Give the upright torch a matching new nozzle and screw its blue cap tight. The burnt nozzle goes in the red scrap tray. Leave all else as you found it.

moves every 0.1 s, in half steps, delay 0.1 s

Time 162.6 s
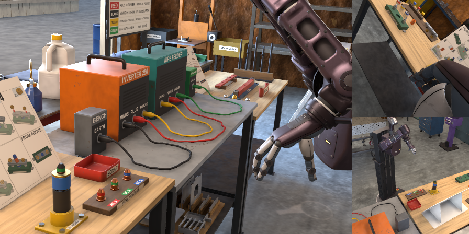C517 R557583438500600500400500498081t513490603i518589604m503590605r489590602l476588586e547499481

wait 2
Ri501500500r500491501l500498501
Rm501500500r500464495l502480506
Ri502500500m502500500r502446473l505455497
Rr502455456l506448474
Rl504466460
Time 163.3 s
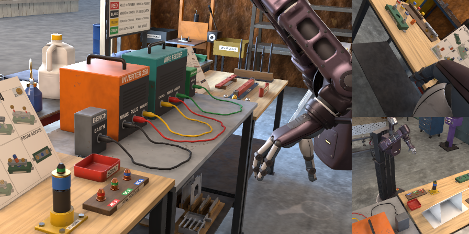C517 R557583438500600500400500498081t513490603i519589604m504590605r489555597l478567591e547499481

Rr501496480l502488467
Rl500499487
Rr500501496l500500496
Rr500501496l500501498
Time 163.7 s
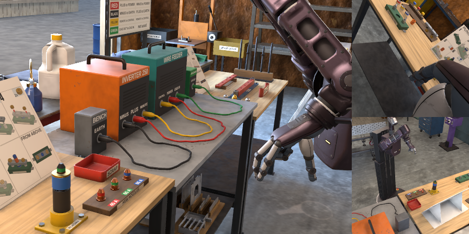C517 R557583438500600500400500498081t513489603i520589604m505590605r492533559l482532552e547499481

R500500504499506497500l500501498
R501502509497514492500
R500502515495524487500e492496518
R500502522493532480500e491492527
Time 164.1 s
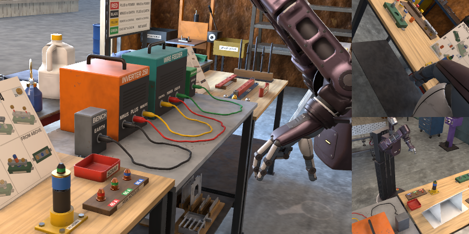C517 R557583439502600499400502501081t513489603i520589604m505590605r492534555l482533550e547499482

R501500529491544475500e490490535
R506500533489554469500e485492541
R510500534486566466500e484494550
R512496533484576461500e483496558
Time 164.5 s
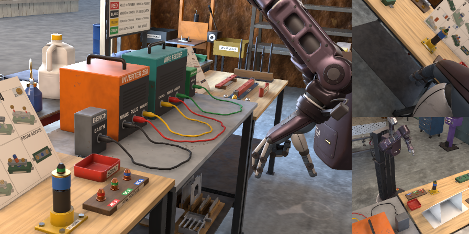C517 R558583443516598491405518527081t513489603i520589604m505590605r492534555l482533550e545498488

R517492533483588456500e482496566
R520486530484600450500e480498574
R523478523483608446500e482500581
R521470513483618441500e483504588
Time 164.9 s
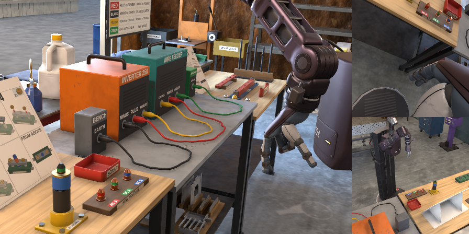C517 R561581449531589467442545568081t513489603i520589604m505590605r492534555l482533550e542497500

R517460505485628436500e487508594
R510450497488636428500e489514599
R499440491492642419500e493520605
R483430484494648409500e498526610
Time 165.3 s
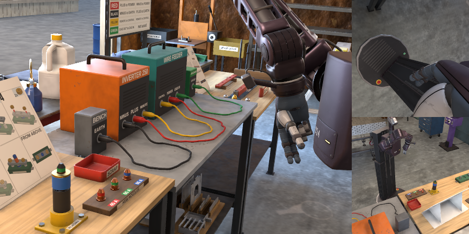C517 R564574449522572435528559575081t513489603i520589604m505590605r492534555l482533550e539498517

R464422483498650400500e506530613
R442416489500650390500e512536613
R421416498500648379500e520542614
R398420512498644367500e527548613
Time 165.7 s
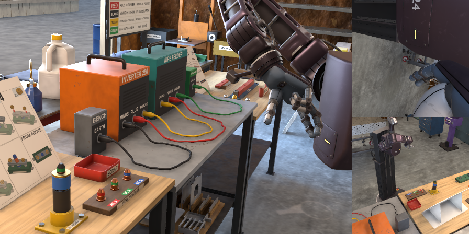C517 R557560447493566425599515504081t513489603i520589604m505590605r492534555l482533550e540503538

R382428529494636357500e533554609
R368438552488630346500e541560606
R362456573480622338500e549564602
R361480596473614333500e555568596
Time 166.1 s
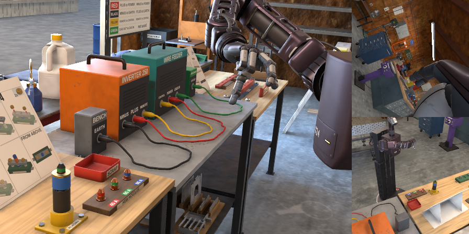C517 R536546452493573432541440431081t513489603i520589604m505590605r492534555l482533550e546512558

R371504613465604334500e560568585
R385522628459596342500
R402526644468588389500
R426522658491576449500e599576575
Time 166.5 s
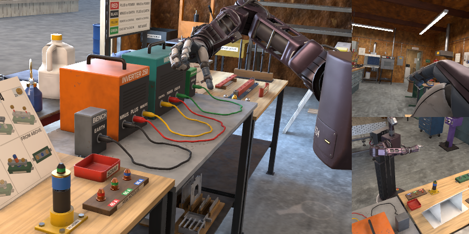C517 R512544472512553416424450458081t513489603i520589604m505590605r492534555l482533550e557524575

R454520665512564486500e606588568
R481528663522550494500
R504536649523538492500
R517546637521530487500
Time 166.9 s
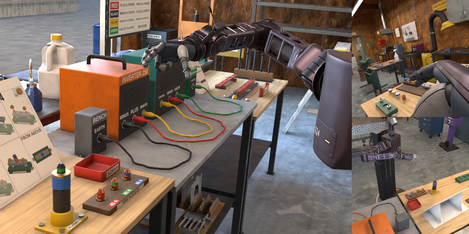C517 R500549503487551415404471498081t513489603i520589604m505590605r492534555l482533550e576539587

R522558630518528483500
R529566624517524481500
R535568614515520480500
R542564597512514481500e570564492
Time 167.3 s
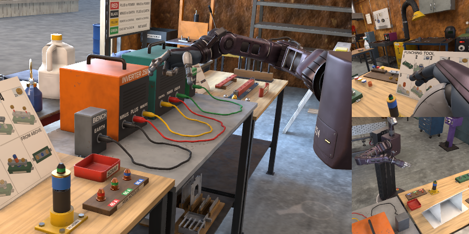C517 R504560529478562425403482514081t513489603i520589604m505590605r492534555l482533550e594553591

R545560579509510482500e563558489
R546554562507506483500e551550486
R544548551506504485500e545538486
R538538539503502488500e536530487
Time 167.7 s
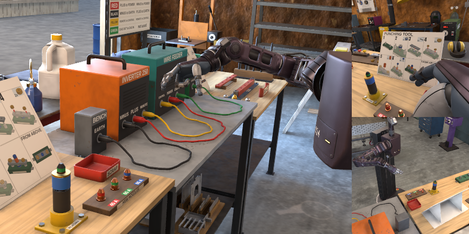C517 R512572546480568430402493521081t513489603i520589604m505590605r492534555l482533550e606564589

R532530528502502490500e531524489
R523522518501502492500e521518491
R513514510
R506506502501500498500
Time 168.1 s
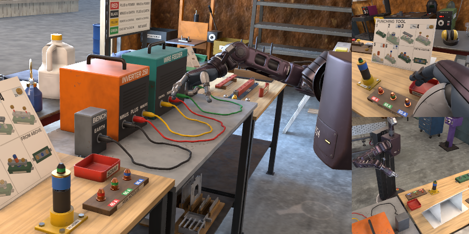C517 R519578552484570431402499522081t513489603i520589604m505590605r492534555l482533550e612569587

hold
hold
hold
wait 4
B502500503
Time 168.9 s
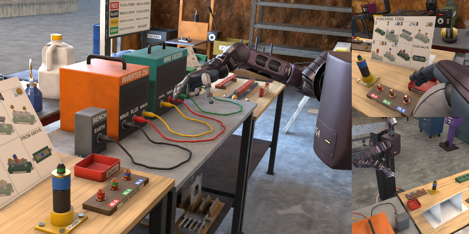C517 R520579553484571431402500522081t513489603i520589604m505590605r492534555l482533550e613570586

B511498513
R497498497 B526495529
B542493546
B553492559
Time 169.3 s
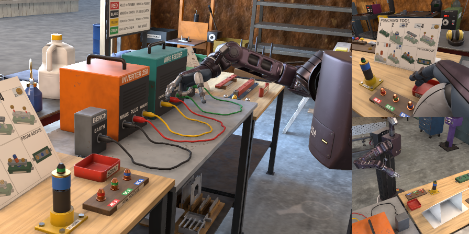C517 R511578548487571430401499517081t513489603i520589604m505590605r492534555l482533550e604570587

B559492567
R500500494 B561492570
B557492565
B550493556
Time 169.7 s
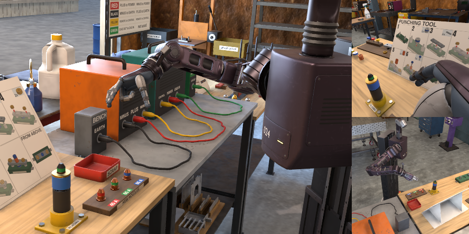C517 R472579529501571429400500498081t513489603i520589604m505590605r492534555l482533550e561569585

B538494543
B523497527
hold
hold
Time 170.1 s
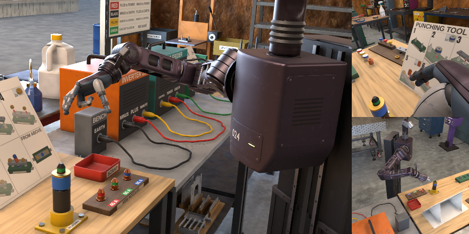C517 R452580514509571430401500487081t513489603i520589604m505590605r492534555l482533550e530570579

hold
hold
hold
hold
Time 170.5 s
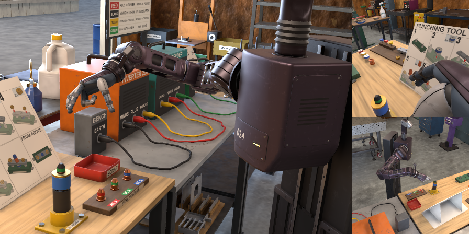C517 R455579515509571430401500487081t513489603i520589604m505590605r492534555l482533550e530570579

hold
hold
hold
hold
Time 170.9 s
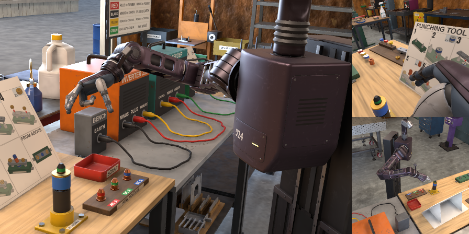C517 R454579515509571430401500487081t513489603i520589604m505590605r492534555l482533550e530570579

R496506488506510496500t500503501i500496501m500496500
R495510476515524491500t500512501i500487501m500488500
R492516462523536486500m500488500
R489520454526546485500t500506500i500495500m500495500
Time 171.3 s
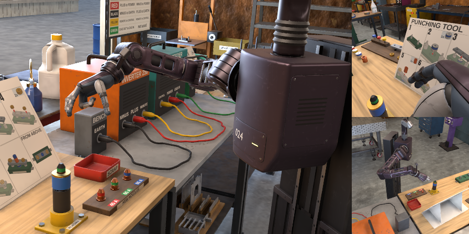C517 R453580513505574433400504497072t513496605i520580606m505582605r492534555l482533550e529568579

R485522448528552484500t500504500i500498500m500496500
R483524446529554482500t500505501i500497500m500497500
R483522446529554482500t500516500i500491500m500491499r500500498l501500498
R483524446529554482500t500506500i500498500m500498500r500500499l500500499
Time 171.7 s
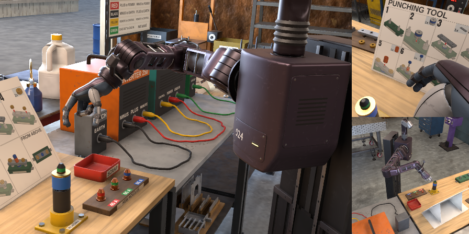C517 R450585504495586449406513530060t513503605i520575605m505576605r492534555l482533550e514556578

R484524444529554482500t501516498i500494500m500492499r500500498l500500498e363376402
R483524446532556481500t500492500i500504500m500503501r500500501l500500501e371346367
R479520450533558483500m500503500e391338338
R482522449534556481500e412372319
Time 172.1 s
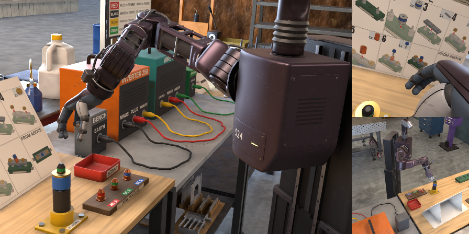C517 R447590495491595469424514564048t513511605i520572606m505572605r492534554l482533549e489533561

R483524447531554482500r500500501e433414321
R484524450529550482500e452446329
R488520456523542486500e469470355
R493514465518532488500e482484391
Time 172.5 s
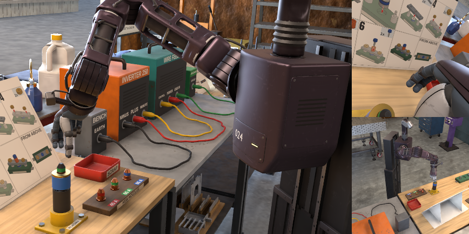C517 R443595487496600492452505588059t513503605i520575606m505575605r492534555l482533550e475514527

R497508477512522492500e490494425
R497506486509514495500e495498450
R499502491
hold
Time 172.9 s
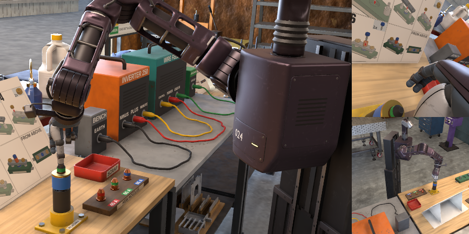C517 R442597483500600500465500594060t513503605i520575606m505575605r492534555l482533550e472512510

R503498499500500500500
hold
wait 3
R504500500
hold
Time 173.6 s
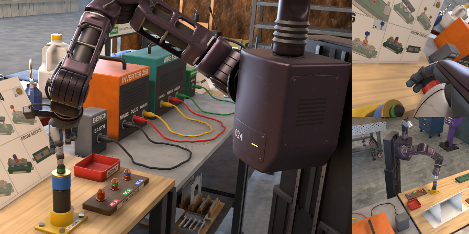C517 R442597483500600500466500594060t513503605i520575606m505575605r492534555l482533550e472512509

hold
hold
R507512503500510500500t500502500i500496500m500495501
R510526506500518500500m500495501
R508546506502524501500i500496500m500495500
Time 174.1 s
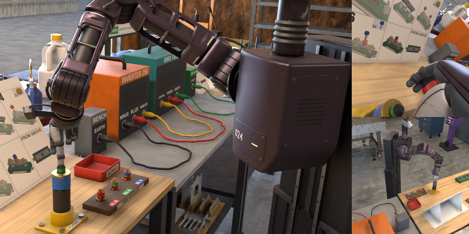C517 R443598483500600500467500594059t513503605i520575606m505575605r492534555l482533550e472512509

R506556502502524501500t500508500i500492500m500492500
R503556499500522500500t500509500i500489500m500489500
R503546499500516500500t500509500m500495500
R503526499500510500500t500509500m500495500
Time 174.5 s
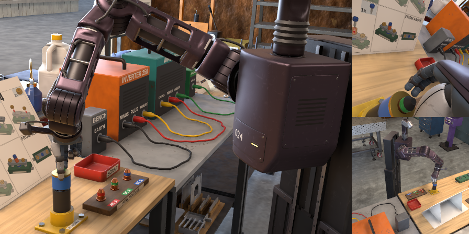C517 R444608484500600500482500598043t513510605i520566606m505565606r492534555l482533550e468519506

Rt500509499i500495499m500494498r500500499l500500499
Rt502525494i499487497m500487496r500500498l500500498
Rt504538485i498480493m499481491l501500498
Rt504536487i498481494m499482493r500500497l501500498
R503500499t503526492i498486496m500487495l501501498
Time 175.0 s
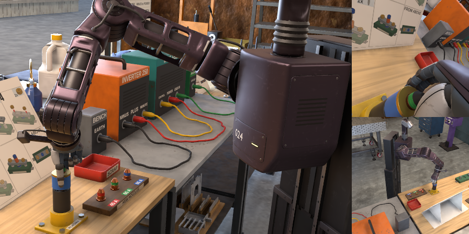C517 R444611484500600500486500599033t512515605i521561605m505561605r492534554l482533548e467522505

Rt503522494i498488497m500489496r500500498
R503500499500488500500t503517496i498491498m500492497r500500498l500500498
R501500498500466500500t503514497i498493498m500494498r500500498l500500498
R501500498500434500500t502513498i499493499m500495499r500500498e505492530
R501498498499408502500t500515497i499491498m500494498r500500498l500500498e507494552
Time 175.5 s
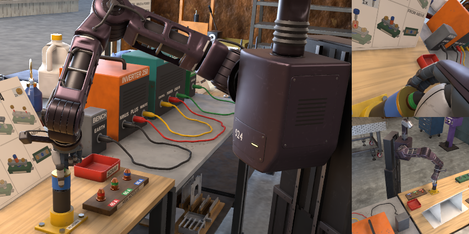C517 R444611484501600500478500598035t514514604i520562605m505561605r492534551l482533546e468522506

R501498498499390502500t498524494i499486497m500490497r500501498l500501498e507500577
R499498497499382502500t496534488i499480494m500485494e511508595
R500498496500378500500t495536487i499479494e516522613
R502498496500380500500t497538485i499476493m501481493r499501499l500501499e527538630
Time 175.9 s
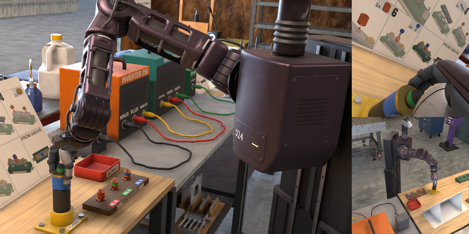C517 R444611485500600500424500565033t518515604i519562605m504559604r492534548l482534543e469521518

R504500495498380499500t500537486i498477493m501481493e539560646
R505500498498382499500t501532489i498481495m500483494e553578649
R505500498500386500500t502526493i497485497m499485496r500501499e559582630
R506500500499392502500t503518496i498489498m500489497e560570602
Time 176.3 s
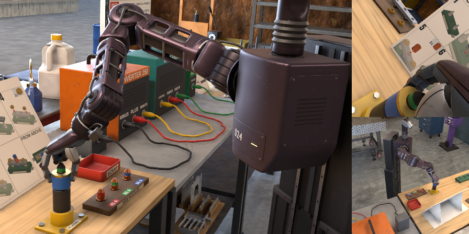C517 R443611484501600500400501491033t510515604i521561605m506561605r491535547l482535543e475531543

R506500502500398500500t502512498i499491499m501491498e546548567
R506500502498410499500t502507499i499493499m500493498
R506500500499420497500t501504500i499493499m500494499
R504500500499426497500t501506499r500500501l500500501e503500503
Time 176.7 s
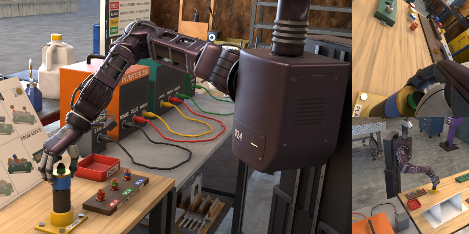C517 R443611484500600501428500431035t512515604i521563606m505562606r491536547l482535543e484540557

R504500502501426498500t501511499i499489498m500491498e500522504
R504502502500426500500t502519496i498486497m500487496e497542503
R506502502501424498500t502525494i498483496m500485495e491544496
R506500502501410498500t502523494r500500499
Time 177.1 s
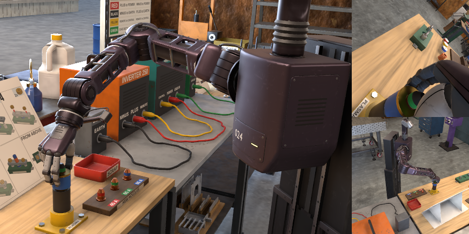C517 R443611484499600501469500405034t512515605i520562606m505562606r492536548l481535543e484543558

R506500502502394496500t502521495i498484496m500486495l500500499
R506500502500384496500t502518496i498486497m500487496
R506500502500384496500t502517496i498487497m500488496
R506500502499394497500t502515497m500489497
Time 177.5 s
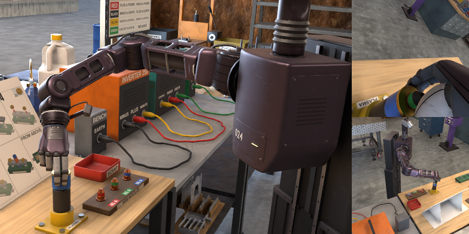C517 R443611484499600501532501405034t512515605i520563606m505562606r492536547l481535543e478549551

R506500502501408498500t502513497i499489497m500490497r500501500
R506502502503420499500t501511498i499490498m500492498
R503500503503448499500t501504499i500497499m500497499r499500500e473448439
Rt501500500i500502500m500501500r500499500
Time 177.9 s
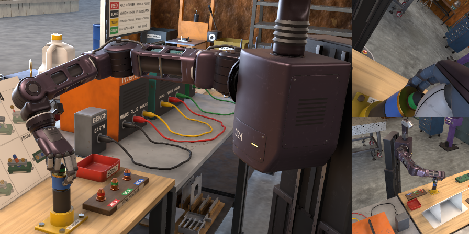C517 R444611483500600499581500442035t512514604i520562605m505561606r492536547l481535542e470550538

Rt501498500i500504500m500504500
Rt501496500i500505500m500505500
Rt501493500i500508500m501508500r500498502l500500501
Rt500495500i500506500m501507499r500499505l501498504
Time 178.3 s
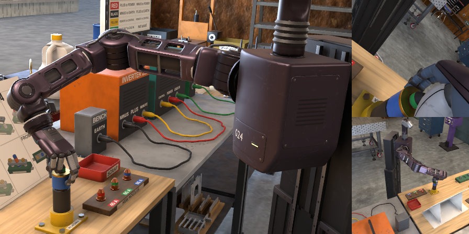C517 R443611484500600500587500451041t512512604i520566605m504566606r492535547l481535542e468544534

Rt500498500i500502500l501499503
Rm500500499r500500503l501498505
Rm500498500r500500502l500500503
R503498497
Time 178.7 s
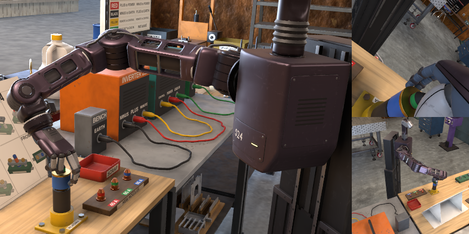C517 R443611484500600500587500451051t512508604i520571605m505572605r492534552l482534546e468544533

Rr500500502l500500501
Rl500500501
R503498497r500500502
Rl500500501
hold
R503500499500520500500r500500501
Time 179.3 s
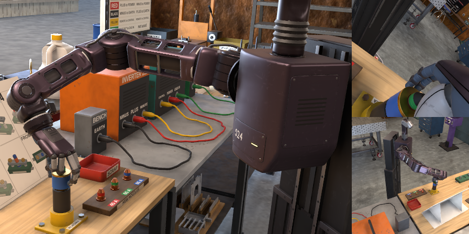C517 R444611484500600500587500451049t512508604i520570605m505570605r492534555l482533549e468544533

R503500499500560500500e520494545
R503500499500600500500e539500579
R504498500500620500500
R503498499500622500500e558508591
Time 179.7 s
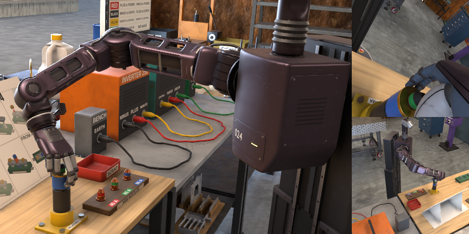C517 R444611484500600501567500425049t512508604i520570605m505570605r492534555l482533550e471544540

R503496499499620502500
R501496498499612502500
R503496497497598501500
R503498497498586499500e524486525
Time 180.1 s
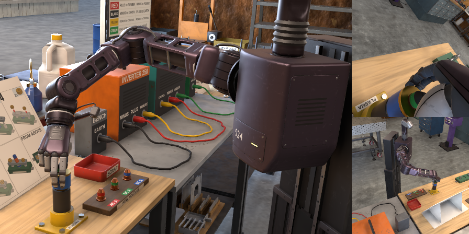C517 R444611484500600501495501400049t512508604i520570605m505570605r492534555l482533550e481543555

R503500497498578499500e517506518
R501500498500582500500
R501500498500586500500
R499498497500594500500
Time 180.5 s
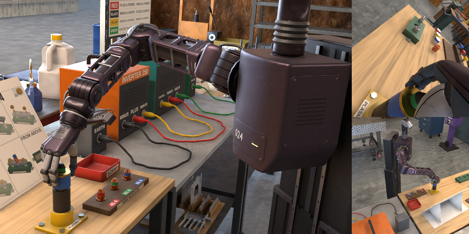C517 R444611484501600501445501417049t512508604i520570605m505570605r492534555l482533550e485543559

R499498497499604502500
R499498497499616502500
R500498496499622502500e442500424
R500500494500626500500e431456394
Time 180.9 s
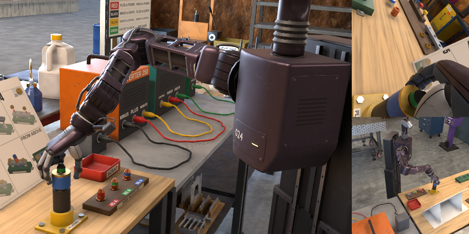C517 R444611484501600500405501468049t512508604i520570605m505570605r492534555l482533550e481545554

R502502494501624498500e434404356
R498498499502620501500e453382342
R498496504504622502500e472400348
R500496504504626500500t500506500i500493500m500493500e487428358
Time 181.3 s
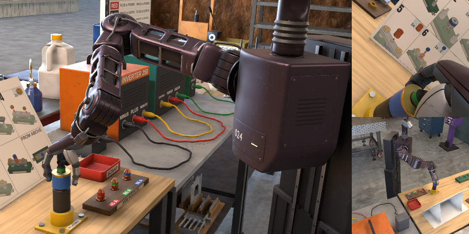C517 R444611483501600499410501545049t512508604i520570605m505570605r492534555l482533550e469532531

R501496503503628499500i500490500m500490500e497448371
R501496498500618500500i500495500m500495500e499474407
R500496496500580500500t500504500m500495500
R503498497500536500500t501507499i500495499m500495499
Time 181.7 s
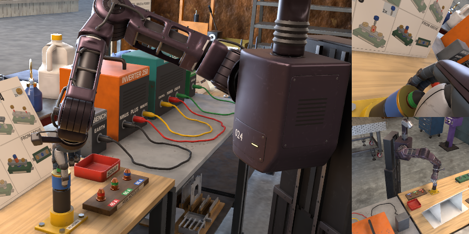C517 R444611484500600500470500595038t512513604i520564606m505564605r492534555l482533550e468522508

R503498499500510500500t502523495i499486497m499487496r500500498l501500499
R505498498500492500500t504537486i498479494m499480492l501500498
R503498497500452500500t504540484i497479494m499479492r500500497
R503496499500408500500t504540482i497477493m499478491l501500498
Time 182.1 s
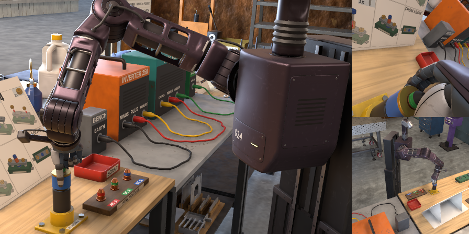C517 R444611484500600500485500599034t513516604i521562605m505563605r492534554l482533549e467523506

R503496499500382500500t503539483r500500498l500500498e510488565
R504496500500376500500t503536485i498479494m500480492r500500498e510504591
R505498498500374500500t501531489i498482495m501483494r500500498l500500498e514524618
R505498498500374500500t500525493i499485497m501486496r500500498e523548644
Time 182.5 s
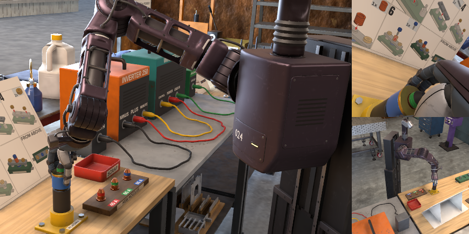C517 R443611484501600500427500569033t514517604i520562605m504562605r492534552l482533546e469521516

R503498497500374500500t499518496i499489498m501489497r500500498l500501498e538574660
R505498498499374502500t499512498i499491499m501491498r500500498e555588657
R505498498497374501500t499509498i499493499m501493498r500501498l500501498e567588642
R504498500499378502500t500508498i499494499e564566606
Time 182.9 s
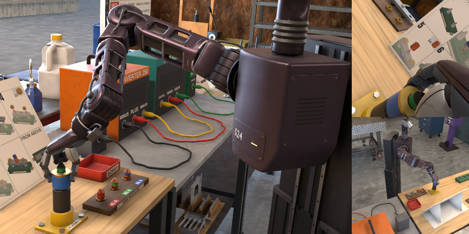C517 R444611484501600501400501495035t512516604i520563605m505563606r492534549l482534544e475532543

R504498500499394502500t501513498i499492499m500491498
R504498500499410502500t502521495i499487497m500486496r500501499
R504498500498422499500t504533489i498481495m499481493
R503498499498426499500t505535486i498480494m499479492e502492501
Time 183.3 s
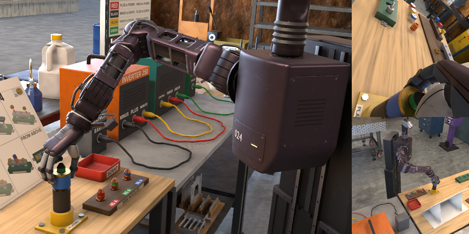C517 R444611484500600501427501431035t511516604i520563606m505564606r492535548l482535543e483539557

R501498498500428500500t505533488i498481495m499480493r499501499e497514501
R500498500500428500500t504532489i498483496m500482494e495540502
R502498501500422500500t503529490i498484496m501484494e492548499
R502498501500406500500t501522494i498488497m501488496l500501500
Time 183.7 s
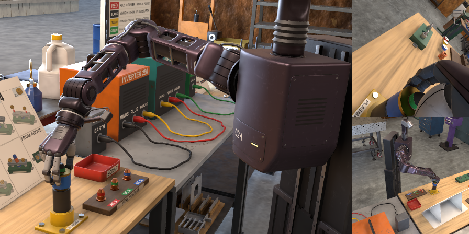C517 R444611484500600501467501406033t512516604i520562605m504562605r491536547l482535543e483541557

R503498499498388499500t501518496i499489498m500489497
R503498499498376499500t500513497i499491498m500491497
R503498497497378501500t500512498i499492499m500492498e449510425
R503498497499392502500t500512498i499493499
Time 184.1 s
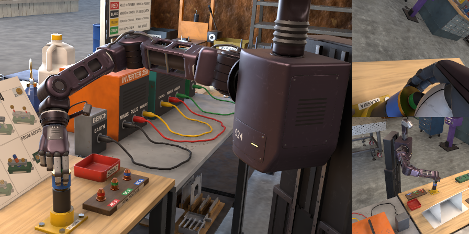C517 R444611484501600501533500406034t512516604i520562605m505563605r491536547l482536543e477547550

R503498497500408500500t500516497i499491499m500491498e462492428
R503498499500424500500t500514497i499493498m500493498e465474427
R503498499502452501500t500505500i500498500m500498500
Rt500499500i500502500m500502500
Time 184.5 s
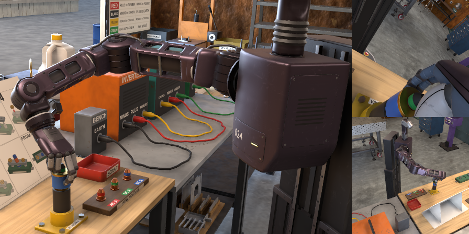C517 R444611484501600499582499443035t512514605i520561606m505562605r491536547l482536543e469546536

Rt499497500i500504500m500504500
Rt499496500i500507500m500506500
Rt499494500i500508500m500507500r500500501l500500502
Rt500496500i500505500r500498505l500499503
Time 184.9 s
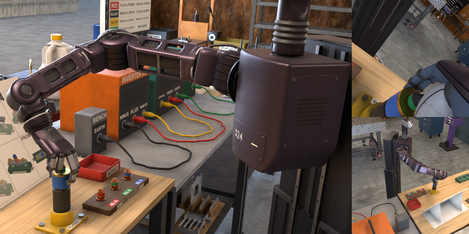C517 R444610484500600500587500451042t513511605i520565606m505566606r491536547l482536543e468544533

Rt500499500r500499504l501498505
Rr501498504l500499503
Rr500499504l500500502
R501500503r500499504l500500501
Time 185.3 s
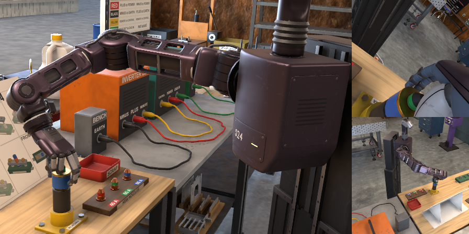C517 R444610484500600500587500451050t512508605i520570606m505571606r491534551l482534547e468544533

Rr500500503l500500501
hold
R503498499l500500501
Rl501499502
hold
R503498499500528500500e511492522
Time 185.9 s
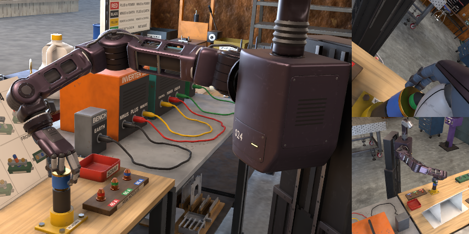C517 R444611484500600500587500451050t512508605i520570606m505571606r492534555l482534549e468544533

R503500499500570500500
R503498499500606500500
R504498502499620502500e555508596
R503496499499620502500
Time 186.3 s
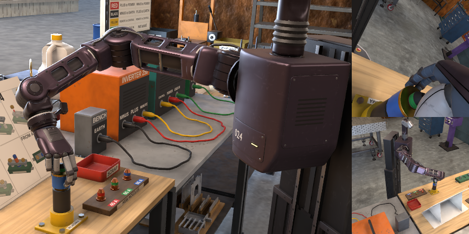C517 R444611484500600501563501423050t512508605i520570606m505571606r492534555l482533550e472543541

R503498499499620502500
R502498496500610500500
R503498497498596499500e534484538
R503498497498586499500e525496528
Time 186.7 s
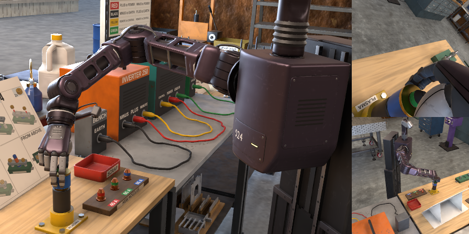C517 R444611484500600502492502400050t512508605i520570606m505571606r492534555l482533550e482542555

R503498497498582499500e518516520
R501500498500584500500
R499498497499588502500
R499498497499596502500
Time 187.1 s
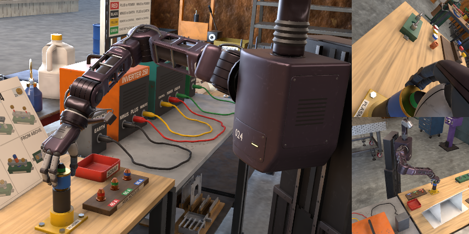C517 R444611484501600501441501419050t512508605i520570606m505571606r492534555l482533550e485544559

R499498497499610502500
R499498497499620502500
R500500496499624502500e437488416
R500502494500622500500e430436380
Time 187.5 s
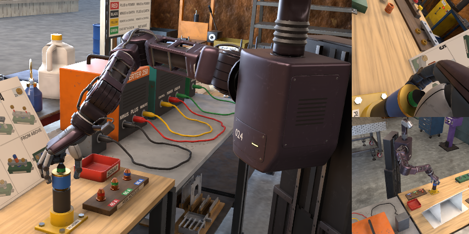C517 R444610484501600500403501475050t512508605i520570606m505571606r492534555l482533550e480546554

R502500496503618499500e438388351
R499496502504618500500e457384342
R498494504504622500500e476410354
R499496502502624501500t500509500i500491500m500490500e490436366
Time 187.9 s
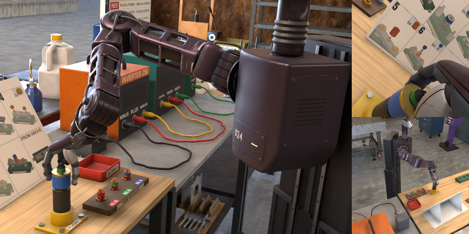C517 R444611483501600499413501549050t512508605i520570606m505571606r492534555l482533550e469531529

R500498500502624501500t501507499i500497499m500496499e497454380
R500496500502610501500t500501500i500499500m500498500e500476416
R501496498500570500500t500502500i500498500m500498500
Rt502519496i499488498m500489497r500500499l500500499
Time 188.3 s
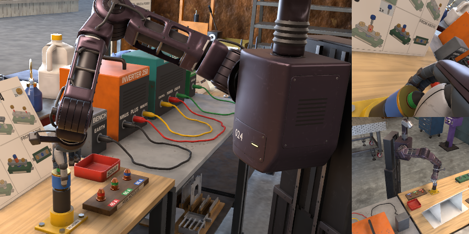C517 R444611484500600500472500596040t512513604i520566605m505566605r492534555l482533550e468522507

R502500501500506500500t503535489i498480496m500481494r500500497l500500498
R503498499500486500500t505541483i498479494m499480492
R503498499500444500500m499482493l501500498
R502498501500402500500t505540483i498479494m499480493r500500498l501500498e509486547
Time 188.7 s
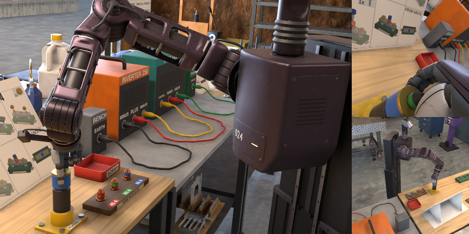C517 R444611484500600500484500599034t512516604i520562605m505562605r492534553l482533548e467522506

R502498501500378500500t505537485i498480495m500482494r500500498e510494571
R503498499500374500500t503533488i498483496m500484495r500500498l500500498e512508598
R503498499500374500500t502526492i498487497m501488496r500500498l500500498e518526620
R503498497500376500500t500518496i498490498m501492498r500500498e526556647
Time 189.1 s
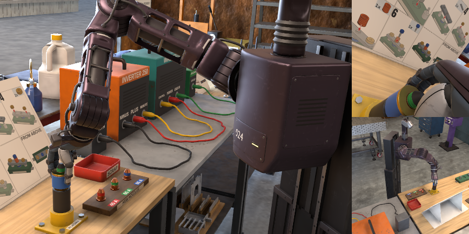C517 R444610484501600500424500565033t513516605i521562605m504561605r492533551l483533546e469521518

R503498497499376502500t500513498i499492499m501494499r500500498l500500498e542578660
R503498497497376501500t499509498i499494499m500495499r500501498e558590654
R504500500498376499500t500509498l500501499e567584631
R504500500500380500500t500512498i499492499m500493498l500501499
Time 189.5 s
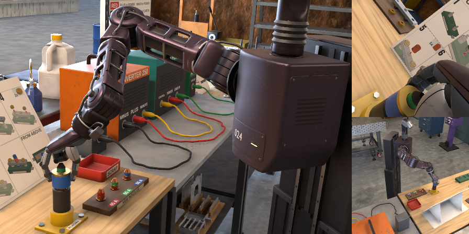C517 R444610484501600500400501490035t512515605i520563605m505563606r492533549l482533544e476533545

R504500500499396502500t501519496i499488498m500489497r499501500e541522554
R505498498497414501500t502529491i498482496m500483494l500501500
R503498499498424499500t504535486i498478494m499480492r499501500e510490508
R503498499499428497500t504534487i498479494r500501499l500501500e500502500
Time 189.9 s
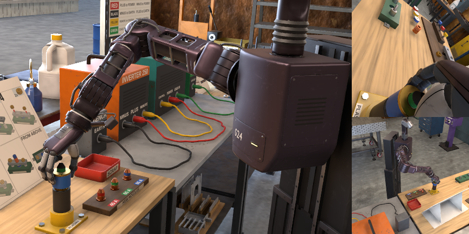C517 R444610484500600501430500428034t511517604i520564606m505563605r491535548l482534543e484539557

R503498499500430500500t504532488i498480494m500481493e497524501
R503498499500428500500t504530489i498481495m501483494r500501499l500500499e495542502
R502500501500418500500t503526492i499484497m501486496
R504498500501400498500t503522494i499487497m500488496
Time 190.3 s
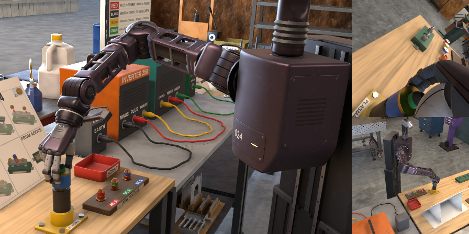C517 R443610484500600501470501405033t512517604i520563605m505562605r491536547l482535543e484542557

R504498500500382500500t502518496i499488498m500489497
R504500500498374499500t501515497i499490498m500490498
R504498500498382499500t501513497i499491498m500491498e448512422
R504498500501396498500
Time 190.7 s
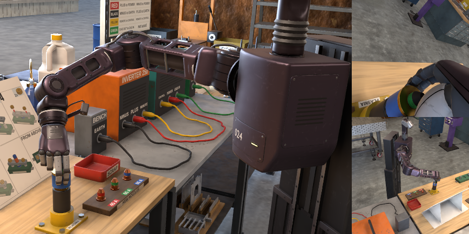C517 R443610484500600500539500408034t512516604i520563606m505563605r491536547l481535543e476547549

R504500500502408501500t503516496i499490498e458478418
R504498500502432501500t501508499i500495500m500496499e471466434
Rt500501500i500501500m500501500
Rt500498500i500503500m500503500
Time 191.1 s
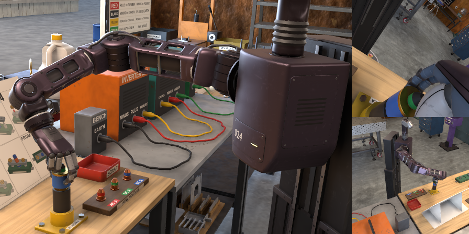C517 R443610484500600500585500447035t511515604i520563605m505562605r491536547l481535543e469545535

Rt500497500i500505500m500505500
R502500501500500500500t501493500i500508500m500508500r500499502l500499502
Ri500505500r500498503l500499503
Rt501497500m501503500r500498505l501498505
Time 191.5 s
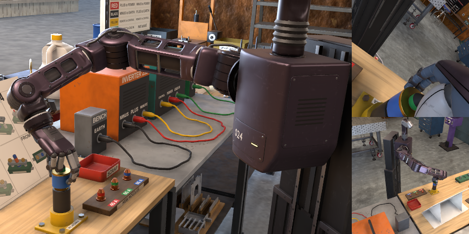C517 R444610484500600500587500450044t511511604i520568606m505567606r491536547l481535543e468544533

Rr500499503l500500503
R503498499r500500502l500500503
R503498499500528500500r500500502l500500501
R503498499500570500500l501500501
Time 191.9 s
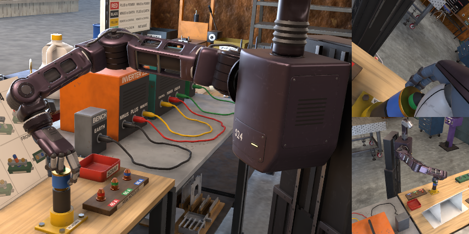C517 R444610484500600500587500451050t512508604i520570605m506571606r491534552l481534547e468544533

R504498500500606500500r500500502l501500501
R504498502499620502500r500500502e555508596
R503498499499620502500l500500501
R501498498499618502500
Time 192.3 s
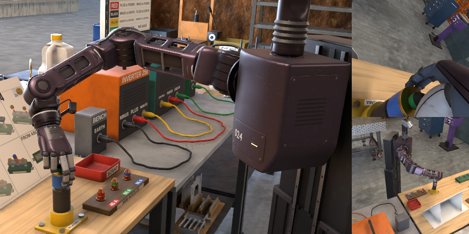C517 R444610484500600501547500412050t512508604i520570605m506571606r492534554l482534549e475544546

R502496496500610500500r500500501
R503498497498596499500
R503498497498586499500e524488525
R503500497498582499500e518512520
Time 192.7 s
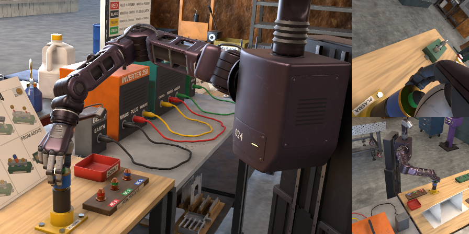C517 R444610484500600501477501403050t512508604i520570605m506571606r492534555l482534549e483542556

R503500497500584500500e511532515
R501498498500588500500e503540508
R498498499499598502500
R498498499499610502500
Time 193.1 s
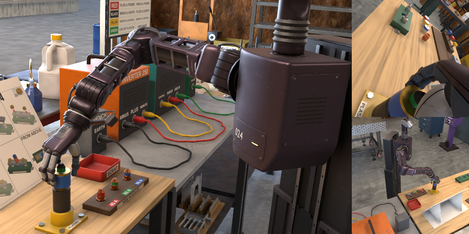C517 R444610484501600501430501428050t512508604i520570605m506571606r492534555l482534549e485546559

R497498497499612502500
R498498495499602502500e450496438
R500500494500592500500e446468421
R502502494501594498500e442408389
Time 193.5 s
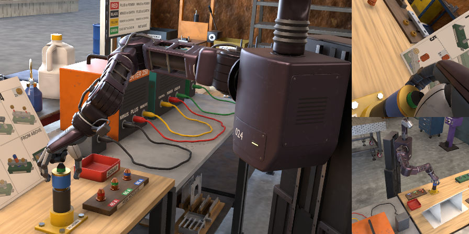C517 R444610484501600499401501489050t512508604i520570605m506571606r492534555l482534549e479548552

R503500499503604499500e446374357
R498494504504618500500e460376339
R498494504504622500500e479410351
R498496504503626499500t500506500i500490500m500490500l501499501e492434361
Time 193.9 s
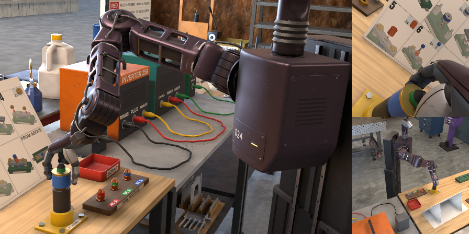C517 R444611483501600499414501552050t512508604i520570605m506571606r492534555l482534549e469530529

R499496502502626501500e499460383
R501496498502604501500i500495500m500494500
R502496496502562501500t500504500i500499500m500497500
R503498499t501514498i499492498m499491497r500500499l500500499
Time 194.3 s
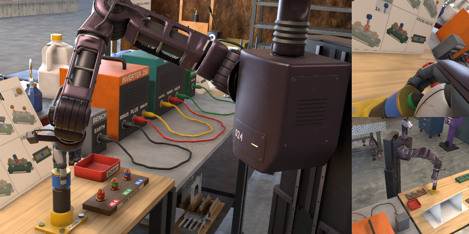C517 R444610484500600500476500597038t512512604i520563606m506563606r492534556l482533550e468522507

R504498500500506500500t503529492i498483496m499484494r500500497l500500498
R504498500500478500500t505540483i497478493m499478490e503490503
R503498499500434500500t504540484m499479492l501500498
R503496499500394500500t504540483i498478493m499478491r500500498l501500498e510482549
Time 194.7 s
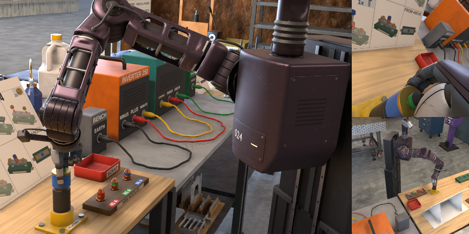C517 R443610484500600500483500598034t513515604i520561605m505562605r492534553l482533549e467522506

R504496500500376500500t503537485i498479494m499479492r500500498e510496580
R504496500500376500500t501532489i498482495m500482494r500500498l500500498e513510605
R505498498500376500500t499525493i498486497m500486496r500500498l500500498e518532629
R505498498500374500500t498518496i499489498m501489497r500500498e530560653
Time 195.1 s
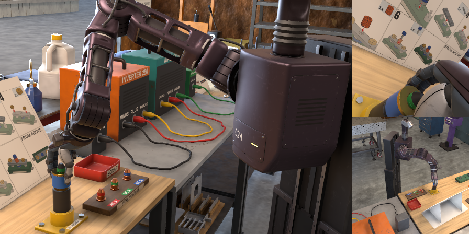C517 R443610484500600500422500562033t514516604i520562605m505562605r492533551l483533546e469521518

R505498498498374499500t497513498i500491499m501491498r500500498l500500498e546582662
R504498500497374501500t497508499i499493499m500492498r500501498l500501498e562590653
R504498500499374502500t498507499i499494499m500493498e567582627
R506498502499384502500t499506499m500494498
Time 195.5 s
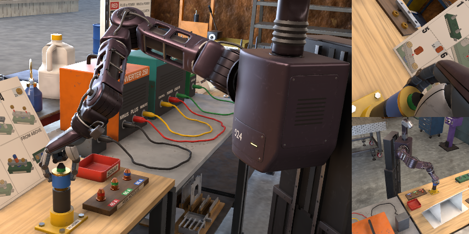C517 R443610484501600500401501486035t512515605i521562606m506563606r492534549l482533544e476533546

R506498502499402502500t500510498i499492499m500491498r500501499l500501500
R504498502500414500500t501517496i499488497m500488496
R504498502500422500500t502526492i498483496m499483494r499501500e507496505
R502498501500426500500t502528491i498482495m499481493r499501500e501512503
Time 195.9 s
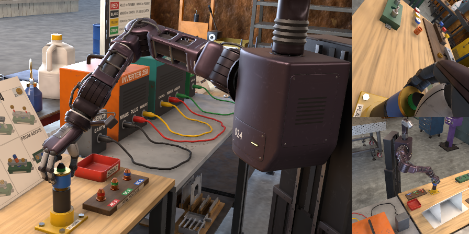C517 R444610484501600501432501427035t511516604i520563606m506564606r492535548l482534543e484538557

R502498501497428501500r500501499l500501499e498534504
R501498503498426499500t502527492i498483496m500482494r500501499e494542500
R501498503500412500500t502525493i498485497m500484495
R501498503500394500500t501522494i498486497m500486496
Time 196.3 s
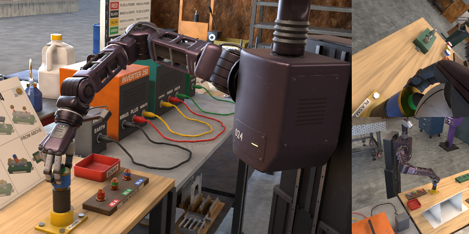C517 R444610484500600501473501404034t512516604i520562605m505563606r492536547l482535543e483542557

R502498501498378499500t501518496i499488498m500487497
R502498501498374499500t500514497i499489498m500489497
R502498501498386499500t500511498i499491498m500490497e450510423
R503498499500404500500t500509498i499492498m500491497e454496423
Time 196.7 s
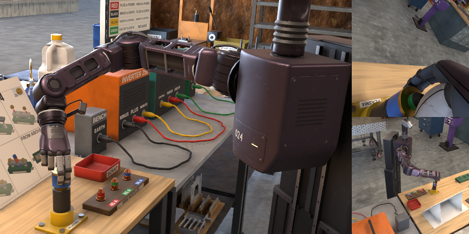C517 R444610484500600500544500410034t511516604i521562606m505563606r491536547l482535543e476548548

R503498499501416498500t500509499i499493499m500492498e464474425
R502498501502440501500t500505500i500497500m500497500e473468439
Rt500501500i500501500m500501500
Rt500499500i500503500m500503500
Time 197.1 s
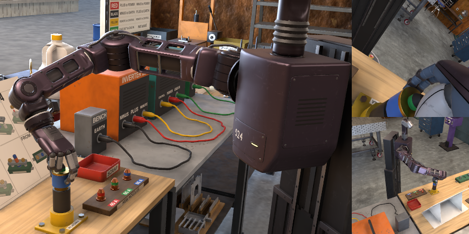C517 R444610484501600500585499448036t511514604i520562606m505563606r491536547l482535543e468544534

Rt500496500i500505500m500505500
Rt501493500i500509500m500508500r500500501l500499501
Rt501495500i500506500m500506500r500500503l501498503
Rm500502499r500499503l501498505
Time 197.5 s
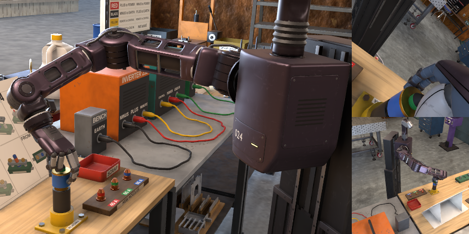C517 R444610484500600500587500451044t511511605i521567606m505568606r491536547l482535543e468543533

Rt501500500r500498506l500499503
R503498499500502500500r500499503
R503498499500532500500r500500503l500500501
R503498499500574500500i499499500r500500502
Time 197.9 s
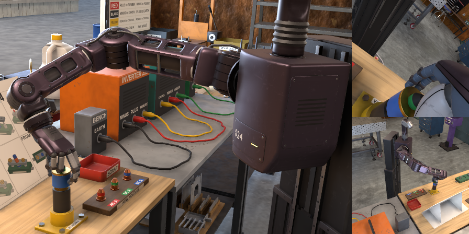C517 R444610484500600500587500451050t512508605i521571606m505570605r492534553l482533547e468543533

R503500499500608500500r500499502l500500501
R504498502500622500500r500500501l500500501e554508594
R503498499500620500500r500500501l500500501
R501496498499616502500r500500501l501500501
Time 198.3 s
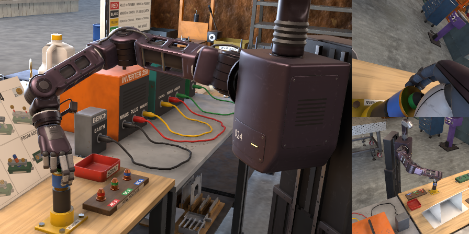C517 R444610484500600501545501410049t513508605i520570606m505570605r492534555l482533548e475544546

R502498496499608502500l501500501
R503498497497596501500
R506498496498584499500l500500501e521492522
R503500497498582499500e518512520
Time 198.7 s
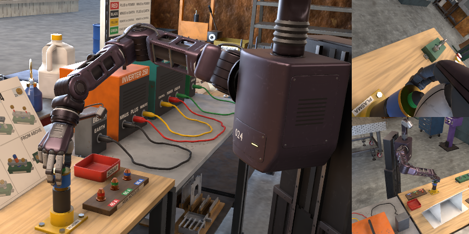C517 R444610484500600501476501403049t513508605i520570606m505570605r492534556l482533549e483542557

R502500496500584500500e512532518
R498500499500588500500e504540510
R498498499499598502500
R498498499499612502500
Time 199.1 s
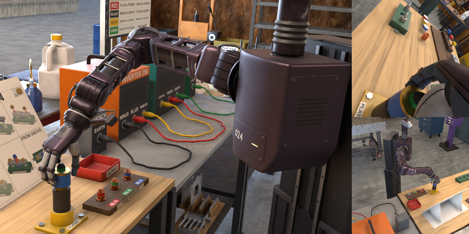C517 R444610484501600501429501429049t513508605i520570606m505570605r492534556l482533550e485546559

R499496497499612502500
R500498496499602502500e449490436
R502500494500590500500e447460424
R502502494501596498500e440402382
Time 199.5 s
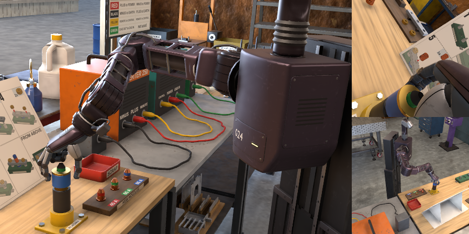C517 R444610484501600499400501490049t513508605i520570606m505570605r492534556l482533550e478548552

R501500498503610499500e447372351
R497496503504622500500e463380338
R498496504504626500500t500502500i500499500m500498500e482414350
R501496503503626499500t500503500i500496500m500495500e494438361
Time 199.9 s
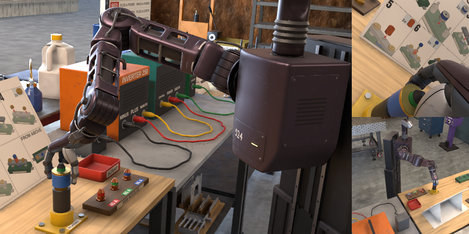C517 R444610484501600499416501555049t513508605i520570606m505570605r492534556l482533550e469529527

R501496503502626501500t500507499i500497499m500496499r500500499e498464389
R501496498502596501500t500505500i500495500m500495500r500499500
R501496498500552500500t500504500i500495500m500495500r500499500
R501498498500516500500t500499500i500495500r500500501
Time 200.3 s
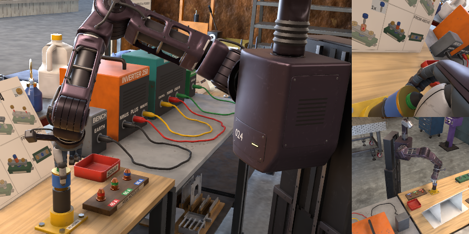C517 R444610484500600500478500598040t512513604i520566605m505566605r492534555l482533550e468521507

Rt501502500i500499500m500499500r500501500
R503498499500470500500t502512498i500496499m500497499r500501499l500500499
R501498498500424500500t503522496i499493499m500494498r500500497l500500498
R503498499500390500500t503524495i499490498m500491497l501500498e510486554
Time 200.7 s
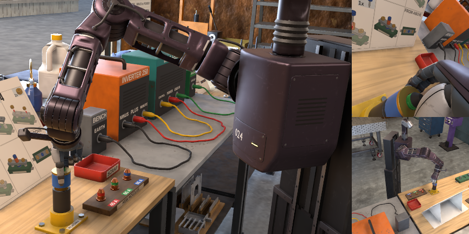C517 R444610484500600500481500598037t512513604i520564605m505563605r492534555l482533550e468522507

R503498499500378500500t502522495l501500498e510498580
R502498501500374500500t501523494i499487497m500489497r500500498l501501498e514514607
R501498498500374500500r500500498l500500498e521538634
R503498497499376502500r500500498l500500498e533566656
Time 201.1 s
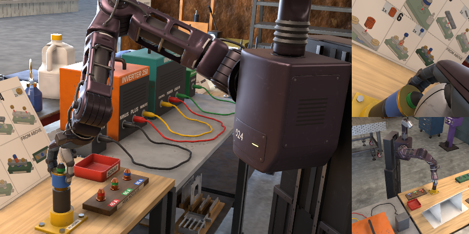C517 R444610484501600500419501558034t513516604i520563605m505562605r492533553l482533547e470521520

R503498497497376501500e549586661
R503498497499376502500r500500498l500500498e562590649
R503498499500376500500e565576615
R503498499500388500500
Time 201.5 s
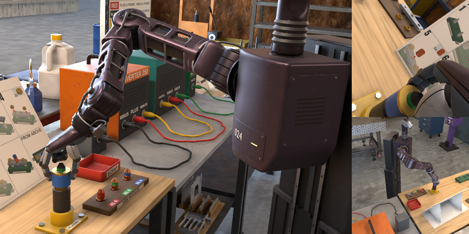C517 R444610484501600500402501481034t512516604i520563605m505563605r492533551l482534545e477534548

R503498499498404499500r500501498l500501499
R505498498497420501500
R503498499498426499500e505496504
R503498499500428500500e499514502
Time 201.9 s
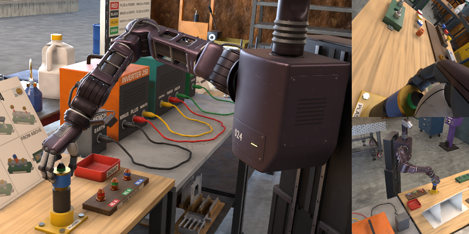C517 R443610484500600501434501425034t512517604i520564605m505563605r492534548l482534544e484539557

R503498499500428500500e496530500
R503498499500424500500m500488496r499501499l500501499e491542496
R504498500500408500500
R504498500500390500500
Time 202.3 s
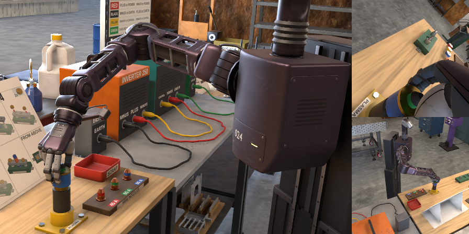C517 R443610484500600501476501403034t512517604i520564605m505563605r492534548l482535543e483543557

R504498500500376500500
R505498498499376497500e445512423
R505498498501388498500
R503498497500406500500e456496423
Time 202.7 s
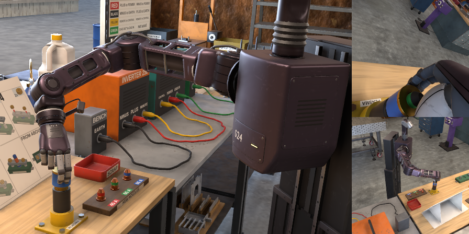C517 R443610484500600500548500412034t511517604i520564605m505563605r491535547l482535543e475548547

R505500498500420500500e467470428
R504494500500446500500e476460443
R504490502502474501500t504523494i499488498r500501500
R504490502
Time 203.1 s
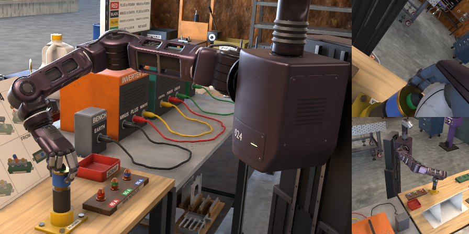C517 R443609484501600499586499449034t511516604i520563605m505562605r491535547l482535543e468544534

hold
hold
hold
hold
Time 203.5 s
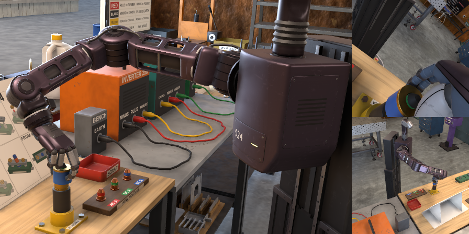C517 R444608484500600500587500451034t512516604i520563605m505562605r491536547l482536542e468542533

hold
hold
R503474499500516500500
R503448499500534500500e516472530
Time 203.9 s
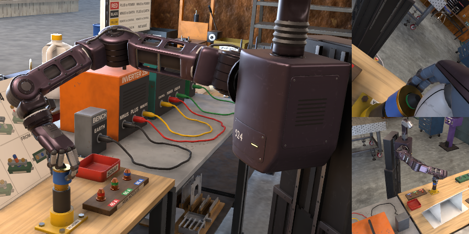C517 R444608484500600500587500451034t512516604i520563605m505562605r491536547l482536542e468542533

R501420503499550502500e528458548
R501410509500558500500e537456556
R492412531500564500500e545470568
R482428555500566500500e550482573
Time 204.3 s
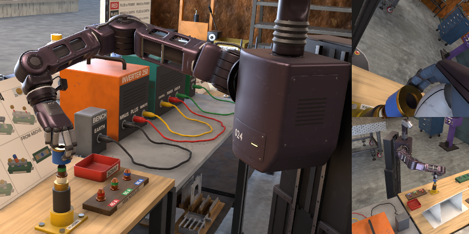C517 R443594485500600500567500426034t512516604i520563605m505562605r491536547l482536542e473536541

R476468574500564500500e553508576
R474510578500564500500e549528570
R477558571500556500500e539550557
R480590559500548500500e528556542
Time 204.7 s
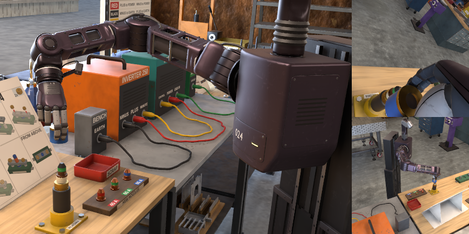C517 R438590499500600500530500405034t512516604i520563605m505562605r491536547l482536542e482536554

R485610548500538500500e522558531
R485614541500534500500
R487616538502530501500t503523494m499490497
R490614535502528501500
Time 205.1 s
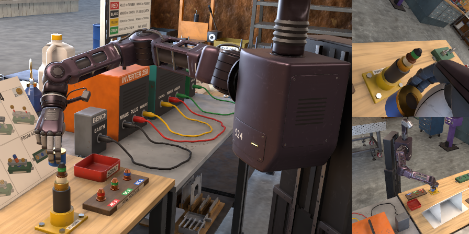C517 R435610508501600500505500400034t512516604i520563605m505562605r491536547l482536542e486546561

R494608526501520503500
R497598514499512502500
R500576504499506502500
R500552500t501518496i499491498m500493498
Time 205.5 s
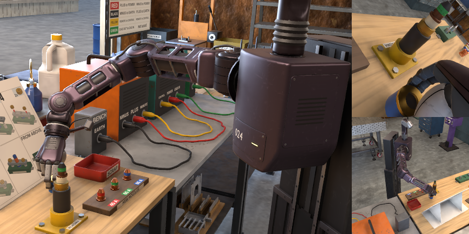C517 R433631513501600500493500400034t513516604i520563605m505562605r491536547l482536542e485554559

R503526499502500501500t500506499i500497499m500497499
R503510497502498501500t500499500i500501500m500501500
R503500497500498500500t500497500i500503500m500503500
Rt500495500i500505500m500505500
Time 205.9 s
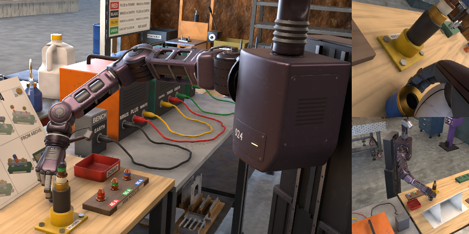C517 R433636513500600500493500400037t513514604i520564605m505563605r491536547l482536542e484557558

Rt500493500i500507500m500508500r500500501l500499503
R501498498t500495500i500504500m500505500r500498505
Rt500498500r500499504l500499504
Rm501500500l501498503
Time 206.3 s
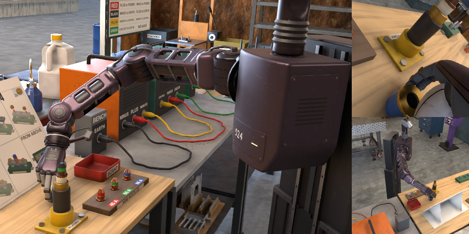C517 R433636513500600500493500400050t513508604i520570605m505570605r491535550l481535545e484557558

Rr500498503l501498503
R501498498r500498503
Rr500499503l501499502
hold
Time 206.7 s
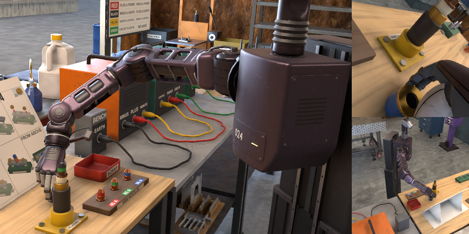C517 R433636513500600500493500400049t513508604i520570605m506570605r491533554l482532549e484557558

Rl500500501
Rr500501501
hold
R503482499t500499500i500501500m500502500
R503454499
R502426494498506499500t500505500i500495500m500495500
R505412489494518493500i500495500m500495500
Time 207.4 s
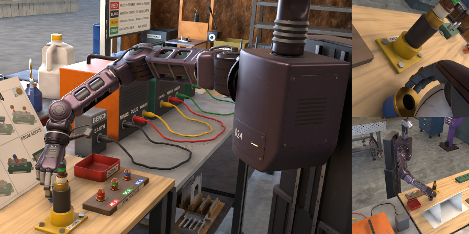C517 R433633513500600500493500400051t513508604i520571605m506571605r491534555l482532550e485555559

R509416484487532488500i500495500
R510432480483544484500i500499500m500499500
R514450477480552481500t500509499i500496500m500496500r500500499l500501499
R513458475480554481500t500503500i500498500m500498500r501500500l500501500
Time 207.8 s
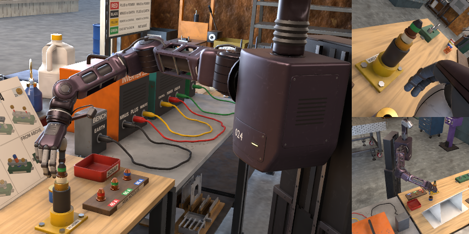C517 R434618510506600493475494403041t513513604i520566605m506567605r491534555l482532550e490551564

R514462476480554481500t500511498i499493499m500494499r500500498l500501499
R514462476480554481500t500497501i500501500m500500501r500500501l500500501
R514462476479556478500
R515462474479556478500m500503501r500500501
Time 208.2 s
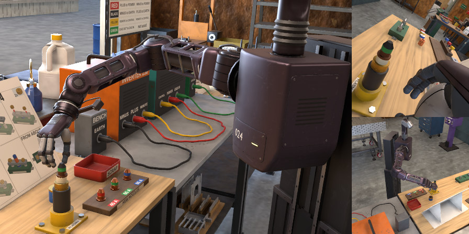C517 R437610506513596477442488419028t513520604i519561605m506562605r492534554l482533549e497551569

R515464474478556480500t500497500
R515464474480556481500
R515464474480556481500
R517462475479556478500
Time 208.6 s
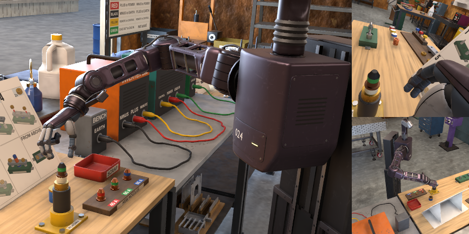C517 R439603501513590459416488447038t513514605i520564605m506565606r492534555l482533550e503551572

R514464476478554480500
R514466477480550481500
R511472479485542485500
R509480484487532488500
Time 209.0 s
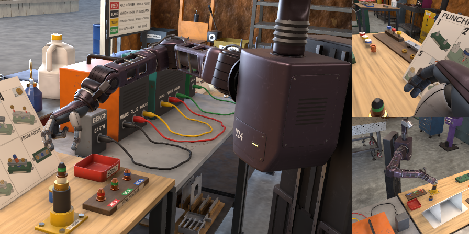C517 R442596496507582444402495481038t513514605i520565605m506565606r492534555l482533550e506551574

R506488490492520492500
hold
hold
hold
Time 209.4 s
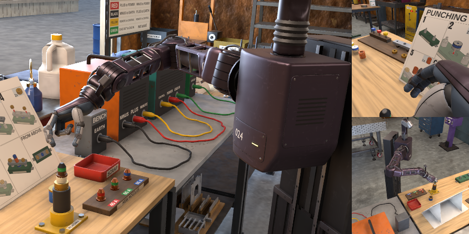C517 R443593494503579438400500496038t513514605i520565605m506565606r492534555l482533550e507551575

hold
hold
R500500496
R500502496
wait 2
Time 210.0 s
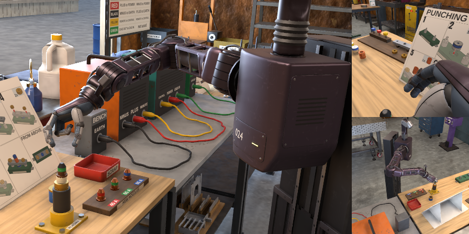C517 R443593493503579439400500496038t513514605i520565605m506565606r492534555l482533550e506551574

hold
R503516486t500501500i500499500m500499500
R504534474t500506499i500497499m500497499r500500499l501500499
R506546464t500503500i500497500m500496500r499500500l501500500
R506546464t500504500m500498500r500500499
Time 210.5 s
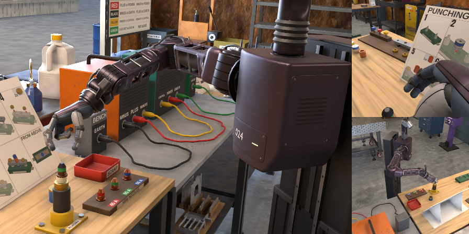C517 R443596492503579438400500496036t513515604i520564605m506564605r492534555l482533550e505551573

R507542468t500499500i500501500r500500501
R506532474t500504500i500498500m500498500r500500499
R504518484i500495500m500495500r500500501
R501506492i500496500m500495500
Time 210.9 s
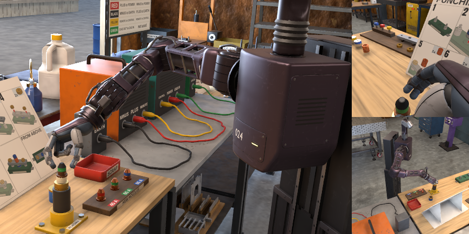C517 R444604486503579439400500496031t513518604i520562605m506562605r492534555l482533550e499551570

R501502498500498500500t500504500i500495500m500495500
Ri500495500m500495500
Rt500503500m500495500
Rt500503500i500495500m500494500
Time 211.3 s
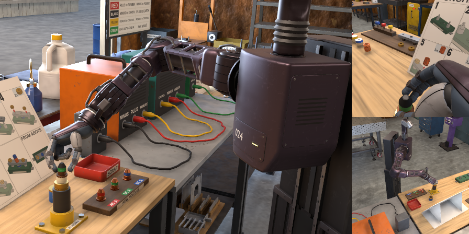C517 R444605485503579438400500495020t513523604i520556605m506555605r492534556l482533550e498552570

Rt500504500i500495500m500494500
Rt499500500i500495500m500499500
Rt500503499i500499499m500498498r500500499
Rt500507498i499499499m499497498r500500497l500500498
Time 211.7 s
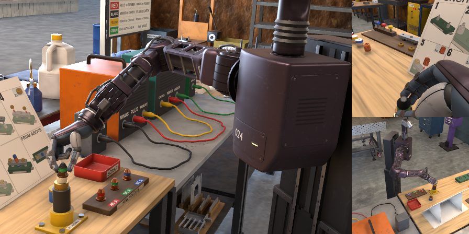C517 R444605485503579438400500495015t513524605i520552606m506552606r492534556l482533550e498552570

hold
Rt501507498i499497499m500496499
Rm500495499r500500498l500500498
R501482498i500496499r500500498
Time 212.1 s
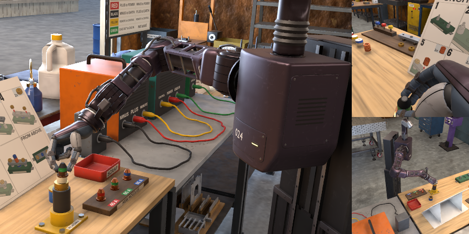C517 R444605485503579438400500495014t513525604i520553605m505552606r492534553l482533548e498552570

R503452499500502500500t500506499r500500498l500500498
R509440521502510501500
R521460559503522499500t500505499i499497499m500497498r500501499l500501499
R532492595503534499500
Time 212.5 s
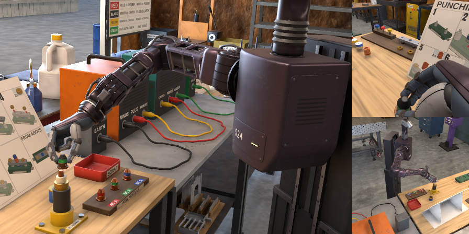C517 R444599486502579439400500497014t513525604i520552605m505551606r492534551l482533546e500551571

R538514613503542499500t500506499
R538522613503544499500t500507498r500501499e615520536
R536526612505544498500e612522527
R536528612505542498500e615524519
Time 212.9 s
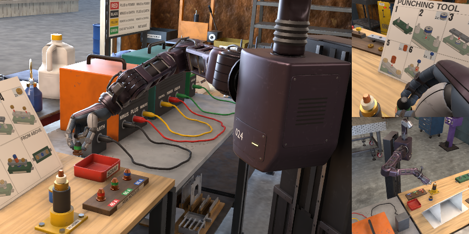C517 R450599506488580441402501522014t513524605i519552605m506551605r492535550l482534546e519553579

R536528612505542498500t501506499
R536528612503544497500t501505499i500498500m500497500
R536526612503544497500r500500501
R535526614505544498500
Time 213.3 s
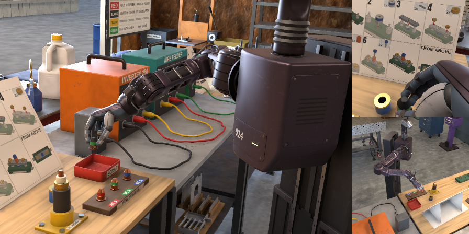C517 R456605528473581449412501548014t513525605i520552605m506551605r492535550l482534546e540557582

R533526613505544498500t500505499
R533526609505542498500
R530526601503540499500e563520485
R527522587503534499500
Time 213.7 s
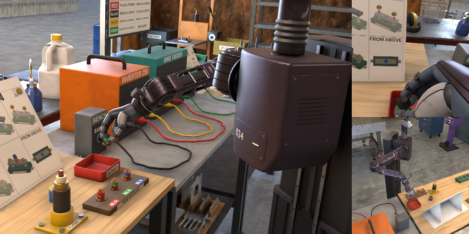C517 R463610550461583460429501571014t513525605i520552606m506551606r492535551l482534546e556559580

R519516564503526499500
R512508539503516499500
hold
hold
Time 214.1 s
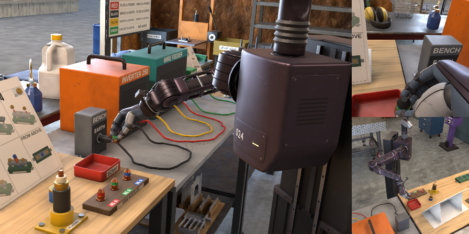C517 R467613564455584469443500582014t513525605i520552606m506551606r492535551l482534546e563561578

hold
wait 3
R497498497
hold
hold
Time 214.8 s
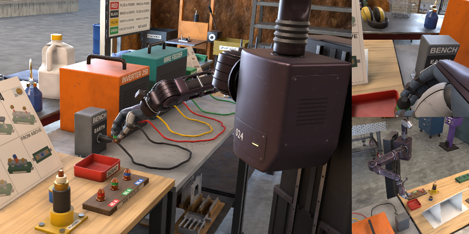C517 R467613565455584469444500583014t513525605i520552606m506551606r492535551l482534546e563561577

hold
R481518488
R462538476
R442558463
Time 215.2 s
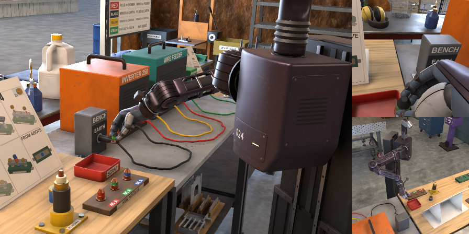C517 R465615564455584469444500583014t513525605i520552606m506551606r492535551l482534546e562562578

R434568460
R440566462t500506498m499497498
R450558469t500507498i500497499e406498507
R465550475r500500499e384440513
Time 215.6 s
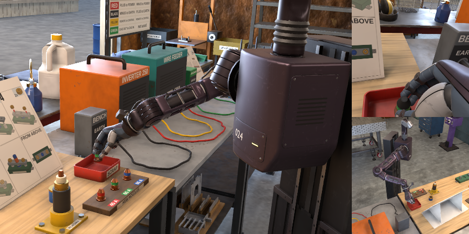C517 R453627557455584469444500583014t513525604i520552606m505551606r492535551l482534546e547571579

R477546482e379414511
R488536487t500503500i500498500m500499500e405436500
Rt501500500i499500500m500501500r500500501e448468496
R500504496500500500500t501497500i499502500m500503500r500500501
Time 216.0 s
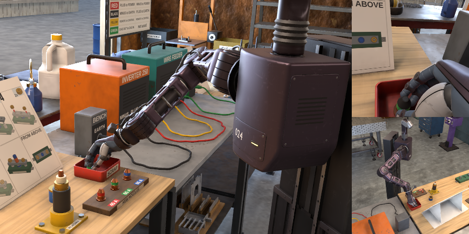C517 R449635554455584469444500583014t513525604i521553606m505550605r492535550l482534546e527560580

Rt500495500i499504500m500505501
Rt500490500i500510500m500512501r500500501l500500501
Rt499494500i500508500m500509500r500499502l500499502
Rr500498503l501499502
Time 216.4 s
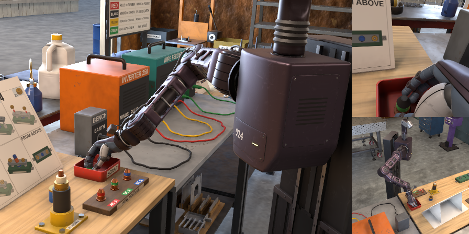C517 R449635554455584469444500583028t513518605i520559606m505558606r492535551l482534546e524558580

Rl501499502
Rr500500502l501499502
Ri500499500
R503498499r500500501
Rr500500501l500500501
hold
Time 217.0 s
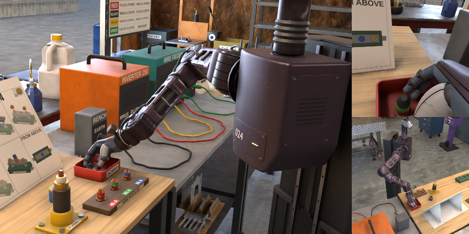C517 R449635554455584469444500583032t512517604i520562606m505562605r492534555l483532549e524558580

hold
R500472500
R501442498501498498500t500497500i500503500m500503500
R506418492505488498500
R514416482510478496500
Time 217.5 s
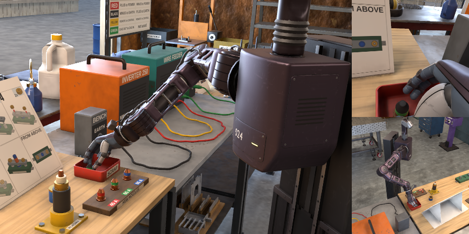C517 R449631554455584469444500583033t512516604i520562606m505562605r492534555l482532550e528557581

R520432472518464494500
R526454463523454492500
R528472459525446491500
R528478458525444491500
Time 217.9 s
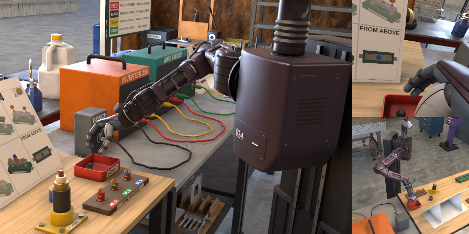C517 R453618550465589470428495569038t512514604i520564606m505565605r492534555l482532550e536552582

R531484456525446491500
R531490456525446491500
R531498456526446489500
R529504456526446489500
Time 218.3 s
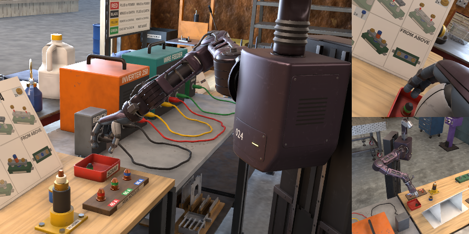C517 R460615542481595475408491538038t512514604i520564606m505565605r492534555l482532550e538546582

R530510454525446491500
R531514456525446491500
R529516460523450490500
R526516463523454492500
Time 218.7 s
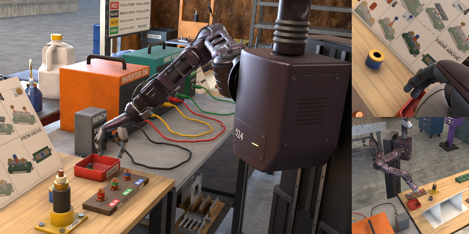C517 R466616535493599488400493502038t512514604i520564606m505565605r492534555l482532550e534542581

R521512470518464494500
R516510476513474495500
hold
hold
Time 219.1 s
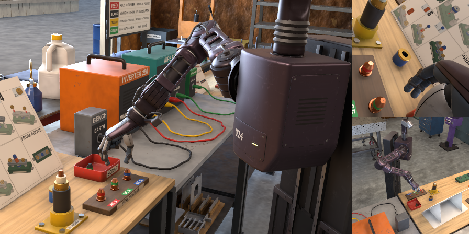C517 R470619530499600499403499477038t512514604i520564606m505565605r492534555l482532550e530540581

R501500498500500500500
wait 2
R499514482t500502500i500499500m500499500
R495532470t500501500
R495550470t501506499i500496499m500497499l500501500
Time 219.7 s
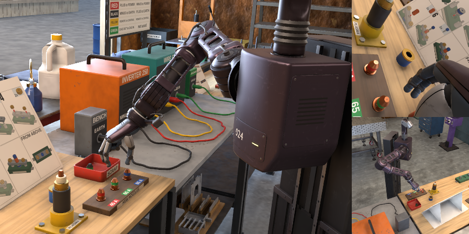C517 R471620529500600500403500475038t512514604i520564606m505565605r492534555l482532550e528541581

R496554479t500503500i500497500m500497500
R499550491t500504500i500497500m500498500
R500538494i500496500m500496500
R501522498500498500500t500504500i500494500m500495500
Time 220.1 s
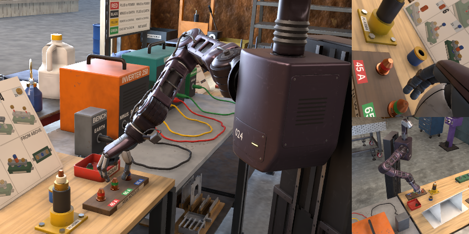C517 R470630524500600500403500475030t513518604i520561606m505562605r492534555l482533550e520547579

Ri500494500
Rt500504500i500495500m500495500
Rt500503500i500494500m500495500
Rt500504500i500494500m501495500
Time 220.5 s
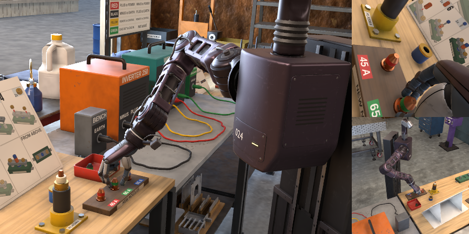C517 R470632524500600500403500474021t513522604i520554606m505556605r492534555l482533550e518548579

Rt500504500i500494500m501495500
Rt500504500i500494500m500495500
Rt500501499i500498499m500499499
Rt500506498i499497498m499498498r500500499
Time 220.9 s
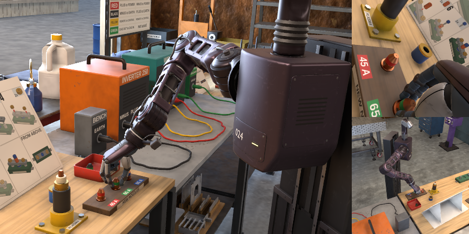C517 R470632525500600500403500474014t513524605i520549606m506551606r492534555l482533550e518548579

R499484497t501512497i499496498m500496498r500500497l500500498
R499454497t501513496i499495498m500495498
R494426489500496500500t501512497l501500498e537478509
R485408472500490500500i499494498m499493497r500500498l501500498
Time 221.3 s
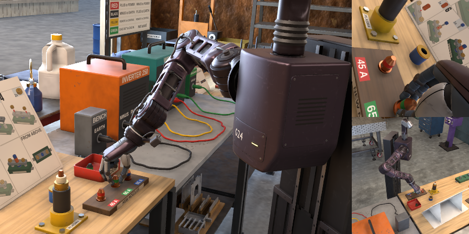C517 R470629525500600500403500474011t513526604i520548605m505552605r492534553l482533548e520547579

R471406454500484500500r500500498
R461410436500480500500r500500498l500500498
R451418424500476500500
R447426418500474500500r500500498l500500498
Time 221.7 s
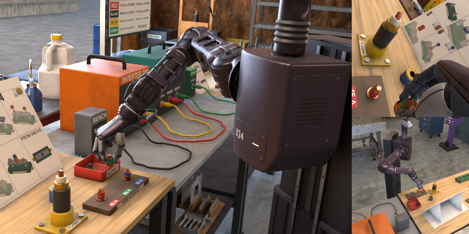C517 R465612518500600500406500466011t513526604i520547605m505551605r492534551l483533546e521545580

R443436412500472500500
R441450407500470500500
R440466404500470500500r499501498l500501499
R439484406500470500500
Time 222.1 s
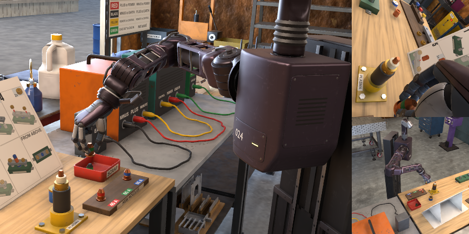C517 R455600502500600500414500449011t513526604i520547605m504551605r492533549l482533545e505550574

R447494418500474500500e421520444
R459498436499480502500
R476498458499488502500r500501499l500501499
R491500479
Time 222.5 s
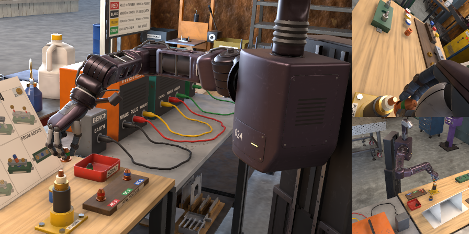C517 R445598486501600500424501435011t513526604i520547605m504551605r491534548l482534544e489555563

hold
hold
hold
hold
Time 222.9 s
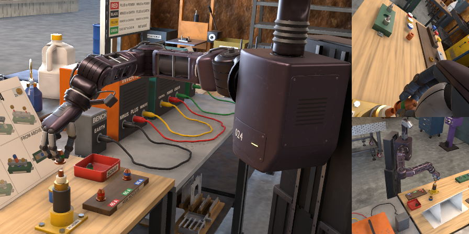C517 R443598484500600500426500433011t513526604i520547605m504551605r492535547l482535543e487556561

R503500499
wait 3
R503512497
R507526494
R507532494500498500500
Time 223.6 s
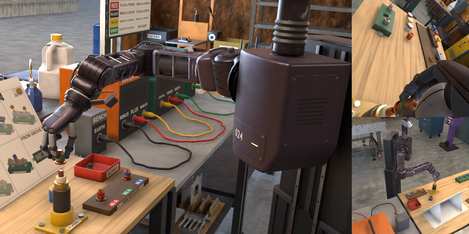C517 R443598484500600500425500433011t513526604i520547605m504551605r492535547l482535543e487556561

R504526495
R503522499
R503520499
R501514498
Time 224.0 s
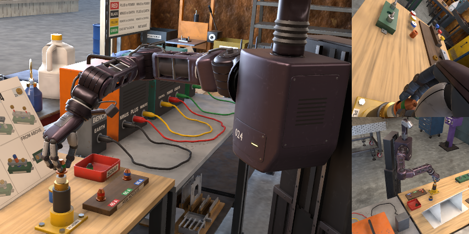C517 R444604483500600500426500433011t513526604i520547605m504551605r492535547l482535543e487558561

R501506498
hold
hold
Rt500506499i499498500m500497499
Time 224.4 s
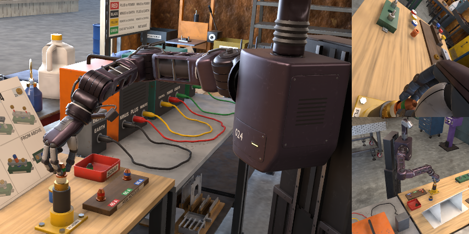C517 R444606483500600500426500433010t513526604i520547605m504551605r492535547l482535543e487558561

R501500498500498500500t500500499i500499500m500499500
Rt500498500i500502500m500502500
Rt500496500i500504500m500504500
Rt500490500i501514500m500511500r500500501l500500501
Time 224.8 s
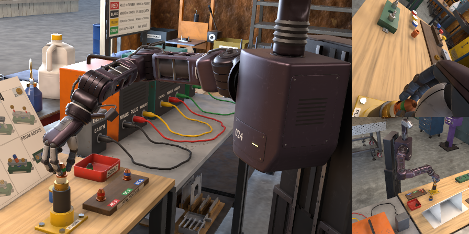C517 R444606483500600500427500432014t513524604i520548605m504552605r492535547l482535543e487558561

Rt500490500i500515500m500511500r500499505l500498504
Rt500494500i500511500r500499504l500499503
Rm501503500l501498504
Rr500500502l500500502
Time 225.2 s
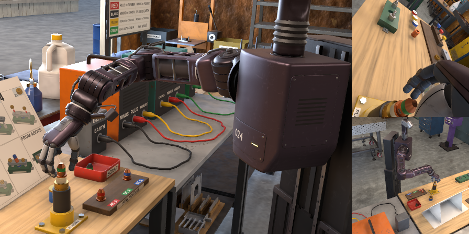C517 R444606483500600500427500432036t513515604i520563605m505563605r492534551l482534546e487558561

R503482499t500497500i500503500m501503500
R503452499r500500502l500500501
R498424514500504500500t500489500i500511500m500511500r500500502l500500501
R490412541500510500500t500491500
R482426570500518500500r500500502l501500501
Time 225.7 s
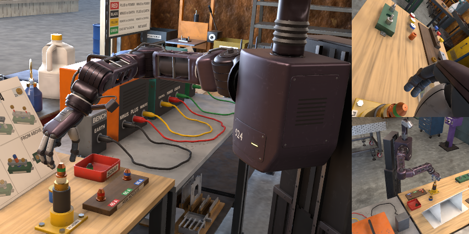C517 R444598484500600500426500432044t512511604i520567606m506567605r492534553l481533548e488556562

R475452593500524500500
R476500596500524500500
R477548588502522501500l500500501
R481588572502518501500
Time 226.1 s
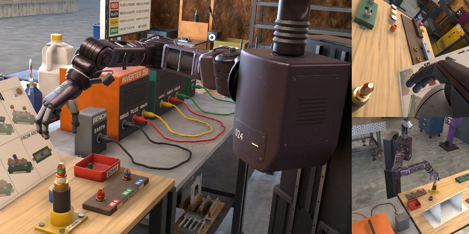C517 R439589499500600499418500443058t512504604i520574606m505575605r492534555l482533549e496552568

R483606558502514501500l500499501
R487610549500512500500
R489604543500512500500
R491588537500510500500
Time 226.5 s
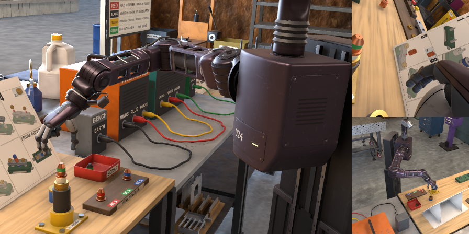C517 R436607512500600500412500452058t512504604i520575606m505575605r492534555l482533550e502553572

R493566527502508501500
R496542516
R500520504
hold
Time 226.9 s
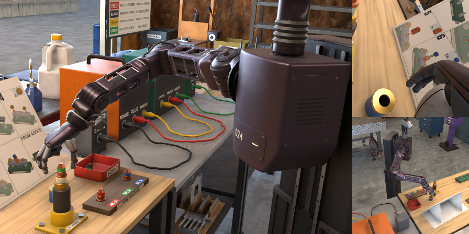C517 R434621518500600500410500457058t512504604i520575606m505575605r492534555l482532550e501555572

hold
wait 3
R499498497
hold
hold
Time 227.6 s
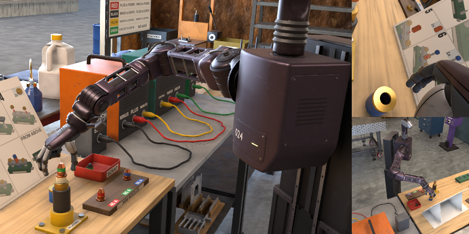C517 R434622518500600500410500457058t512504604i520575606m505575605r492534555l482532550e501555572

R501498498
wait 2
R501516483t500501500i500499500m500499500
R502536468i500501500
R502554464t500507500i500498500m500497500l500500499
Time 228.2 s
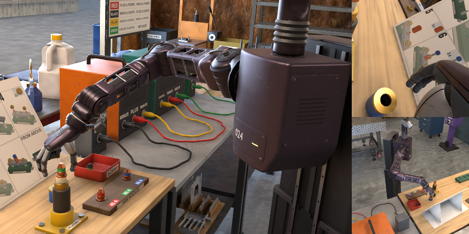C517 R434623517500600500410500457057t512504604i520574606m505574605r492534555l482532550e501555571

R502558475t500503500i500497500l501500500
R501552487t500508500i500496500m500496500l500500499
R503544497t500504500i500496500m500496500l500501500e489510491
R503524499t500505500i500496500m500495500
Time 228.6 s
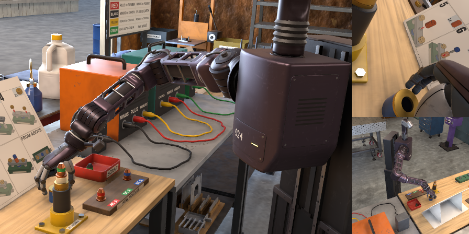C517 R434634513500600500410500457048t513510604i520571606m505571605r492534555l482533550e497561568

R501508498500498500500t500504500i500495500m500495500
Rt500504500i500495500m500495500
Ri500495500m500495500l500499500
Rt500500501i500495500m500498500
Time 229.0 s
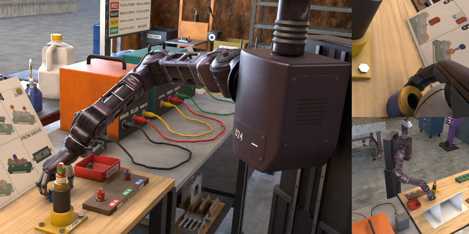C517 R434636513500600500410500456039t513514604i520566606m505565605r492534555l482533550e495561567

Rt500499500i500494500m500501500
Rt500505499i500498499m500498499
Rt501515497i499496499m500494498r500500498l501501498
Rt502518497i499495499m500492499
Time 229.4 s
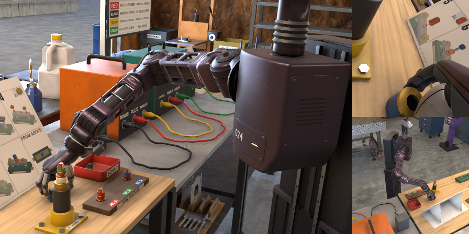C517 R434636513500600500410500456037t512514604i520563605m505564605r492534555l482532550e495561567

R503482499t501513498m500494499r500500497
R503452499t501513498i499493499m500493499l501500498
R501418498i499492499r500500498
R501390498t501514497m500492498r500500498l500500498
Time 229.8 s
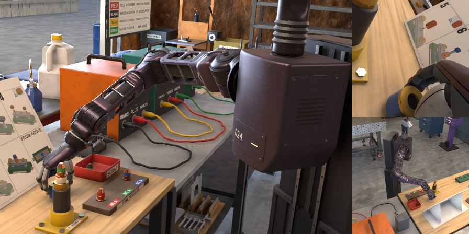C517 R434631513500600500410500456035t513516604i520564605m505564605r492534552l483533547e496560568

R503380493500490500500t501516497i499492499r500500498l500500498
R507380483500472500500t501518496i499491498m500491497r500500498
R509398473500456500500t501520495i499490498r500500498l500500498
R509418467500442500500r500500498
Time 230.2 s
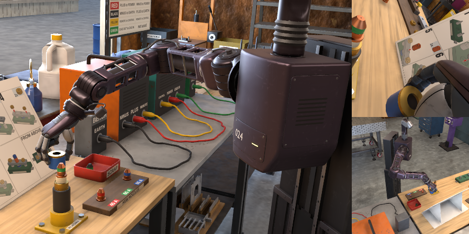C517 R435609511500600500415500447035t513516604i520563605m505563605r492534550l482533545e500554571

R510440465500436500500r500501498
R513456464500434500500l500501499
R513466462500434500500
R513474462500434500500
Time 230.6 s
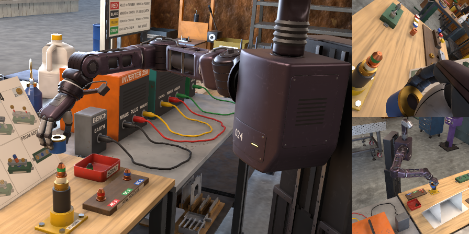C517 R437598505500600500443500418035t512516604i520563605m506563605r492534548l482534544e498552570

R512478461500434500500
R511480463500434500500r499501499l500501499
R511482463500434500500
R513484464500434500500e454504459
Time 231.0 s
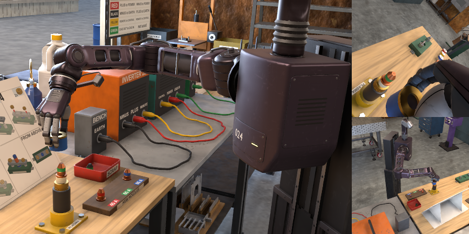C517 R439594498500600500483500401035t512516604i520563605m506563605r492535547l482535543e491554565

R513486462500434500500e455496458
R513486462500436500500e456488456
R513484462500436500500e456478454
R513484462500434500500
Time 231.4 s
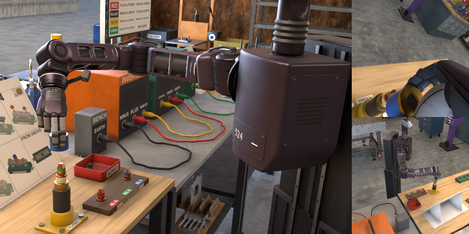C517 R441591491500600500526500403035t512516604i520563605m506563605r491535547l482535543e483554557

R513488464500434500500
R513494464500438500500e464410440
R511504472502450501500e473418446
R507524483502470501500e483460463
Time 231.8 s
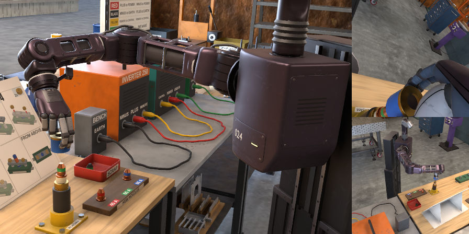C517 R443589485501600499563499422035t512516604i520563605m506563605r491535547l482535543e475544547

R504532495502484501500e492498484
R502522501e499504497
hold
hold
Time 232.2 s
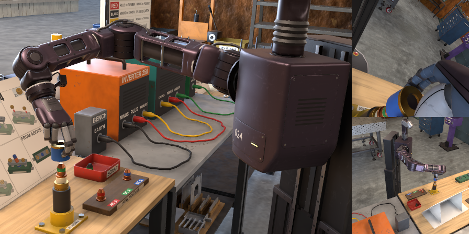C517 R443594484500600500571500429035t512516604i520563605m506563605r491535547l482535543e473539541

hold
hold
R503518499500492500500
R503536499500484500500
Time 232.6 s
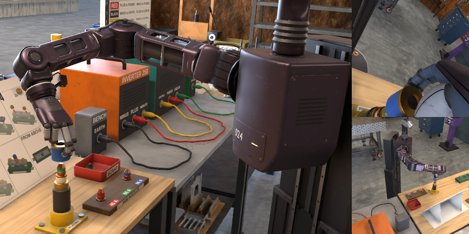C517 R443594484500600500571500429035t512516604i520563605m506563605r491535547l482535543e473539541

R501550498500476500500
R501548498500476500500e484512472
R503540499500478500500e488504476
R503530499500482500500e491500479
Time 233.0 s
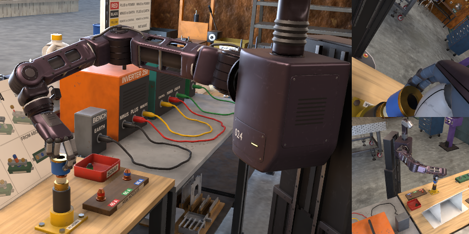C517 R443603484501600500580500440035t512516604i520563605m506563605r491535547l482535543e470542538

R504524500500486500500t503520495m499490497r500501500e492506484
R503522499500488500500e495506487
R503522499500490500500e495504487
R503520499500490500500
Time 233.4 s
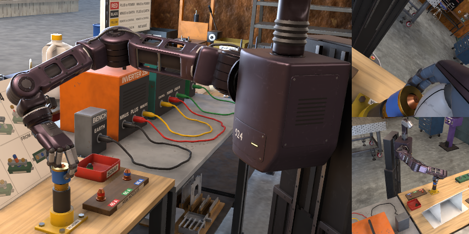C517 R443608484501600500585499448035t514516604i520564605m505563605r491536547l482535542e469543534

R503512499
hold
R503502499501500503500t500520495m500491498
hold
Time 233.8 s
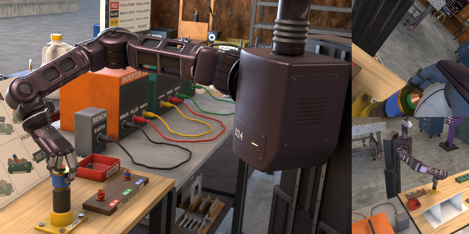C517 R443610484501600500587499451034t514516604i520564605m505563605r491536547l482535542e468543532

hold
hold
R503502499500546500500t501529490i499485496m500487495
R503502499500590500500t501535486i498481495m500483494
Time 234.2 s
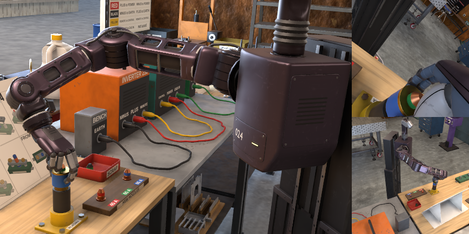C517 R443610484500600500587500450034t514516604i520563605m505563605r491536547l482535542e468543533

R502502501500622500500t502538485i498479495m500481494e550514599
R502502501500626500500
R500502500500624500500t504536486i498481495m500482494
R500502500500618500500t504531489i497484496m500484495
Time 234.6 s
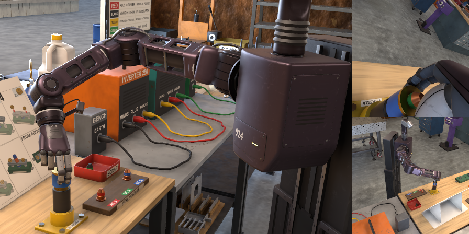C517 R443610484500600501530501405033t511517604i521562605m505563605r491536547l482535542e476544548

R500502500498606499500t504523494i497488498m499488497
R503502499497592501500t503517496i498491498m499491498
R503502499497582501500t503514497i498492498m499492498e521494522
R503502499498580499500t502513498i499493499m500493499e515520517
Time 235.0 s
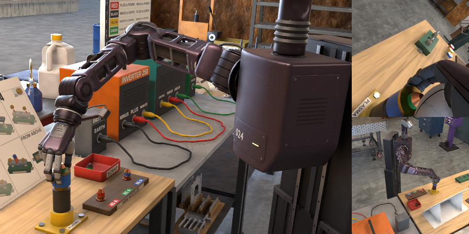C517 R444610484500600501465501406034t512516604i520563605m505563605r491536547l482535542e483541557

R503502499500586500500t502515497i499491499m500492498e509540515
R503502499500592500500t503523494i498488498m500488497l500500501e498542504
R503502499499602502500t504532489i498482496m500483494
R503502499499614502500
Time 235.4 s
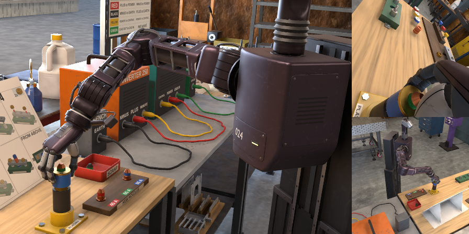C517 R444610484501600501421501438034t512516604i520563606m505563605r491536547l481535543e485546559

R501502498499614502500e452506443
R502502496500606500500t504530490m499484495l501500500e445482430
R504502495498598499500t504528491i497485496m499485495e442434400
R504504495501606498500t504525493i497487497m499487497e440386361
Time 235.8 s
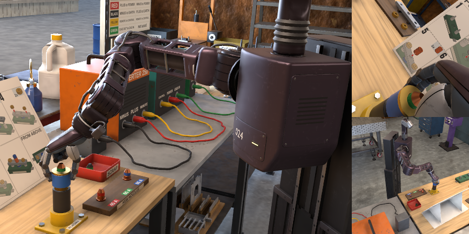C517 R444610484501600500400501503034t511517604i521563606m505563605r491536547l482535543e477547550

R503502499502618501500t505521494i498488497m500488497e453374340
R502500501504626502500t505520495i499488498m500489497e470402341
R503500499502630501500e485438362
R503502499500628500500t503522495m500488497e493466387
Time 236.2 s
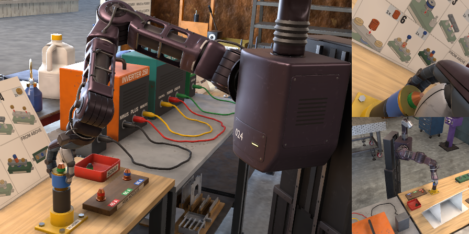C517 R444610484500600500429500571034t513516604i520563605m505563605r491536547l482535543e468527523

R501502498500618500500t502516497i499491499m500491498e498482410
R501500498500576500500t500505500i499497500m500498500
Rt500499500i500502500m500502500e502494475
R503502497500506500500t500497500i500504500m500504500
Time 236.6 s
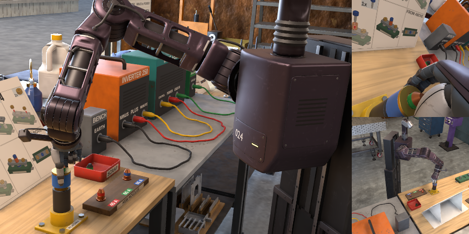C517 R443610484500600500484500599036t512515605i520564606m505563605r491536547l482535543e467522506

Rt501494500i500506500m500505500
Rt501492500i500507500m500508500r500500503l500499501
R503498499t500495500i500504500m500504500r500498505l501498503
Ri500501500r500499503l501498505
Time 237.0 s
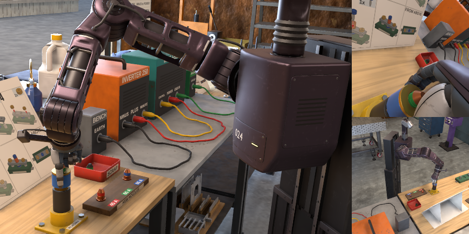C517 R444610483500600500485500599049t513509605i520570606m505570605r491536549l482535544e467522505

Rt500501500r500498504l500499504
Rr500499504l500499503
R504498500r500499503
Rl500500501
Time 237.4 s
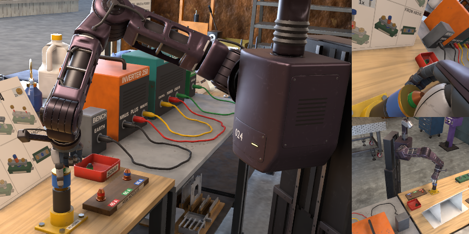C517 R444610484500600500485500599050t513508605i520570606m505571605r491534554l482533548e468522505

Rr500500501l500500501
hold
hold
R502500501500456500500
R502500501500412500500e507488540
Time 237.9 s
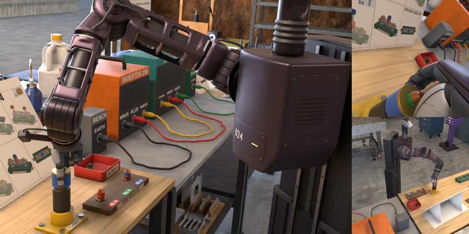C517 R444610484500600500485500599049t513509605i520570606m505571605r491534555l482533550e468522505

R504498502500382500500e509492568
R504498500500380500500e508506590
R503498499499376502500e514518612
R501498498499376502500e524532627
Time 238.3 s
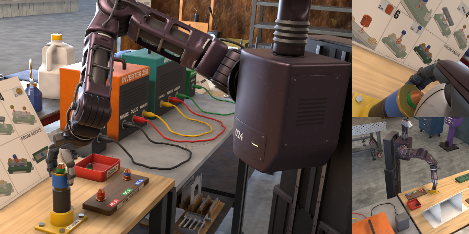C517 R444610484501600500422500563049t513509605i520570606m505571605r491534555l482533550e469520516

R501498498497376501500e537552647
R503498499498378499500e550572652
R502498501500380500500e560584644
R499498502499382502500e561576614
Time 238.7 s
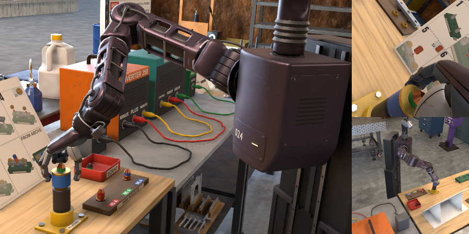C517 R444610484502600500401502487049t513509605i520570606m505571605r491534555l482533550e475529541

R499500502499396502500e549548574
R498500499497410501500
R499500497498422499500
R497498497499428502500e502494501
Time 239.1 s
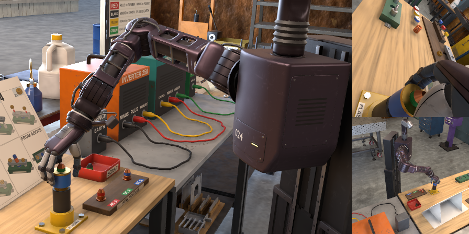C517 R444610484501600500430501428049t513509605i520570606m505571605r491534555l482533550e484538557

R498498499499430502500e500518504
R500500500499430502500e498540506
R500500500500424500500e492546499
R503500499500410500500
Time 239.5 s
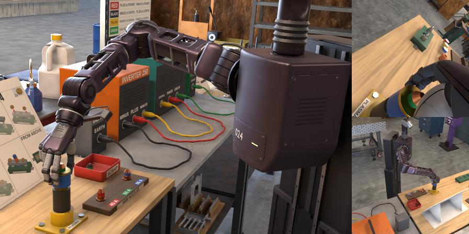C517 R444610484500600500469500405049t513509605i520570606m505571605r491534555l482533550e484540557

R503498497500392500500
R504498495500380500500
R502498494498376499500t500505500i499496500m500494500
R502498496498378499500t500503500i499500500m500498500e448506416
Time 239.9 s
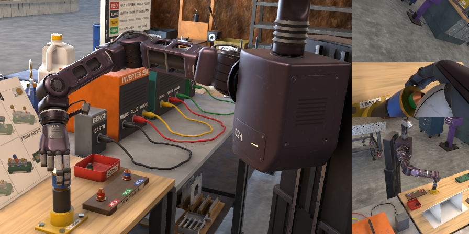C517 R444610484500600501537501407049t513509605i520570606m505571605r491534555l482533550e478547551

R503498497500384500500i500498500m500497500e450482406
R503498497502418501500t500504500i500495500m500495500e467472428
R503498499502458501500i500491500
Rt500504500i500494500m500495500e496486488
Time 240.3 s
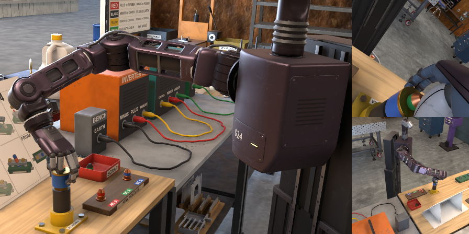C517 R444610483501600500586499448041t513512605i520566606m505565605r491534555l482533550e469545535

R504500502499502502500t500508499i500496499m500497499
R502500501501538503500t501524494i499490497m500490496r500500498l501501499
R503500499502582501500t503537486i498482495m500482493l501500498
R502498501500614500500t504540483i498481494m499481493r500500497
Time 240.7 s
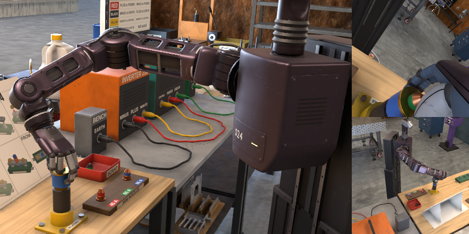C517 R444610484500600500579500439034t513515605i520562605m505563605r491534554l482533549e469544535

R503498499500624500500t505541482i498478493m499478492l501500498e558506595
R503498499500622500500t505538484i498479494m499479492r500500498l501500498
R503498499500618500500t504533487i497482495m500482494r500500498
R502498501499606502500t503526492i497486497m500486496r500500498l500500498
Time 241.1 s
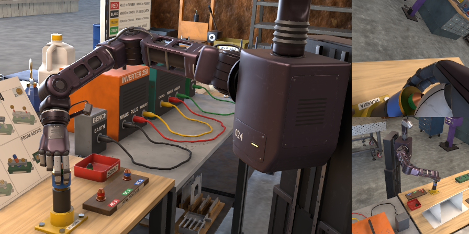C517 R444610484501600501513501401033t513517604i521562605m505563605r492534552l483533547e478544551

R503498499499592502500t502518495i498490498m500489497r500500498l500500498
R503500499500582500500t501512497i499492498m500491498r500500498e519500521
R504500500500584500500t501508499i499494499m501493499r500501498l500501498e516522519
R504500502500588500500t501508499m501494499e511536515
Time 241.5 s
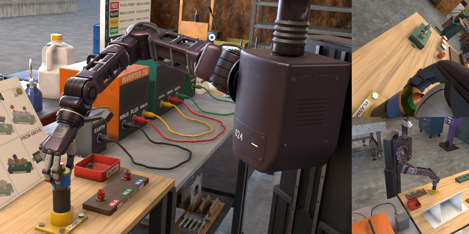C517 R444610484501600500454501411034t512516604i520562605m505563605r492533549l482533545e484541558

R504498502502594501500t503514498i499491499m500490498
R502500501502604501500t504523494i499486497m499485495r500501499l500501500
R502500501501614503500t505530490i498482495m499481493l500501500
R502498501501612503500t503528490r500501499e451502441
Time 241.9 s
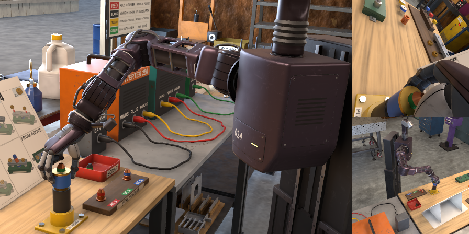C517 R444610484502600500411501455034t513517605i520563606m505564605r492535548l482534544e484546558

R503498499502604501500t503527491i498483496m500483494l500501499e444484425
R506500496503600499500t502526492i498484496m500483495r500501499e439434397
R505500498503608499500t502525492i498485496m500484495e441388359
R504498502504618500500t502522494i498486497m500486496e455374337
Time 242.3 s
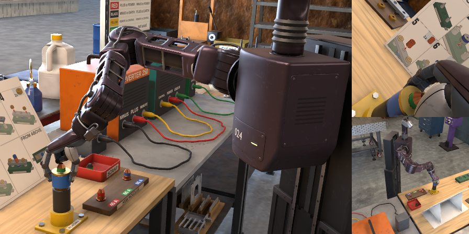C517 R444610483501600498402501521033t513517604i520563605m505564605r492536547l482535543e474543545

R504498502506624500500t502520495i498487497m500487497e473402340
R504498502504626500500t501519495m500487496e488432357
R504498502503626499500t501518496i498488498e497458380
R504498502503612499500t500512498i499492499m500491498e499482413
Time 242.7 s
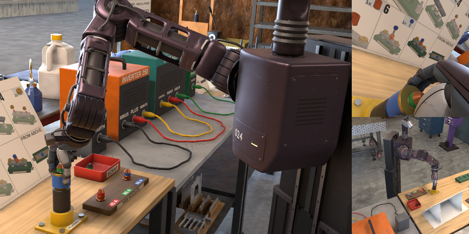C517 R443610484500600499447501585034t514516604i520563605m505563605r492536547l482535543e468524516

R504498500503572499500t500504500i500498500m500499500
Rt499500500i500502500m500502501
Rt500498500i500504500m500504500
Rt499493500i500507500m500507500r500500501l500500501
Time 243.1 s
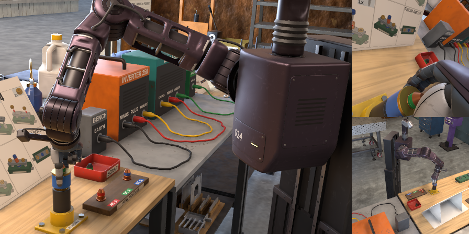C517 R444610484500600500486500599037t515514605i521564606m505564606r492536547l482535543e468522506

Rt498492499i499508499m500508499r500500503l500499503
Rt498494500i499504500m500504500r500499503l501497503
Rt499498500r500498505l500499503
Rt499501500i500499500m500499500r500499503l501498503
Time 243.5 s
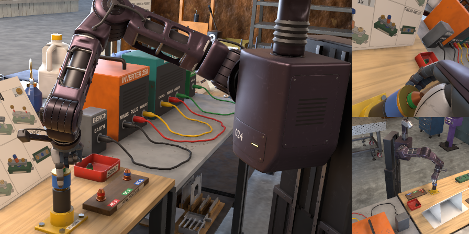C517 R444610484501600500486500599052t513507605i520571605m505571605r492535550l482534545e467522505

R503498499499486502500m500499500r500500503
R503498499499448502500r500500503l501499502
R503498499500408500500r500500502e508488544
R503498499500384500500l500500501e508496570
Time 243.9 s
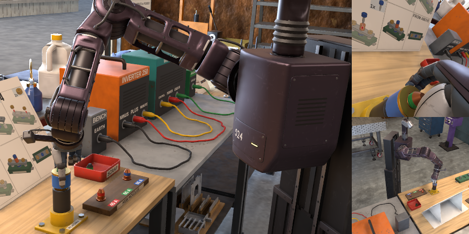C517 R444610484500600500466500594050t513508605i520570605m505570605r492534554l483532548e468521506

R503498499500378500500r500500501l500500501e509510594
R503498499499376502500l500500501e516520615
R503498499499376502500e526534632
R503500497497376501500e539556648
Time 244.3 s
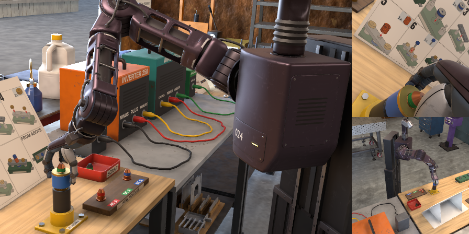C517 R444610484501600500409501542049t512508605i520570605m505570605r492534555l482532549e470522522

R503500499500378500500e552576653
R502500501499378502500e561584640
R499498502499386502500e560570607
R500498500497398501500
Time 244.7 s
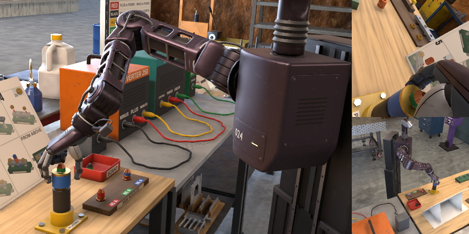C517 R444610484501600501407501464049t512508605i520570605m505570605r492534555l482532549e478534548

R500500500498414499500e528510533
R499498497500422500500
R498500499499428502500e503500503
R496498498499430502500e497518501
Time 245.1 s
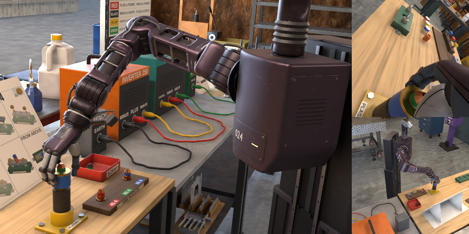C517 R444610484501600501441501419049t512508605i520570605m505570605r492534555l482532549e484537557

R499500502500430500500e499542508
R503500499500420500500e489548495
R503500499500406500500
R503500497500388500500
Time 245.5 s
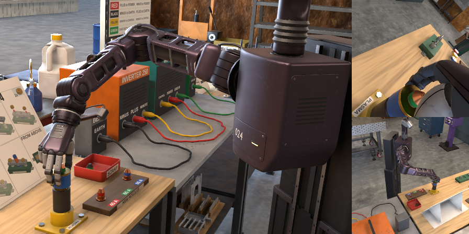C517 R444610484501600501485501401049t512508605i520570605m505570605r492534555l482532549e483542557

R502498496498378499500
R502498494498380499500t500508500i500495500m500492500
R502498496497394501500t500510500m500490500e452512426
R503498497499412502500t500505500i500495500m500495500
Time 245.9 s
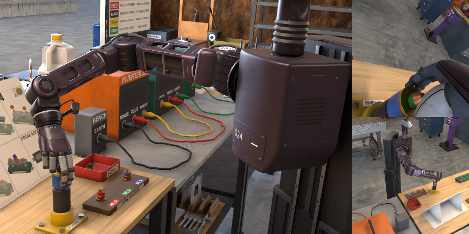C517 R444610484501600500557500418043t512511605i520568605m505567605r492534555l482532549e475548546

R504500500500424500500t500499500i500495500m500498500
R504500500502450501500i500495500m500500499e477470450
R503498499502476501500t499501500i500501500m500499500
Rt501518497i499494499m500492498r500500499
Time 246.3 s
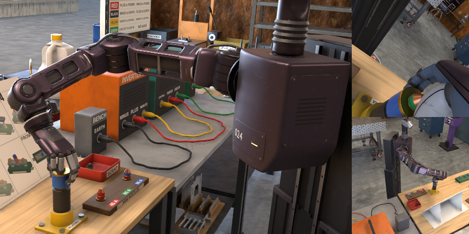C517 R444610484501600500586499449039t513512605i520563605m505564605r492534555l482532549e469547535

R502500501500504500500t502533490i499486497m499484495r500500497l500501498
R502500501500542500500t504542483i498480495m499480492l501500498e517490533
R504500500502586501500i498480494
R504498500502616501500t505540483i498478494m500478492r500500498l501500498e549502591
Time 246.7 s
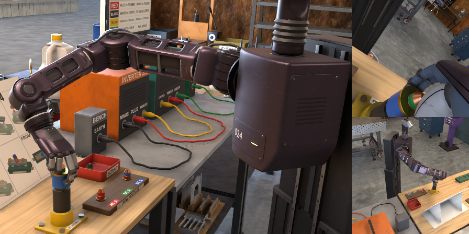C517 R443610484500600500578500438034t512516604i520562605m505562605r492534553l483533548e469544535

R504498500500626500500t505537485i498480494m500479492r499500498
R502500501499622502500t505532489i498484496m500483494r499500498l500500498
R502500501499616502500t505525493i498488497m499486496r500500498l500500498
R502500501500606500500t504516497i498492499m499490498r500500498
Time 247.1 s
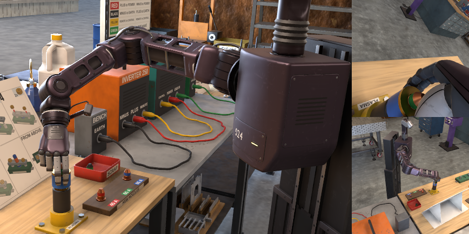C517 R444611484500600501511501401034t511516604i520562605m505563605r491534551l483533546e478544551

R504500500498592499500t503511498i499494499m500492498r500501498l500500498e530488532
R504500500500584500500t503507499i499495500m500494499r500501498l500501499e522504524
R504500500500584500500i499494499m500493498e519528523
R504500500502588501500t503513498i499492499m500490498r500501499
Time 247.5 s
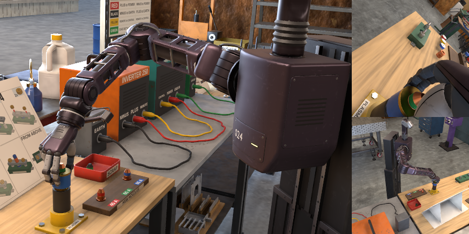C517 R444610484501600500453501412036t512515605i520563606m505563606r492535548l482533544e484542558

R504500502502596501500t504523494i498487497m500485495r500501500l500501500
R504500502502606501500t505533489i498481495m500480493
R503500499499616502500
R503498499499612502500t504531489r500500499l500501499
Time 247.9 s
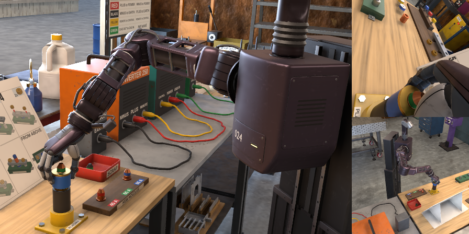C517 R444611484501600500410501457034t513517604i520563605m506563605r492536548l482534544e483546558

R503500497502602501500t503529490i498482495m499482493e445490428
R507502494503600499500t503524493i498486497m499485495e439432397
R506500496503610499500t502521494i498488497m499487496e441382355
R504498500504618502500t503518496i499489498m500488497e457376337
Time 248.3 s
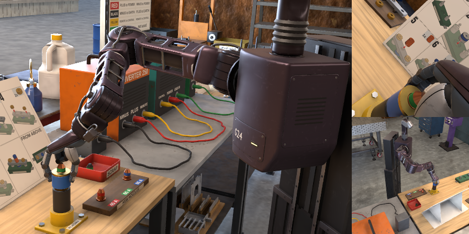C517 R444611484501600499403501524034t513517604i520564605m505563605r492536547l482535543e474543544

R504498502504624500500t503517496i499487498m500487497e476408347
R504500502503628499500t502518495m500486496e490434357
R502500501502628501500e497460382
R503498499502608501500t500512498i499493499m500492498e498484415
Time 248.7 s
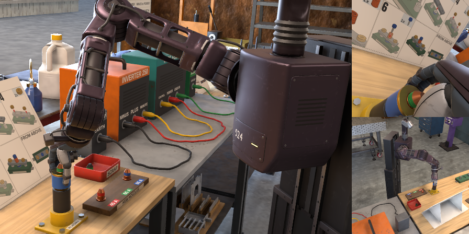C517 R444611484501600499450501586034t515515604i521563605m505562605r492536547l482535543e468524516

R503498497502564501500t499503500i499500500m499500500
Rt500499500i500503500m500503500
Rt500498500i500505500m500505500
Rt500493500i500509500m500508500r500500501l500499501
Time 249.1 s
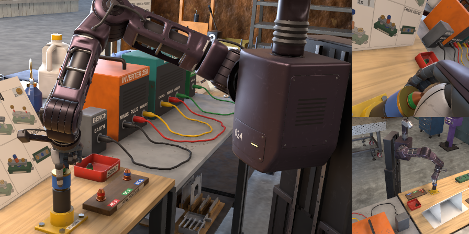C517 R444611484500600500486500599038t514513605i520565606m505564605r492536547l482535543e467522505

Rt499493500i500506500m500506500r500499504
Rt499496500i500503500r500499503l500498504
R503500499500496500500i500499500r500499505l500499503
R503500499500464500500t499501500r500499504
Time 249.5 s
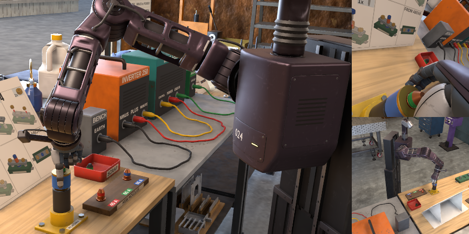C517 R444611484500600500486500599051t513507605i520571606m505570605r492535550l482533545e467522505

R502498501500422500500r500499504l501500504e506488537
R503498499500390500500e507492561
R503498499498378499500e510502586
R503498499500376500500r500500501e513514605
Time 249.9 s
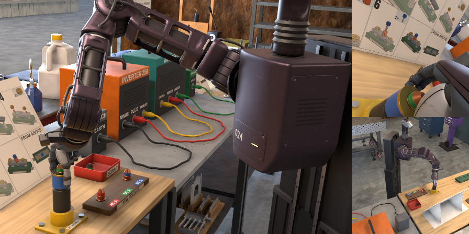C517 R444611484500600500439500579049t513508605i520570606m505570605r492534555l482533549e468520511

R503498499499376502500e522528626
R503498497499376502500e532548643
R503500497497378501500e546570651
R502498501499380502500e558580643
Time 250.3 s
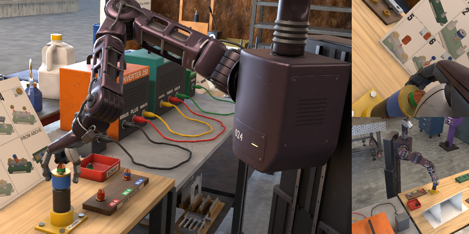C517 R444611484501600500401501510049t513508605i520570606m505570605r492534555l482533550e472525532

R499498502499382502500e563576621
R499498502499392502500e554556585
R498500499498408499500
R499500497498420499500
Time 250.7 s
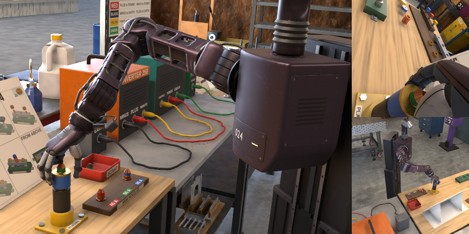C517 R444611484500600501420501440049t513508605i520570606m505570605r492534555l482533550e482538555

R499498497500426500500e504488502
R498498499499430502500e502510505
R500500500499430502500e501534509
R500500500499430502500e495546502
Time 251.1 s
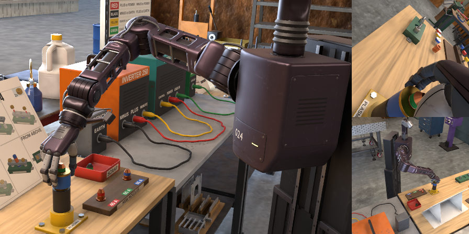C517 R444611484500600501456501410049t513508605i520570606m505570605r492534555l482533550e484537556

R503500499500416500500e486552492
R503498499500398500500
R503498497500384500500
R502498494498376499500t500502500i500498500m500497500
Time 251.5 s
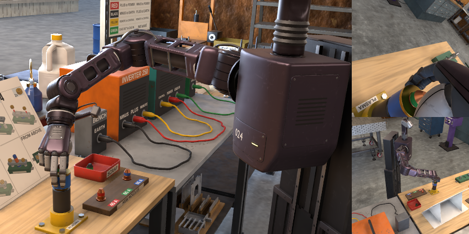C517 R444611484500600501512501401049t513508605i520570606m505570605r492534555l482533550e481546555

R502500494498376499500t500504500i500496500m500495500e444510414
R503500497500376500500t501513499i499494500m500494499r500500499l500500499e445486402
R503498499502406501500t500505500i500495500m500495500r499500500l500499500e459470416
R503498499502450501500t499500500i500495500m500495500
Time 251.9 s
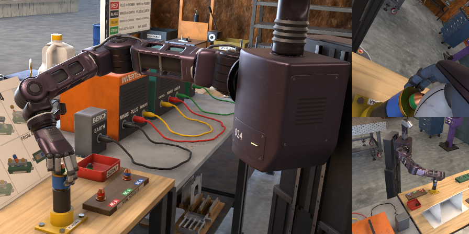C517 R444611484501600499580499439039t514514605i520565606m505565605r492534555l482533549e471548540

R503498499502484501500t498498500i500495500m500496500l500500501
Rt499516497i499492498m500494498r500500499l500500499e498494495
R502498501501530503500t502530492i499488497m500490496r500500497l500500498
R500500500501574503500t503533489i499487496m500488495l501500498
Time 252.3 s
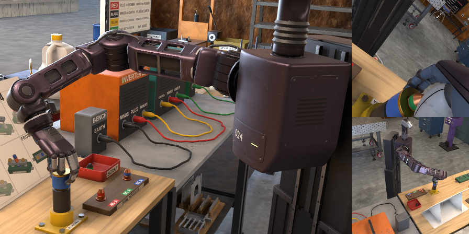C517 R444611484501600500587499450035t513514605i520561605m505562605r491533555l482533549e468545534

R502498501500610500500t503533489i498484496m500485495l501500498
R502498501500622500500r500500498l501501498
R503498499500622500500i497483495r500500498
R502500501501618503500t503530490m499484495r500500498l500500498
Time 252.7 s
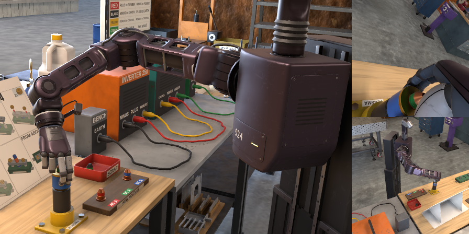C517 R444611484500600501535500406033t513516604i520562605m506563605r491533552l482533547e475545547

R502500501499610502500t503528491i498485496m499486495r500500498l500500498
R502498501499596502500t503524493i499487497m499487496r500500498e534488538
R503498499498584499500t502522495i499488498m500488497r500501498l500501498e522502524
R504500500500582500500t502520495m500489497r500501498e518520520
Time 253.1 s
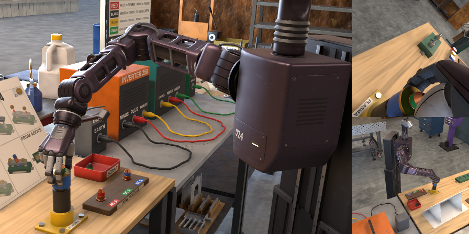C517 R444611484500600501468501405034t513516604i521562605m505563605r492533550l482533545e483542557

R504500500500586500500t502519496i498489498e510532513
R502500501502592501500t503516497i498490498m500491498r500501499l500501499
R502500501502602501500m500490498
R502500501502612501500t503517496i498489497m500489497r500501499
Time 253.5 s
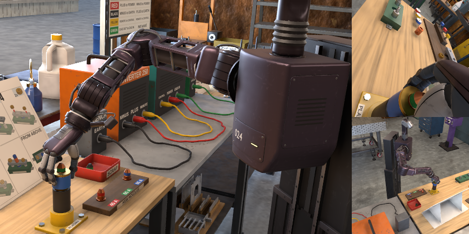C517 R444611484501600500422501437034t513516605i520563606m505564605r492535548l482535543e485546559

R502498501501614503500t502519495i498487497m499488496r500501499
R503500499501606503500t502521494i498486497m499487496e445494428
R505500498502600501500t502526492i498484496m499485495r500501500e440446404
R505500498501606498500t502528491i498483496m500485495e440388367
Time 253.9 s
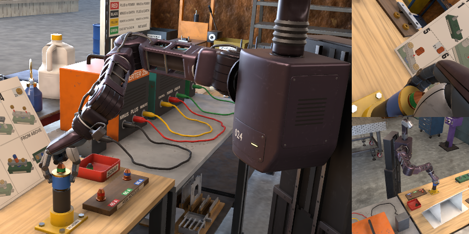C517 R444611484500600499400500503034t515516605i520563605m505563605r492535547l482535543e477548550

R504500502503616499500t503528491i498482496m500484495e452370344
R503498503504624500500e469396340
R504498502504626500500t502527491e485426353
R504498502503626499500t501525492i498484496m500486496e496450373
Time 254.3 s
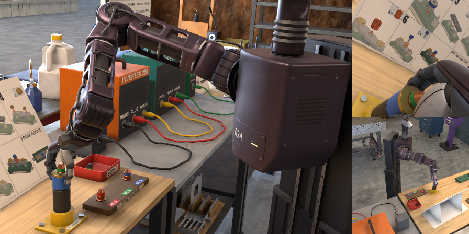C517 R443611484500600499428501570033t515517605i520563606m505563605r492536547l482535543e468528524

R504498502503620499500t500518496i499489498m500490498e499476402
R504498500501580498500t500507499i500497499m500497499
Rt499500500i500502500m500502500
R504498500500506500500t500498500i500504500m500504500
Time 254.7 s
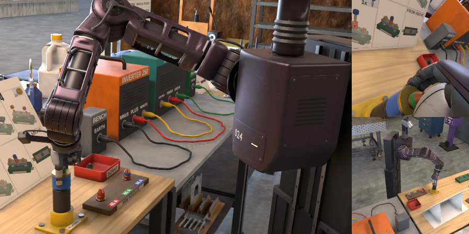C517 R443611484500600500485500599035t516515605i520563605m505563605r492536547l482535543e467522506

R504498500t500496500i499505500m500505500
Rt498492499i500508500m500507500r500500501l501498502
Rt497493499i500505500m500504500r500498505l501498503
Rt497496500i500502500r500499504l500499505
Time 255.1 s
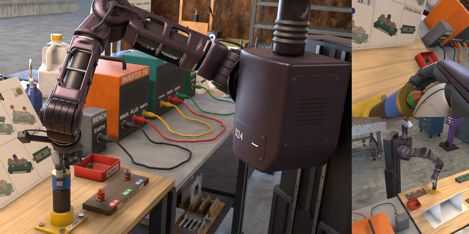C517 R444611484500600500486500599047t515509604i520570605m505569605r492536548l482534544e467522505

Rt498500500m501500500l500499503
R503500499500492500500r500498503
R503498499500456500500r500498503l500500501
R503498499500414500500l500500501e507486535
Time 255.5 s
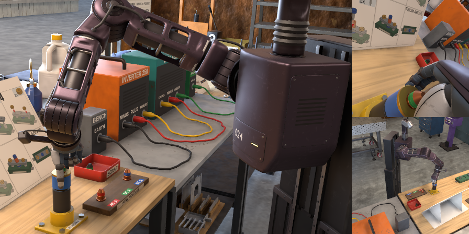C517 R444611484500600500483500598050t513508604i520570605m505570605r492534553l482533548e467522506

R503498499500386500500t500501500e508490564
R503498499499378502500r500501501l501500501e509504588
R503500499497376501500l501500501e515518610
R503498499497378501500l500500502e524530627
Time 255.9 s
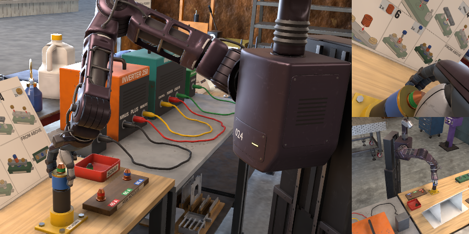C517 R444611484500600500422500562049t513508604i520570605m506570605r492533555l482533549e469521516

R503498497500378500500l500500501e535552646
R503498497499376502500e550572652
R502500501499380502500e560582639
R499500502499382502500e561572614
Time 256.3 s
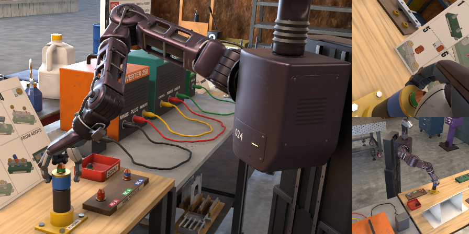C517 R444611484501600500401501487049t513508604i520570605m506570605r492534555l482533550e474529541

R499498502499396502500e550548577
R498498499497412501500
R499498497498422499500
R499498497500428500500e502490501
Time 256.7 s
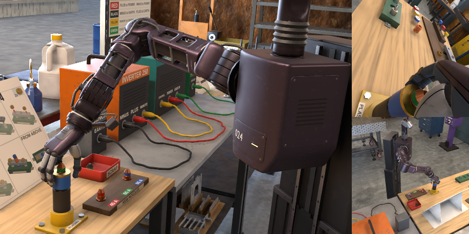C517 R444611484501600500430501429049t513508604i520570605m506570605r492534555l482533550e483539556

R498500499499430502500e499510502
R500500500499430502500e498536506
R500500500500428500500e492548499
R503498499502412501500e481560488
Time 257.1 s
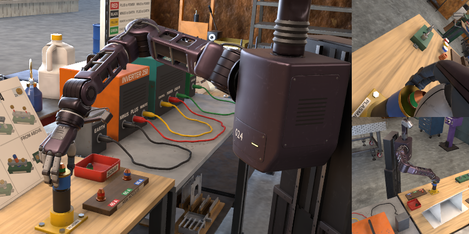C517 R444611484500600500469500405049t513508604i520570605m506570605r492534555l482533550e483539557

R503500497500394500500
R503498497498382499500
R502498494498378499500t500505500i500496500m500495500e447514424
R502498496500374500500t500506500i500490500e445500413
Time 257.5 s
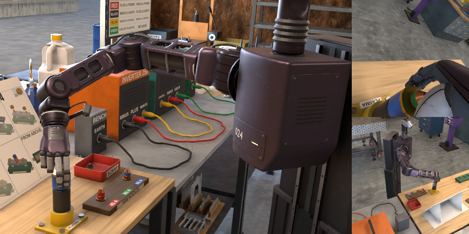C517 R444611484500600500535500406049t513508604i520570605m506570605r492534555l482533550e478548552

R502500496500380500500i500493500m500495500e446482400
R501498498500414500500t500504500i500495500m500495500e463470422
R503498499500456500500t500499500i500499500m500495500
Rt500506499i500496499m500498499
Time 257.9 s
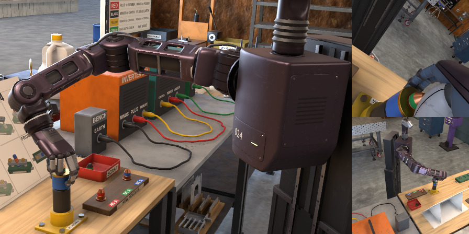C517 R444611484501600499585499448038t513513604i520563606m506564605r492534555l482533550e469546535

R504498502501500503500t501523495i499488497m499491497r500500498l500500498
R502498501501538503500t503538487i498481495m499485494
R503498499502584501500t504540484i498480494m499482493r500500497l501500498
R503498499500616500500t504541482i497478493m499480492l501501498
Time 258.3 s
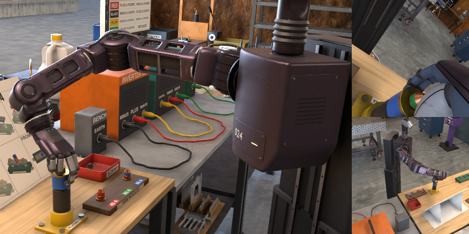C517 R444611484500600500579500439033t513516604i520561605m505563605r492534553l482533548e469545535

R503498499500624500500t504539483r500500498
R503498499500620500500t503535486i497480494m500481493r500500498l500500498
R500500500502616501500t502530490i499483495m501485495r500500498l500500498
R500498500499608502500t501523494i499486497m501488497r500500498
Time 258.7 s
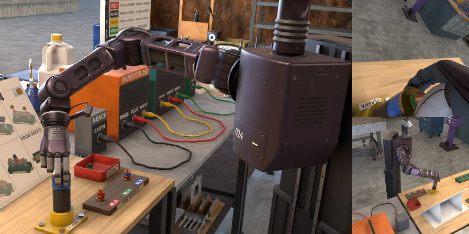C517 R444611484501600501513501401033t513516604i519561605m504563605r492534551l482533546e478544551

R502498501499594502500t500517496i499489498m501491498r500500498l500500498e530490532
R502500501499584502500t500512498i499492499m500493499r500500498e522502524
R502500501500582500500t501508499i499493499m500495499r500501498l500501498
R502500501500584500500t501509499i499492499m500493499l500501499
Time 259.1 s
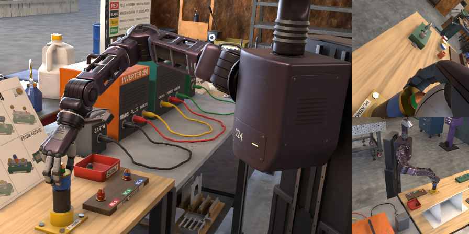C517 R444611484500600500454500411035t512516604i520562605m505564605r492534549l482533544e484542558

R502500501502586501500t502515497i498489498m500490497
R501500503502596501500t503523494i498485497m500486496r499501500l500501500
R501500503502610501500t503524493i498484496m500485495
R501500503502622501500r499501499e448502437
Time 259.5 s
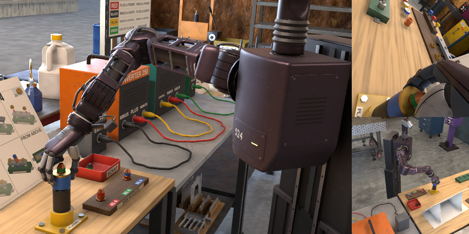C517 R444611484501600499413501451034t512517604i520562606m506564605r492535548l482535543e484545558

R503500499502626501500r500501499e434480408
R504500500502614501500t502522494r500501499e436438387
R504500502504594500500t503521494i497485496m499486496e450414384
R505498504504582500500t506519495i497486497m499487497e467412387
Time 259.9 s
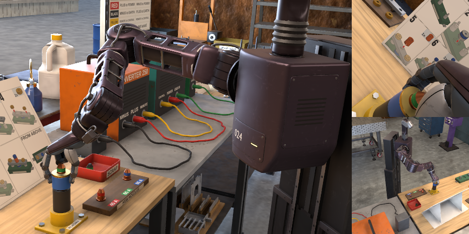C517 R444611483500600498403501525034t509517604i521561605m507565605r491536547l482535543e473541543

R505498504504578500500t508519496i497488498e477430393
R507498505504578500500t509518496e485446405
R507498505503578499500t510517496i497489497m498489497e492458410
R508500506503578499500t514514497i496490497m498490497e497462412
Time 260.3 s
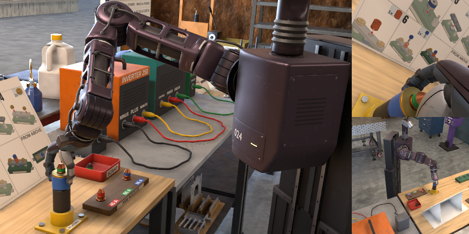C517 R443611483500600499426501567033t505517604i522561606m507565606r491536547l482535543e468527523

R507498503503578499500t514511499i496491498m498492498e501466418
R503498499503578499500i496489498m499491498e499486435
R498496495503578499500t516518496i497485497m499492498e496500451
R496498494502558501500t516519495
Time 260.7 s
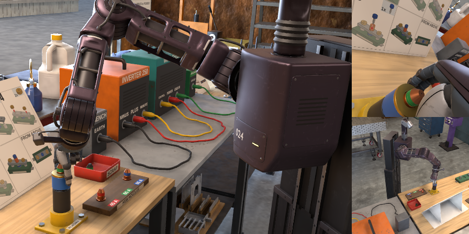C517 R444611484500600499467501595033t508516604i520563606m505561605r491536547l482535543e468522509

Rt514519495m500493498
R499498497500510500500t515517496i497487497m500494498
Rt514515497i497488497m500495499
Rt513513498m500496499
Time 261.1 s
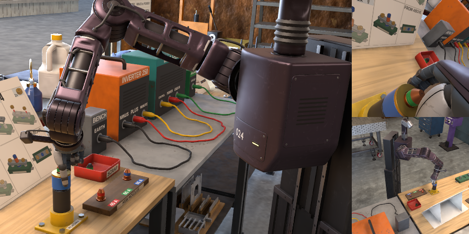C517 R445611484500600499486501599031t508517604i520563606m505560604r491536547l482535543e467522506

Rt508509499i499492499m500498500
R495498496502500501500t502502500i500498500m500499500
Rt500499500i501502500m500501500
R495498496502498501500t501497500i500503500m500503500
R497492497500492500500t502499500i500501500m500501500
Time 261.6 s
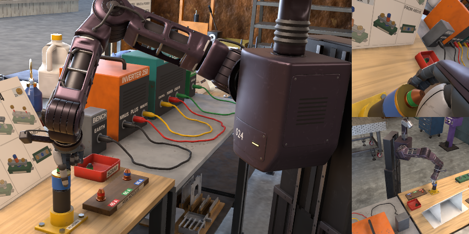C517 R444611484500600500486500599034t506516604i520564606m505561605r491536547l482535543e467523506

R498474499500480500500t501498500i500502500m500502500
R500452500500466500500t502489500i500510499m500511499r500499502l500500501
R503432499500452500500t504481500i500516499m501520499r500498505l500498504e528442531
R506426502498444504500t504492501i500505500m501510500
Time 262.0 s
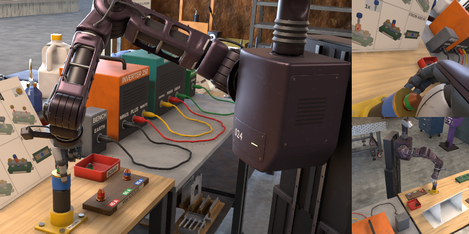C517 R444607484500600499475501597042t508512604i520568606m505566605r491536547l482535543e468519508

R509432510492442508500t503488500i500510500m501513500l500499502
R512444518485442511500t502489499i500508500m500511500r500500502l501499502e538470602
R516458524476444512500r500500502l501499502e540496629
R519466527471448512500i500506499e545524648
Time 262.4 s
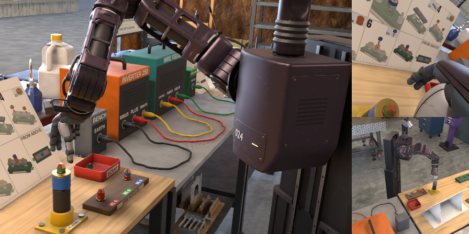C517 R444595485497600494441503581076t512495604i520583606m506584605r492534552l482533547e475509520

R520472530471450514500r500500502e553552656
R520474530470452516500r500500502l500500501e564582660
R518476529468452515500e578610658
R518476529468450515500e593642647
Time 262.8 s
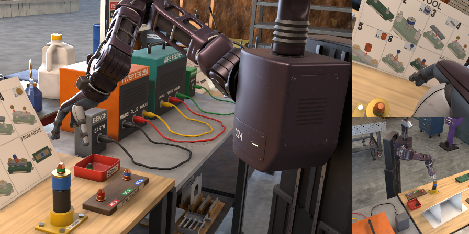C517 R448589490494596474417510555081t512489603i520587605m505590605r492534554l482532549e485517549

R518478529468450515500e603668622
R518478529468450515500l500500501e606678594
R516478528468450515500e606658559
R515480528471452514500e597618538
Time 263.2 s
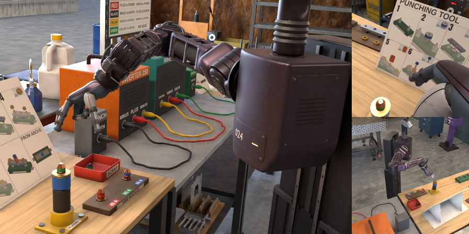C517 R451584495497588452403510523081t512489603i520587605m505590605r492534555l482532550e503546573

R513484525475458513500e580576522
R511486520478466511500e559544514
R505488513484478508500e538522507
R503492508490486504500e524508505
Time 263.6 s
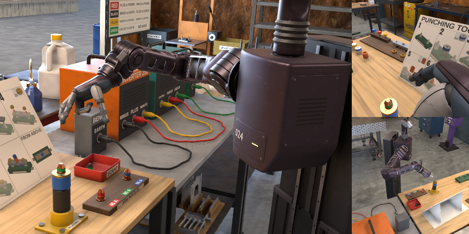C517 R454580500506578438400503494081t512489603i520587605m505590605r492534555l482532550e518563578

R501496503497494503500e512506503
hold
hold
hold
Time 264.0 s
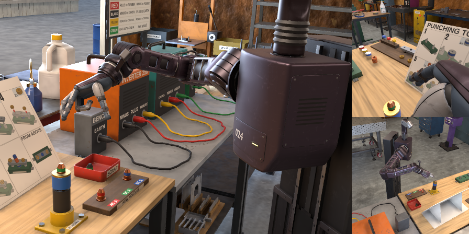C517 R454579501508575435401500488081t512489603i520587605m505590605r492534555l482532550e521564578

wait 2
R500502496
hold
R500502496
hold
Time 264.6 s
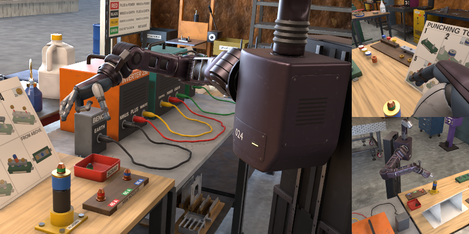C517 R454580501508576435401500488081t512489603i520587605m505590605r492534555l482532550e521564578

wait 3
R500500496500498500500
hold
hold
R501500498
hold
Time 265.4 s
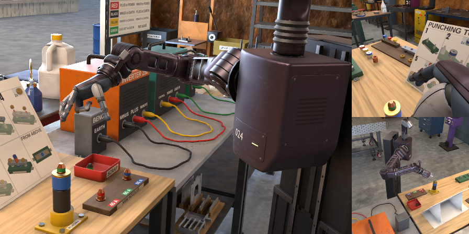C517 R454580501508576435401500487081t512489603i520587605m505590605r492534555l482532550e521564578

hold
hold
hold
hold
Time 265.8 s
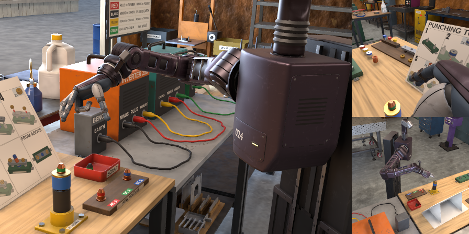C517 R454580501508576435401500487081t512489603i520587605m505590605r492534555l482532550e521564578

hold
hold
hold
hold
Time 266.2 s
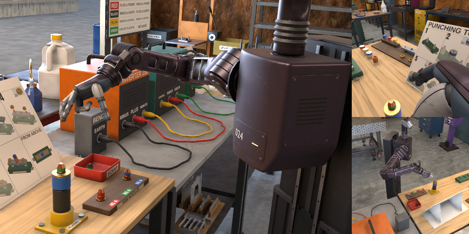C517 R454580501508576435401500487081t512489603i520587605m505590605r492534555l482532550e521564578

done
